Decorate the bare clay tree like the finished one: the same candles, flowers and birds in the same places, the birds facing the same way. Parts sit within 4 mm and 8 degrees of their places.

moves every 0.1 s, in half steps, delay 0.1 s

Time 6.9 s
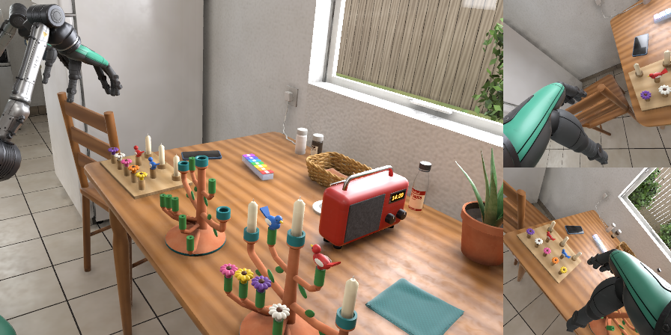C523 R399575530499600499559501581096t515488623i521606624m504606625r487607622l472604602e365593466 L348583611500600500441500419096t515512623i521394624m504394625r487393622l472396602e272593595

hold
B501498500
B502493498
B504485497
R505502497 L505500497 B507477495
B509470493
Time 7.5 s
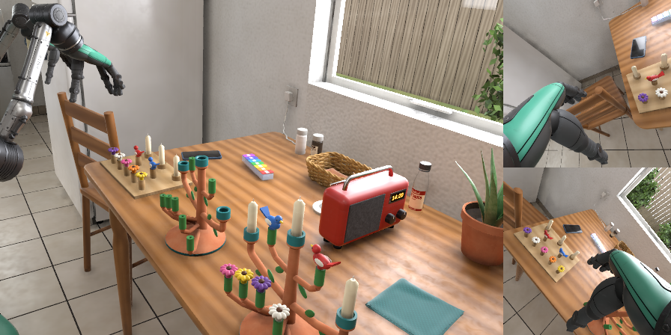C523 R405574526500600499559501580096t515488623i521606624m504606625r487607622l472604602e371593463 L354582608500600500441500420096t515512623i521394624m504394625r487393622l472396602e278593593

B510464492
B512458491
B514452490
B516446488
B517441487
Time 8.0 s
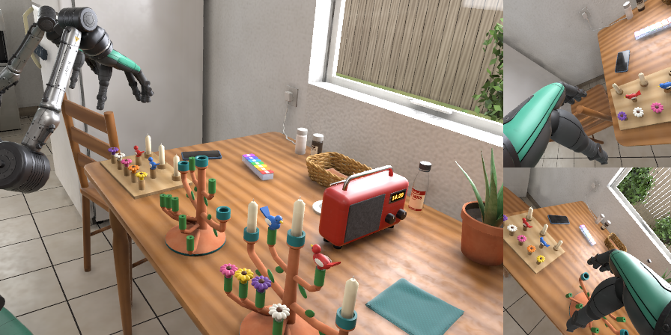C523 R428574512499600499562501578096t515488623i521606624m504606625r487607622l472604602e392593450 L381582595500600500438500422096t515512623i521394624m504394625r487393622l472396602e305593583

B518438487
B518435486
B519433485
B519431485
B519431485
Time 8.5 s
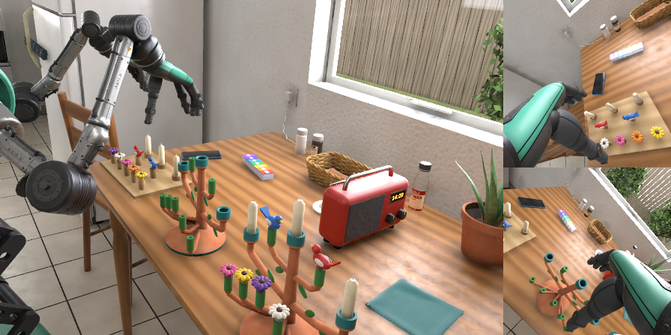C523 R459574492499600499566501575096t515488623i521606624m504606625r487607622l472604602e416593434 L416582577500600500434500425096t515512623i521394624m504394625r487393622l472396602e335593570

B519431485
B520433486
B519435486
B518438486
B516441487
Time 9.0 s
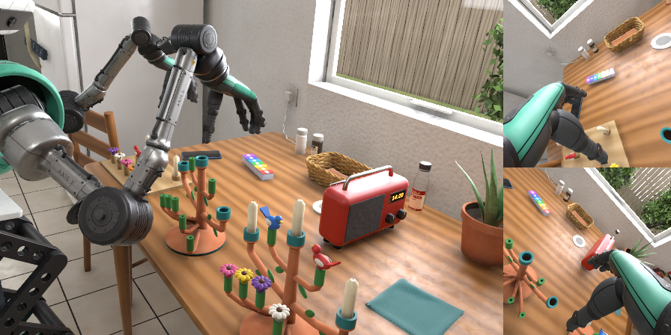C523 R497575464499600500570501571096t515488623i521606624m504606625r487607622l472604602e453593407 L458583552500600500430500429096t515512623i521394624m504394625r487393622l472396602e380593548

B515446488
B514451490
B513457491
B511463492
B509470493
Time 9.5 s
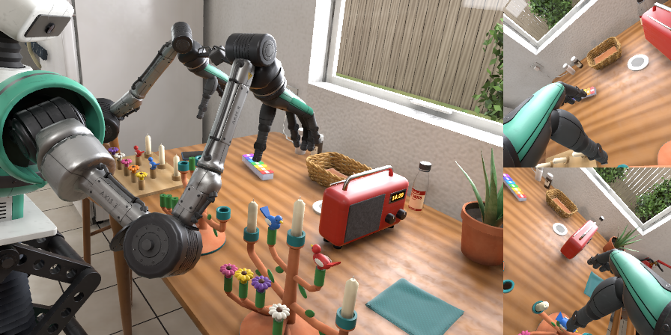C523 R519575445499600500573501568096t515488623i521606624m504606625r487607622l472604602e473593390 L484583535500600500427500432096t515512623i521394624m504394625r487393622l472396602e406593534

B507477495
B504485497
B502492498
hold
hold
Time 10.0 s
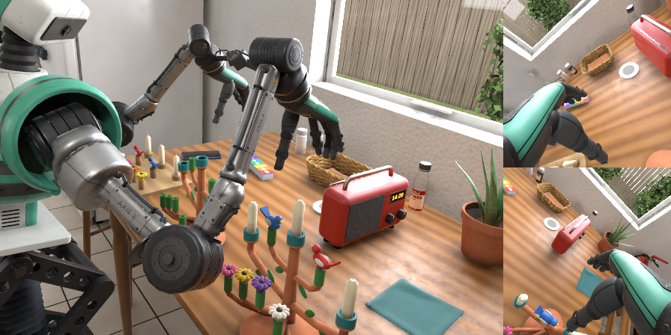C523 R525575439499600500574501567096t515488623i521606624m504606625r487607622l472604602e479593384 L491583529500600500426500433096t515512623i521394624m504394625r487393622l472396602e414593529

hold
hold
hold
hold
Li501500500r500511501l500502501
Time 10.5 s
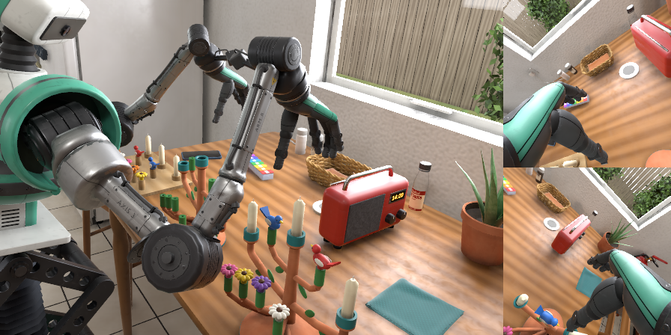C523 R525575440499600500574501567096t515488623i521606624m504606625r487607622l472604602e479593384 L491583529500600500426500433096t515512623i521394624m504394625r487393622l472396602e413593530

Li502500500m501500500r500542494l502524507
Li502500500m502500500r502563467l506554496
Lr503549448l507560468
Ll505537455
Lr501503481l501510466
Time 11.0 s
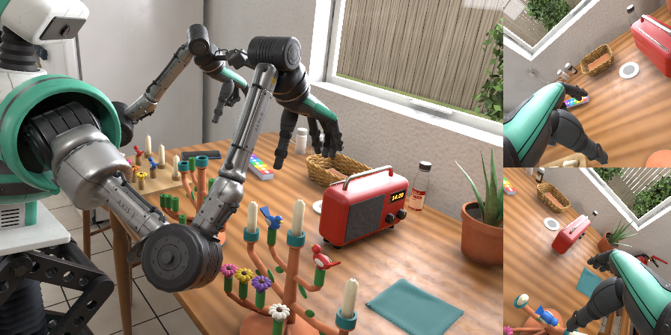C523 R525574440499600500574501567096t515488623i521606624m504606625r487607622l472604602e479593385 L491583530500600500426500433096t515512623i523394624m506394625r490460574l479462576e413593530

Ll500500486
Li500502501r500500495l500499494
R503492497 L498496501500502498500t500494501i500509501m500506500e488480551
R506482491e500478484 L484504508t500489501i500514501m500512500e467460605
R509476488e498466475 L468514521500502502500t500488501i501512500m500512500e456470596
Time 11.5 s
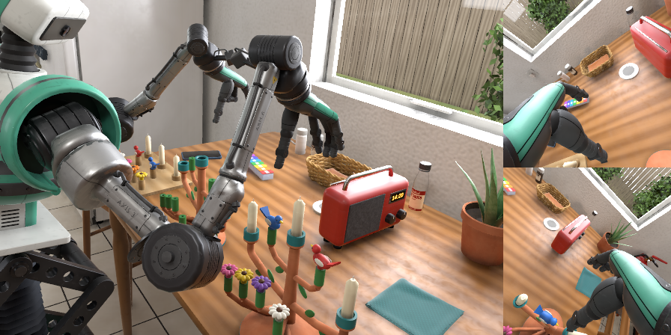C523 R526573439499600500574501567096t515488623i521606624m504606625r487607622l472604602e479591383 L490583530501600501425502433089t515506624i523404626m506400625r490460566l479461560e410589540

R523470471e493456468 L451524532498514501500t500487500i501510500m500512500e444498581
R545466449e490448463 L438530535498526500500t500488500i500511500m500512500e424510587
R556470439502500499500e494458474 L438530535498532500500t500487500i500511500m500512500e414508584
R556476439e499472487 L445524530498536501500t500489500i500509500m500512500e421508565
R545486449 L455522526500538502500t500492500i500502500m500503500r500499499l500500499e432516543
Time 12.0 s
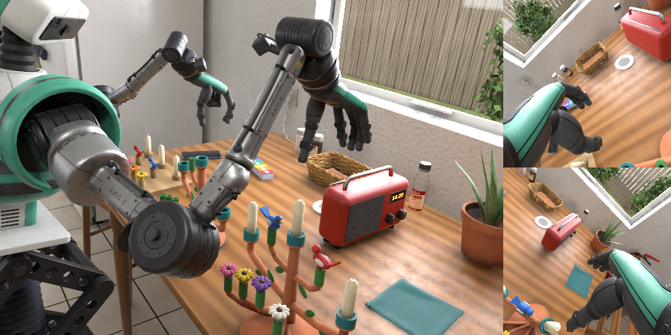C523 R536566428499600501574500567096t515488623i521606624m504606625r487607622l472604602e478581377 L477590538501600501414501449055t515488624i524420626m506418625r490460566l479461560e395590558

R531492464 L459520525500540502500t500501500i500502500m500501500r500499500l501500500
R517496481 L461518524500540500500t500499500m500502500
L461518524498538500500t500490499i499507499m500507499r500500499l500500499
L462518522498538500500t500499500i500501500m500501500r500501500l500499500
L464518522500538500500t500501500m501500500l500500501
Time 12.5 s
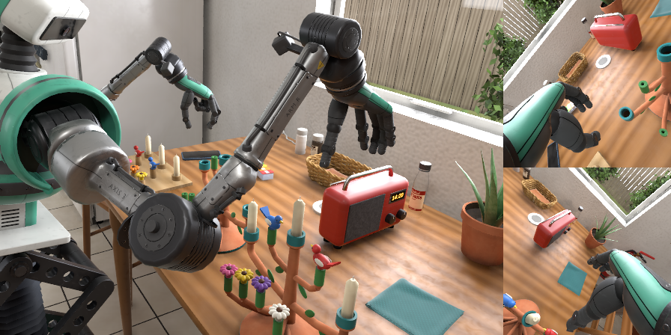C523 R542564421500600501574500567096t515488623i521606624m504606625r487607622l472604602e478578376 L465596545500600500401500487039t515479624i523426625m506425625r490460565l479461559e375596568

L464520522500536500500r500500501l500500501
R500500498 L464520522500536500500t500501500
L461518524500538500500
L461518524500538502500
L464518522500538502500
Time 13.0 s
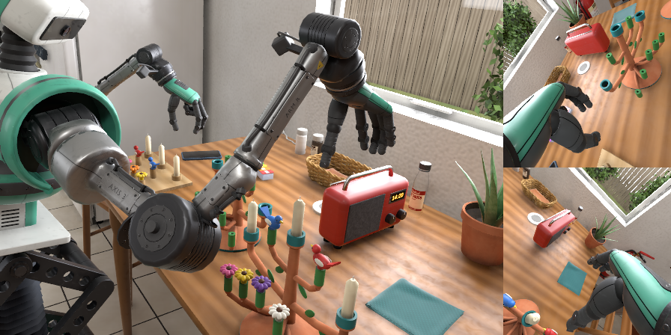C523 R542565421500600500574500567096t515488623i521606624m504606625r487607622l472604602e478578376 L456601551501600500402501519044t515483624i524424626m507424625r490460566l479461560e365598570

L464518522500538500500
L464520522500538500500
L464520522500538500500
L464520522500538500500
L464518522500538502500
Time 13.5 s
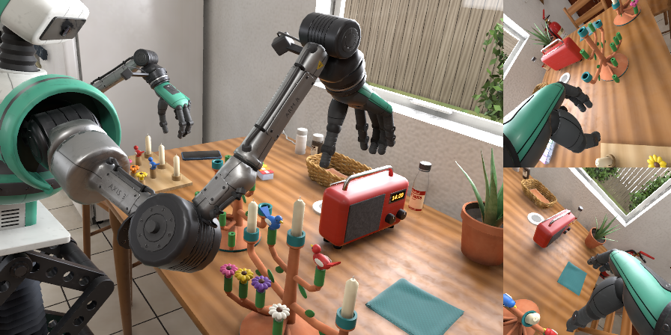C523 R542565421500600500574500567096t515488623i521606624m504606625r487607622l472604602e478578376 L446606557501600500417501556044t515483624i524424626m507424625r490460566l479461560e354600571

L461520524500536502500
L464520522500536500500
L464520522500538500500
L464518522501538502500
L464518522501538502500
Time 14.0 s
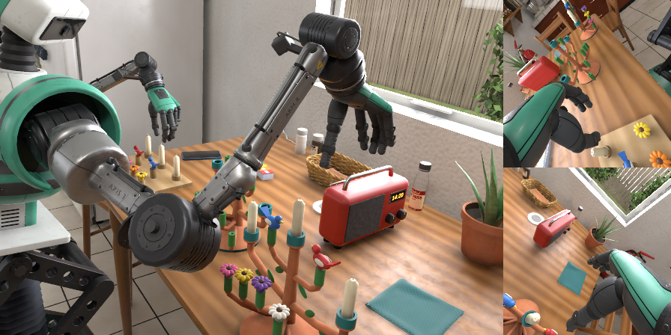C523 R542565421500600500574500567096t515488623i521606624m504606625r487607622l472604602e478578376 L435612564500600500441500581044t515483624i524424626m507424625r490460566l479461560e350599571

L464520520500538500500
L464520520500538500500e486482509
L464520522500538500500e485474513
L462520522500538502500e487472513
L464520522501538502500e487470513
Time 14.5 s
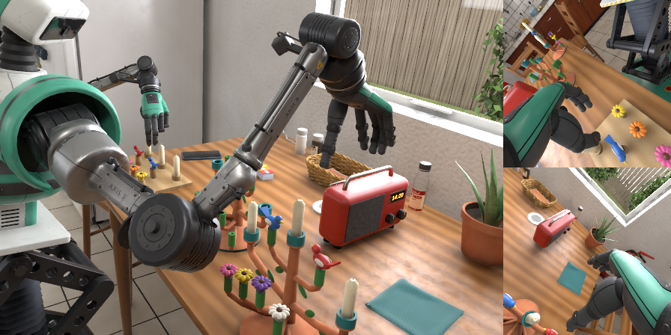C523 R542565421500600500574500567096t515488623i521606624m504606625r487607622l472604602e478578376 L426618569500600500474501597044t515483624i524424626m507424625r490460566l479461560e347595573

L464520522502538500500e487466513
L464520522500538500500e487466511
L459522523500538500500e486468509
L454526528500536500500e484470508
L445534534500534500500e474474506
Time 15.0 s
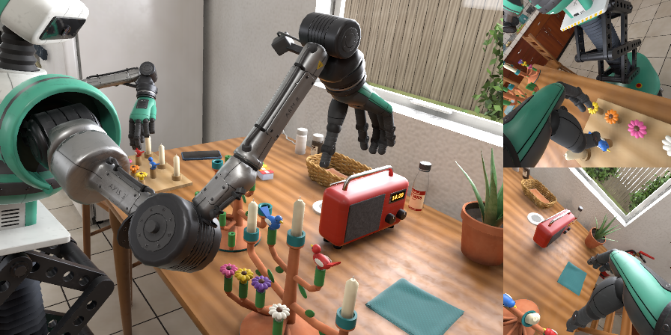C523 R542564421500600500574500567096t515488623i521606624m504606625r487607622l472604602e478578376 L415624576500600500509500600044t515483624i524424626m507424625r490460566l479461560e343586576

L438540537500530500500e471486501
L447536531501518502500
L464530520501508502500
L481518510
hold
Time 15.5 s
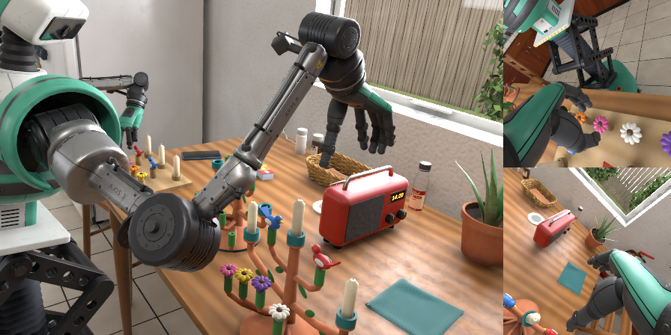C523 R542564421500600500574500567096t515488623i521606624m504606625r487607622l472604602e478578376 L403632583500600500524500597044t515483624i524424626m507424625r490460566l479461560e337584576

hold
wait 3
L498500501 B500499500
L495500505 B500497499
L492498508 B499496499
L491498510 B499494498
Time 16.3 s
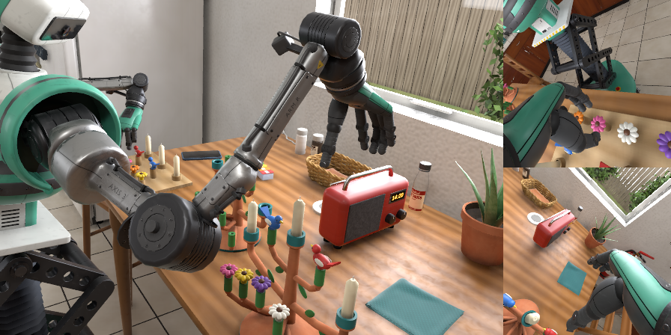C523 R542564421500600500574500567096t515488623i521606624m504606625r487607622l472604602e478578375 L403632583500600500524500597044t515483624i524424626m507424625r490460566l479461560e337584575

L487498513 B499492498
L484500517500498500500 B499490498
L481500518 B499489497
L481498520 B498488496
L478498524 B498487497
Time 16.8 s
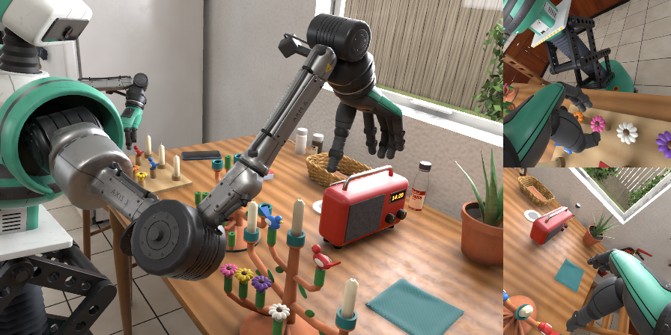C523 R545564416500600500575500567096t515488623i521606624m504606625r487607622l472604602e480578371 L403632583500600500524500597044t515483624i524424626m507424625r490460566l479461560e339583572

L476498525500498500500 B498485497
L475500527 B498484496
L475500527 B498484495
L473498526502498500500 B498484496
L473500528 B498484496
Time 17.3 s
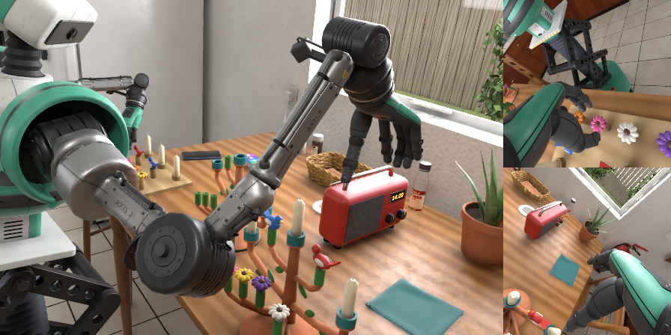C523 R549565405500600500576500565096t515488623i521606624m504606625r487607622l472604602e484578361 L403632583500600500525500597044t515483624i524424626m507424625r490460566l479461560e343582564

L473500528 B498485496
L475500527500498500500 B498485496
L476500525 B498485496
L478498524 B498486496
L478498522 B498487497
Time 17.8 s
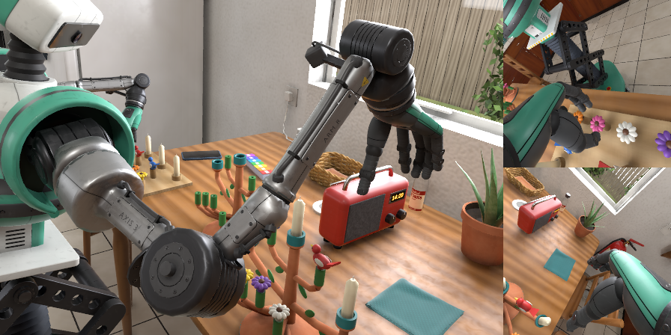C523 R553564397500600500577500564096t515488623i521606624m504606625r487607622l472604602e487578354 L403632583500600500524500597044t515483624i524424626m507424625r490460566l479461560e346581559

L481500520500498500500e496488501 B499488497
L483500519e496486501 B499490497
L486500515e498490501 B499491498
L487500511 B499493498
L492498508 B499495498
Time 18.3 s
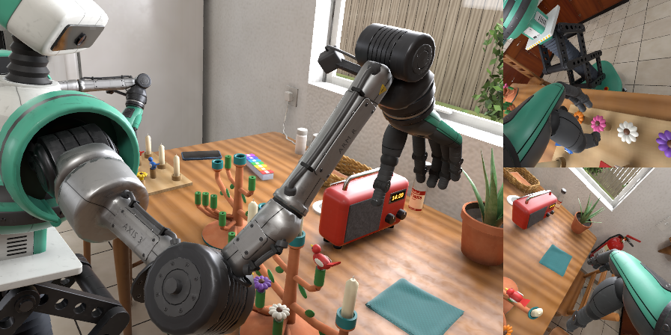C523 R556565390500600500577500564096t515488623i521606624m504606625r487607622l472604602e489578348 L403632583500600500524500597044t515483624i524424626m507424625r490460566l479461560e350579554

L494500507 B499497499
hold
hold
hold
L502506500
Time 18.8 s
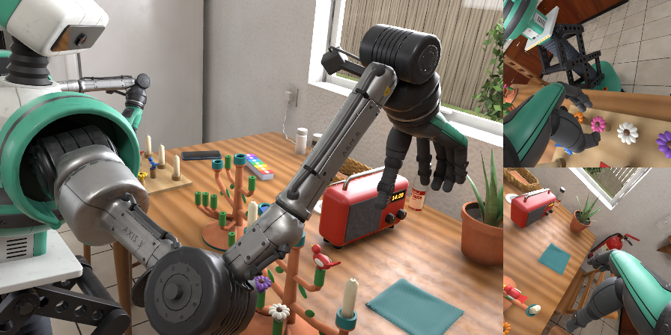C523 R556565388500600500577500563096t515488623i521606624m504606625r487607622l472604602e489578346 L403632583500600500525500597044t515483624i524424626m507424625r490460566l479461560e351578553

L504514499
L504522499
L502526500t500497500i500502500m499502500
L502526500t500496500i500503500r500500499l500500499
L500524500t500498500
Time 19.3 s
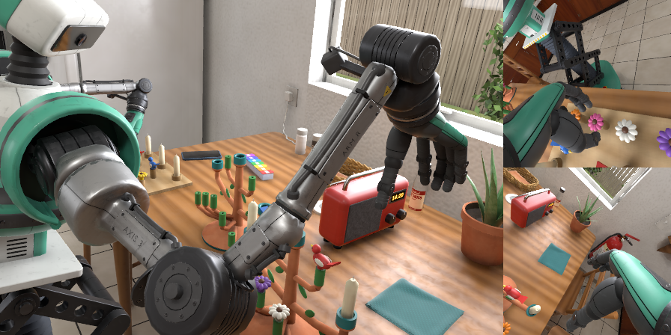C523 R556565388500600500577500563096t515488623i521606624m504606625r487607622l472604602e489578346 L404637583500600500525500597042t515481624i524425626m506425625r490460566l479461560e353581553

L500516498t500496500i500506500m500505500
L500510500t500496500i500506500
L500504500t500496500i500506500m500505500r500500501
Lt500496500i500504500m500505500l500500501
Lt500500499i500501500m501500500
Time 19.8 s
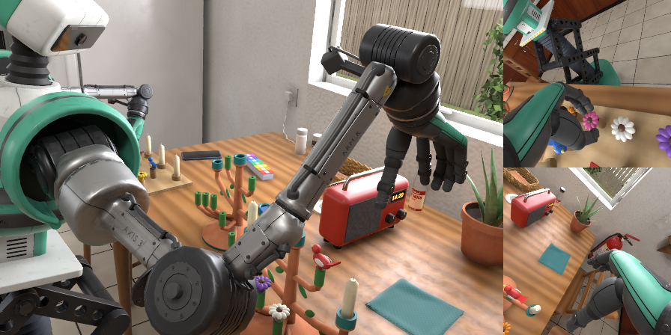C523 R556565388500600500577500563096t515488623i521606624m504606625r487607622l472604602e489578346 L404641583500600500525500597031t515477624i524432626m506430625r490460566l478461559e353581553

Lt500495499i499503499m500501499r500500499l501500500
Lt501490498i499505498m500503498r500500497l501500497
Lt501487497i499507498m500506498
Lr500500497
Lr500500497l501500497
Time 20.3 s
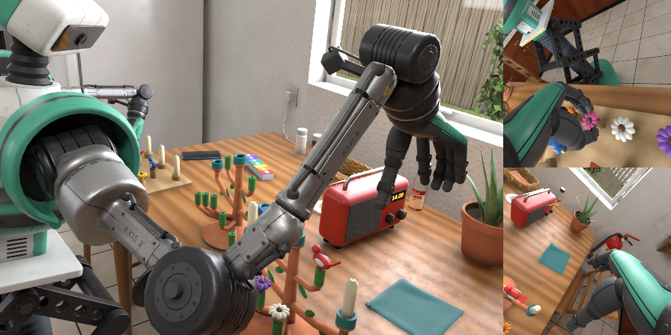C523 R556565388500600500577500563096t515488623i521606624m504606625r487607622l472604602e489578346 L404641583500600500525500597028t515475624i524433625m506431625r490460564l479461557e353581553

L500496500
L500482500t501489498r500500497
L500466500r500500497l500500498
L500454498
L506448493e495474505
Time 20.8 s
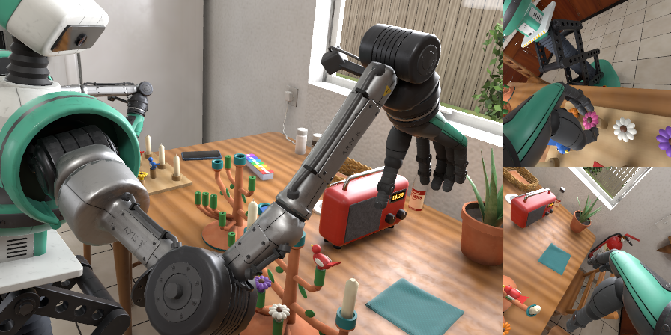C523 R556565388500600500577500563096t515488623i521606624m504606625r487607622l472604602e489578346 L404636583500600500525500597028t515475624i524433625m507431625r491460559l479461554e352580553

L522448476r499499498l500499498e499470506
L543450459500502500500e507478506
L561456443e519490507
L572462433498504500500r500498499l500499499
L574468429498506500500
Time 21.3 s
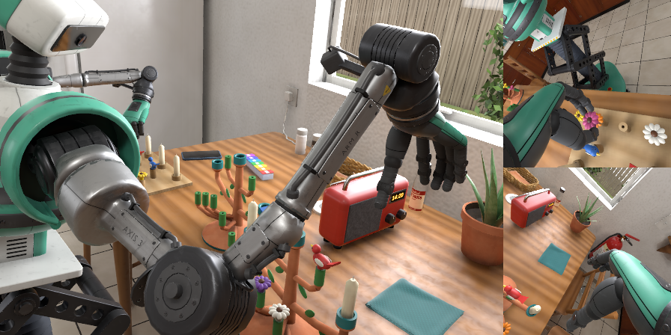C523 R556564388500600500577500563096t515488623i521606624m504606625r487607622l472604602e489578346 L412624575500600500526500597028t515475624i524433625m507431625r490460557l479460552e353575554

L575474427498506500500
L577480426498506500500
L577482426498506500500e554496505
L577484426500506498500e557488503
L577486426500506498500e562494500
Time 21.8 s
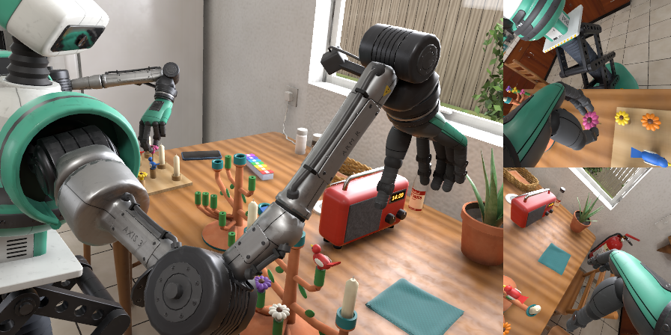C523 R556564388500600500577500563096t515488623i521606624m504606625r487607622l472604602e489578346 L433617555499600500532500595028t515475624i524433625m507431625r490458556l478459551e366576556

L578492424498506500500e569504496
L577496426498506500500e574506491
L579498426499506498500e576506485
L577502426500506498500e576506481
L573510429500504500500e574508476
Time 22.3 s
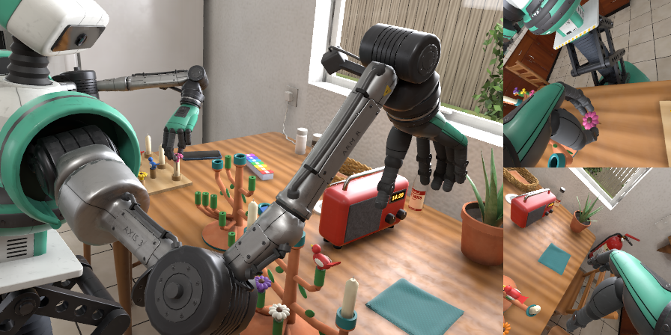C523 R556564388500600500577500563096t515488623i521606624m504606625r487607622l472604602e489578346 L454615535500600500537500593028t515475624i524433625m507431625r490458556l478459551e385576554

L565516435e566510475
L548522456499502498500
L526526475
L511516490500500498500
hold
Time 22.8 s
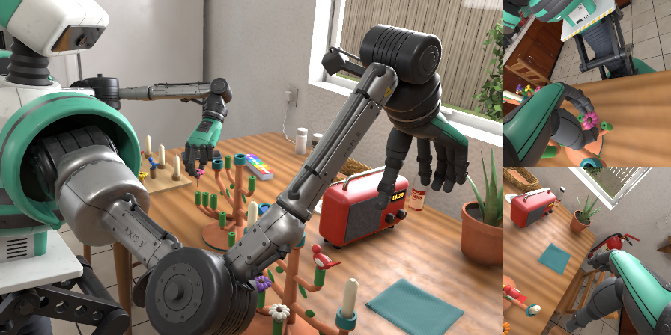C523 R556565388500600500577500563096t515488623i521606624m504606625r487607622l472604602e490578346 L469621520500600500540500592028t515475624i524433625m507431625r490458556l478459551e401579548

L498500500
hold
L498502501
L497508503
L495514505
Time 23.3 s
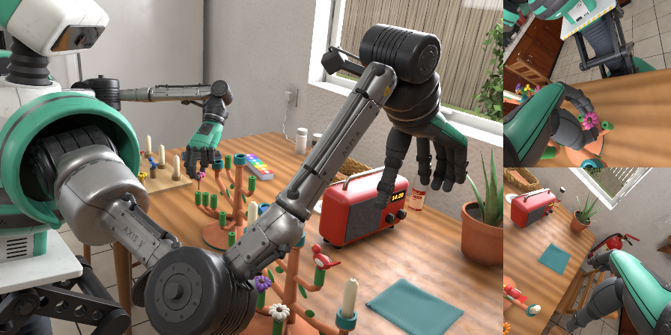C523 R556565388500600500577500563096t515488623i521606624m504606625r487607622l472604602e489578346 L469621520500600500540500592028t515475624i524433625m507431625r490458556l478459551e400580548

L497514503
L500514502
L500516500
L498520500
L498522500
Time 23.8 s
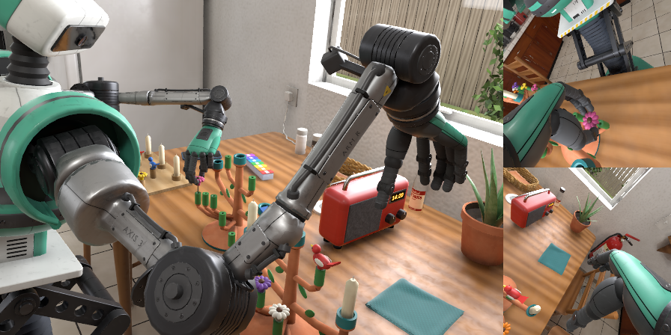C523 R556565388500600500577500563096t515488623i521606624m504606625r487607622l472604602e489578346 L469625521500600500539500592028t515475624i524433625m507431625r490458556l478459551e400581548

L500522500
L500518500
L500512500
hold
hold
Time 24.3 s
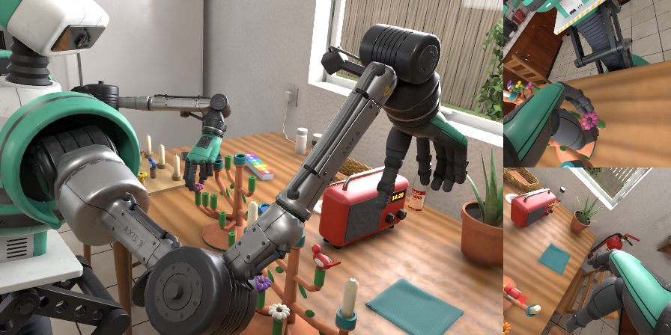C523 R556565388500600500577500563096t515488623i521606624m504606625r487607622l472604602e490578346 L469630521500600500540500592028t515475624i524433625m507431625r490458556l478459551e400583547

hold
L500500500t501494499i500503499m499503499
L500502500t500499500i500501500m500501500
Lt500501500i500499500m500499500
Lt500502500i500498500m501498500
Lt500502500i500498500m500497500
Lt500503500i500497500m500497500
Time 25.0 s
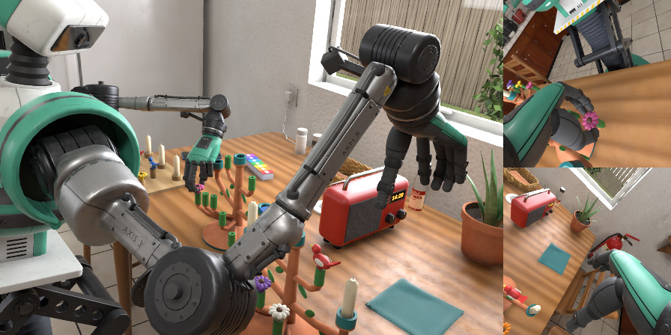C523 R556565388500600500577500563096t515488623i521606624m504606625r487607622l472604602e489578346 L469631521500600500540500592032t515477624i524431625m507429625r490458556l478459551e400583547

Lt500504500i500494500m500496500r500501504l500500502
Ll500501503
Lr500503504l500502506
L500496500r500501505
L500482500l500500503
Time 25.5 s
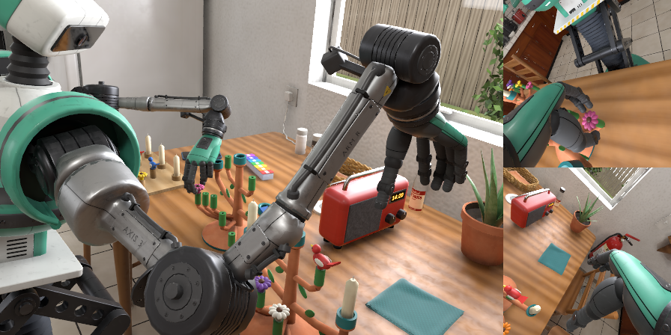C523 R556565388500600500577500563096t515488623i521606624m504606625r487607622l472604602e490578346 L469631521500600500540500592041t515481624i524425625m507425625r490460560l478460555e400583547

L498466501t500501500i500499500m500499500r500499503l501500502
L487466509r500500502e487482509
L474474523t500501500r500500502l500500502e474484514
L453484540500498500500l500500501e452490521
L435492558500496500500e432494525
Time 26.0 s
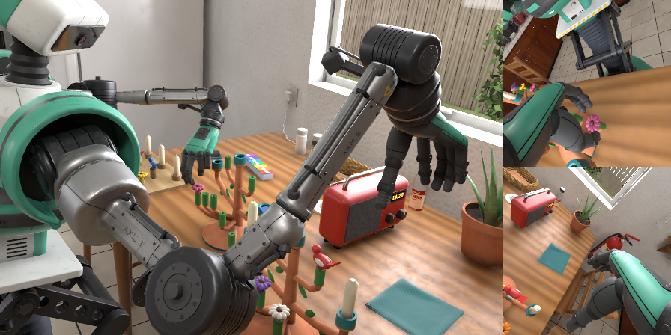C523 R556565388500600500577500563096t515488623i521606624m504606625r487607622l472604602e489578346 L465624524500600500539500592043t515482624i524424625m507424625r490460566l479461559e394580550

L422500568500494500500e422494525
L419504571500492502500
L419506571500492502500
L422508570500492500500
L420512569500492500500
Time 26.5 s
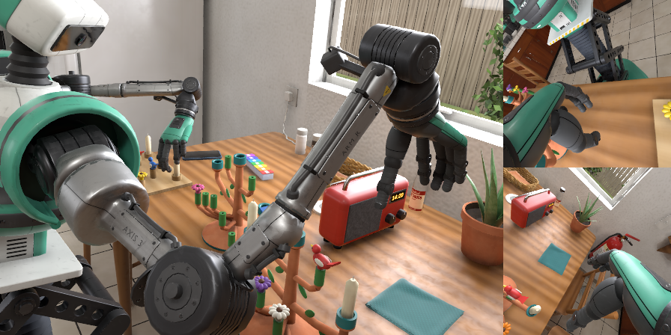C523 R556565388500600501577500563096t515488623i521606624m504606625r487607622l472604602e489578346 L444624543501600500533500594043t515482624i524424625m507424625r490460566l479461559e372579555

L419514571500492502500
L419516571501494502500e441486498
L422518570501494502500e447482498
L426520567500494500500
L432522562500494500500
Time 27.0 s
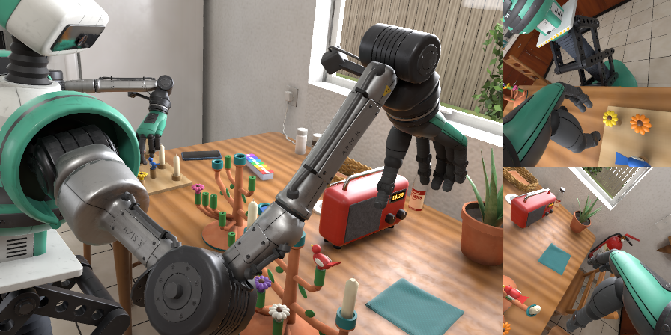C523 R556564388500600500577500563096t515488623i521606624m504606625r487607622l472604602e489578346 L425628560500600500527500596043t515482624i524424625m507424625r490460566l479461559e358576555

L448520545
L467518527
L485510513
hold
L500500500
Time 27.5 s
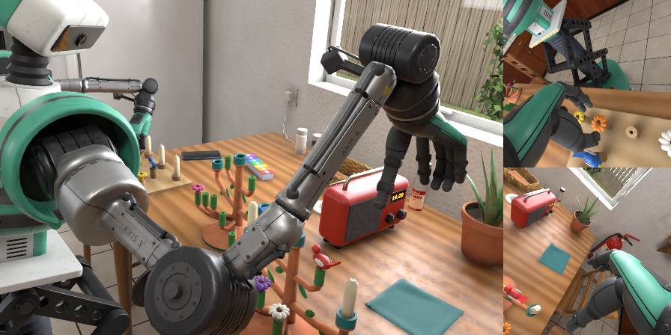C523 R556564388500600500577500563096t515488623i521606624m504606625r487607622l472604602e490578346 L413633571500600499525500597043t515482624i524424625m507424625r490460566l479461559e352576554

hold
hold
L502506500
L502512500
L500518500
L500522500t500498500i500502500m500502500
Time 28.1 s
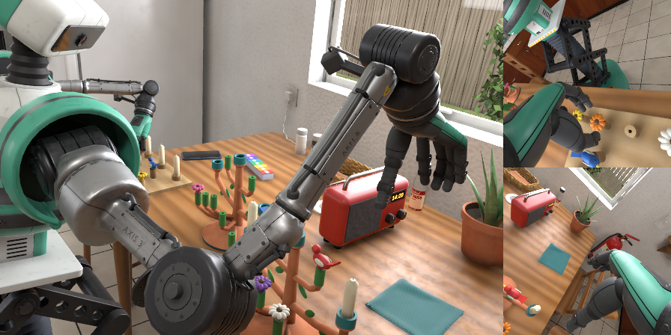C523 R556565388500600500577500563096t515488623i521606624m504606625r487607622l472604602e490578346 L413636571500600500525500597043t515482624i524424625m507424625r490460566l479461559e352576554

L500522500t500496500i499502500
L500520500t500498500i500502500
L498516500t500496500i500505500m500504500
L500510500t500496500m500504500
L500504500t500496500i500505500m500504500
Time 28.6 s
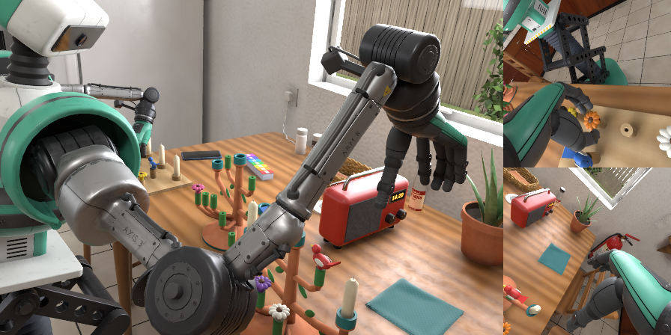C523 R556565388500600500577500563096t515488623i521606624m504606625r487607622l472604602e490578346 L413641571500600500525500597034t515478624i524430625m507429625r490460566l479461559e353578554

Lt500496500i500505500m500504500
Lt500499500m500504500
Lt500498500i500501500m499500500
Lt501492498i499502499m499502499r500500498l500500499
Lt501487497i499504498m500504498r500500497l501500497
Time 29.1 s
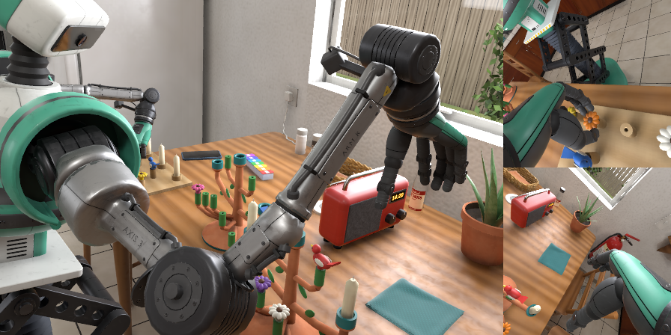C523 R556565388500600500577500563096t515488623i521606624m504606625r487607622l472604602e490578346 L413641571500600500525500597030t515476624i524432626m506431625r490460566l479461559e353578554

Lt501487497i499506498
Li499507498m500506498r500500497l501499497
L500496500i499507499r500500497
L500482500r500500497l500500498
L500466500r500500497l500500498
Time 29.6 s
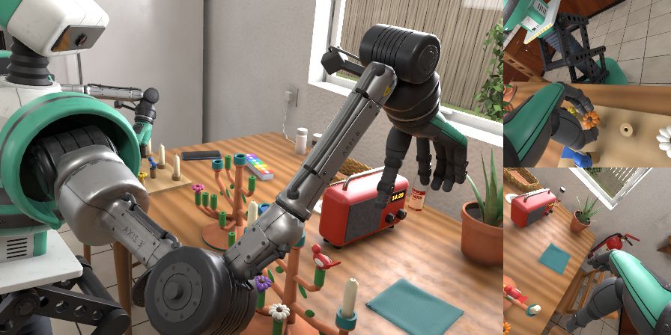C523 R556565388500600500577500563096t515488623i521606624m504606625r487607622l472604602e490578346 L413639571500600500525500597028t515475624i524432625m506432625r490460561l479460555e353578554

L500454498
L500448492r500499497l500499498
L504442474
L510442451
L517450428500502502500r499499499l500499499
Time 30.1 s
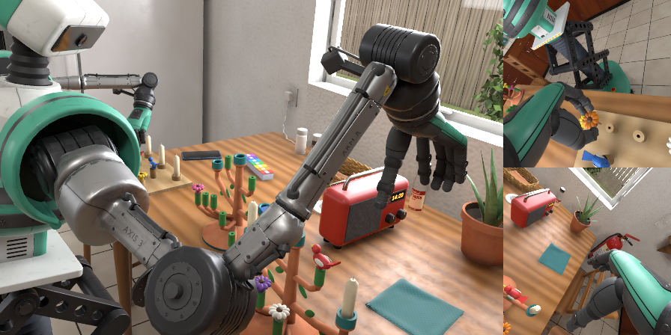C523 R556565388500600500577500563096t515488623i521606624m504606625r487607622l472604602e490578346 L414625566500600500525500597028t515475624i524432625m506432625r491459557l479459552e349574553

L525460411e496484501
L533470405498504500500e503488503
L539476405498504500500m500505499r500499499l500500499e514502503
L543482405498504500500e528512505
L547486406498504500500e539510507
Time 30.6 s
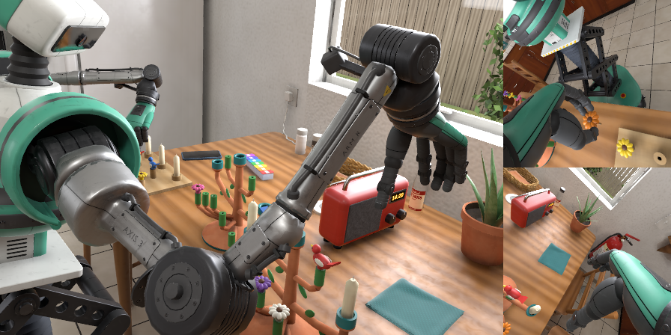C523 R556564388500600500577500563096t515488623i521606624m504606625r487607622l472604602e489578346 L423617541500600501528499596028t515475624i524432625m506432625r490458556l478458551e352573554

L551490407498504500500e549508510
L557492409498504500500
L560494412498504500500
L564496414498504500500
L565498417499504498500
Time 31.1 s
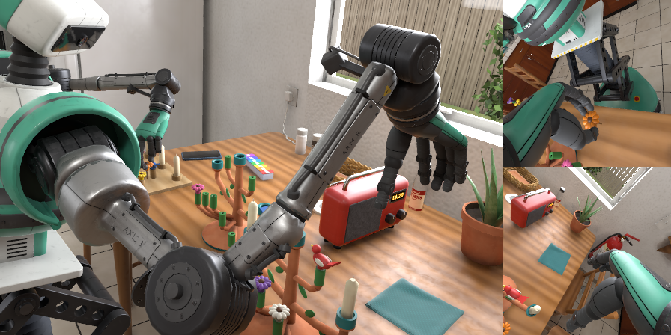C523 R556564388500600500577500563096t515488623i521606624m504606625r487607622l472604602e490578346 L438615516499600500532500595028t515475624i524432625m506432625r490458556l478458551e370577556

L567498419499504498500e587510490
L570498422498504500500e592506485
L573500425498504500500e596506478
L577504428500504498500e596508469
L580504431500504498500e594504461
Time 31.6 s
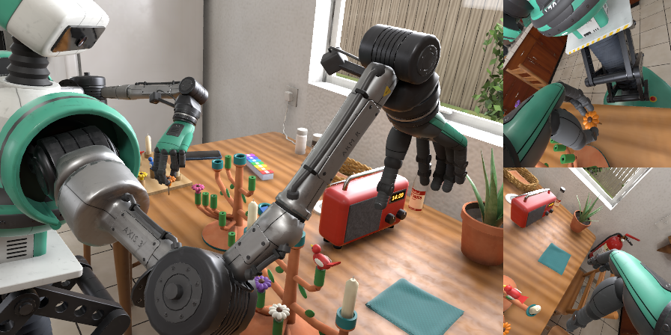C523 R556565388500600500577500563096t515488623i521606624m504606625r487607622l472604602e490578346 L457616495499600500536500593028t515475624i524432625m506432625r490458556l478458551e395579550

L582504431499504498500e591500454
L583506436499504498500e589498447
L585508438500504498500e584498440
L586510442500504498500e582496433
L584512448e574492431
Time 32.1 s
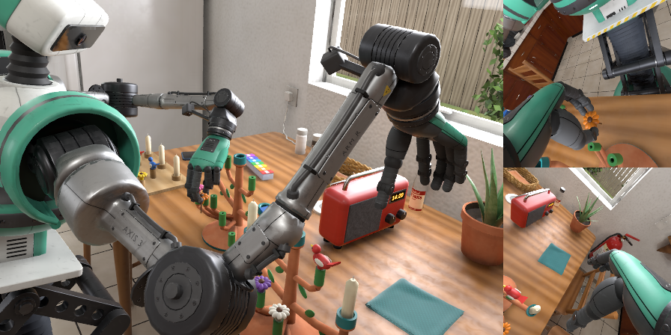C523 R556565388500600500577500563096t515488623i521606624m504606625r487607622l472604602e489578346 L480617478499600500540500592028t515475624i524432625m506432625r490458556l478458551e419579535

L579512455e564492431
L561512469e545494443
L539512483
L520508493
hold
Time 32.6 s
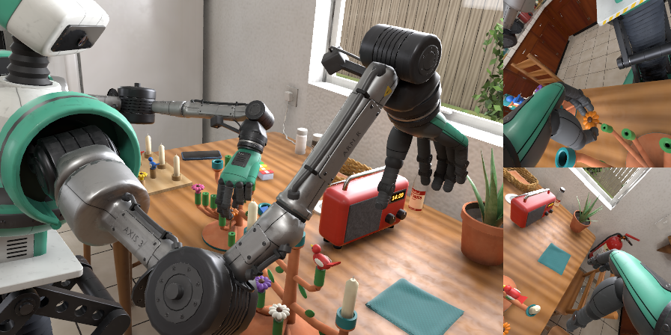C523 R556565388500600500577500563096t515488623i521606624m504606625r487607622l472604602e489578346 L494620470499600500540500592028t515475624i524432625m506432625r490458556l478458551e430577521

Lt500488497r500499500
hold
L500500502
L501508504
L500514508
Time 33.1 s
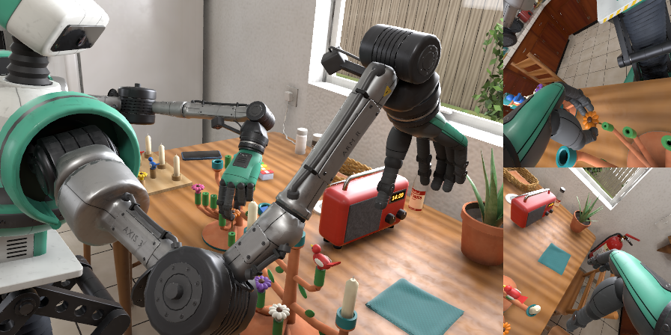C523 R556565388500600500577500563096t515488623i521606624m504606625r487607622l472604602e489578346 L494621470500600500540500592028t514475624i524432625m506431625r490457556l478458551e430577521

L501516506
L500516502
L500518500
L500520500
L500522500
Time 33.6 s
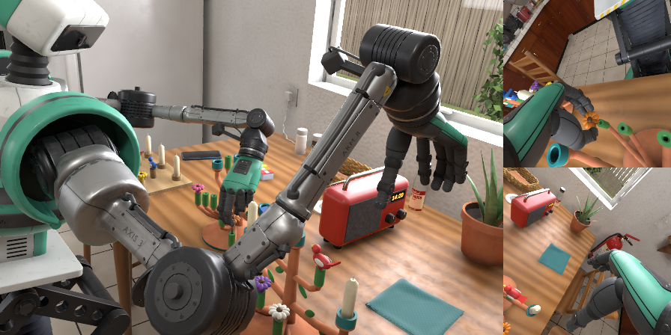C523 R556565388500600500577500563096t515488623i521606624m504606625r487607622l472604602e489578346 L494626471500600500540500592028t514475624i524432625m506431625r490457556l478458551e430580521

L500522500
L500518500
L500510500
L500504502
hold
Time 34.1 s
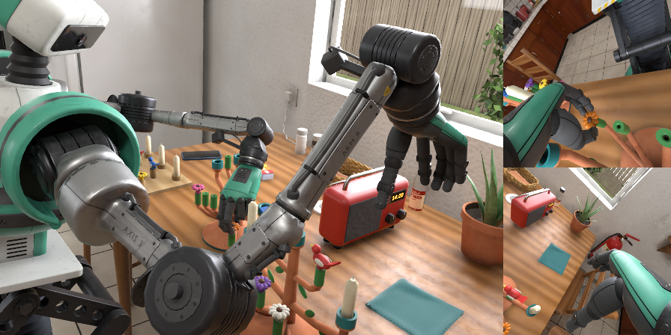C523 R556565388500600500577500563096t515488623i521606624m504606625r487607622l472604602e489578346 L494630471500600500540500592028t514474624i524432625m506431625r490457556l478458551e430582520

hold
hold
L500500500t501494499i499504499m500503499
L500502500t500501500i500501500m500501500
Li500499500m500499500
Lt500501500i500498500m500498500
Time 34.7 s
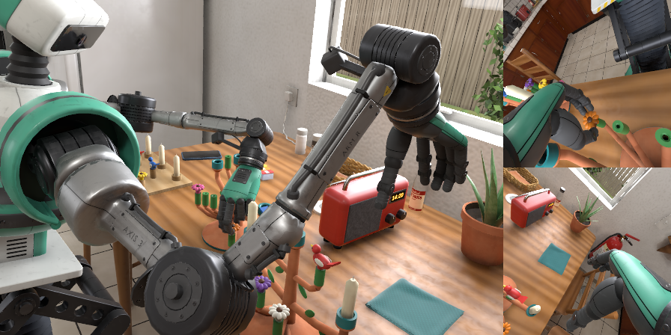C523 R556565388500600500577500563096t515488623i521606624m504606625r487607622l472604602e489578346 L494630471500600500540500592030t514476624i524432626m506431625r490457556l478458551e430582520

Lt500502500i500497500m500497500
Lt500503500i500497500m500497500
Lt500505500i500494500m500496500r500502503l500501503
Lt501504500i500496500r500503504
Lm500498500r500502506l501502506
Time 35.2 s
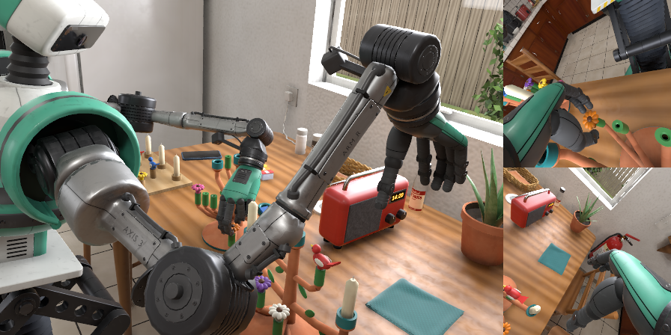C523 R556565388500600500577500563096t515488623i521606624m504606625r487607622l472604602e490578346 L494630471500600500540500592039t514480624i524426626m506426625r490458558l478459552e430582520

L500496500l501501504
L500482500r500500502l500500503
L498464501t500501500i500499500m500499500r500500502l500500502
L492452508r500500502e496476516
L483448519r500500502e490474526
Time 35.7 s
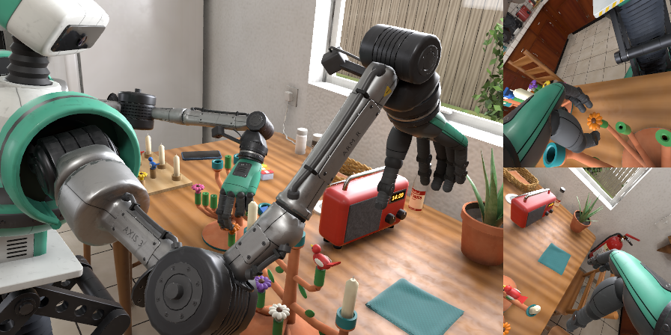C523 R556565388500600500577500563096t515488623i521606624m504606625r487607622l472604602e489578346 L493624472500600500540500592043t515482624i524424626m506424625r490460564l478461558e429579522

L465454541r500500502l501500501e470484546
L449464560e455494561
L439476574e441498566
L434486579l500500501e433502564
L431496580500502502500e431504557
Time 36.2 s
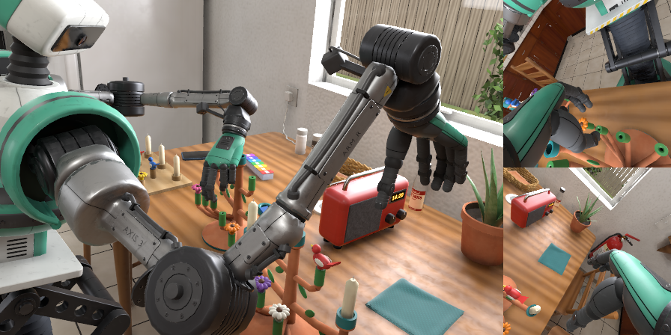C523 R556564388500600501577500563096t515488623i521606624m504606625r487607622l472604602e489578346 L480615488501600500540500592044t515482624i524424626m506424625r490460566l479461559e416577538

L434502579e428506553
L434506579e427506546
L433510581e422506541
L433512581e424502535
L434514579
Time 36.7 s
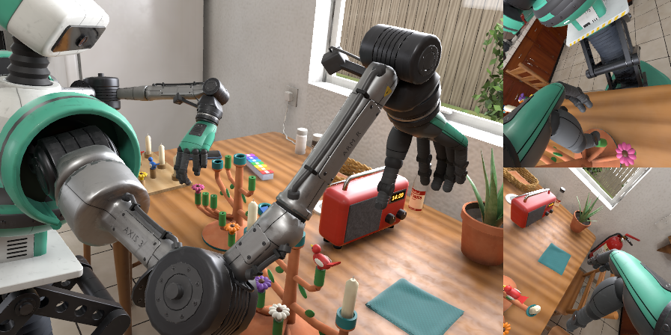C523 R556564388500600501577500563096t515488623i521606624m504606625r487607622l472604602e490578346 L462617509500600500541500591044t515482624i524424626m506424625r490460566l479461560e396578550

L434516579
L434518579
L434520579502500500500
L434520577e432492510
L434520577e437488507
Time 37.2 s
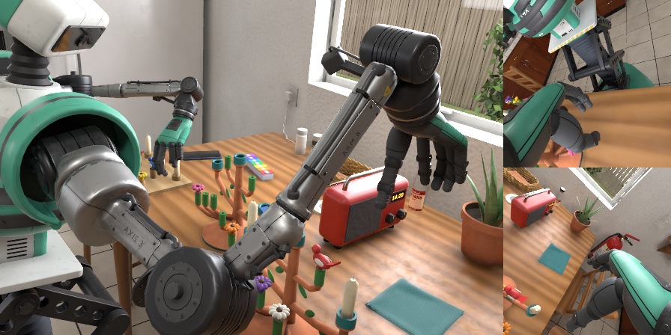C523 R556564388500600501577500563096t515488623i521606624m504606625r487607622l472604602e490578346 L445622531501600500541500591044t515482624i524424626m506424625r490460566l479461560e376578555

L434522577
L436526577
L439526576
L440528572502502500500
L445526565
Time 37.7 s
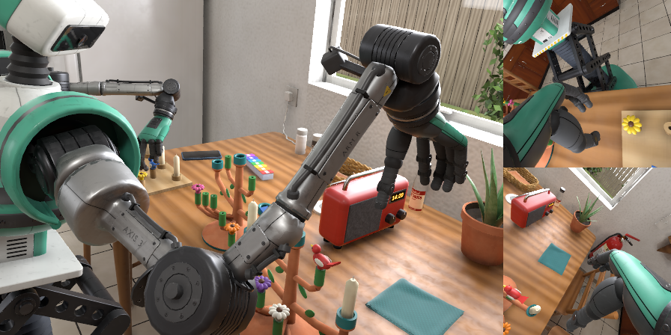C523 R556565388500600500577500563096t515488623i521606624m504606625r487607622l472604602e489578346 L429628550500600499541500591044t515482624i524424626m506424625r490460566l479461560e363577555

L460524548
L475520529
L488512514
hold
hold
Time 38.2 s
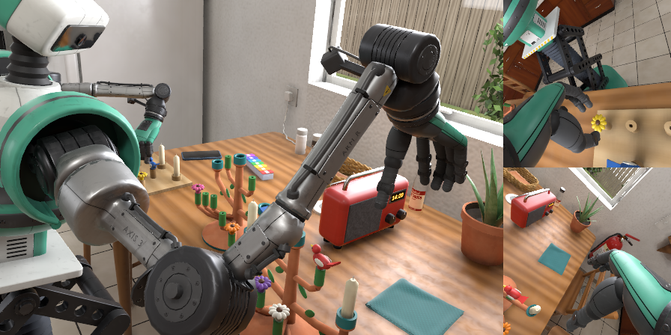C523 R556565388500600500577500563096t515488623i521606624m504606625r487607622l472604602e489578346 L421633559500600500541500591044t515482624i524424626m506424625r490460566l479461560e357578554

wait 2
L500506500
L500512500
L500518500
L500520500t500498500i500502500m500502500
L500522500t500496500i500503500l500500499e504500501
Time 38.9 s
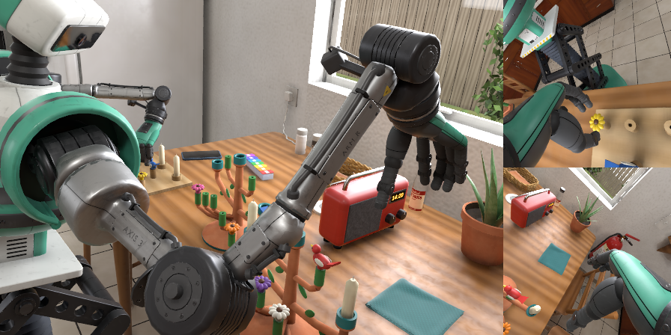C523 R556565388500600500577500563096t515488623i521606624m504606625r487607622l472604602e489578346 L422636559500600500541500591043t515482624i524424626m506424625r490460566l479461560e358579554

L500520500t500499500m500502500l500501500
L500514500t500496500i500506500m500505500
L498510500t500496500i500506500m500505500
Li500506500m500505500
Lt500496500i500504500m500505500l500499500
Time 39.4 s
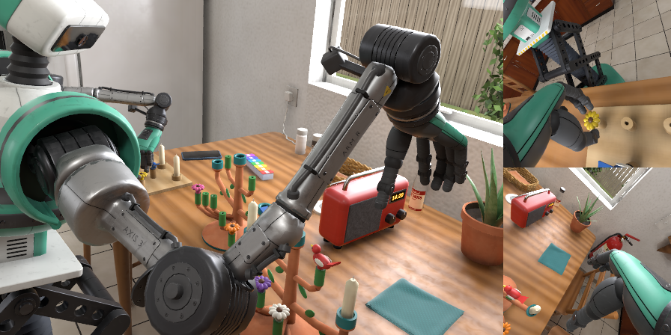C523 R556565388500600500577500563096t515488623i521606624m504606625r487607622l472604602e490578346 L421641559500600500541500591033t515478624i524431626m506429625r490460566l479462560e358579554

Lt500498499m500501499
Lt501492499i499504499m500502499r500500498l501499498
Lt501487497i499506498m500504498r500500497l501500497
Lr500500497l501500497
Lt501487497i499508498m500507498r500500497l501500497
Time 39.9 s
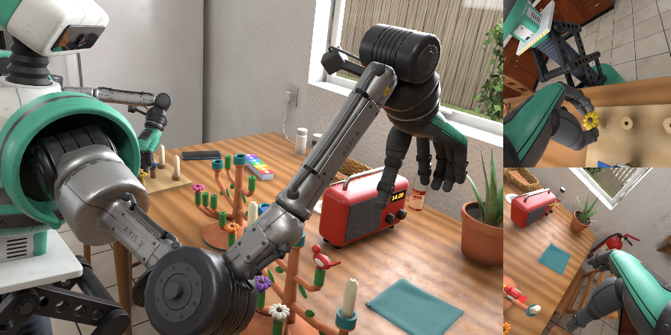C523 R556565388500600500577500563096t515488623i521606624m504606625r487607622l472604602e490578346 L421641559500600500541500591029t515476624i524433626m506431625r490460564l479461558e358579554

Lr500500497
L500496500r500500497l500500498
L500484500r500500497l500500498
L500468500
L500458498r500499498l500499498
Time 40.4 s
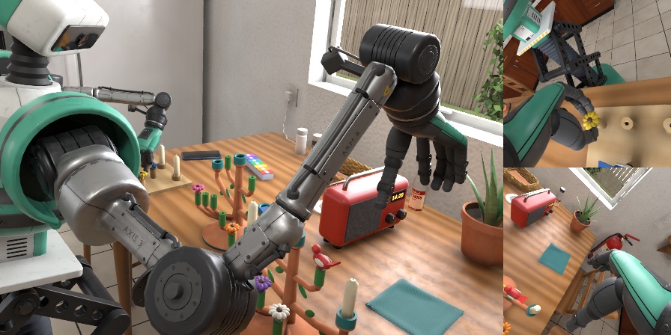C523 R556565388500600500577500563096t515488623i521606624m504606625r487607622l472604602e490578346 L421639559500600500541500591028t515476624i524433626m506432625r490460560l479460554e358579554

L502454492
L510456476
L521460454500502502500t502488497r499499499l500499499
L536464435498504501500
L549464423498506500500e536496504
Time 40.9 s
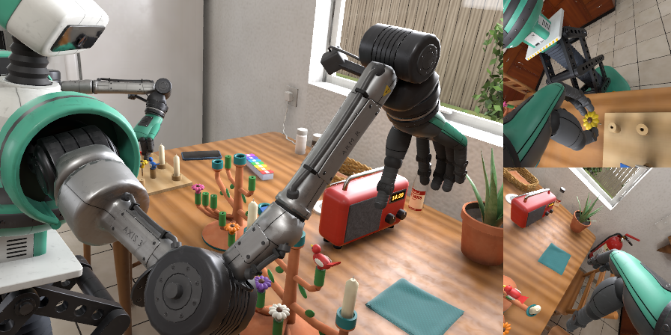C523 R556564388500600500577500563096t515488623i521606624m504606625r487607622l472604602e490578346 L424628554500600500542500591028t515476624i524433626m506432625r490459557l479459552e358576555

L558468419500506500500r500499499l500499499
L564470421500508500500
L567472426498508500500
L573474429498508500500
L578478432498508500500e587498490
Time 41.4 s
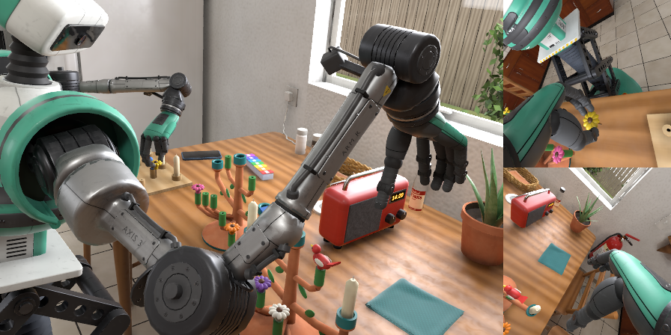C523 R556565388500600500577500563096t515488623i521606624m504606625r487607622l472604602e489578346 L441619531500600500548500588028t515476624i524433625m506432625r490458556l478458551e377578555

L579480437500508498500e590494485
L582482440500508498500e590496476
L586484442498506500500e592484469
L584488450498506500500e588472466
L578492457500504498500e579478461
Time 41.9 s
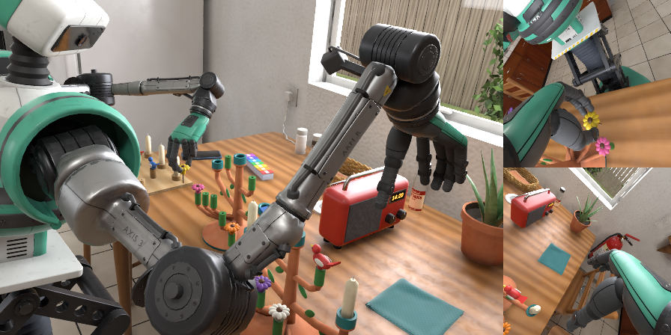C523 R556564388500600500577500563096t515488623i521606624m504606625r487607622l472604602e489578346 L464614514499600500554501584028t515476624i524433625m506432625r490458556l478458551e403574548

L561502469e557492466
L541504483
L520506494
hold
hold
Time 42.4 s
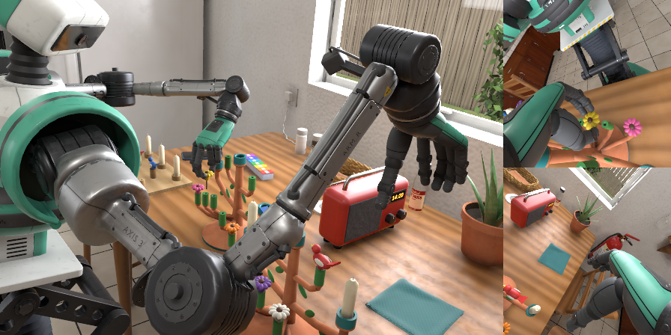C523 R556565388500600500577500563096t515488623i521606624m504606625r487607622l472604602e489578346 L476614508499600500555500583028t515476624i524433625m506432625r490458556l478458551e412573542

hold
L496506501
L494514501
L496516501
L498516501
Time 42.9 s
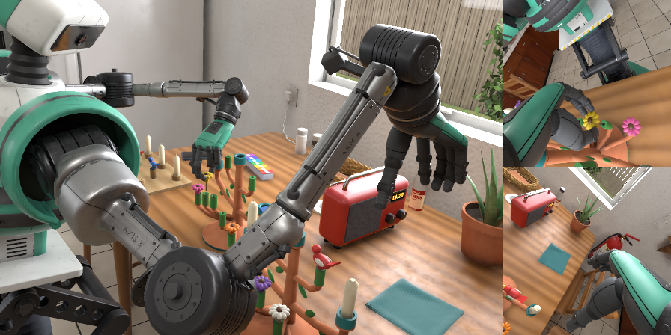C523 R556565388500600500577500563096t515488623i521606624m504606625r487607622l472604602e489578346 L475616508500600500555500583028t515476624i524433625m506432625r490458556l478458551e411574542

L498518500
L500520500
L500522500
L500522500
L498516500
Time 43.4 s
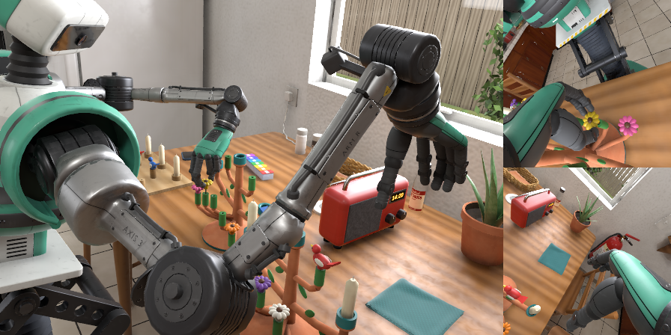C523 R556565388500600500577500563096t515488623i521606624m504606625r487607622l472604602e489578346 L475622508500600500555500583028t515476624i524433625m506432625r490458556l478458551e411577542

L500510500
hold
hold
hold
L498500500t500493499i499504499m500503499
L498502500t501500500i500501500m500501500
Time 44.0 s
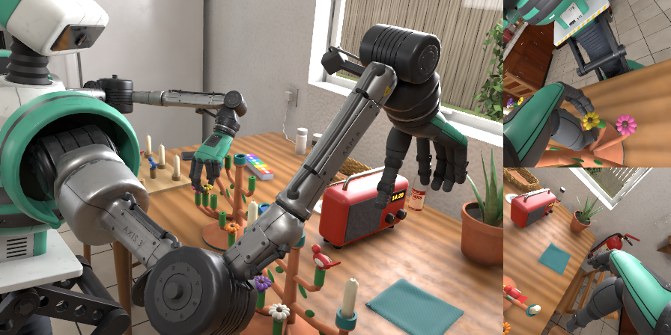C523 R556565388500600500577500563096t515488623i521606624m504606625r487607622l472604602e489578346 L475624508500600500555500583028t515476624i524433625m506432625r490458556l478458551e411577542

Lt500501500i500499500m500499500
Lt500501500i500498500m500498500
Lt500501500i500497500m500497500
Lt500502500i500497500m500497500
Lt500505500i500493500m500495500r500500503l501502502
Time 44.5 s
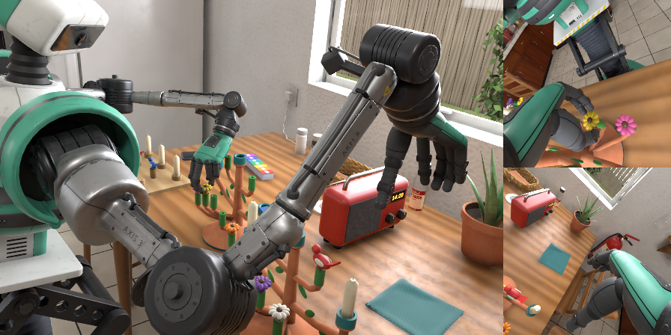C523 R556565388500600500577500563096t515488623i521606624m504606625r487607622l472604602e489578346 L475624508500600500555500583034t515479624i524430626m506429625r490458556l478458551e411577542

Lt500503500r500501504l500501503
Li500497500m500497500r500503505l501502505
L500496500r500501505l500501504
L500482500r500500504
L500466502t500497500i500504500m500503500r500500504l500501504
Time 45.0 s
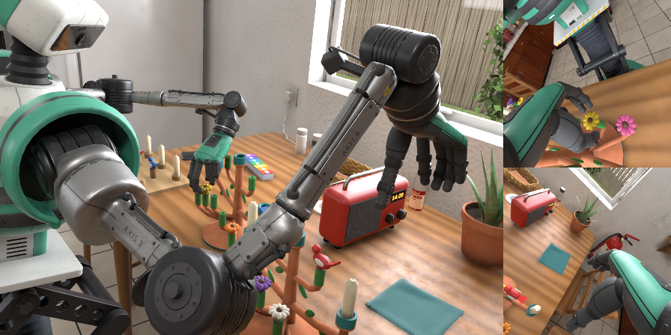C523 R556565388500600500577500563096t515488623i521606624m504606625r487607622l472604602e489578346 L475623508500600500555500583042t515482624i524425626m506425625r490460563l478460557e411577542

L490466514i499502500m500501500
L478478530500502500500t500493499i499504499m500503499r500499500l501500501e479484518
L463490553500504500500t500501500i500501500m499500500r500500501l501500500e465488527
L449498574500508500500t500497500i500503500m500502500r500499500e452490530
L441504585500512500500t500500501i500501500r500500501e445482530
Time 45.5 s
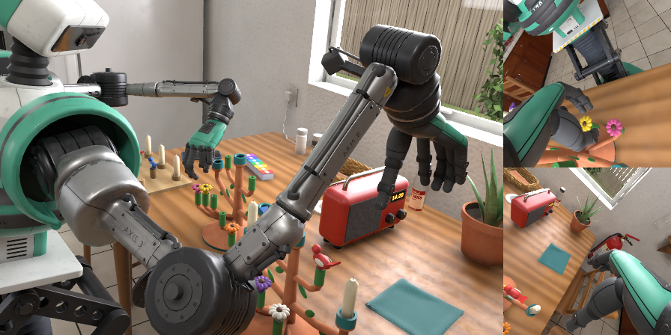C523 R556565388500600501577500563096t515488623i521606624m504606625r487607622l472604602e490578346 L468618519500600500558500581035t515478624i524429625m506427625r490460566l479461559e403574547

L440506586500514500500t500497500i500502500e446470528
L438512586500516502500t500501500i500499500e451468523
L440514588500516502500t500501500e457468518
L439514590502516500500e455476516
L440516588502516500500e458480513
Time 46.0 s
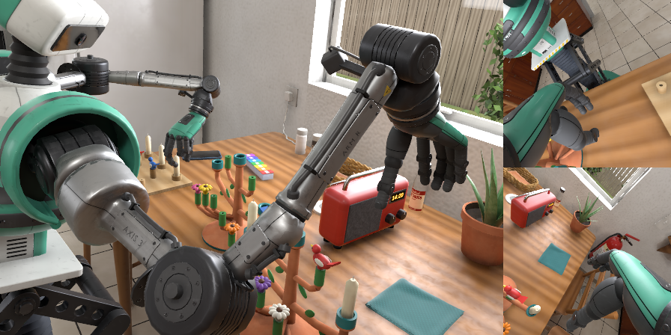C523 R556565388500600500577500563096t515488623i521606624m504606625r487607622l472604602e489578346 L451621543500600500569500572033t515477624i524429625m506429625r490460566l479461559e389566554

L440518586502516500500e463486510
L440518588502516500500e465494508
L440522588502516500500e466502506
L440524586502514500500e472506506
L443524583501512502500e479506503
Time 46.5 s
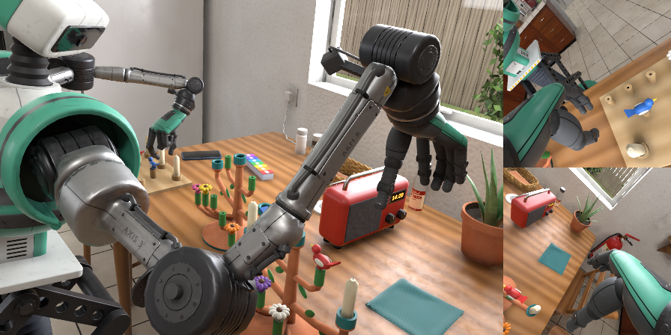C523 R556565388500600500577500563096t515488623i521606624m504606625r487607622l472604602e490578346 L435626567501600499579500562034t515477624i524429625m506429625r490460566l479461559e380565556

L447526576501508502500e485506501
L462524557502504500500
L475520535
L488514516
hold
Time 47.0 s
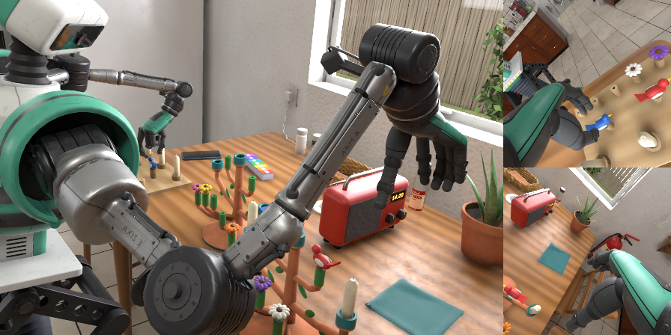C523 R556565388500600500577500563096t515488623i521606624m504606625r487607622l472604602e489578346 L426632580500600499581500559034t515477624i524429625m506429625r490460566l479461559e377566556

L502500500
hold
L500500500
L500508500
L500516500
L500522500
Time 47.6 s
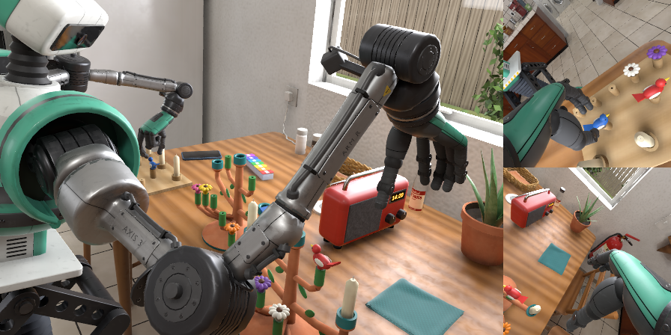C523 R556564388500600500577500563096t515488623i521606624m504606625r487607622l472604602e489578346 L426633581500600500581500559034t515477624i524429625m506429625r490460566l479461559e378567556

L498526500t500497500i500503500m500502500
L498528500i500501500m500501500
L500526500t500493498i500503499m500503499r500500498l500500498
L500518500t500496500i500504500m500504500r499500500l500500501
L500510500t500492500i500510500m500509500r500500501l500500501
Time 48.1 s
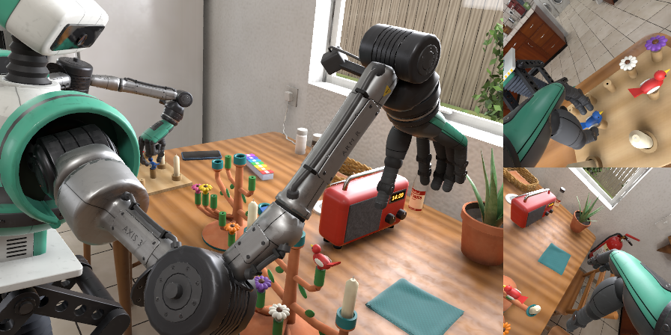C523 R556564388500600500577500563096t515488623i521606624m504606625r487607622l472604602e489578346 L426640581500600500581500559026t515472623i523432625m506431624r490460565l479461558e379570556

L500504500t500502501i500500501m500499501r500500501
L500502500t500495499i500502499m500502499r500500499l500500499
Lt500498500i500504500m500504500r500500499l500499500
Li500505500m500504500r500500501l500499500
Lt500500501i500499500m500504501r500500501
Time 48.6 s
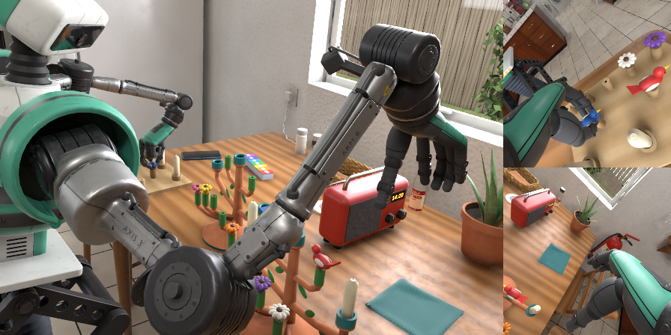C523 R556565388500600500577500563096t515488623i521606624m504606625r487607622l472604602e489578346 L426641581500600500581500559015t515468624i524438626m506437625r490460565l479461559e379571555

Lt500498499i500501499m500500499l500501500
Lt501492498i499504499m500502499r500500498l500500498
Lt501489497i499506499m500503498r500500497
L500496500t501492498i499504499r500500497l501499497
L500482500i499505499m500504499r500500497
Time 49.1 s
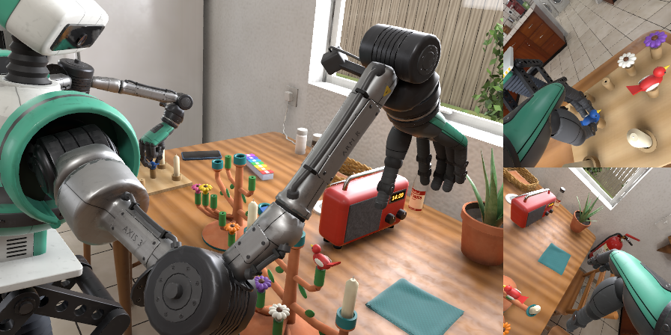C523 R556565388500600500577500563096t515488623i521606624m504606625r487607622l472604602e489578346 L426641581500600500581500559013t515467624i524439626m507438625r490460564l478460558e379570556

L500466500t501492498r500500497l501499498
L500450498r500500497l500500498
L505440495500498500500i500506498r500500497l500500498e493472502
L513434487500486500500t501491497m499504498l500500498e500468502
L524434477500474500500r500499497l500499498e504470501
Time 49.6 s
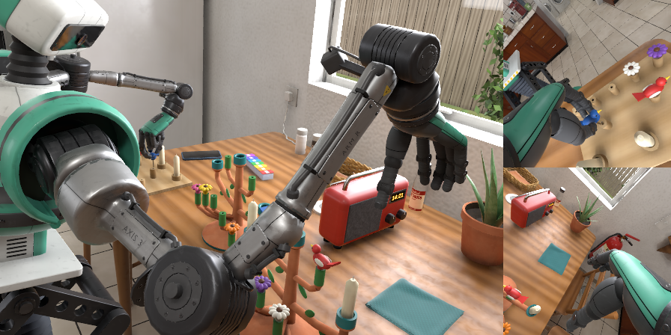C523 R556565388500600500577500563096t515488623i521606624m504606625r487607622l472604602e490578346 L427630580500600500580500560013t515467624i524439626m507438625r490460560l479460554e377565556

L529444474498466500500t501490497l500499498e506476499
L527460474498462501500t501488496i498506498m500505498l500499498e507484498
L524470477498462500500r500499499
L522476478500462500500
L520480478500462500500i499507498r499499499
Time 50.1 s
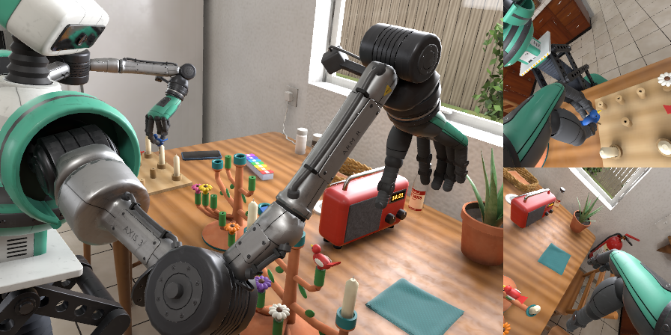C523 R556564388500600500577500563096t515488623i521606624m504606625r487607622l472604602e489578346 L434617573500600500556500583013t515466624i523439625m506439625r490459557l478458551e378561556

L522478478498462500500
L521480480498462500500
L521482480498462500500
L522482478500462500500
L522482478500462500500e485492503
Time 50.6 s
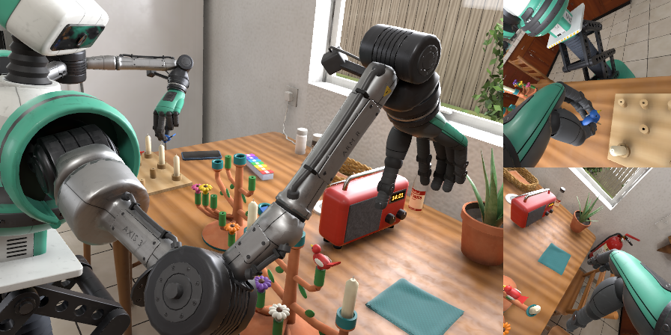C523 R556565388500600500577500563096t515488623i521606624m504606625r487607622l472604602e489578346 L439613568500600500527500596013t515466624i524440626m506439625r490458556l478458551e375560556

L524482479499462498500e483492502
L524482479499464498500e478494499
L522482478500464500500e480492499
L522486476500462500500
L524486477498462500500
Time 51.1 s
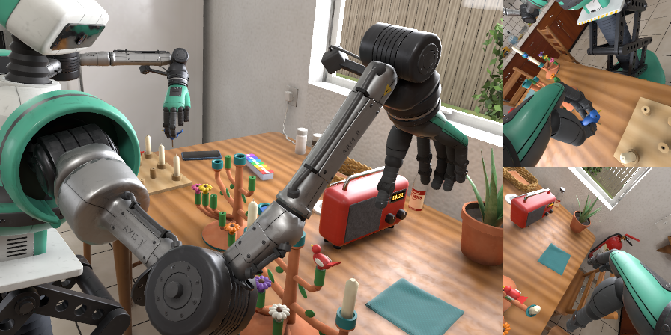C523 R556565388500600500577500563096t515488623i521606624m504606625r487607622l472604602e489578346 L446608562499600500488500599013t515466624i524440626m506439625r490458556l478458551e370558556

L524482479499462498500
L522486478500462498500
L522486478500462500500
L522484476500464500500
L524484477500464500500
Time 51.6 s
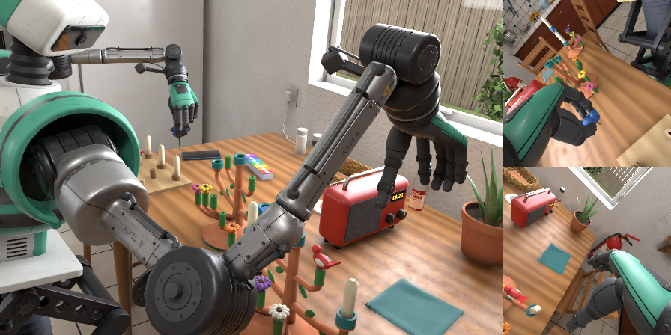C523 R556564388500600500577500563096t515488623i521606624m504606625r487607622l472604602e489578346 L452604555499600500454500589013t515466624i524440626m506439625r490458556l478458551e364558556

L524486477499462498500e482488498
L524488477499462498500
L522486476500462500500
L522486476500462500500
L524488477500462498500
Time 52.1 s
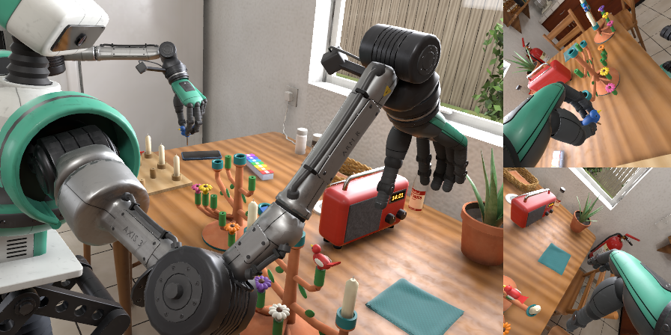C523 R556565388500600500577500563096t515488623i521606624m504606625r487607622l472604602e489578346 L459601549499600500426500567012t515466624i524440626m506439625r490458556l478458551e360555555

L524490477500464500500
L524488475498464500500
L524488475498462500500
L524488475500462500500e502480499
L524488475500464500500e505474495
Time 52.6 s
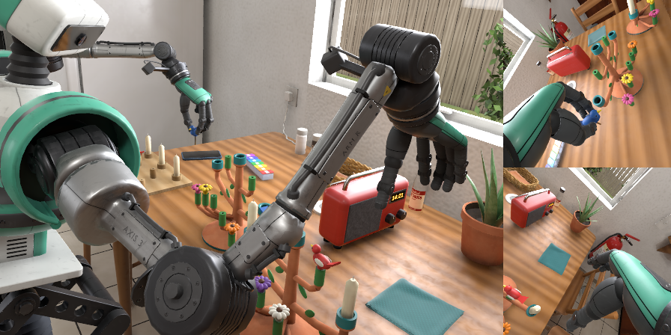C523 R556565388500600500577500563096t515488623i521606624m504606625r487607622l472604602e489578346 L466598543500600499407500537012t515466624i524440626m506439625r490458556l478458551e360552555

L524488475500464498500
L523492475500462500500
L524488475500462500500
L524490475500462500500
L524490475498462500500
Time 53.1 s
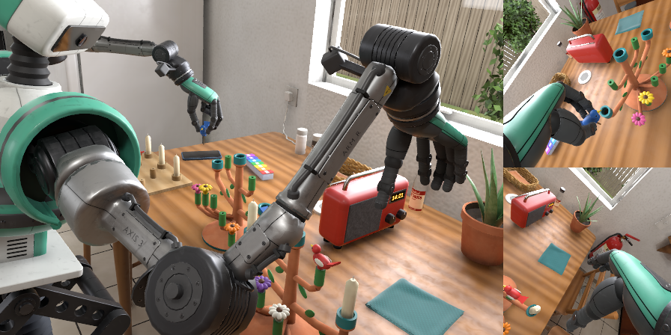C523 R556564388500600500577500563096t515488623i521606624m504606625r487607622l472604602e490578346 L472595536500600500400500503012t515466624i524440626m506439625r490458556l478458551e365545554

L527490474498462500500
L530490470500462500500e546466488
L533490465500462500500e556460482
L541490456500464502500
L549490452500468502500
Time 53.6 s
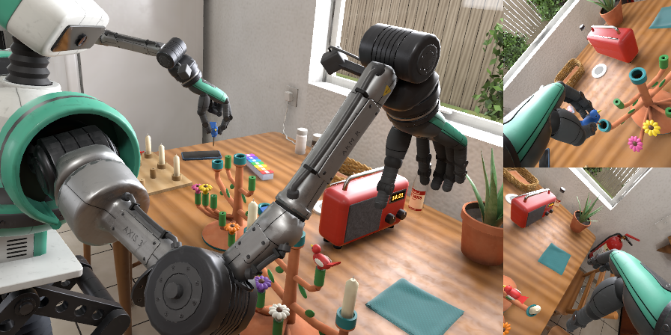C523 R556565388500600500577500563096t515488623i521606624m504606625r487607622l472604602e490578346 L479593529500600500404500471012t515466624i524440626m506439625r490458556l478458551e375538552

L545494457500480500500
L532502469500490500500
L516504485
L503500495500500498500
hold
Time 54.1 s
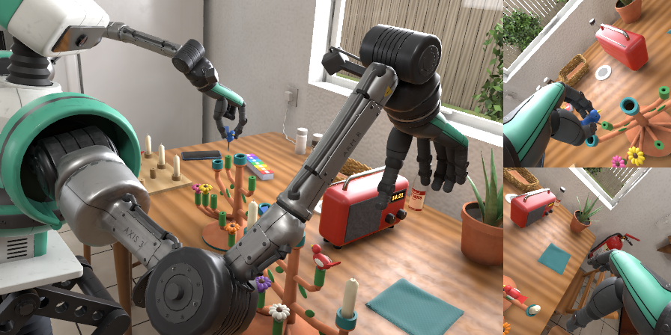C523 R556565388500600500577500563096t515488623i521606624m504606625r487607622l472604602e490578346 L489592520499600500411499455012t515466624i524440626m506439625r490458556l478458551e390534546

hold
L498504500500498500500
L499510498500494500500
L499512498500494500500
L499512498500494500500
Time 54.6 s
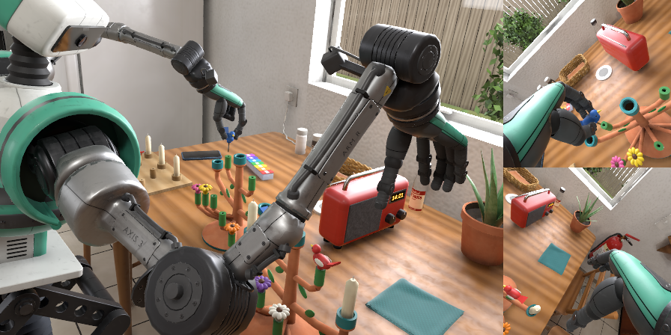C523 R556565388500600500577500563096t515488623i521606624m504606625r487607622l472604602e490578346 L489594520500600500412500453012t515466624i524440626m506439625r490458556l478458551e390534546

L498512500
L498514500e502498499
L500516500
L500518498500500500500
L498524500
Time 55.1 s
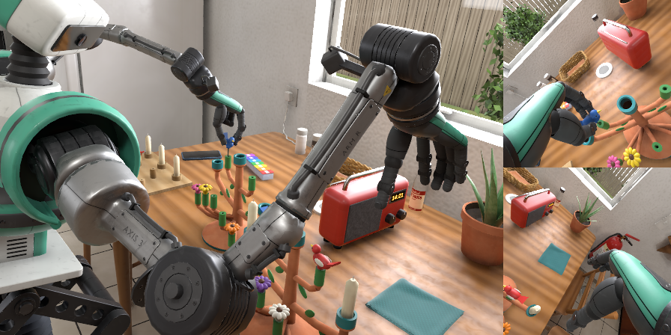C523 R556564388500600500577500563096t515488623i521606624m504606625r487607622l472604602e489578346 L489598519500600500413500451012t515466624i524440626m506439625r490458556l478458551e391535546

L498522501
L500516502
L500510500t502489497i499508497r500499499
hold
hold
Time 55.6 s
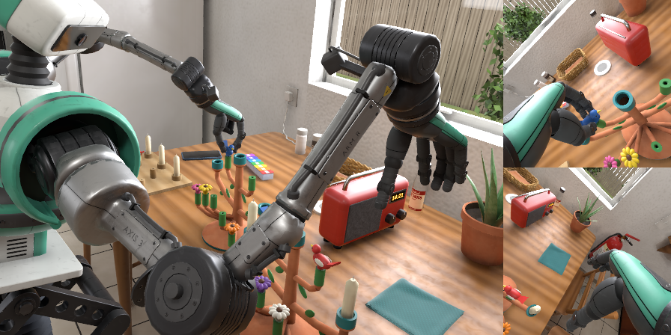C523 R556565388500600500577500563096t515488623i521606624m504606625r487607622l472604602e490578346 L489602519500600500413500451013t515467624i524440625m506439625r490458556l478458551e392536547

hold
L500500500
Lt501491497i499505498m500503499
Lt500497500i500502500m500501500
L498500500t500501500i500499500m500499500
Lt500501500i500499500m500499500
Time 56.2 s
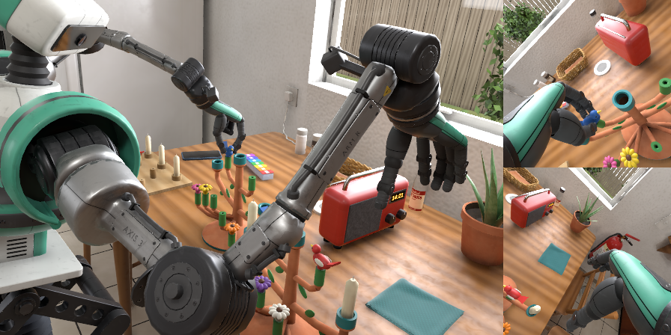C523 R556565388500600500577500563096t515488623i521606624m504606625r487607622l472604602e489578346 L489603519500600500413500451014t515468624i524440625m506439625r490457556l478458551e392536547

L500500500t500502500i500498500m500498500
Lt500502500i500498500m500497500
Lt500506500i500494500m500494500r500501501l500501501
Lt500506500i500493500r500501502l500500503
Lm500496500r500502506l500501504
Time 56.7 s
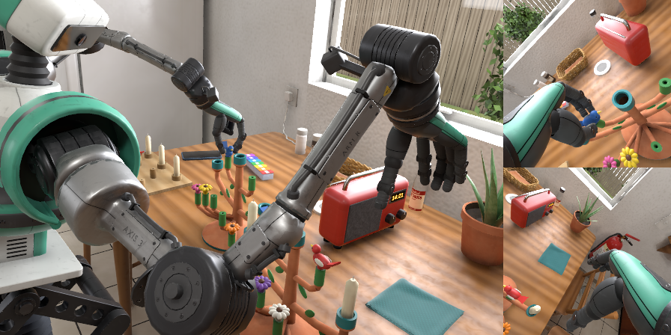C523 R556565388500600500577500563096t515488623i521606624m504606625r487607622l472604602e489578346 L489603519500600500413500451024t515473624i524435625m506433625r490458556l478459552e392537547

Li499497500r500501504
L500498500l501502505
L500482500r500500502l501502503
L498464500t500503500i500498500m500498500l501501503
L497454503t500507500i500493500m500493500r500500502e489478493
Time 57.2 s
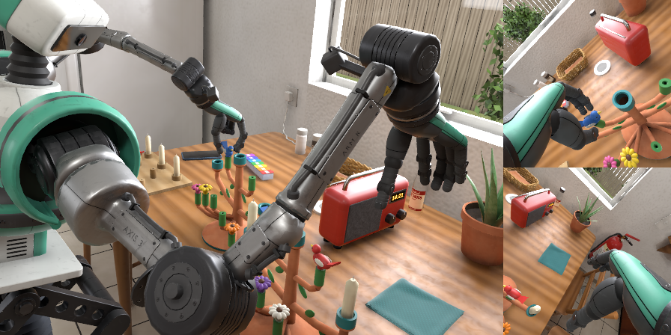C523 R556565388500600500577500563096t515488623i521606624m504606625r487607622l472604602e490578346 L489600519500600500413500451031t515476624i523430625m507430625r490460562l478461558e391535547

L493456513i500494500r500500502
L479468534500502500500r500500502l500500501
L464486557500504500500r500500502
L449500574500508500500r500500502
L437512582500512500500e412530524
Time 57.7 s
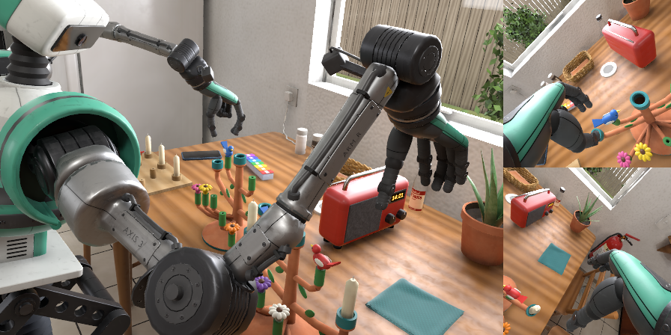C523 R556565388500600501577500563096t515488623i521606624m504606625r487607622l472604602e490578346 L483592528500600500412500453044t515482624i524424625m507424625r490460565l478461560e379536550

L431520582500518500500
L429522580500522500500
L426528577500522500500
L425530574502522500500
L423530572502522500500
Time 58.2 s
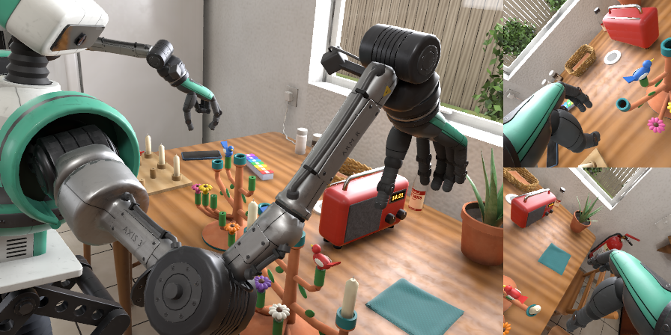C523 R556565388500600501577500563096t515488623i521606624m504606625r487607622l472604602e489578346 L464598550501600500405501470044t515483624i524424625m507424625r490460566l478461560e353549553

L422530570500522500500
L420532567500522502500
L419534565501522502500
L417534562502522500500
L416536560502522500500
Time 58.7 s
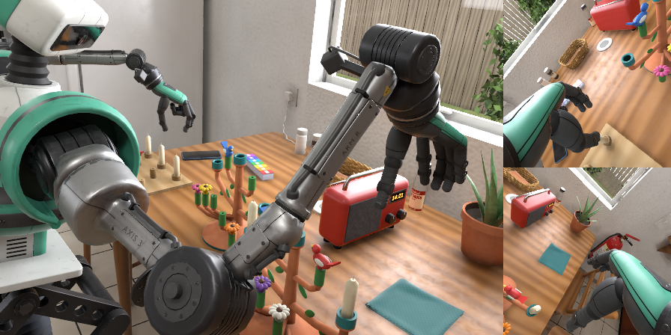C523 R556565388500600501577500563096t515488623i521606624m504606625r487607622l472604602e489578346 L445606566500600500401500488044t515483624i524424625m507424625r490460566l478461560e338559549

L416536558502524500500
L414538558500524500500
L413540555500522502500
L414540551501522502500
L412542549502522500500
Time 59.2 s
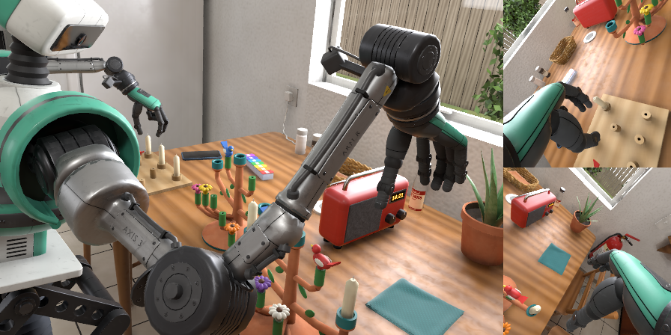C523 R556564388500600500577500563096t515488623i521606624m504606625r487607622l472604602e489578346 L420618584500600499401500511044t515483624i524424625m507424625r490460566l478461560e326566542

L413544547500518500500e487514487
L416546542500512502500e490514489
L426546536501510502500e492510490
L445540524
L468532513
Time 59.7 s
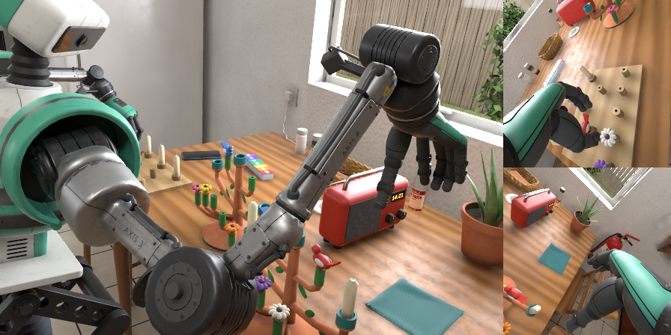C523 R556564388500600500577500563096t515488623i521606624m504606625r487607622l472604602e490578346 L398630595500600500403500525044t515483624i524424625m507424625r490460566l478461560e323569540

L486520505
L498506501
hold
hold
hold
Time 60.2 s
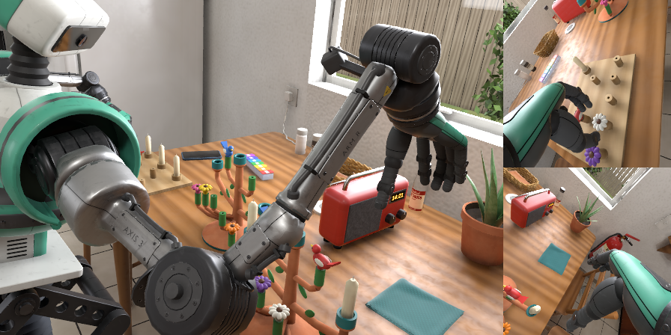C523 R556565388500600500577500563096t515488623i521606624m504606625r487607622l472604602e490578346 L395633596500600500403500525044t515483624i524424625m507424625r490460566l478461560e323569540

hold
L500506498
L499512498
L499518498
L499522498t500498500i500502500m500502500
L500524498t501496500
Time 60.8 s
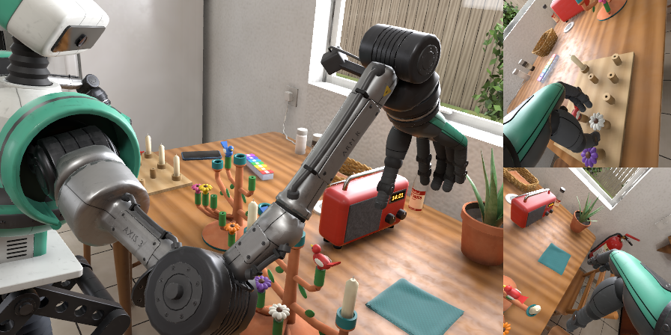C523 R556564388500600500577500563096t515488623i521606624m504606625r487607622l472604602e490578346 L395637595500600500403500525043t515482624i524424625m507424625r490460566l478461560e323569541

L500522498t500498500i500502500
L498514500t500495500i500505500m500506500
L498508500i500505500m500504500
L500504500t500496500i500505500m500505500
Lt500496500i500505500m500504500
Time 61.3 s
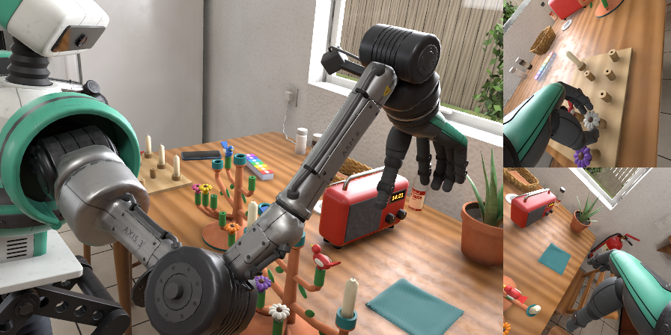C523 R556564388500600500577500563096t515488623i521606624m504606625r487607622l472604602e490578346 L395641595500600500403500525032t515477624i524431625m506430625r490460566l478461560e324568541

Lt500501500m500505500
Lt500497499i500501499m500501499
Lt501491498i500502499m500502499r500500498l501500498
Lt501485497i499504499m500503499r500500497
Lt501487497i499505499m500505498r500500497l501500497
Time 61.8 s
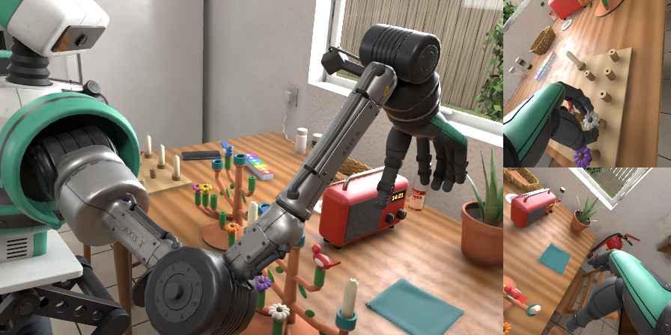C523 R556565388500600500577500563096t515488623i521606624m504606625r487607622l472604602e490578346 L395641595500600500403500525029t515476624i524432625m507431625r490460565l479461559e324568541

Li499507498m499506498r500500497
L500496500m499507498r500500497l501500497
L500482500r500500497
L500466500t501488497r500500497l500500498
L503456497i499506499r500499497l500500498
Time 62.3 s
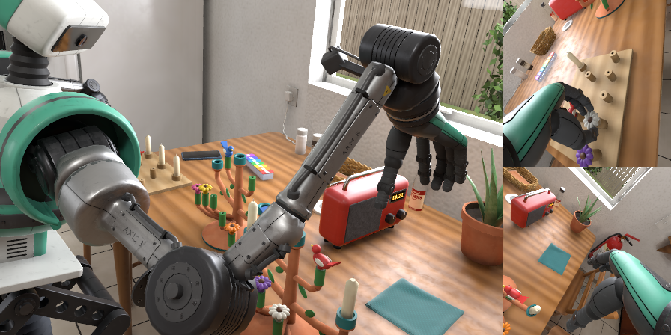C523 R556565388500600500577500563096t515488623i521606624m504606625r487607622l472604602e490578346 L395638595500600500403500525028t515475624i524433625m506432625r490460560l479461555e324568541

L509454490
L523456473r500499498l500499498
L540458452
L557458435500502500500
L563458425r499499499l500499499
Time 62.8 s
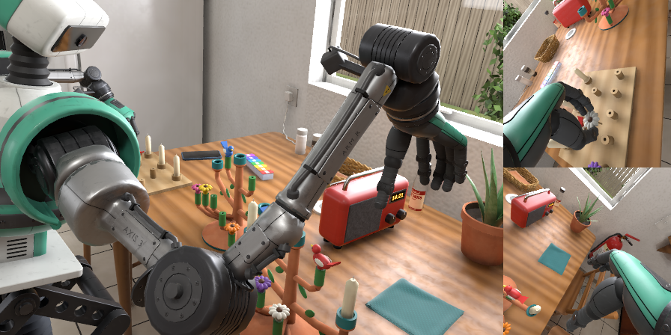C523 R556564388500600500577500563096t515488623i521606624m504606625r487607622l472604602e490578346 L403625586500600501403500525028t515475624i524432625m506432625r490459557l479460552e320569538

L566462421498504500500
L566464421
L568466422498504500500r500499499l500499500
L569466420499504498500
L569468420499504498500
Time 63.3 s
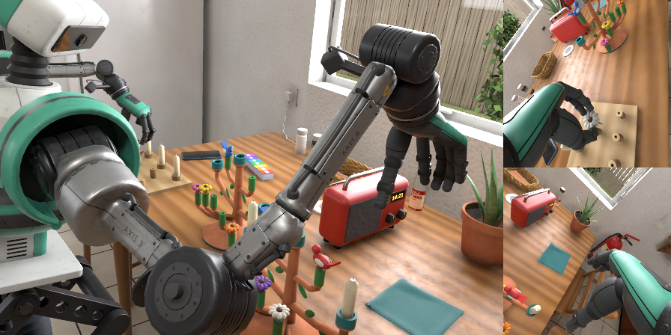C523 R556564388500600500577500563096t515488623i521606624m504606625r487607622l472604602e490578346 L419617566499600500404499528028t515475624i524432625m506432625r490458556l478458551e321568539

L569470420500504500500
L569472418500504500500
L569472418499504498500
L567474417498506500500e552472533
Re500498500 L569474418e562464531
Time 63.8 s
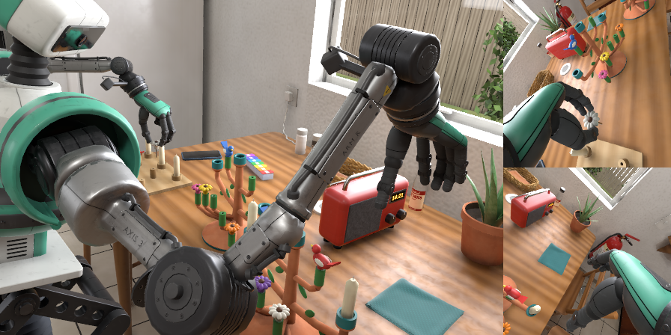C523 R556565388500600500577500563096t515488623i521606624m504606625r487607622l472604602e490578346 L438609544500600500405500531028t515475624i524432625m506432625r490457556l478458551e331564546

L569476418500504498500e569462531
L569480418499504498500e574464524
L569480418499504498500t500488498m501506498e584460520
L569482418498504500500e587460517
L569486418500504500500e594462510
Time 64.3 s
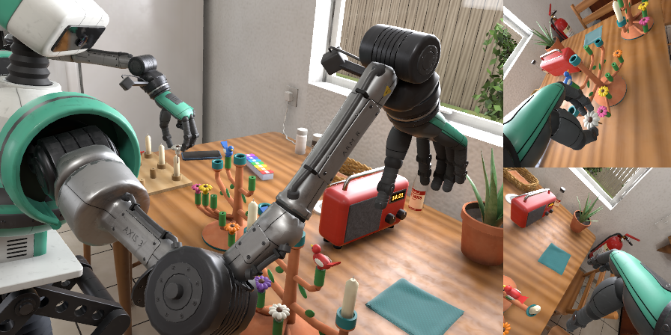C523 R556565388500600500577500563096t515488623i521606624m504606625r487607622l472604602e490578346 L457603522499600500406500535028t515475624i524432625m506432625r490457556l478458551e351553553

L570490416500504498500e598462501
L571494416499504498500e598466495
L571500416498504500500e604472486
L571508418500504498500e604476478
L566518421500504498500e599486472
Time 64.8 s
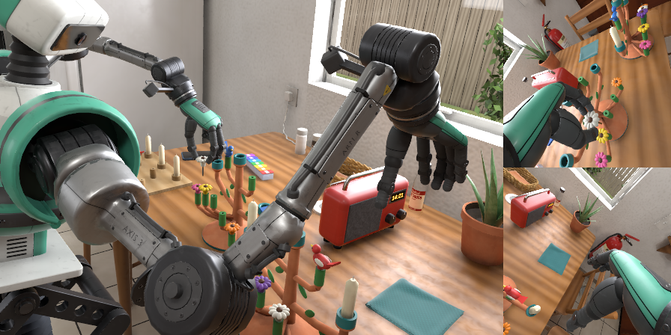C523 R556565388500600500577500563096t515488623i521606624m504606625r487607622l472604602e489578346 L478602497499600500408499539028t514475624i524433625m507432625r490457556l478458551e385542551

L558534432e587496471
L548546446
L528548468
L512542486
L504524499
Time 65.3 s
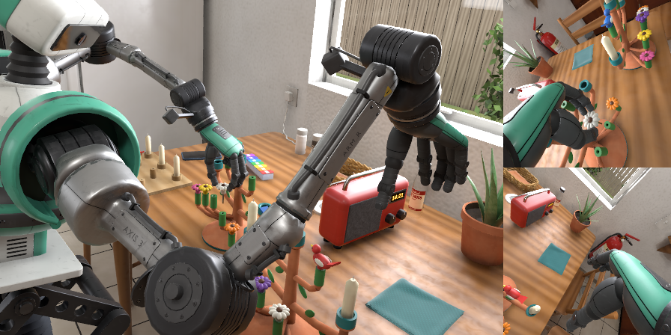C523 R556565388500600500577500563096t515488623i521606624m504606625r487607622l472604602e489578346 L488613484499600500408499540028t514475624i524433625m507432625r490457556l478458551e401544546

hold
hold
hold
L498504501t502487497
L498510501
L496512499
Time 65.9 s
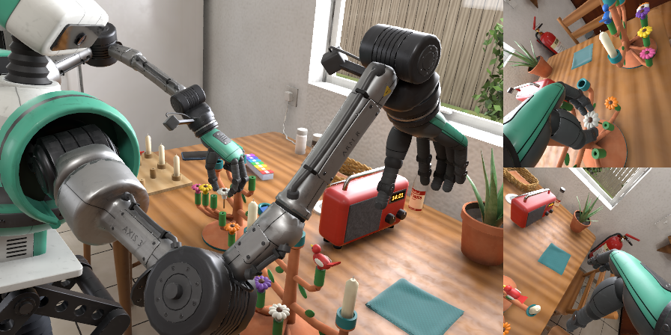C523 R556565388500600500577500563096t515488623i521606624m504606625r487607622l472604602e489578346 L488615484500600500408500540028t515475624i524433625m507432625r490457556l478458551e402545546

L496510499
L498512500
L500514500
L500516500
L500520500
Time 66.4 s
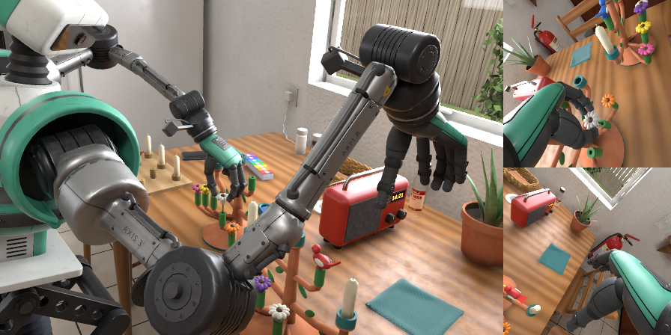C523 R556565388500600500577500563096t515488623i521606624m504606625r487607622l472604602e489578346 L488619484500600500408500540028t515475624i524433625m507432625r490457556l478458551e402546546

L500522500
L498522500e507506498
L498518500e504504499
L500510500e502504500
L500504500e502500499
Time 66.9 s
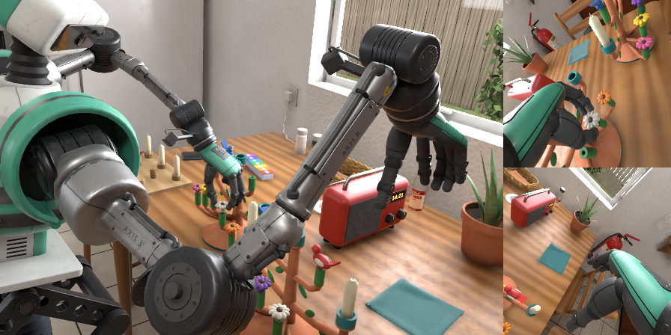C523 R556565388500600500577500563096t515488623i521606624m504606625r487607622l472604602e490578346 L488624484500600500408500540028t515475624i524433625m507432625r490457556l478458551e403548546

hold
hold
hold
L500502500t501494498i500503499m500503499
Lt500501500i500501500m500501500
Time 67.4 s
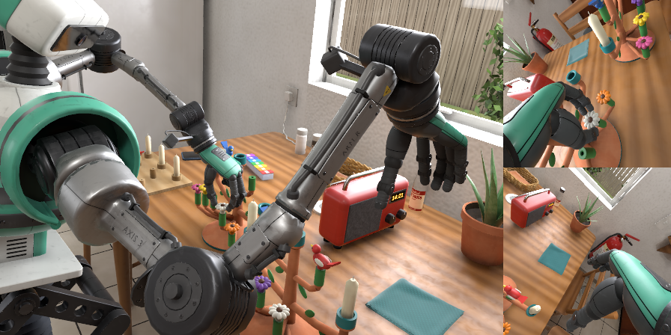C523 R556565388500600500577500563096t515488623i521606624m504606625r487607622l472604602e489578346 L488624484500600500408500540028t515475624i524433625m507432625r490457556l478458551e404548546

Li500499500m500499500
Lt500501500i500498500m500498500
Lt500501500i500497500m500497500
Lt500502500i500497500m500497500
Lt500505500i500495500m500495500r500500503l501502502
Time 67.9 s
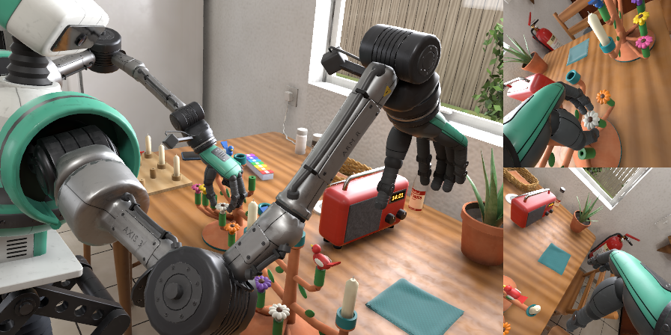C523 R556565388500600500577500563096t515488623i521606624m504606625r487607622l472604602e489578346 L488625484500600500408500540033t515477624i524430625m507429625r490457556l478458551e404548546

L500500500r500501504l500501502
Lr500502507l501502505
L500496500t500502500i500498500m500499500l500500504
L500480500r500500503l500500502
L498458501r500500502l500500502
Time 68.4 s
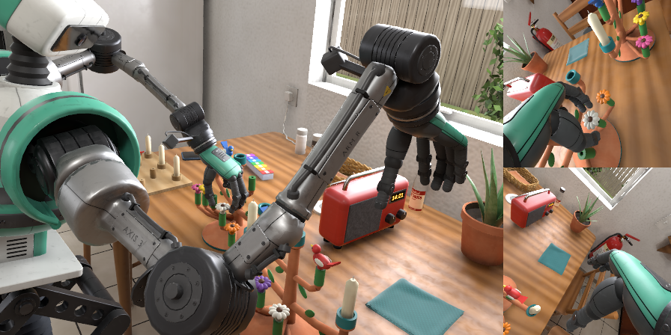C523 R556565388500600500577500563096t515488623i521606624m504606625r487607622l472604602e489578346 L488624484500600500408500540043t515482624i524425625m507424625r490459563l478460556e403548546

L497434505500498500500r500500502
L495416511500496500500e471464501
L487406528500490500500r500500502l501500502e457460506
L479408544500484502500e441464513
L468420564498476501500e431472514
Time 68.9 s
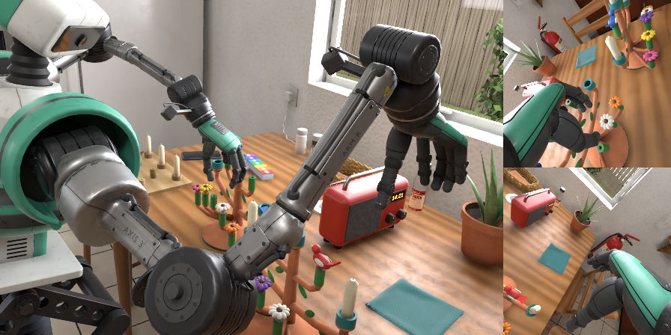C523 R556564388500600501577500563096t515488623i521606624m504606625r487607622l472604602e489578346 L486604489501600500406500534044t515483624i524424625m507424625r490459566l479460559e394539547

L459440579500472502500l500501501e422484516
L454458588500466500500e418494515
L452476589500464500500e419502513
L448488588500462502500e422508510
L444498587501462502500e424514507
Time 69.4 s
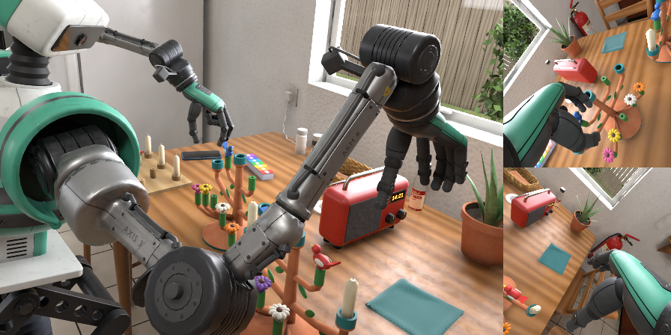C523 R556564388500600500577500563096t515488623i521606624m504606625r487607622l472604602e489578346 L476592508501600499400501509044t515483624i524424625m507424625r490459566l478461560e376537551

L444506587501462502500e427522505
L444510587501462502500e430524502
L441516585501462502500
L439520582500462502500
L439522582500460500500
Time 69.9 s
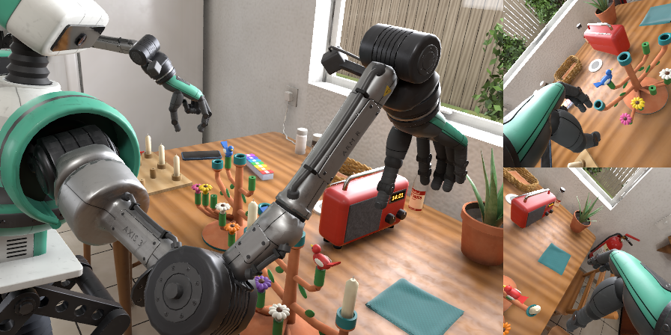C523 R556564388500600501577500563096t515488623i521606624m504606625r487607622l472604602e489578346 L460593531500600500404500474044t515483624i524424625m507424625r490459566l478461560e355543552

L439524582502460500500
L438528580501462502500
L436532577501462502500
L434532577501462502500
L434532577501460502500
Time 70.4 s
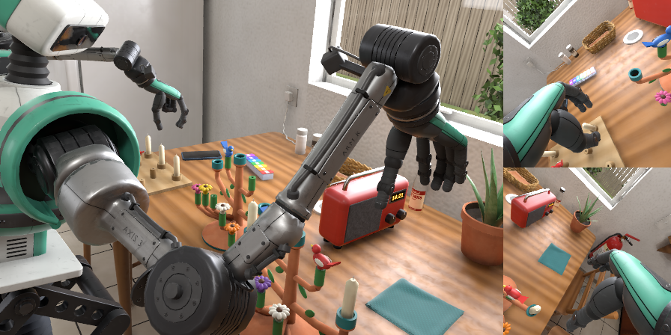C523 R556565388500600501577500563096t515488623i521606624m504606625r487607622l472604602e489578346 L442600555501600499421500438044t515483624i524424625m507424625r490459566l478461560e335558548

L435534575500460502500
L433536572500462502500
L432538570502462500500
L432538570502462500500
L432538568501462502500e475528477
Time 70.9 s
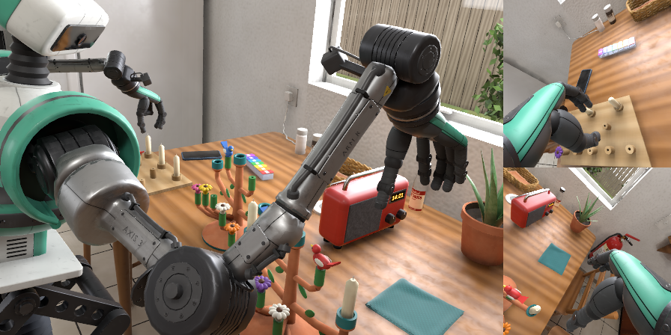C523 R556565388500600500577500563096t515488623i521606624m504606625r487607622l472604602e489578346 L424610574501600499448500415044t515483624i524424625m507424625r490459566l478461560e325567542

L431538566501462502500
L428540567500462500500
L426542567500464500500
L424546566501470502500
L423546564501476502500
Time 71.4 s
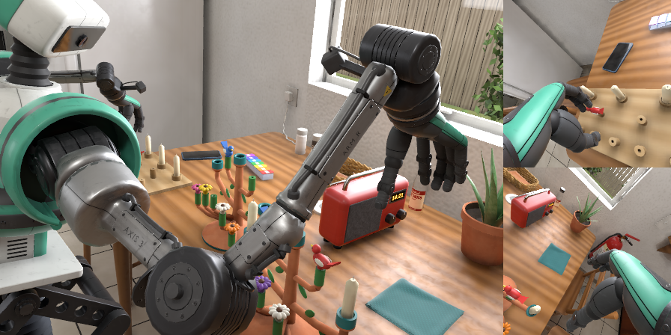C523 R556564388500600500577500563096t515488623i521606624m504606625r487607622l472604602e490578346 L405621593501600499480499402044t515483624i524424625m507424625r490459566l478461560e319572536

L426546560500482500500
L430544553500488500500e482514479
L446536538502494500500e489516485
L465526525
L483516510
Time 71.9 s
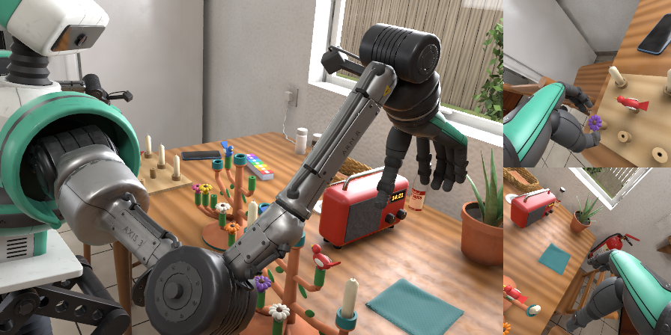C523 R556564388500600500577500563096t515488623i521606624m504606625r487607622l472604602e490578346 L388632607500600499492499400044t515483624i524424625m507424625r490459566l478461560e315575532

hold
hold
hold
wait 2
L500506500
L500512500
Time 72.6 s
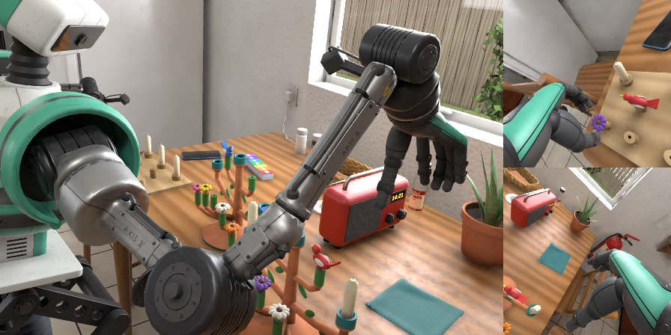C523 R556564388500600500577500563096t515488623i521606624m504606625r487607622l472604602e490578346 L386633608500600500492500400044t515483624i524424625m507424625r490459566l478461560e315575532

L500518502e504488507
L500522502t500497500i500502500m499502500e504486507
L500522500t500495500r500500499l500500499
L500520500t500498500m500502500
L498516500t500495500i500505500m500505500
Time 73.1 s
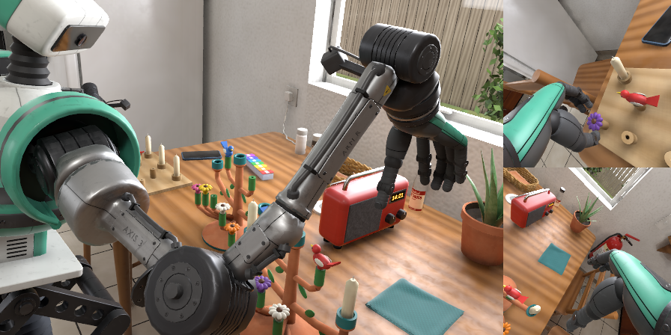C523 R556564388500600500577500563096t515488623i521606624m504606625r487607622l472604602e490578346 L387639608500600500492500400039t515480624i524426625m506426625r490459566l478461560e316572534

L498510500l501500500
Lt500496500i500505500m500505500r500500501
Lt500496500i500505500m500505500
Lt500498500i499501500m500501500
Lt501493498i499502499m500502499r500500498l500499499
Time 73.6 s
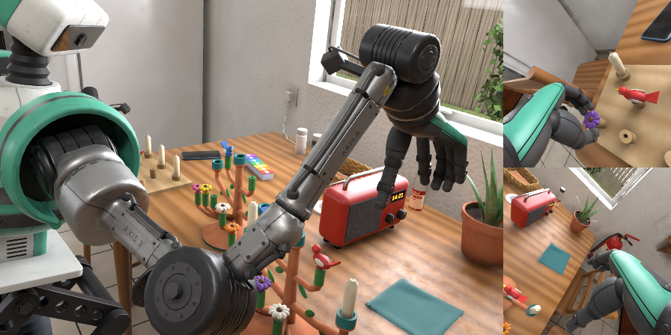C523 R556565388500600500577500563096t515488623i521606624m504606625r487607622l472604602e490578346 L386641608500600500492500400030t515476625i524431626m506432625r490460566l479461559e316572534

Lt501487497i499504499m500503498r500500497l500500497
Li499506499m500504498r500500497l501500497
Lt501488497i499508498m500506498r500500497l501500497
Lr500500497
L500496500r500500497l500500498
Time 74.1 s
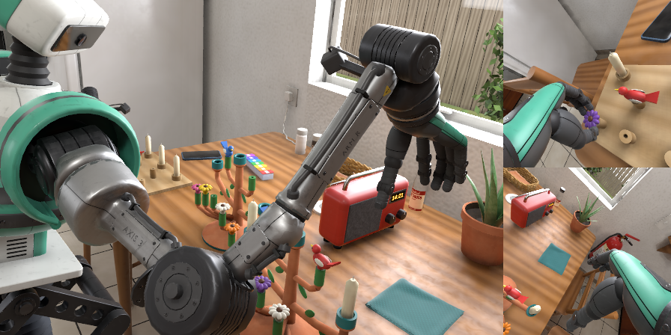C523 R556565388500600500577500563096t515488623i521606624m504606625r487607622l472604602e490578346 L386641608500600500492500400028t515474624i524431625m506432625r490460563l479461556e316572534

L500484500r500500497l500500498
L500468500
L503458497r500499497l500499498
L508454492
L522460476
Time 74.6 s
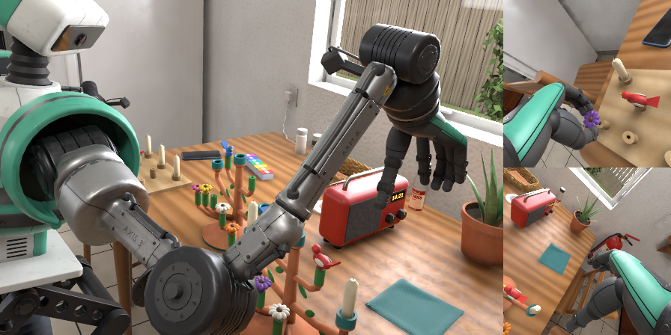C523 R556564388500600500577500563096t515488623i521606624m504606625r487607622l472604602e490578346 L387635607500600500492500400028t515475624i524431625m506432625r490459559l479460553e315573533

L537466455r500499498l500499499
L554470439
L562470429500502500500
L568472424500504502500t500488498r499499499l500499499
L568474422498504501500
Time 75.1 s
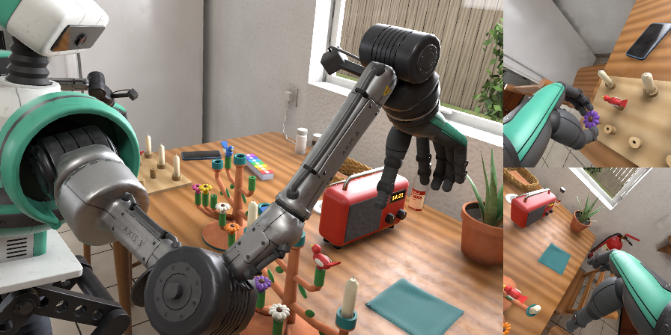C523 R556564388500600500577500563096t515488623i521606624m504606625r487607622l472604602e489578346 L398625595500600501492501400028t515475624i524431625m506432625r490458556l478459551e316571534

L568476422498504500500
L568478422498504500500
L570478422498504500500
L568478422498506500500
L568480422
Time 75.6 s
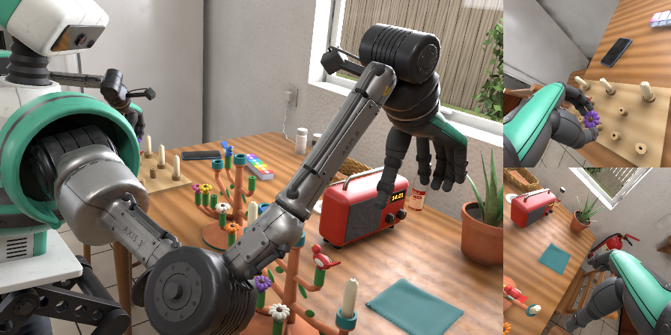C523 R556564388500600500577500563096t515488623i521606624m504606625r487607622l472604602e490578346 L418618571500600500488500401028t514475625i524432625m506432625r490457556l478458551e330565545

L568480422498504501500e580460542
L568480422498506501500e588454537
L569480420500506500500e593454533
L569484420500504500500e601460524
L570482422498504500500e603464516
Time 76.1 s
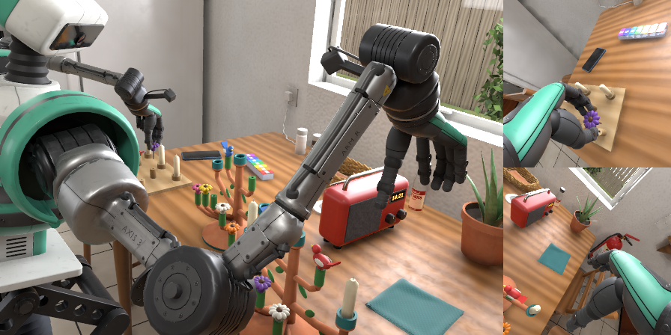C523 R556565388500600500577500563096t515488623i521606624m504606625r487607622l472604602e490578346 L436613550500600501483501401028t514475625i524432625m506432625r490457556l478458551e354553554

L568482422498504500500e606462505
L567484419498506500500
L569484420t501487497i500506499
L568486422498504500500
L568488422500504500500e604482471
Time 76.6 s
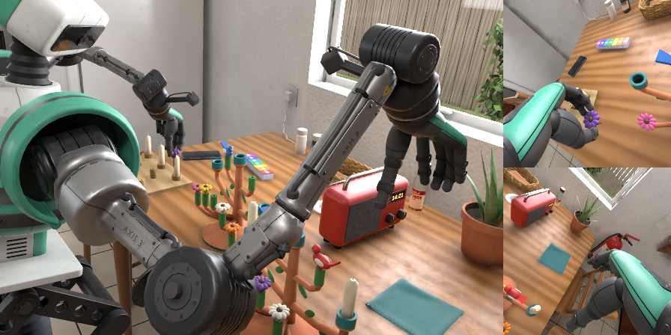C523 R556564388500600500577500563096t515488623i521606624m504606625r487607622l472604602e489578346 L455609528500600500480500402028t514475625i524432625m506432625r490457556l478458551e384546553

L568488422500506500500e599482464
L569490420e597488457
L566494421498504500500e590494452
L563500425
L559504432
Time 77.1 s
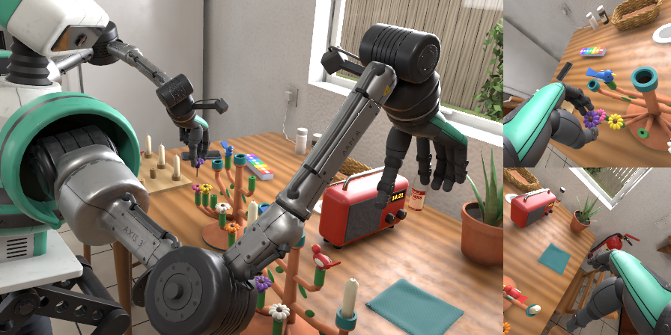C523 R556565388500600500577500563096t515488623i521606624m504606625r487607622l472604602e490578346 L473607507499600500476500403028t514475625i524432625m506432625r490457556l478458551e410543540

L543512451
L523518471
L509512488
Lt502487497
hold
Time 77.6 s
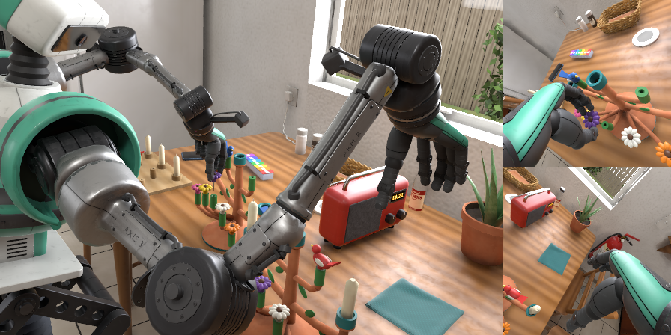C523 R556565388500600500577500563096t515488623i521606624m504606625r487607622l472604602e490578346 L481610497500600500476500403028t514475625i524432625m506432625r490457556l478458551e418546534

hold
L500506498
L503510497
L503512497
L500514498
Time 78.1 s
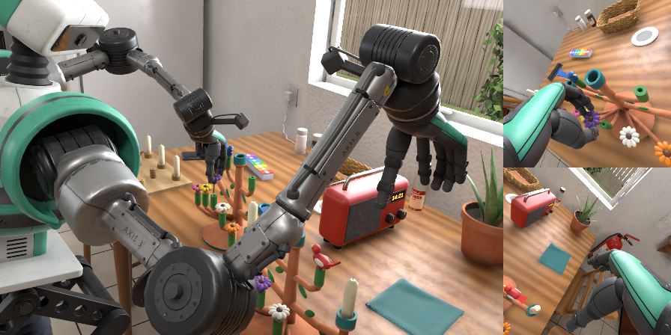C523 R556565388500600500577500563096t515488623i521606624m504606625r487607622l472604602e490578346 L482611497500600500476500403028t515475625i524431625m506432625r490457556l478458551e419547534

L498518500
L498520500
L500522500e502502499
L500522500
L500516500
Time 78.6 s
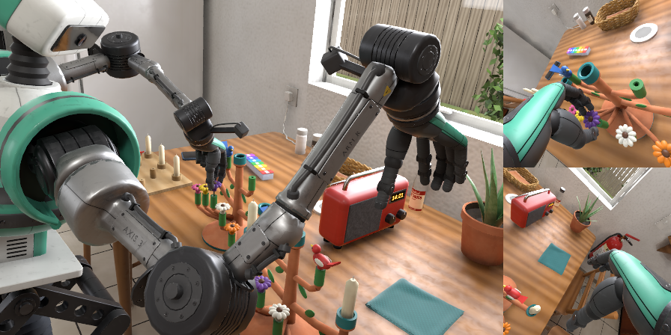C523 R556564388500600500577500563096t515488623i521606624m504606625r487607622l472604602e489578346 L482617496500600500476500403028t515475625i524431625m506432625r490457556l478458551e420548533

L500512500
hold
hold
hold
L500500500t501493498i499503499m500502499
L500502500t500501500i500501500m500501500
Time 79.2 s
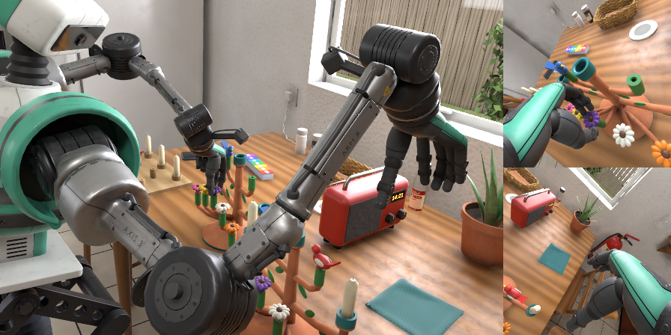C523 R556565388500600500577500563096t515488623i521606624m504606625r487607622l472604602e489578346 L482619496500600500476500403028t515475625i524431625m506432625r490457556l478458551e420549533

Li500499500m500499500
Lt500501500i500498500m500498500
Lt500501500i500497500m500497500
Lt500502500i500497500m500497500
Lt500506500i500496500m500495500r500500503l500501503
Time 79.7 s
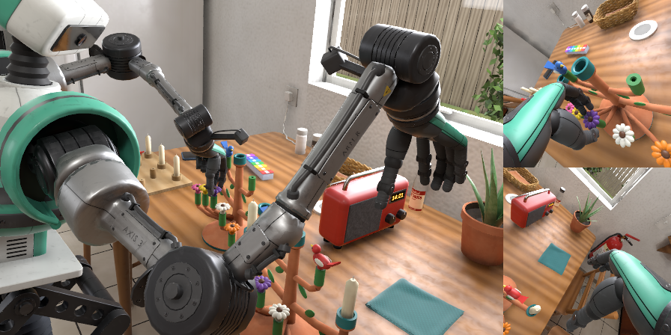C523 R556565388500600500577500563096t515488623i521606624m504606625r487607622l472604602e490578346 L482619496500600500476500403033t515477625i524429625m506430625r490457556l478458551e420549533

Lt500505500r500501503
Lt500503500i499498500r500502507l501502506
L498496500r500501504l501501503
L498482500l501502503
L497466503t500496500i500503500m500502501r500501504l501501504
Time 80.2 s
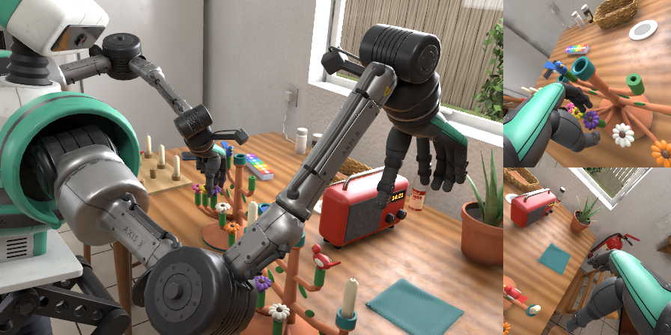C523 R556565388500600500577500563096t515488623i521606624m504606625r487607622l472604602e490578346 L481619496500600500476500403042t515482625i524425625m506425625r490459562l478460556e420549534

L490460514t500497500i500501500m500500501r500501504
L481464528500502500500t501492499i500503500m500503500r500500502l500499501
L465476553500504500500t500499500i500501500m500501500r500500501l500499500
L452488573500508500500t500495499i500503500m500504499r500499500e421486555
L443496585500512500500t500501500i500501500m500502500r500500501e406492556
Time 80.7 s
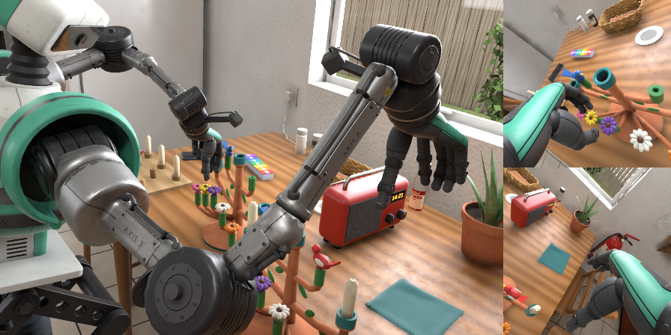C523 R556565388500600501577500563096t515488623i521606624m504606625r487607622l472604602e490578346 L476610505500600500473500404034t515477624i524428625m506427625r490460566l479461559e408545542

L440502588500514500500t500501500i500501500e394500555
L438506588500516500500e386508549
L440508586502518500500e381516541
L440510586502520500500e376520528
L440514588502520500500e372528519
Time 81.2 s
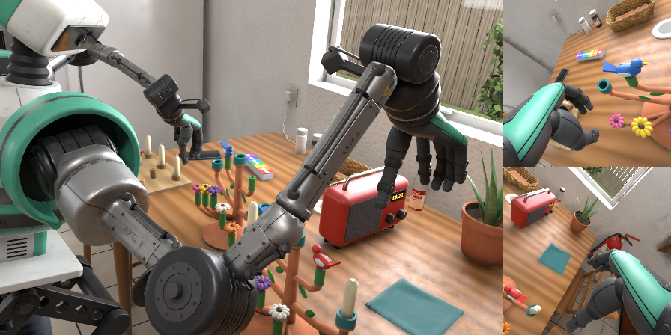C523 R556564388500600501577500563096t515488623i521606624m504606625r487607622l472604602e490578346 L462611526500600500461500408033t515477624i524429625m506429625r490460566l479460559e383546553

L440514588500520500500e371534506
L440516586500520500500e376540493
L440516586502520499500e383540482
L440518588502518499500
L440518586500518500500
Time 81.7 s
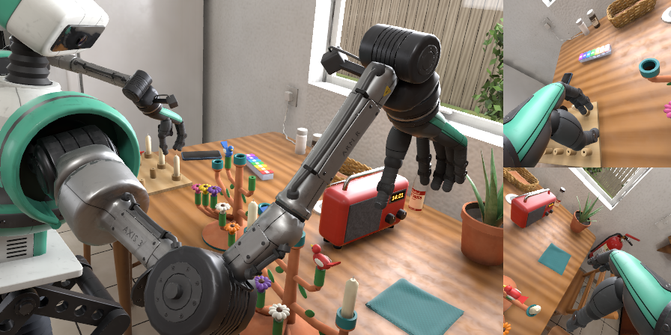C523 R556565388500600501577500563096t515488623i521606624m504606625r487607622l472604602e490578346 L444616552500600500442500418033t515477624i524429625m506429625r490460566l479460559e343558552

L440520586500520500500
L440520586502520500500
L440520586502520500500
L440522586502520499500
L442522587502518499500
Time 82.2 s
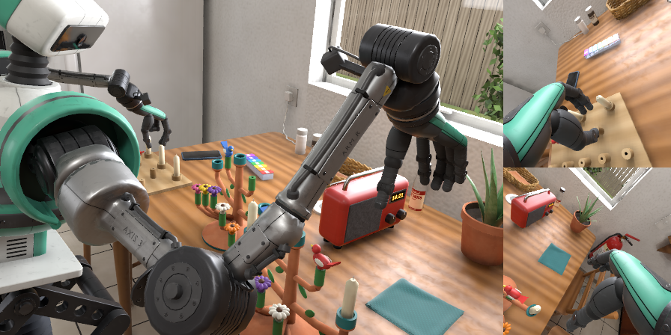C523 R556564388500600501577500563096t515488623i521606624m504606625r487607622l472604602e490578346 L428622576500600499428499430033t515477624i524429625m506429625r490460566l479460559e325567542

L440524586502516500500
L442524587500514500500
L445526582500512500500
L449526574502508500500
L460524554
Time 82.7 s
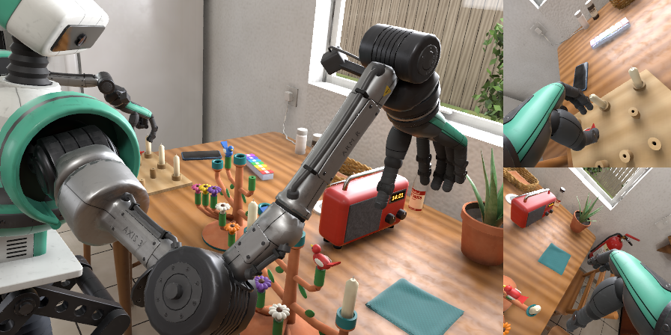C523 R556564388500600500577500563096t515488623i521606624m504606625r487607622l472604602e490578346 L413629599500600499419499441033t515477624i524429625m506429625r490460566l479460559e323568540

L475518535
L488510516
hold
L500500500
hold
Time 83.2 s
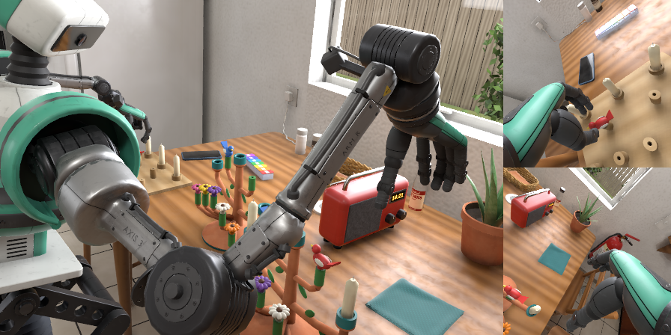C523 R556565388500600500577500563096t515488623i521606624m504606625r487607622l472604602e490578346 L408632605500600500419500441033t515477624i524429625m506429625r490460566l479460559e323567540

hold
L500508498
L500516498
L500524498
L500528498t500498500i500502500m500502500
L500528498t500497500r500500499
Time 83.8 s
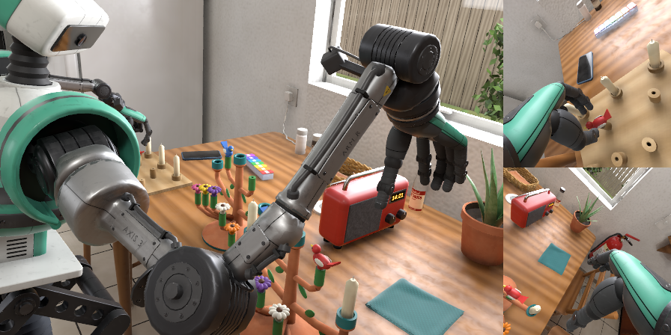C523 R556565388500600500577500563096t515488623i521606624m504606625r487607622l472604602e490578346 L408635605500600500419500441033t515477624i524429625m506429625r490460566l479460559e324567541

L500526500t500493499i500504499m500504499r500500497l500500498
L500520500t500497500i500504500m500504500r501500500l500501500
L500512500t500493500i500509500m500509500r500500501
Lt500493501i500508501m500504501
Lt500497500i500505500m500505500
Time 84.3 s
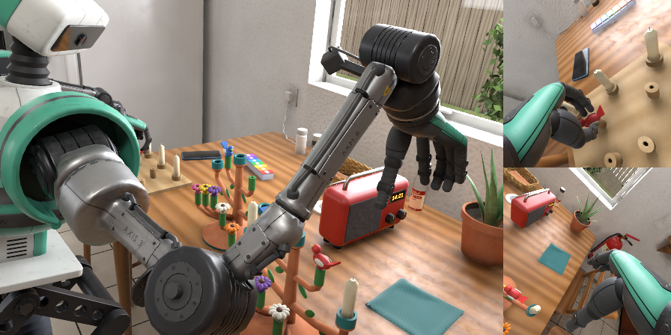C523 R556565388500600500577500563096t515488623i521606624m504606625r487607622l472604602e490578346 L409642605500600500419500441021t515471624i524436625m506436625r490460565l478461559e325567542

L500500500t500501500i500501500m500501500
Lt500496498i499503498m500503498r500500499
Lt501490497i499505498m500504498r500500497l501499498
Lt501487496i499505498m500505498l501499497
Lr500500497
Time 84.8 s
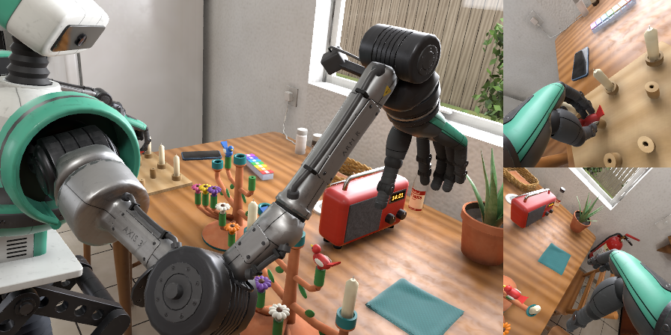C523 R556565388500600500577500563096t515488623i521606624m504606625r487607622l472604602e490578346 L409642605500600500419500441013t515468624i523440625m506440625r490460564l479461558e325567542

Li499506498r500500497l501500498
L500496500m499505498r500500497l500500498
L500482500r500500497l500500498
L500466498
L501456496r500499497l500499498
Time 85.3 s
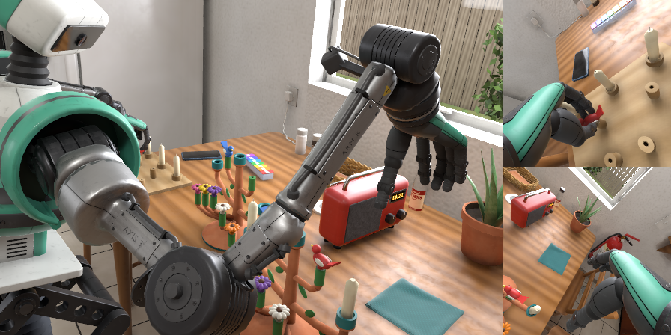C523 R556565388500600500577500563096t515488623i521606624m504606625r487607622l472604602e490578346 L409640605500600500419500441013t515467624i523440625m506440625r490460560l479460555e325567542

L508450492
L523450473
L540452452r500499499l500499498
L552450436500502500500
L560448430
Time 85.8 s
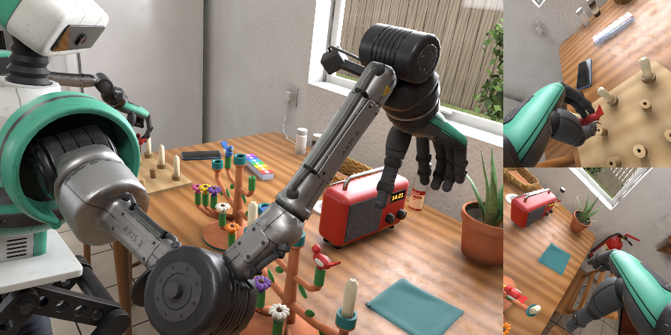C523 R556564388500600500577500563096t515488623i521606624m504606625r487607622l472604602e490578346 L413628599500600500419500441013t515467624i523440625m506440625r490459557l478459552e323567540

L563448427498504500500r499499499
L563452425
L563454425498504500500
L565454425500504500500
L565456425500504500500
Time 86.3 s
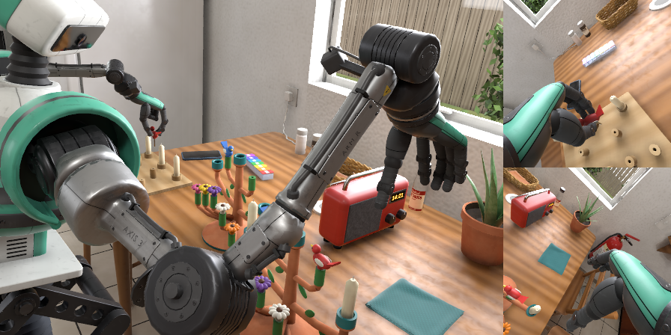C523 R556564388500600500577500563096t515488623i521606624m504606625r487607622l472604602e490578346 L432613577500600500417500444013t515467624i523440625m506440625r490458556l478459551e329564545

L564458423498504500500
L564458423498504500500e555470530
L564458423498504500500e561464529
L564458423500506500500e568464527
L564462421e577464521
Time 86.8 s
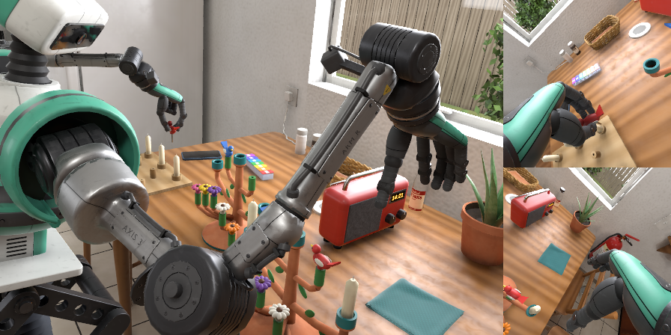C523 R556565388500600500577500563096t515488623i521606624m504606625r487607622l472604602e489578346 L449602556500600500415500447013t515467624i523440625m506440625r490458556l478459551e344557552

L568460422498504500500e580460517
L566462421498504500500e584462512
L564464421500504500500e589462505
L564466421500504500500e589462499
L566468421498504500500e591462491
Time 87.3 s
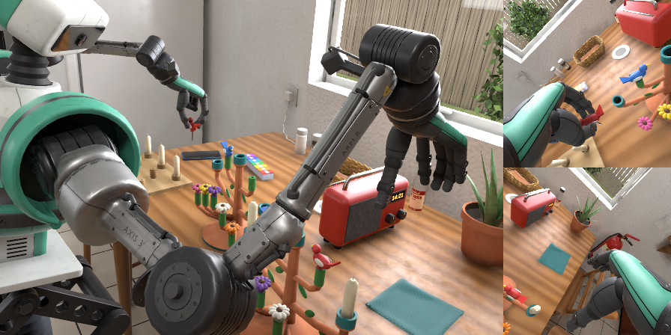C523 R556565388500600500577500563096t515488623i521606624m504606625r487607622l472604602e490578346 L465593537500600500414500449013t515467624i523440625m506440625r490458556l478459551e362548554

L569468420498504500500e592462483
L567472419500504498500e590464476
L567476419500504498500e587470471
L567478417500504500500e589472464
L567482417500504500500
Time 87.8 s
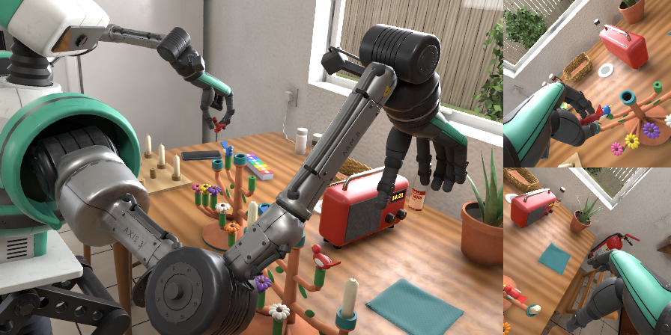C523 R556564388500600500577500563096t515488623i521606624m504606625r487607622l472604602e490578346 L485584513500600500412500453013t515467624i523440625m506440625r490458556l478459551e393537547

L569492418
L567504419499502498500
L558522432e569500453
L546536447500502498500
L526540467
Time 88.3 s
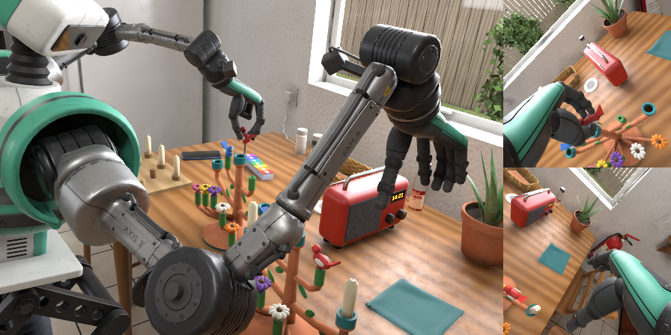C523 R556565388500600500577500563096t515488623i521606624m504606625r487607622l472604602e490578346 L501585494500600500411499454013t515467624i523440625m506440625r490458556l478459551e411535536

L512538486
L502524499
hold
hold
hold
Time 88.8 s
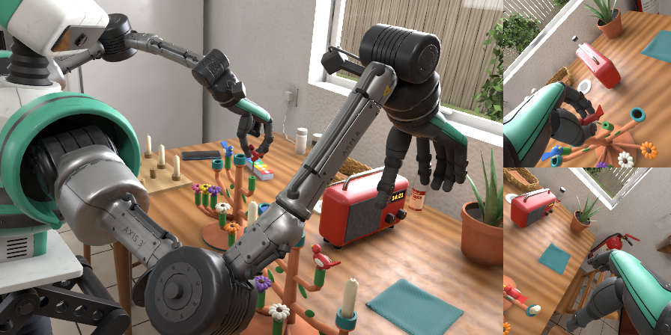C523 R556564388500600500577500563096t515488623i521606624m504606625r487607622l472604602e490578346 L505592489500600500411500455013t515467624i523440625m506440625r490458556l478459551e416538533

L499506496
L498514491
L498518493
L499516498
L500518500
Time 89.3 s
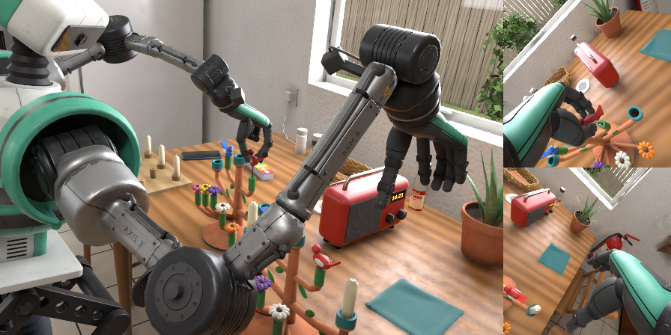C523 R556565388500600500577500563096t515488623i521606624m504606625r487607622l472604602e490578346 L504596488500600500411500455013t515467624i523440625m506440625r490458556l478459551e417539533

L500520500
L498522500
L498522500e502502499
L500516500
L500510500
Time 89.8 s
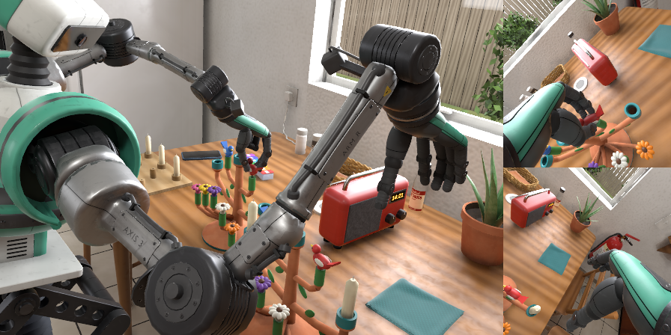C523 R556565388500600500577500563096t515488623i521606624m504606625r487607622l472604602e490578346 L504601488500600500411500455013t515467624i523440625m506440625r490458556l478459551e417541533

hold
hold
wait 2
L500500500t501492498i499505499m500503499
L500502500t500497500i500502500m500501500
Lt500501500i500499500m500499500
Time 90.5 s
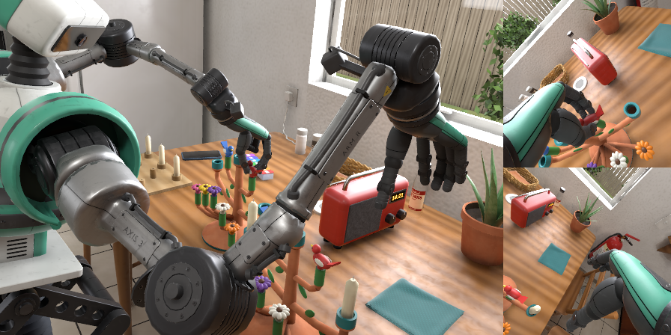C523 R556565388500600500577500563096t515488623i521606624m504606625r487607622l472604602e490578346 L505602488500600500411500455013t515467624i523440625m506440625r490458556l478459551e417541533

Lt500501500m500499500
Lt500502500i500498500m500498500
Lt500502500i500497500m500497500
Lt500505500i500494500m500493500r500501501l500501501
Lt500505500i500494500r501503503l501502503
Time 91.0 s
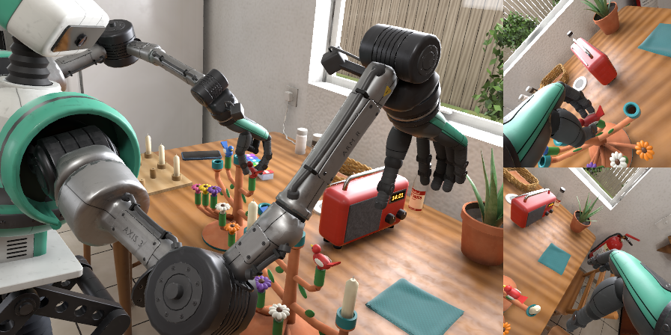C523 R556565388500600500577500563096t515488623i521606624m504606625r487607622l472604602e490578346 L505602488500600500411500455019t514471624i524437625m506436625r490458556l478459551e417542533

Lt500504500i500495500r500501506l501502505
Lm500498500r500501505
L498492500t501502500
L498474500r500500502l500500502
L500458502r500500502
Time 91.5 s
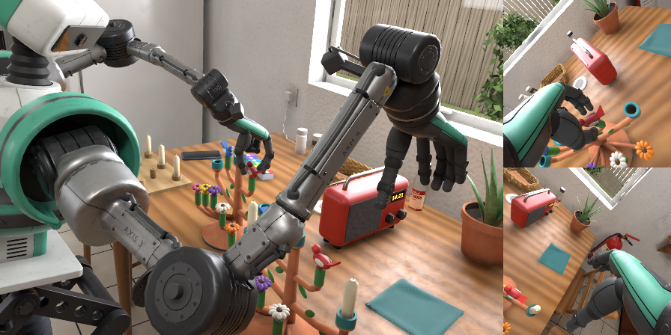C523 R556565388500600500577500563096t515488623i521606624m504606625r487607622l472604602e490578346 L504601488500600500411500455030t515476624i524431625m506430625r490460562l479461556e417541533

L497446505r500500502l500500502
L490444516r500500502
L475450537r500500502l501500502e464482522
L459462560e442484537
L448478580e426498550
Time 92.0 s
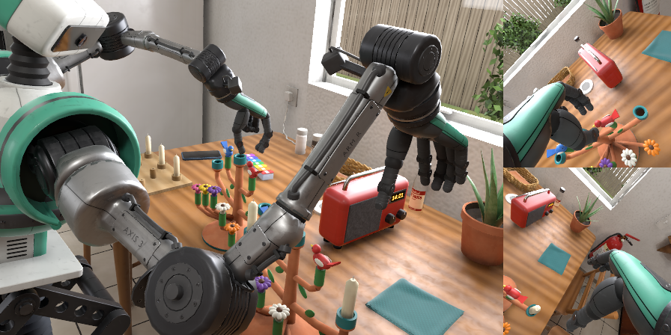C523 R556565388500600501577500563096t515488623i521606624m504606625r487607622l472604602e489578346 L501588494501600500411501455031t515476624i524430625m506430625r490460566l479461559e409536538

L441496591e415508554
L441504593
L439514592
L441518591
L441522591e411528530
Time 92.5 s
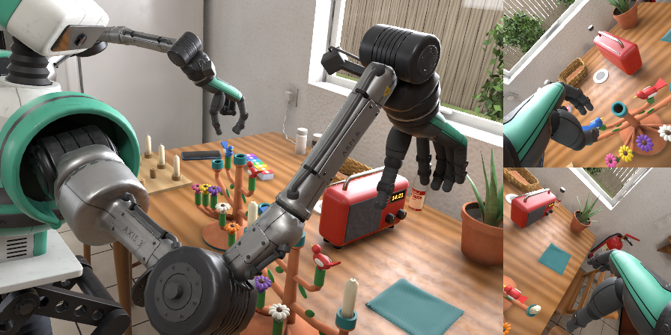C523 R556565388500600501577500563096t515488623i521606624m504606625r487607622l472604602e490578346 L485588518501600500411500455031t515476624i524430625m506430625r490460566l479461560e385542551

L442528589e412528522
L442530589502502500500e414534516
L442534589e420536510
L442536589e421534504
L442538587
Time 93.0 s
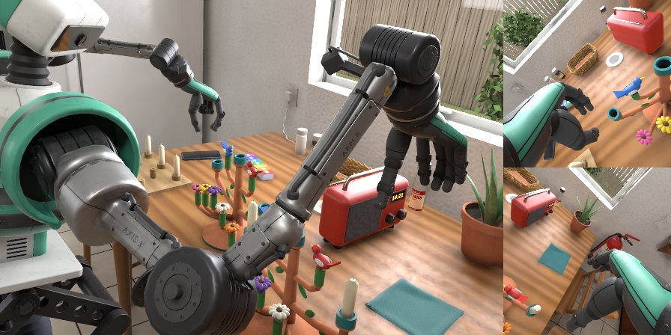C523 R556565388500600501577500563096t515488623i521606624m504606625r487607622l472604602e489578346 L469596542500600500410500456031t515476624i524430625m506430625r490460566l479461560e362551555

L443542585
L445546583
L447550582
L448556580
L451560577
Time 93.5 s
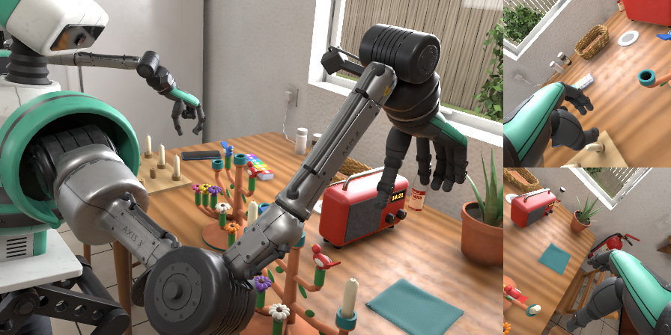C523 R556565388500600500577500563096t515488623i521606624m504606625r487607622l472604602e489578346 L455609565500600500410500456031t515476624i524430625m506430625r490460566l479461560e345559553

L455566567
L465566551
L480554530
L490536514
L497518503
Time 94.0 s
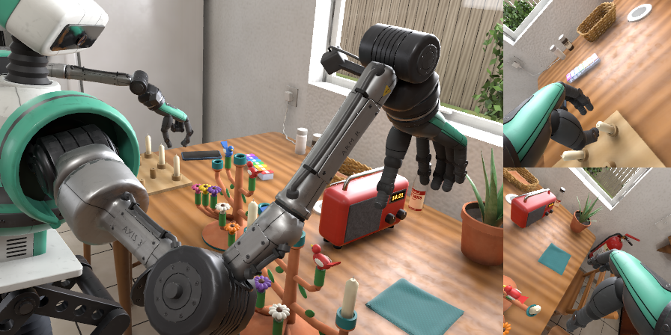C523 R556564388500600500577500563096t515488623i521606624m504606625r487607622l472604602e489578346 L446624579500600499410500456031t515476624i524430625m506430625r490460566l479461560e341563551

hold
hold
hold
hold
L498506500
L498516501
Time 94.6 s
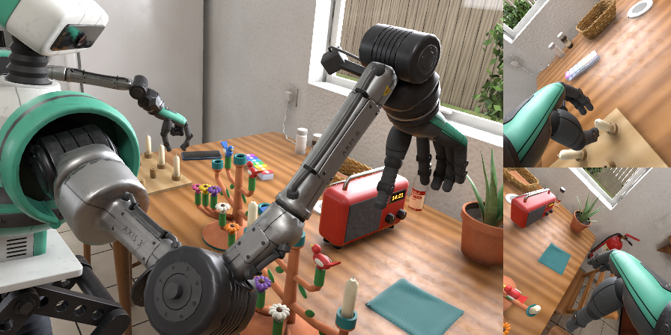C523 R556565388500600500577500563096t515488623i521606624m504606625r487607622l472604602e489578346 L446627579500600500410500456031t515476624i524430625m506430625r490460566l479461560e341564551

L496524501
L498528500t500498500i500502500m500502500
L498528500t500497500e507496504
L500526500t500493499i500504499m500504499r500499498l500500498e509494504
L500518500t500497500i500504500m500504500r500499500l500500501e504502501
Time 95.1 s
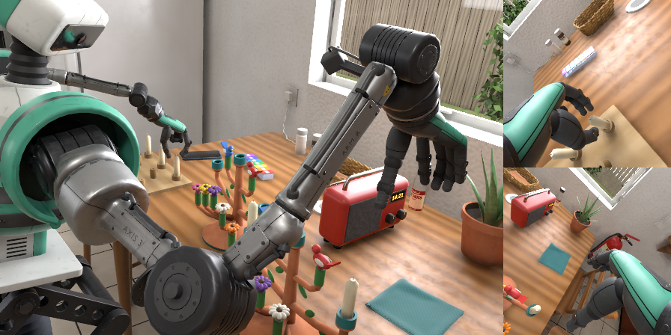C523 R556565388500600500577500563096t515488623i521606624m504606625r487607622l472604602e490578346 L445634579500600500410500456027t515474624i524432625m506432625r490460566l479461559e342564552

L500512500t500493500i500504500m500505500l500500501
L498506500t500498501i500503501r500500501l500500501
Lt500497500i500504500m500505500
L500500500t500497500i500505500m501504500
Lt500497499i500502499m500501499
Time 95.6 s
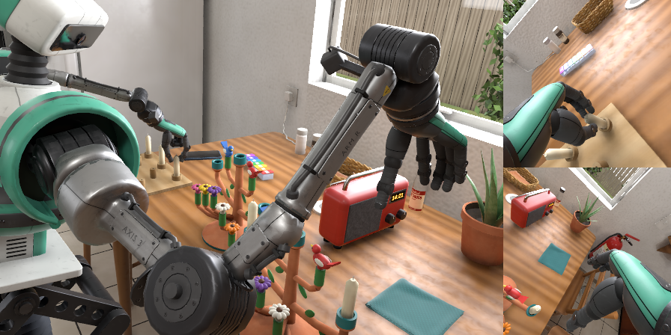C523 R556565388500600500577500563096t515488623i521606624m504606625r487607622l472604602e489578346 L445636579500600500410500456015t515468624i524438626m506439625r490459566l479461560e343564552

Lt500492498i499503499m500502499r500500498l500500498
Lt501487496i499505498m500504498r500500497l501500497
Lm500505498r500500497
Li499507498m500506498r500500497l501499497
L500496500r500500497
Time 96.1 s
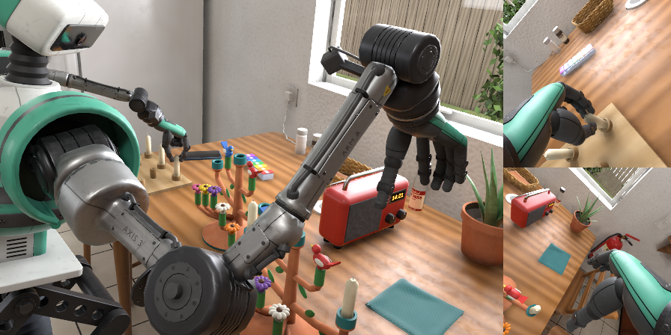C523 R556564388500600500577500563096t515488623i521606624m504606625r487607622l472604602e489578346 L445636579500600500410500456012t515466624i524439625m506439625r490459563l479461557e343564552

L500482500r500500497l500500498
L500464500i499506498r500500497l500500498
L499442498500502500500
L499426494r500499497l500499498
L501410486
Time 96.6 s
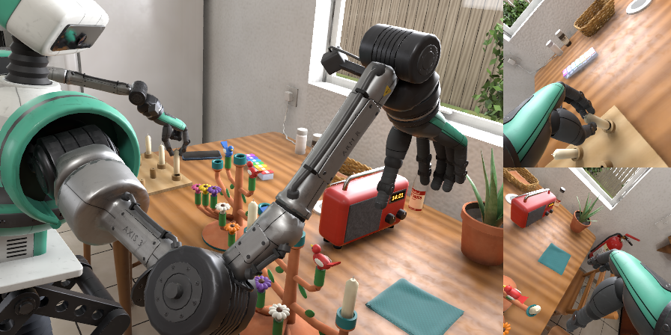C523 R556565388500600500577500563096t515488623i521606624m504606625r487607622l472604602e489578346 L445627579500600500410500457012t515466624i524439625m506440625r490460559l479460553e340563551

L502400476
L503398464500502500500r500499499l500499499
L505402454
L509406447500502502500
Re500502500 L513410439500504502500r499499499l500499499e514474503
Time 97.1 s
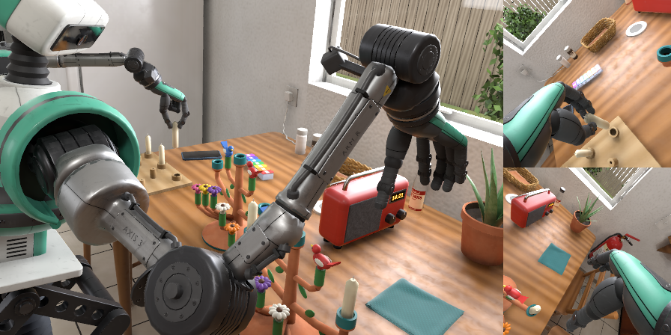C523 R556564388500600500577500563096t515488623i521606624m504606625r487607622l472604602e489578346 L446601570501600500409501458012t515466624i524439625m506440625r490458557l478459552e339559550

L516416432e518468504
L518420426498504500500
L523426421498504501500
L526432418500504502500
L531438415500504500500
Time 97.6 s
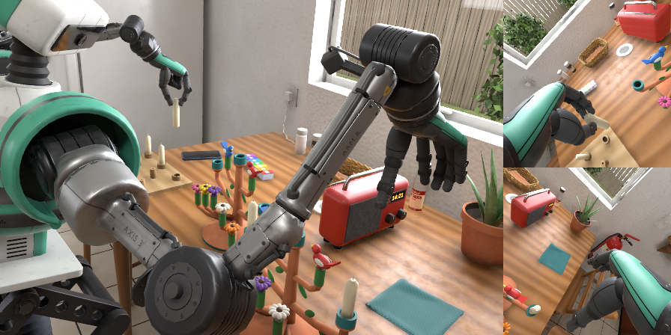C523 R556564388500600500577500563096t515488623i521606624m504606625r487607622l472604602e490578346 L450579551500600500408500461012t515466624i524439625m506440625r490457556l478458551e347551552

L535444414498504500500
L541448413498504500500e560448500
L544454412e563444495
L548460411500504500500
L552468412
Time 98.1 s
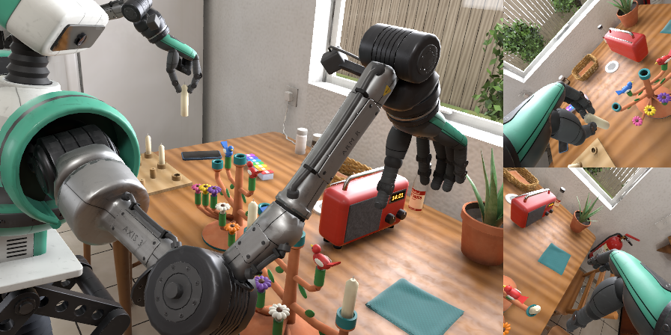C523 R556565388500600500577500563096t515488623i521606624m504606625r487607622l472604602e490578346 L461565527500600500407500463012t515466624i524439625m506440625r490457556l478458551e364537551

L558472413498504500500
L560480412498504500500e581454472
L564488413e582458466
L567494417500504500500e585466461
L571504420e586476459
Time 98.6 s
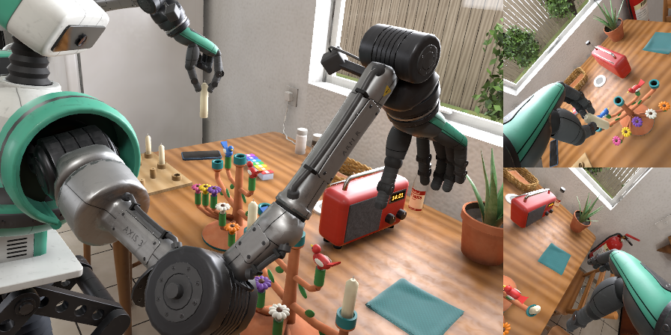C523 R556564388500600500577500563096t515488623i521606624m504606625r487607622l472604602e490578346 L477560503499600500406499466012t515466624i524439625m506440625r490457556l478458551e387526543

L574514423499504498500e585484455
L575524427499504498500e582492452
L574536433e580502451
L574550440500502498500e575512454
L570562447500504498500e568520459
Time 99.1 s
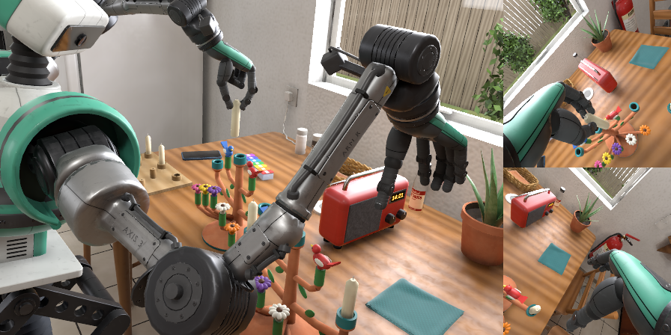C523 R556565388500600500577500563096t515488623i521606624m504606625r487607622l472604602e490578346 L495565485499600500405499469012t515466624i524439625m506440625r490457556l478458551e405524532

L562574457e557528466
L551586467t502489497m499506497e550534473
L538592478e539536483
L526590488e529534490
L512572495e519530498
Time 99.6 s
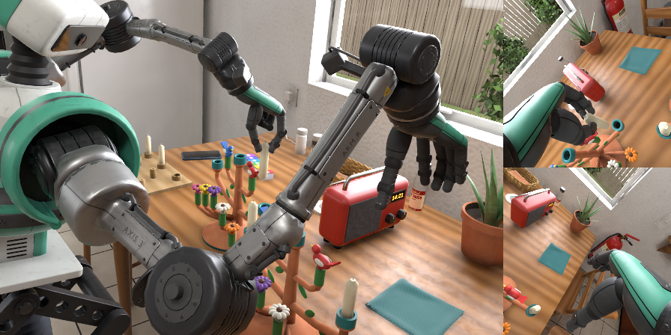C523 R556565388500600500577500563096t515488623i521606624m504606625r487607622l472604602e489578346 L511588473499600500404499471011t516466624i524439625m506440624r490457556l478458551e423533522

L504550501e507520504
L500526502e503510503
L500506500500502500500e500502502
Le498498501
hold
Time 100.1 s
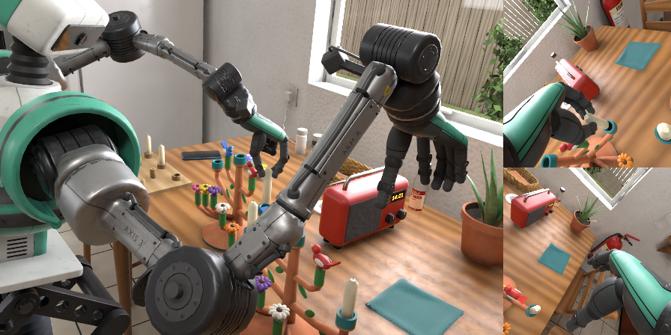C523 R556564388500600500577500563096t515488623i521606624m504606625r487607622l472604602e489578346 L512597473500600500404500472011t516466624i524439625m506440624r490457556l478458551e424536522

L498500500
L498508500m500504498
L498514500
L498514500
L498514500
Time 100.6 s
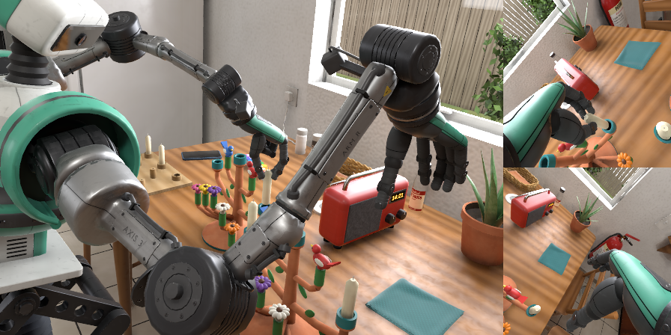C523 R556565388500600500577500563096t515488623i521606624m504606625r487607622l472604602e489578346 L512599473500600500404500472011t516466624i524439625m506440624r490457556l478458551e424536522

L498516500
L498520500
L500518500
L500512500
hold
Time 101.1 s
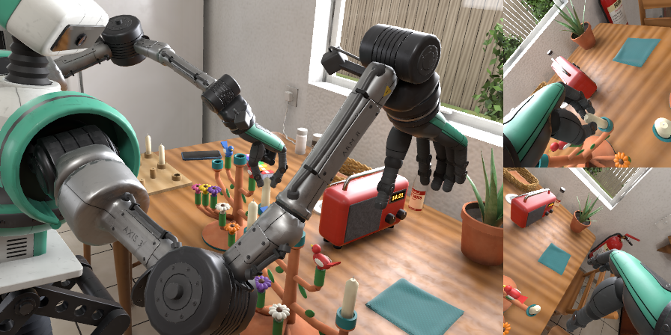C523 R556565388500600500577500563096t515488623i521606624m504606625r487607622l472604602e489578346 L512604473500600500404500472011t516466624i524439625m506440624r490457556l478458551e425538522

hold
L500500500
hold
Lt500492498i499505499m500503499
L498500500t500497500i500502500m500501500
L498502500t500501500i500499500m500499500
Lm500499500
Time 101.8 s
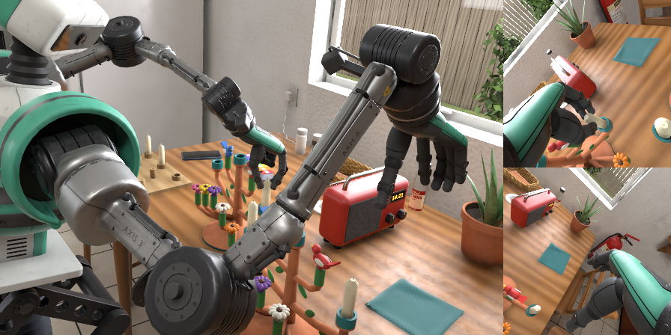C523 R556565388500600500577500563096t515488623i521606624m504606625r487607622l472604602e489578346 L512604472500600500404500472013t516467625i524439626m506440625r490457556l478458551e425539522

Lt500502500i500498500m500498500
Lt500502500i500497500m500497500
Lt500506500i500494500m500494500r500501501l500501501
Lt500506500r500503503l501502505
L500498500m500496500r500502506l500501503
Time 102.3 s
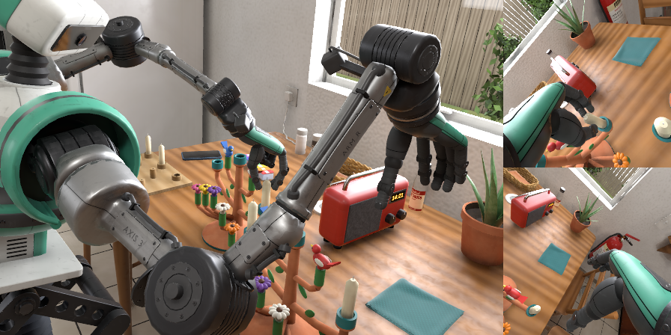C523 R556565388500600500577500563096t515488623i521606624m504606625r487607622l472604602e489578346 L512604473500600500404500472025t516473624i524433625m506433625r490459557l478459552e425539522

Lr500500505l501502505
Lt499501500r500500503l500500503
L500490500m501499501r500500502l500500502
L500474500r500500502l500500502
L498458501t500502500i500499500m500499500r500500502e487478501
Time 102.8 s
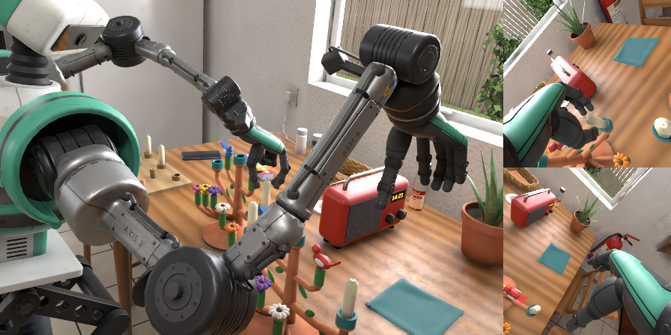C523 R556565388500600500577500563096t515488623i521606624m504606625r487607622l472604602e489578346 L512602473500600500404500472029t515475624i524432625m506431626r490460563l478460557e425538522

L495448503r500500502e485474501
L484448515t500501500i500499500r500500502e479476511
L467454533l501500501
L450466554500498500500
L436480569l501501501
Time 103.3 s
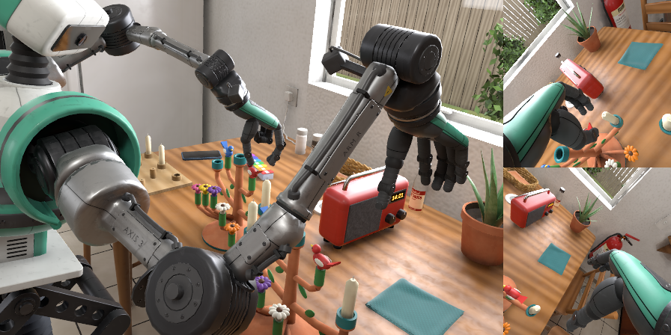C523 R556565388500600501577500563096t515488623i521606624m504606625r487607622l472604602e490578346 L507591477500600500404500471031t515476624i524430626m506430625r490460566l478460559e420533526

L430492578500498500500e421494563
L431500582500498500500e416498560
L431506582500496502500e415508556
L433510583500496502500e414514549
L435514583e413522545
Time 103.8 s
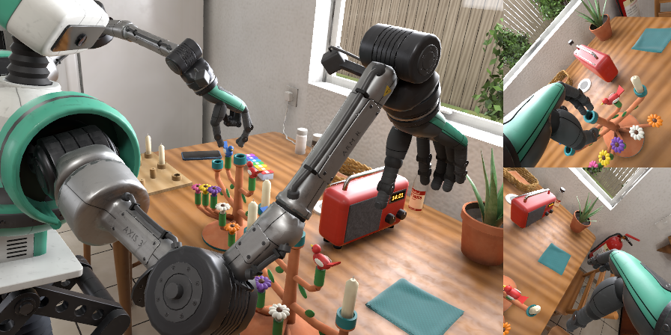C523 R556565388500600501577500563096t515488623i521606624m504606625r487607622l472604602e490578346 L487590501501600500405500468031t515476624i524430626m506430625r490460566l479461560e394533545

L436514586502496500500e411522538
L436518586e408526531
L439520584500496502500
L441522585500496502500
L442522587500496502500
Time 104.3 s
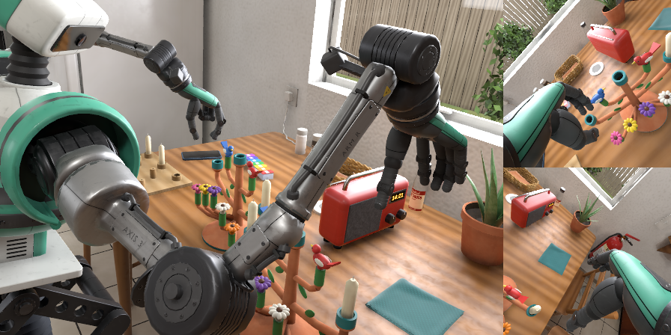C523 R556565388500600501577500563096t515488623i521606624m504606625r487607622l472604602e490578346 L470595524501600500406500465031t515476624i524430626m506430625r490460566l479461560e369542553

L442522587502496500500e417540505
L442524587502496500500e420536497
L444524587500496500500e426538492
L446526588500496500500e435538489
L448528588502496500500e439538487
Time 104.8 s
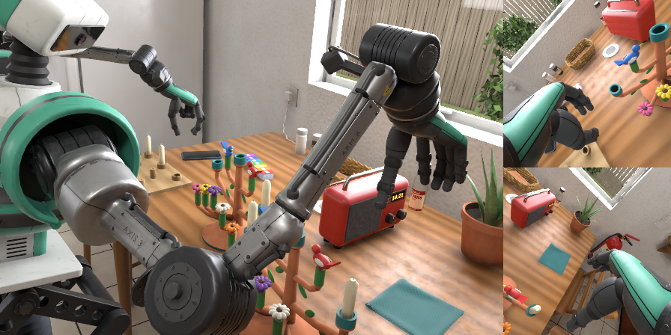C523 R556565388500600501577500563096t515488623i521606624m504606625r487607622l472604602e490578346 L455602548501600499407500462031t515476624i524430626m506430625r490460566l479461560e347553552

L450528589502496500500e448532484
L450530589500496502500
L452530589500496500500
L454532590502496500500
L454536590502496500500
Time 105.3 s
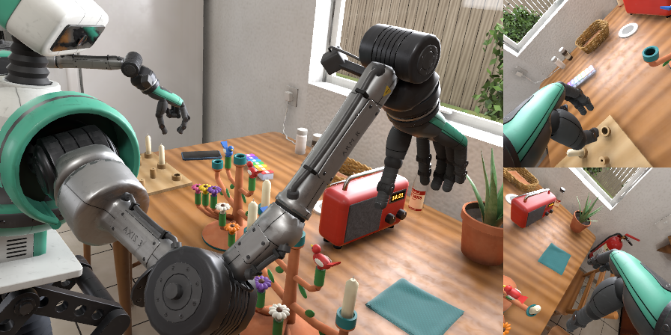C523 R556564388500600500577500563096t515488623i521606624m504606625r487607622l472604602e490578346 L442610572500600500409500459031t515476624i524430626m506430625r490460566l479461560e336560548

L456536590500496500500
L458538591
L461540587502498500500
L466544580502498500500
L474542564
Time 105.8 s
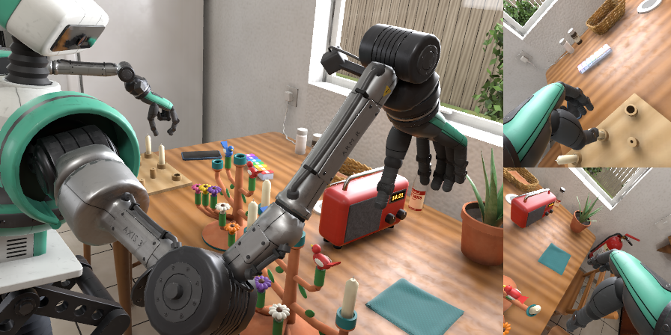C523 R556564388500600500577500563096t515488623i521606624m504606625r487607622l472604602e490578346 L431621596500600499410500457031t515476624i524430626m506430625r490460566l479461560e335563548

L484536541
L491522522
L496510507
hold
hold
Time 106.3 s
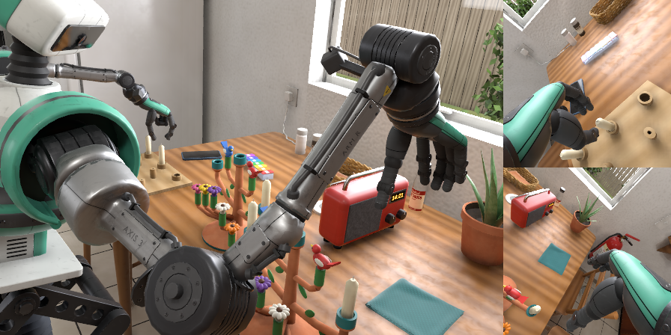C523 R556565388500600500577500563096t515488623i521606624m504606625r487607622l472604602e490578346 L429627602500600499410500457031t515476624i524430626m506430625r490460566l479461560e336563549

hold
L500508500
L500516498
L499524496
L499528498t500498500i500502500m500502500
L498530500t500496500m500501500l500500499
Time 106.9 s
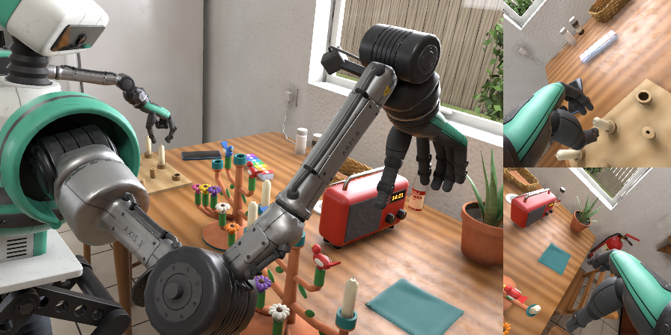C523 R556565388500600500577500563096t515488623i521606624m504606625r487607622l472604602e490578346 L429631601500600499410500457031t515476624i524430626m506430625r490460566l479461560e337564549

L500526500t500498500i500502500m500501500l500500499
L500520500t500495500i500506500m500506500l500499500e503494503
L500512500m500510500l500500501
L500504500t500495500i500506500m500504500
Lt500496500i500505500m500504500
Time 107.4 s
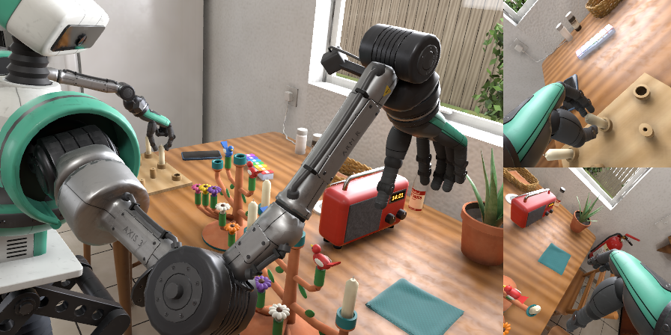C523 R556565388500600500577500563096t515488623i521606624m504606625r487607622l472604602e490578346 L429636601500600500410500457017t515470624i524437626m506439625r490460566l479461560e338563550

Lt500496500
Lt500498499i499502499m500501499l500500499
Lt501493498i499503499m500502499r500500498l501500498
Lt501492497i499504498m500503498r500500497l501500497
Lt501491498i499505499m500504499r500500497
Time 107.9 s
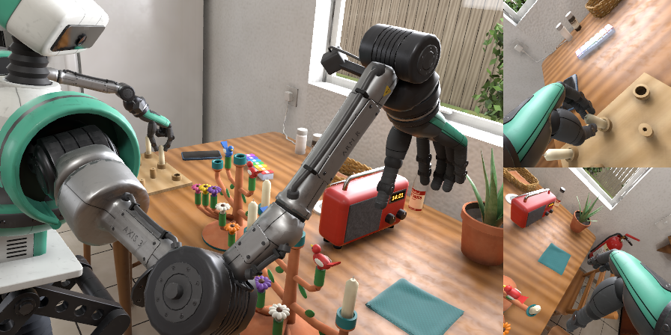C523 R556565388500600500577500563096t515488623i521606624m504606625r487607622l472604602e490578346 L429636601500600500410500457013t515468624i524440626m506440625r490460566l479461559e338564550

Lm500505499r500500497l501500497
L500496500t501491498i499506499r500500497
L500482500i499506498r500500497l501499498
L502464499r500500497l500500498
L506444491t501492497l500500498
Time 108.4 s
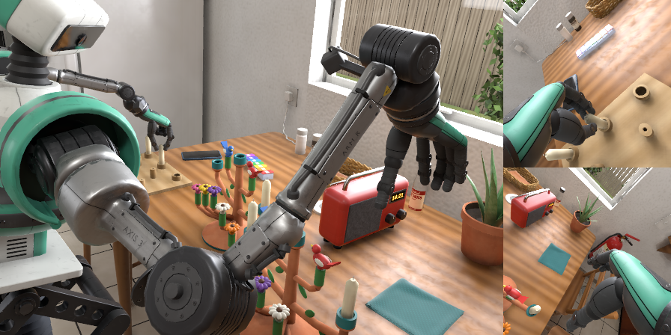C523 R556565388500600500577500563096t515488623i521606624m504606625r487607622l472604602e490578346 L429634601500600500410500457012t515467624i524440626m506441625r490460560l479460555e337563549

L512430482i499505498m500503498r500499497l500500498
L529424464500502500500l500499498
L546426445500504500500t501490497m500504498
L556434431500506500500t501489497i499506498r500499499l500499499
L561442424500508500500t501488496m500505498l500499499
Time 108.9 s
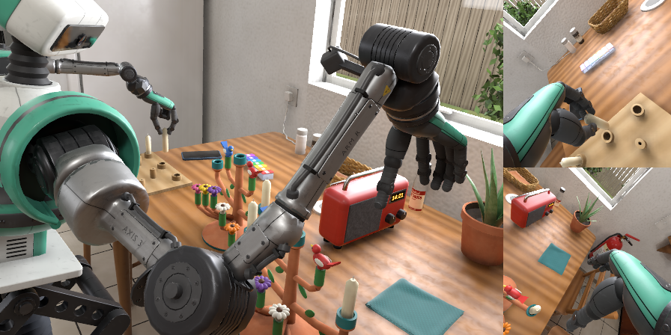C523 R556564388500600500577500563096t515488623i521606624m504606625r487607622l472604602e490578346 L437615592501600500409501459012t515467624i524440625m506441625r490459557l479460552e337561549

L564452421498508501500r500499499e532476514
L565458419498506501500t501488497r499499499e538470515
L565462419500506500500r499499499l500499500e542468512
L567468417500508500500e547470511
L568470415498508500500e555468511
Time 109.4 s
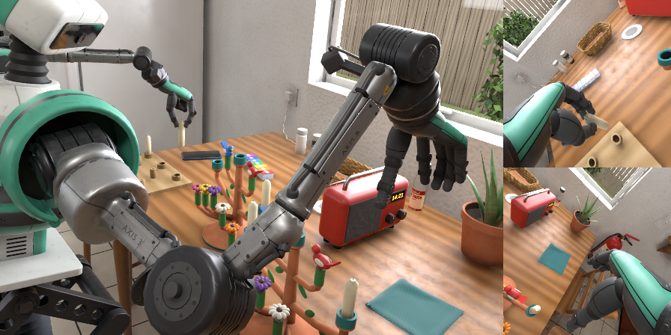C523 R556564388500600500577500563096t515488623i521606624m504606625r487607622l472604602e489578346 L454603570500600500407500465012t515467624i524440625m506441625r490458556l478458551e348553553

L568474415498506500500e560466508
L570474416499506498500
L568480413500506500500
L565484417500506500500
L559490424
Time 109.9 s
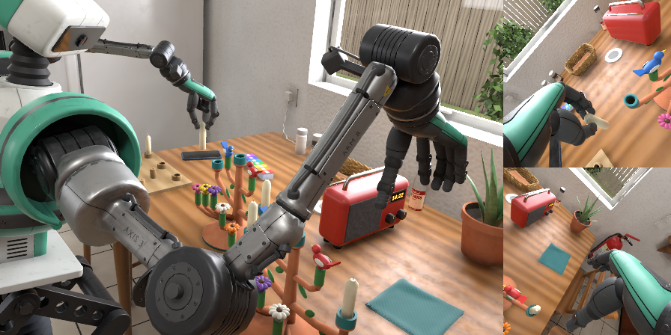C523 R556564388500600500577500563096t515488623i521606624m504606625r487607622l472604602e490578346 L472597547500600500405500470011t515467624i524440625m506441625r489458556l478458551e366545554

L547500441e555476493
L532504460e539482493
L515502481e517496498
Le504504501
hold
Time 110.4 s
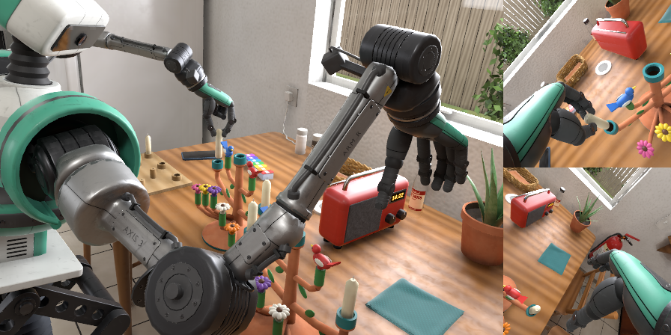C523 R556565388500600500577500563096t515488623i521606624m504606625r487607622l472604602e490578346 L481597535500600500404500471011t515467624i524440625m506441625r489458556l478458551e376542553

hold
L496506499
L495512497
L495514497
L498514500
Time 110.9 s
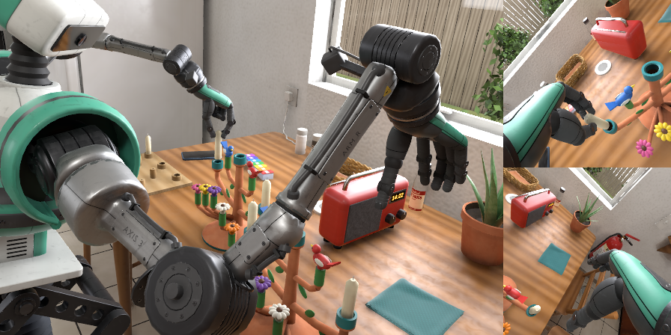C523 R556565388500600500577500563096t515488623i521606624m504606625r487607622l472604602e490578346 L481599535500600500404500471011t515467624i524440625m506441625r489458556l478458551e375543553

L500518500
L500520498
L499518498
L498512500
L500506502
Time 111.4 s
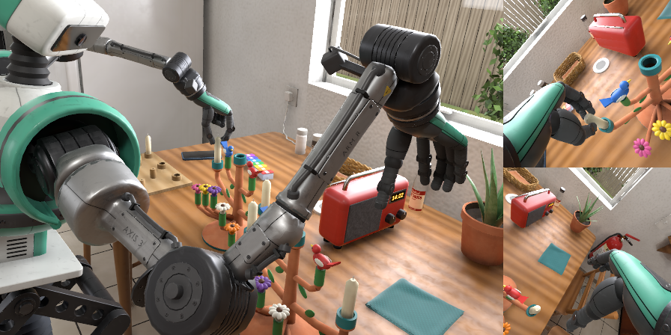C523 R556565388500600500577500563096t515488623i521606624m504606625r487607622l472604602e490578346 L481603535500600500404500471012t515467624i524440625m506441625r489458556l478458551e375544553

hold
hold
hold
L500500500t500494498i500503499m500503499
Lt501500500i500501500m500501500
L498502500t500501500i500499500m500499500
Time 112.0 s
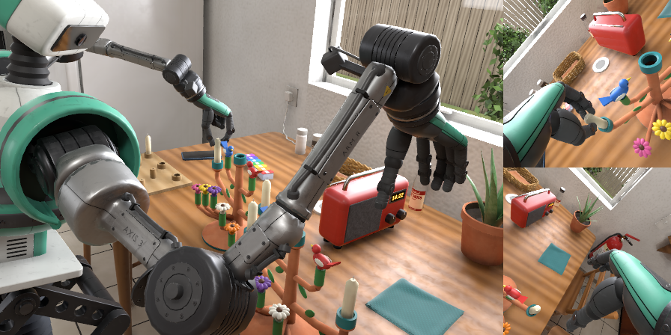C523 R556565388500600500577500563096t515488623i521606624m504606625r487607622l472604602e490578346 L481604535500600500404500471012t515467624i524440625m506441625r489458556l478458551e376545554

Lt500501500i500498500m500498500
L500500500t500502500i500497500m500497500
Lt500503500i500497500m500497500
Lt500506500i500493500m500493500r500500503l501502502
Lr500501504l500501503
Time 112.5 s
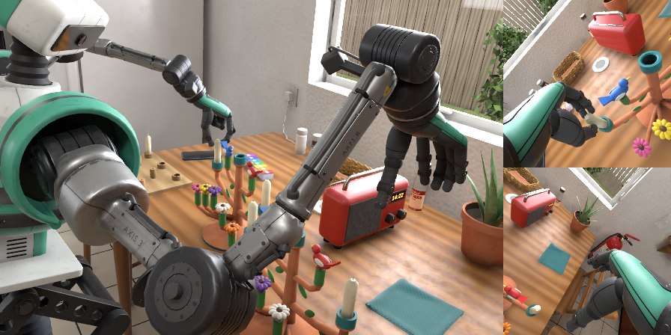C523 R556565388500600500577500563096t515488623i521606624m504606625r487607622l472604602e490578346 L481604535500600500404500471020t515471624i524436626m506437625r489458556l478458551e376545554

Lr501503504l501502505
L498496500r500501505l500501504
L498480500r500500504
L500464500t500501500i500499500m500498500r500500504l500500502e495486497
L498456501r500500502e495482495
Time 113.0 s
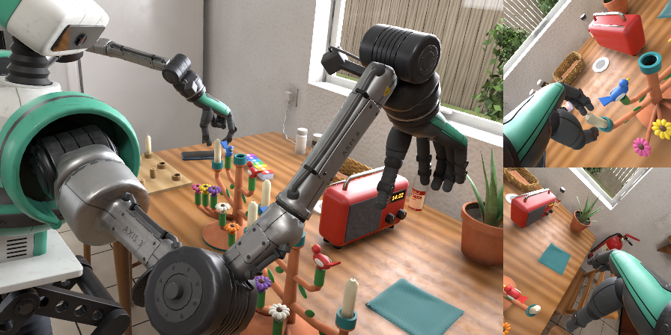C523 R556565388500600500577500563096t515488623i521606624m504606625r487607622l472604602e490578346 L480603535500600500404500471029t515475624i524431626m506432625r490459563l478460557e375544553

L494456509m500499500r500500502l501500502e489484495
L479466528
L462482548500498500500
L446498569500494500500
L438508580500490500500e434524503
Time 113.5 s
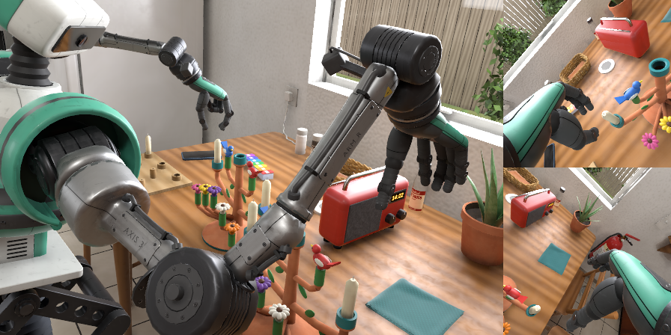C523 R556565388500600501577500563096t515488623i521606624m504606625r487607622l472604602e490578346 L475594543500600500405500470031t515476624i524430626m506430625r490459566l479460559e365544554

L435518583500486500500e434524499
L437522584500484500500
L437526584500484500500
L437528584500484502500
L435528583501482502500
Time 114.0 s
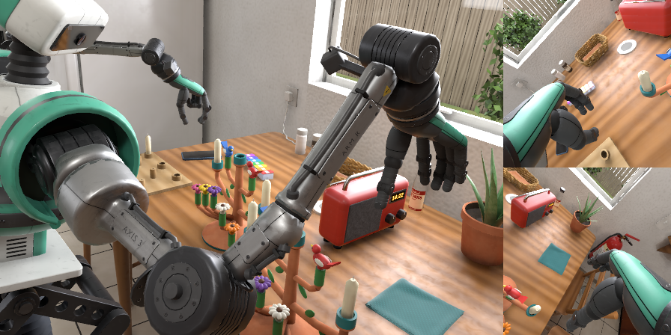C523 R556565388500600500577500563096t515488623i521606624m504606625r487607622l472604602e489578346 L459598563501600499409500459031t515476624i524430626m506430625r490459566l479460559e351551553

L435530581502482500500
L437532582500484500500
L437532582500484500500
L437532582502484500500
L437534582501484502500
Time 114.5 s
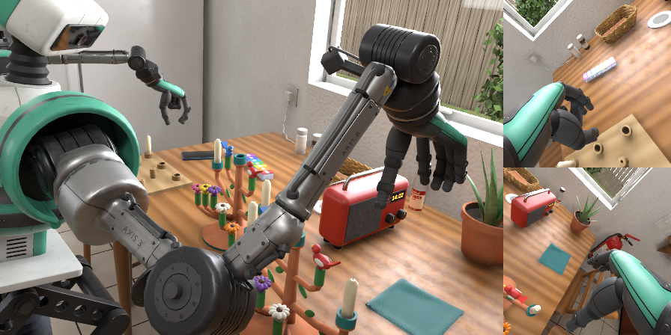C523 R556565388500600501577500563096t515488623i521606624m504606625r487607622l472604602e489578346 L440608588501600499417500444031t515476624i524430626m506430625r490459566l479460559e337560549

L438536580500482500500
L438536580500482500500
L438538580502484500500
L440538578502486500500
L443540575502490500500
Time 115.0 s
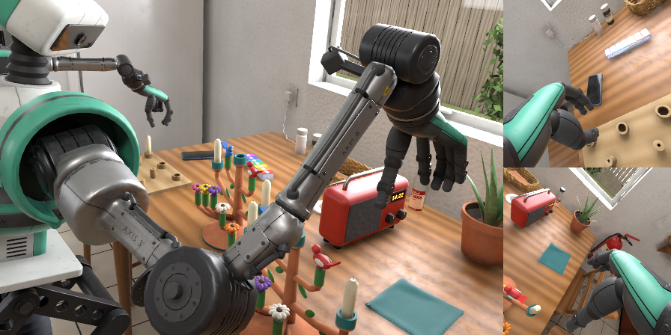C523 R556564388500600500577500563096t515488623i521606624m504606625r487607622l472604602e489578346 L424618610500600499427500432031t515476624i524430626m506430625r490459566l479460559e334563548

L447538567502494500500
L459532550502496500500e507496506
L476524531
L490512516
hold
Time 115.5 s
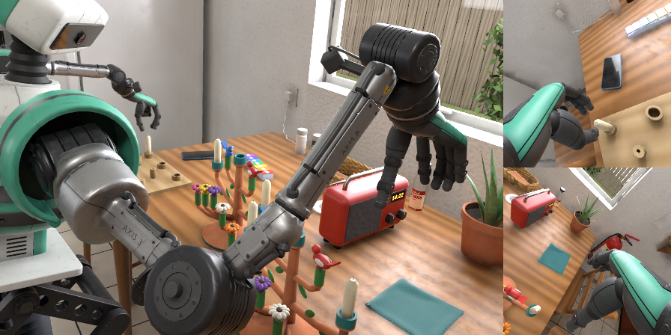C523 R556564388500600500577500563096t515488623i521606624m504606625r487607622l472604602e489578346 L413626624500600500430500429031t515476624i524430626m506430625r490459566l479460559e336563549

hold
hold
hold
hold
L499506498
L499516498
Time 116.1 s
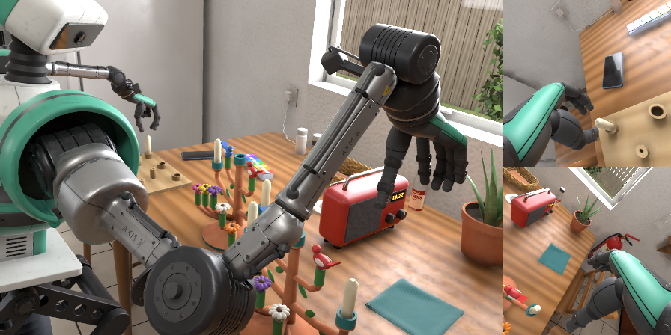C523 R556565388500600500577500563096t515488623i521606624m504606625r487607622l472604602e489578346 L413627624500600500430500429031t515476624i524430626m506430625r490459566l479460559e336563549

L499524498
L499528498t500498500i500503500m500502500
L498528500t500496500
L500526500t500498500
L500520500t500496500i500506500m500506500
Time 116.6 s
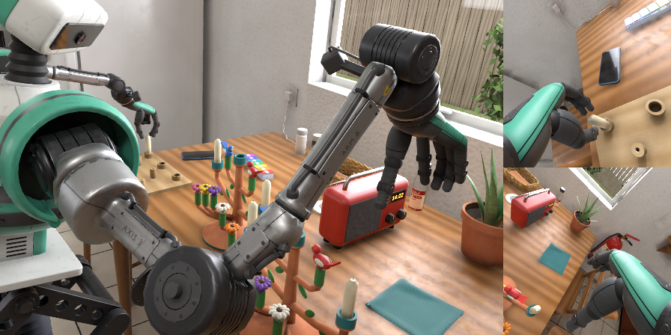C523 R556564388500600500577500563096t515488623i521606624m504606625r487607622l472604602e489578346 L413634623500600500430500429026t515473624i524433626m506432625r490459566l479460559e337564549

L500512500t500496500m500505500
L500506500t500496500i499506500m500505500
Lt500496500i499505500m500505500
Lt500496500i500503500
Lt500499500m500500499
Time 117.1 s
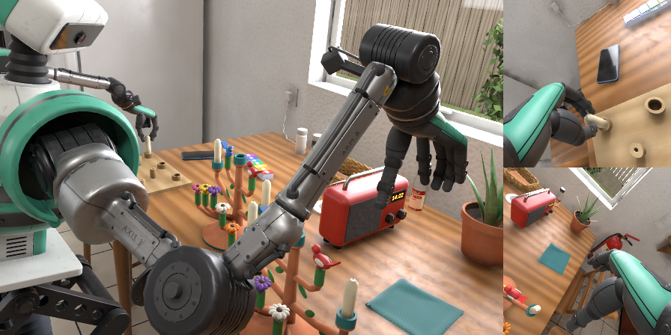C523 R556565388500600500577500563096t515488623i521606624m504606625r487607622l472604602e489578346 L413636624500600500430500429014t515469625i524440626m506439625r490459566l479460559e338564550

Lt500495499i500503499m500501499r500500499
Lt501490497i499506498m500504498r500500497l500500498
hold
Lt501493497i499505498m500503499r500500497l501500497
L500496500t501492498i499506498m500504499r500500497
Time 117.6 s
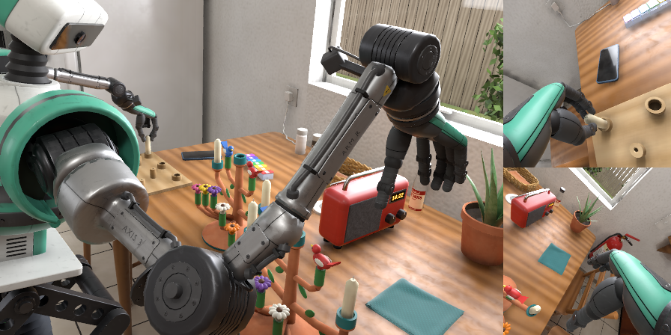C523 R556565388500600500577500563096t515488623i521606624m504606625r487607622l472604602e489578346 L413636624500600500430500429012t515467624i524441626m507440625r490460563l479460557e338564550

L500482500t501491498l501499498
L501466496r500500497l500500498
L506456485t501490497l500500498
L511454470i498506498r500499497l500500498
L523450446t501490497m499504498l500499498
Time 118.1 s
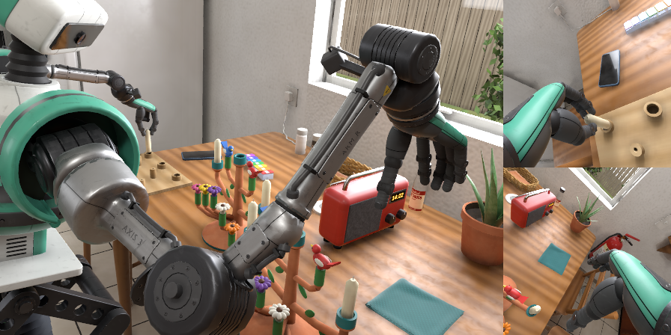C523 R556564388500600500577500563096t515488623i521606624m504606625r487607622l472604602e489578346 L414628620500600500430500429012t515467624i524441625m507440625r490459559l479460553e334563548

L534448428498502500500t502489497i498507498m499505498r500499498l500499498
L540448417t502487496i499508498r500499498
L543448414l500499499
L545450414498504500500r499499499
L548452413r499499499
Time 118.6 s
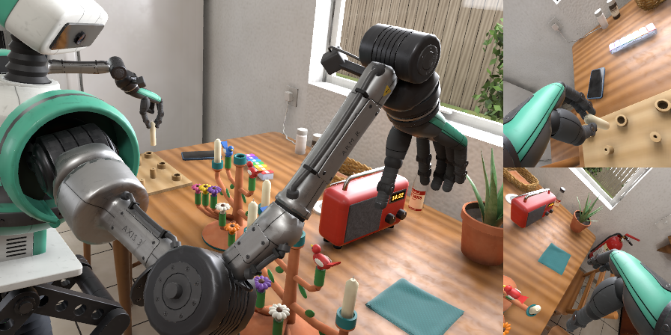C523 R556565388500600500577500563096t515488623i521606624m504606625r487607622l472604602e489578346 L423615601501600500429501429011t515467624i524441626m506440625r490458556l478458551e330564545

L550452413498504501500
L552452414500506502500t501488496
L552454414
L553456416498504500500
Re500500498 L555458417498504500500e539468518
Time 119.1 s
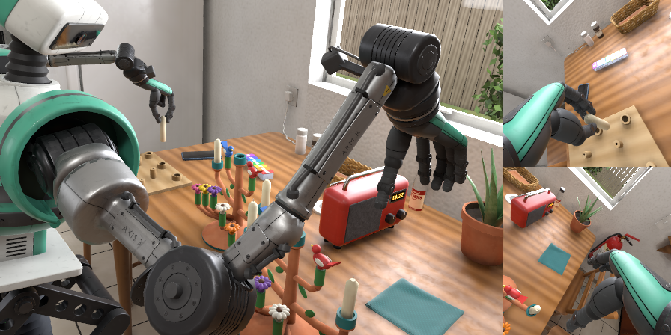C523 R556565388500600500577500563096t515488623i521606624m504606625r487607622l472604602e489578346 L438601575500600500426500432011t515467624i524441626m506440625r490457556l478458551e335560548

L555458415498504500500
L557454417500504500500
L559458415498506501500
L559460417
L561462418498504500500e572448507
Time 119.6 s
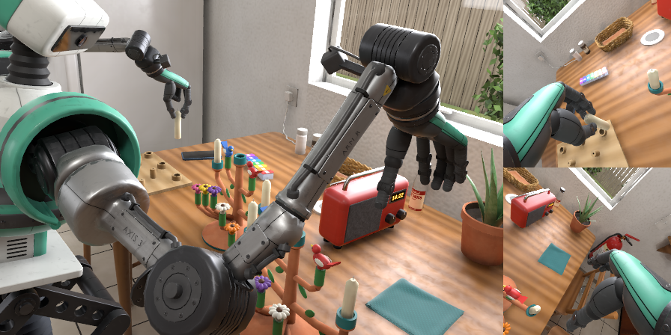C523 R556564388500600500577500563096t515488623i521606624m504606625r487607622l472604602e489578346 L453590553500600500424500435011t515467624i524441626m506440625r490457556l478458551e350549552

L563462418500504500500
L564462421500504500500
L565466419498506500500
L566468421e584456483
L568470422498504500500e586458477
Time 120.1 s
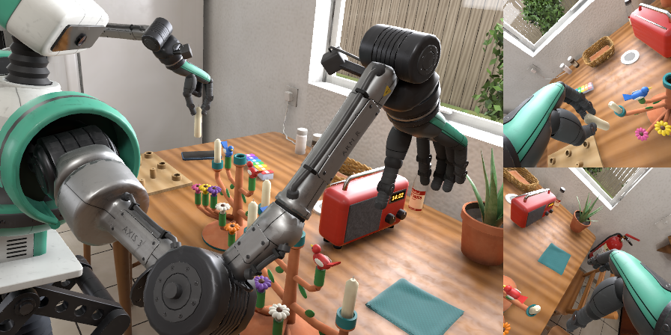C523 R556565388500600500577500563096t515488623i521606624m504606625r487607622l472604602e489578346 L471581531500600500422499438011t515467624i524441626m506440625r490457556l478458551e372536551

L570470422500504498500e588460470
L572476423
L572482423500502500500
L569494428498502500500
L562506439t502489497i498509497e569492461
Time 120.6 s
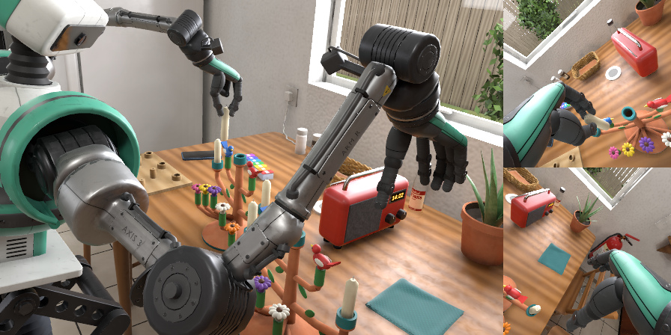C523 R556565388500600500577500563096t515488623i521606624m504606625r487607622l472604602e489578346 L490575510499600500420499440011t515467624i524441626m506440625r490457556l478458551e397529541

L542520461e546496472
L521524480
L506516493
hold
Li498508497m500503499
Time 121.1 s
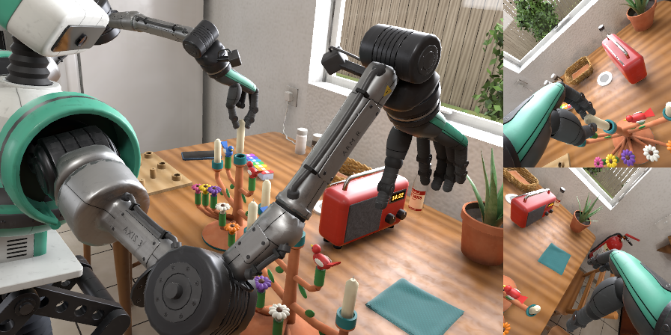C523 R556564388500600500577500563096t515488623i521606624m504606625r487607622l472604602e489578346 L496580504500600500420500440011t515467624i524442626m506441625r490457556l478458551e404529537

hold
hold
L500504498504502499500
L500510498507502498500t502492498i499506498m500502500
L500512498505500497500
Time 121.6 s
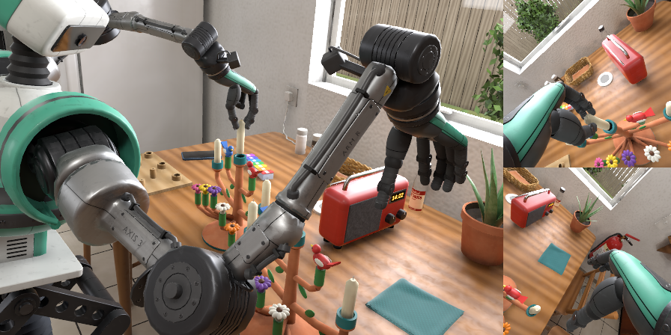C523 R556565388500600500577500563096t515488623i521606624m504606625r487607622l472604602e489578346 L496581504501600501419501441012t515467624i524442626m506440625r490457556l478458551e404529537

L500514500
L500518500t502492498
L500520500
L498516500t501493498i499505498r500500501l501500501
L498512500m500501499
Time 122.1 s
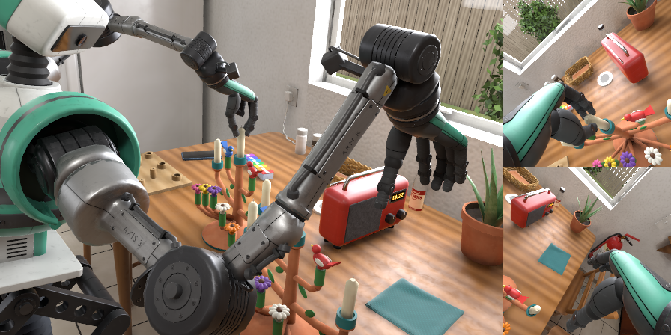C523 R556565388500600500577500563096t515488623i521606624m504606625r487607622l472604602e489578346 L496586504502600503420503440012t516468624i524441626m506440626r490457556l478458551e405530537

L500506500r500500501l501501501
hold
Lt502492498i498506498m500503499
Lt502491498i498507498l500500499
Lt501493498i499505498m500502499
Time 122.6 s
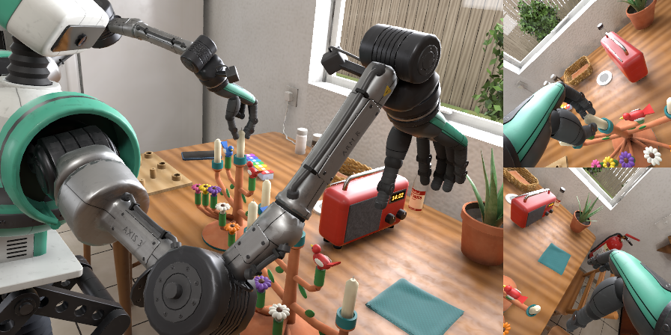C523 R556565388500600500577500563096t515488623i521606624m504606625r487607622l472604602e489578346 L497586504502600503420503440012t516467624i524441626m506440625r490458557l479459552e405531537

L500500500t500498500i500502500m500501500l500499500
L500502500t500501500i501500500m500499500l500500501
Lt500501500i500499500m500498500
Lt500502500i500498500m500497500
Lt500502500i500497500m500497500
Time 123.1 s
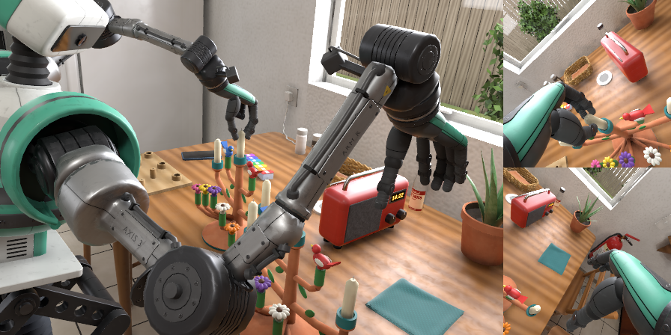C523 R556565388500600500577500563096t515488623i521606624m504606625r487607622l472604602e489578346 L497587504502600503420503440016t515469624i524439626m506438625r490458557l478459552e405531537

Lt500505500i500493500m500494500r500501501l501500501
Lt500505500i500492500m500494500r500502504l500500502
Lr500501504l501502503
Ll500501503
L500496500i499500499r500500502
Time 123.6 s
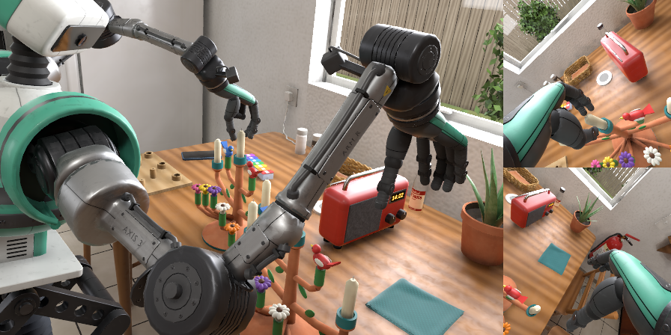C523 R556565388500600500577500563096t515488623i521606624m504606625r487607622l472604602e489578346 L497587504502600503420503440029t515475624i524431626m506431625r490459561l478460555e405531537

L500482500r500500502l500500502
L498466500t500502500i500499500m500498500r500500502
L498456501t500507500i500493500m500493500r500500502l501500502
L494454507t500513500i500487500m500487500r500500502e489482495
L483460527t500516500i500484500m500484500r500500502l500500502e473488508
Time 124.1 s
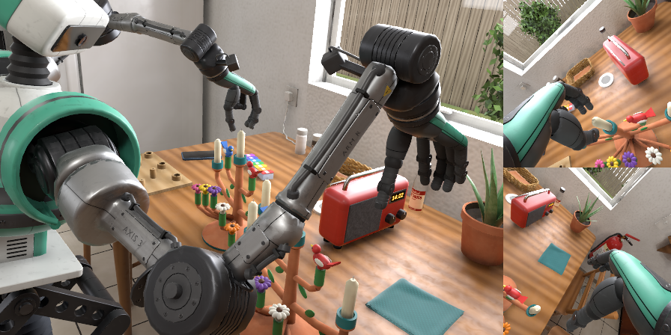C523 R556565388500600500577500563096t515488623i521606624m504606625r487607622l472604602e489578346 L496578505502600503420503440043t515482625i524424625m506424625r490459564l479460558e403528537

L472464549498500501500t500514500i500486500m500487500e456496522
L459474568i500492500r500501501l500501501e441504533
L450480581498500501500e429512539
L449486584498500501500e430518537
L453492577498500501500l501500500e435520530
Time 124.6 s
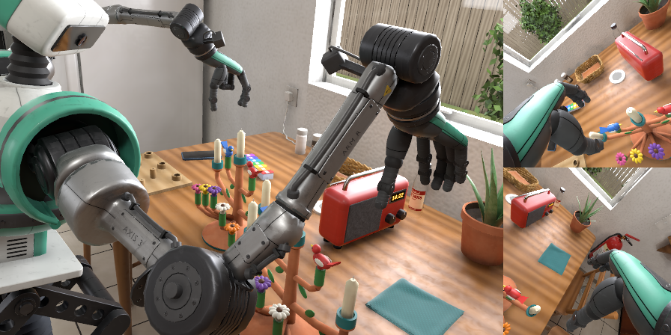C523 R556564388500600501577500563096t515488623i521606624m504606625r487607622l472604602e489578346 L487572520501600501420501440070t515495625i524411625m506411625r490460566l478461560e391529543

L464496557e455514518
L477498538
L489498520
hold
hold
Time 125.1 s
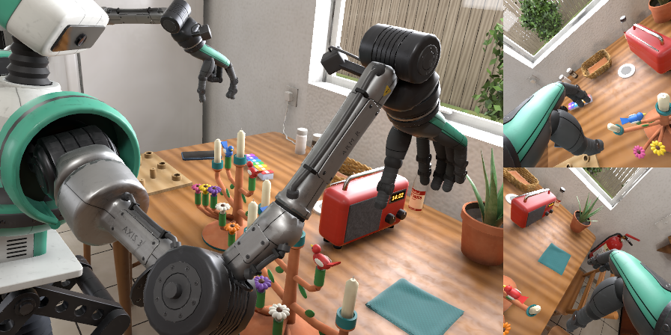C523 R556565388500600500577500563096t515488623i521606624m504606625r487607622l472604602e489578346 L480571532500600500420500440070t515496625i524411625m506411625r490460566l479461560e379532548

hold
hold
hold
hold
hold
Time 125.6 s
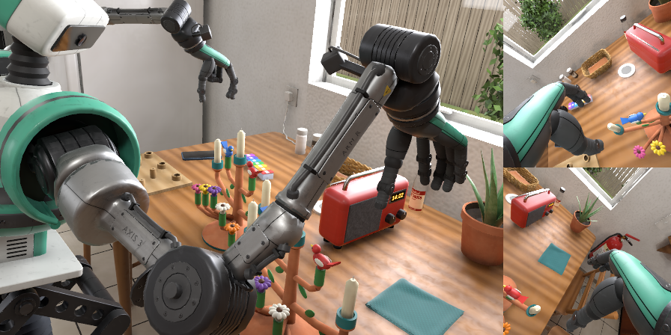C523 R556565388500600500577500563096t515488623i521606624m504606625r487607622l472604602e489578346 L480571532500600500420500440070t515496625i524411625m506411625r490460566l479461560e379532548

hold
hold
hold
hold
hold
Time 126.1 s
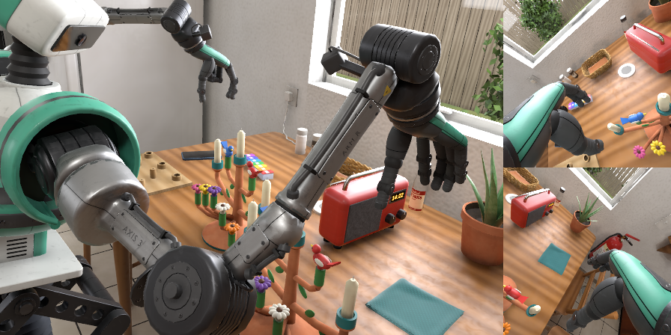C523 R556565388500600500577500563096t515488623i521606624m504606625r487607622l472604602e489578346 L480571532500600500420500440070t515496625i524411625m506411625r490460566l479461560e379532548

done
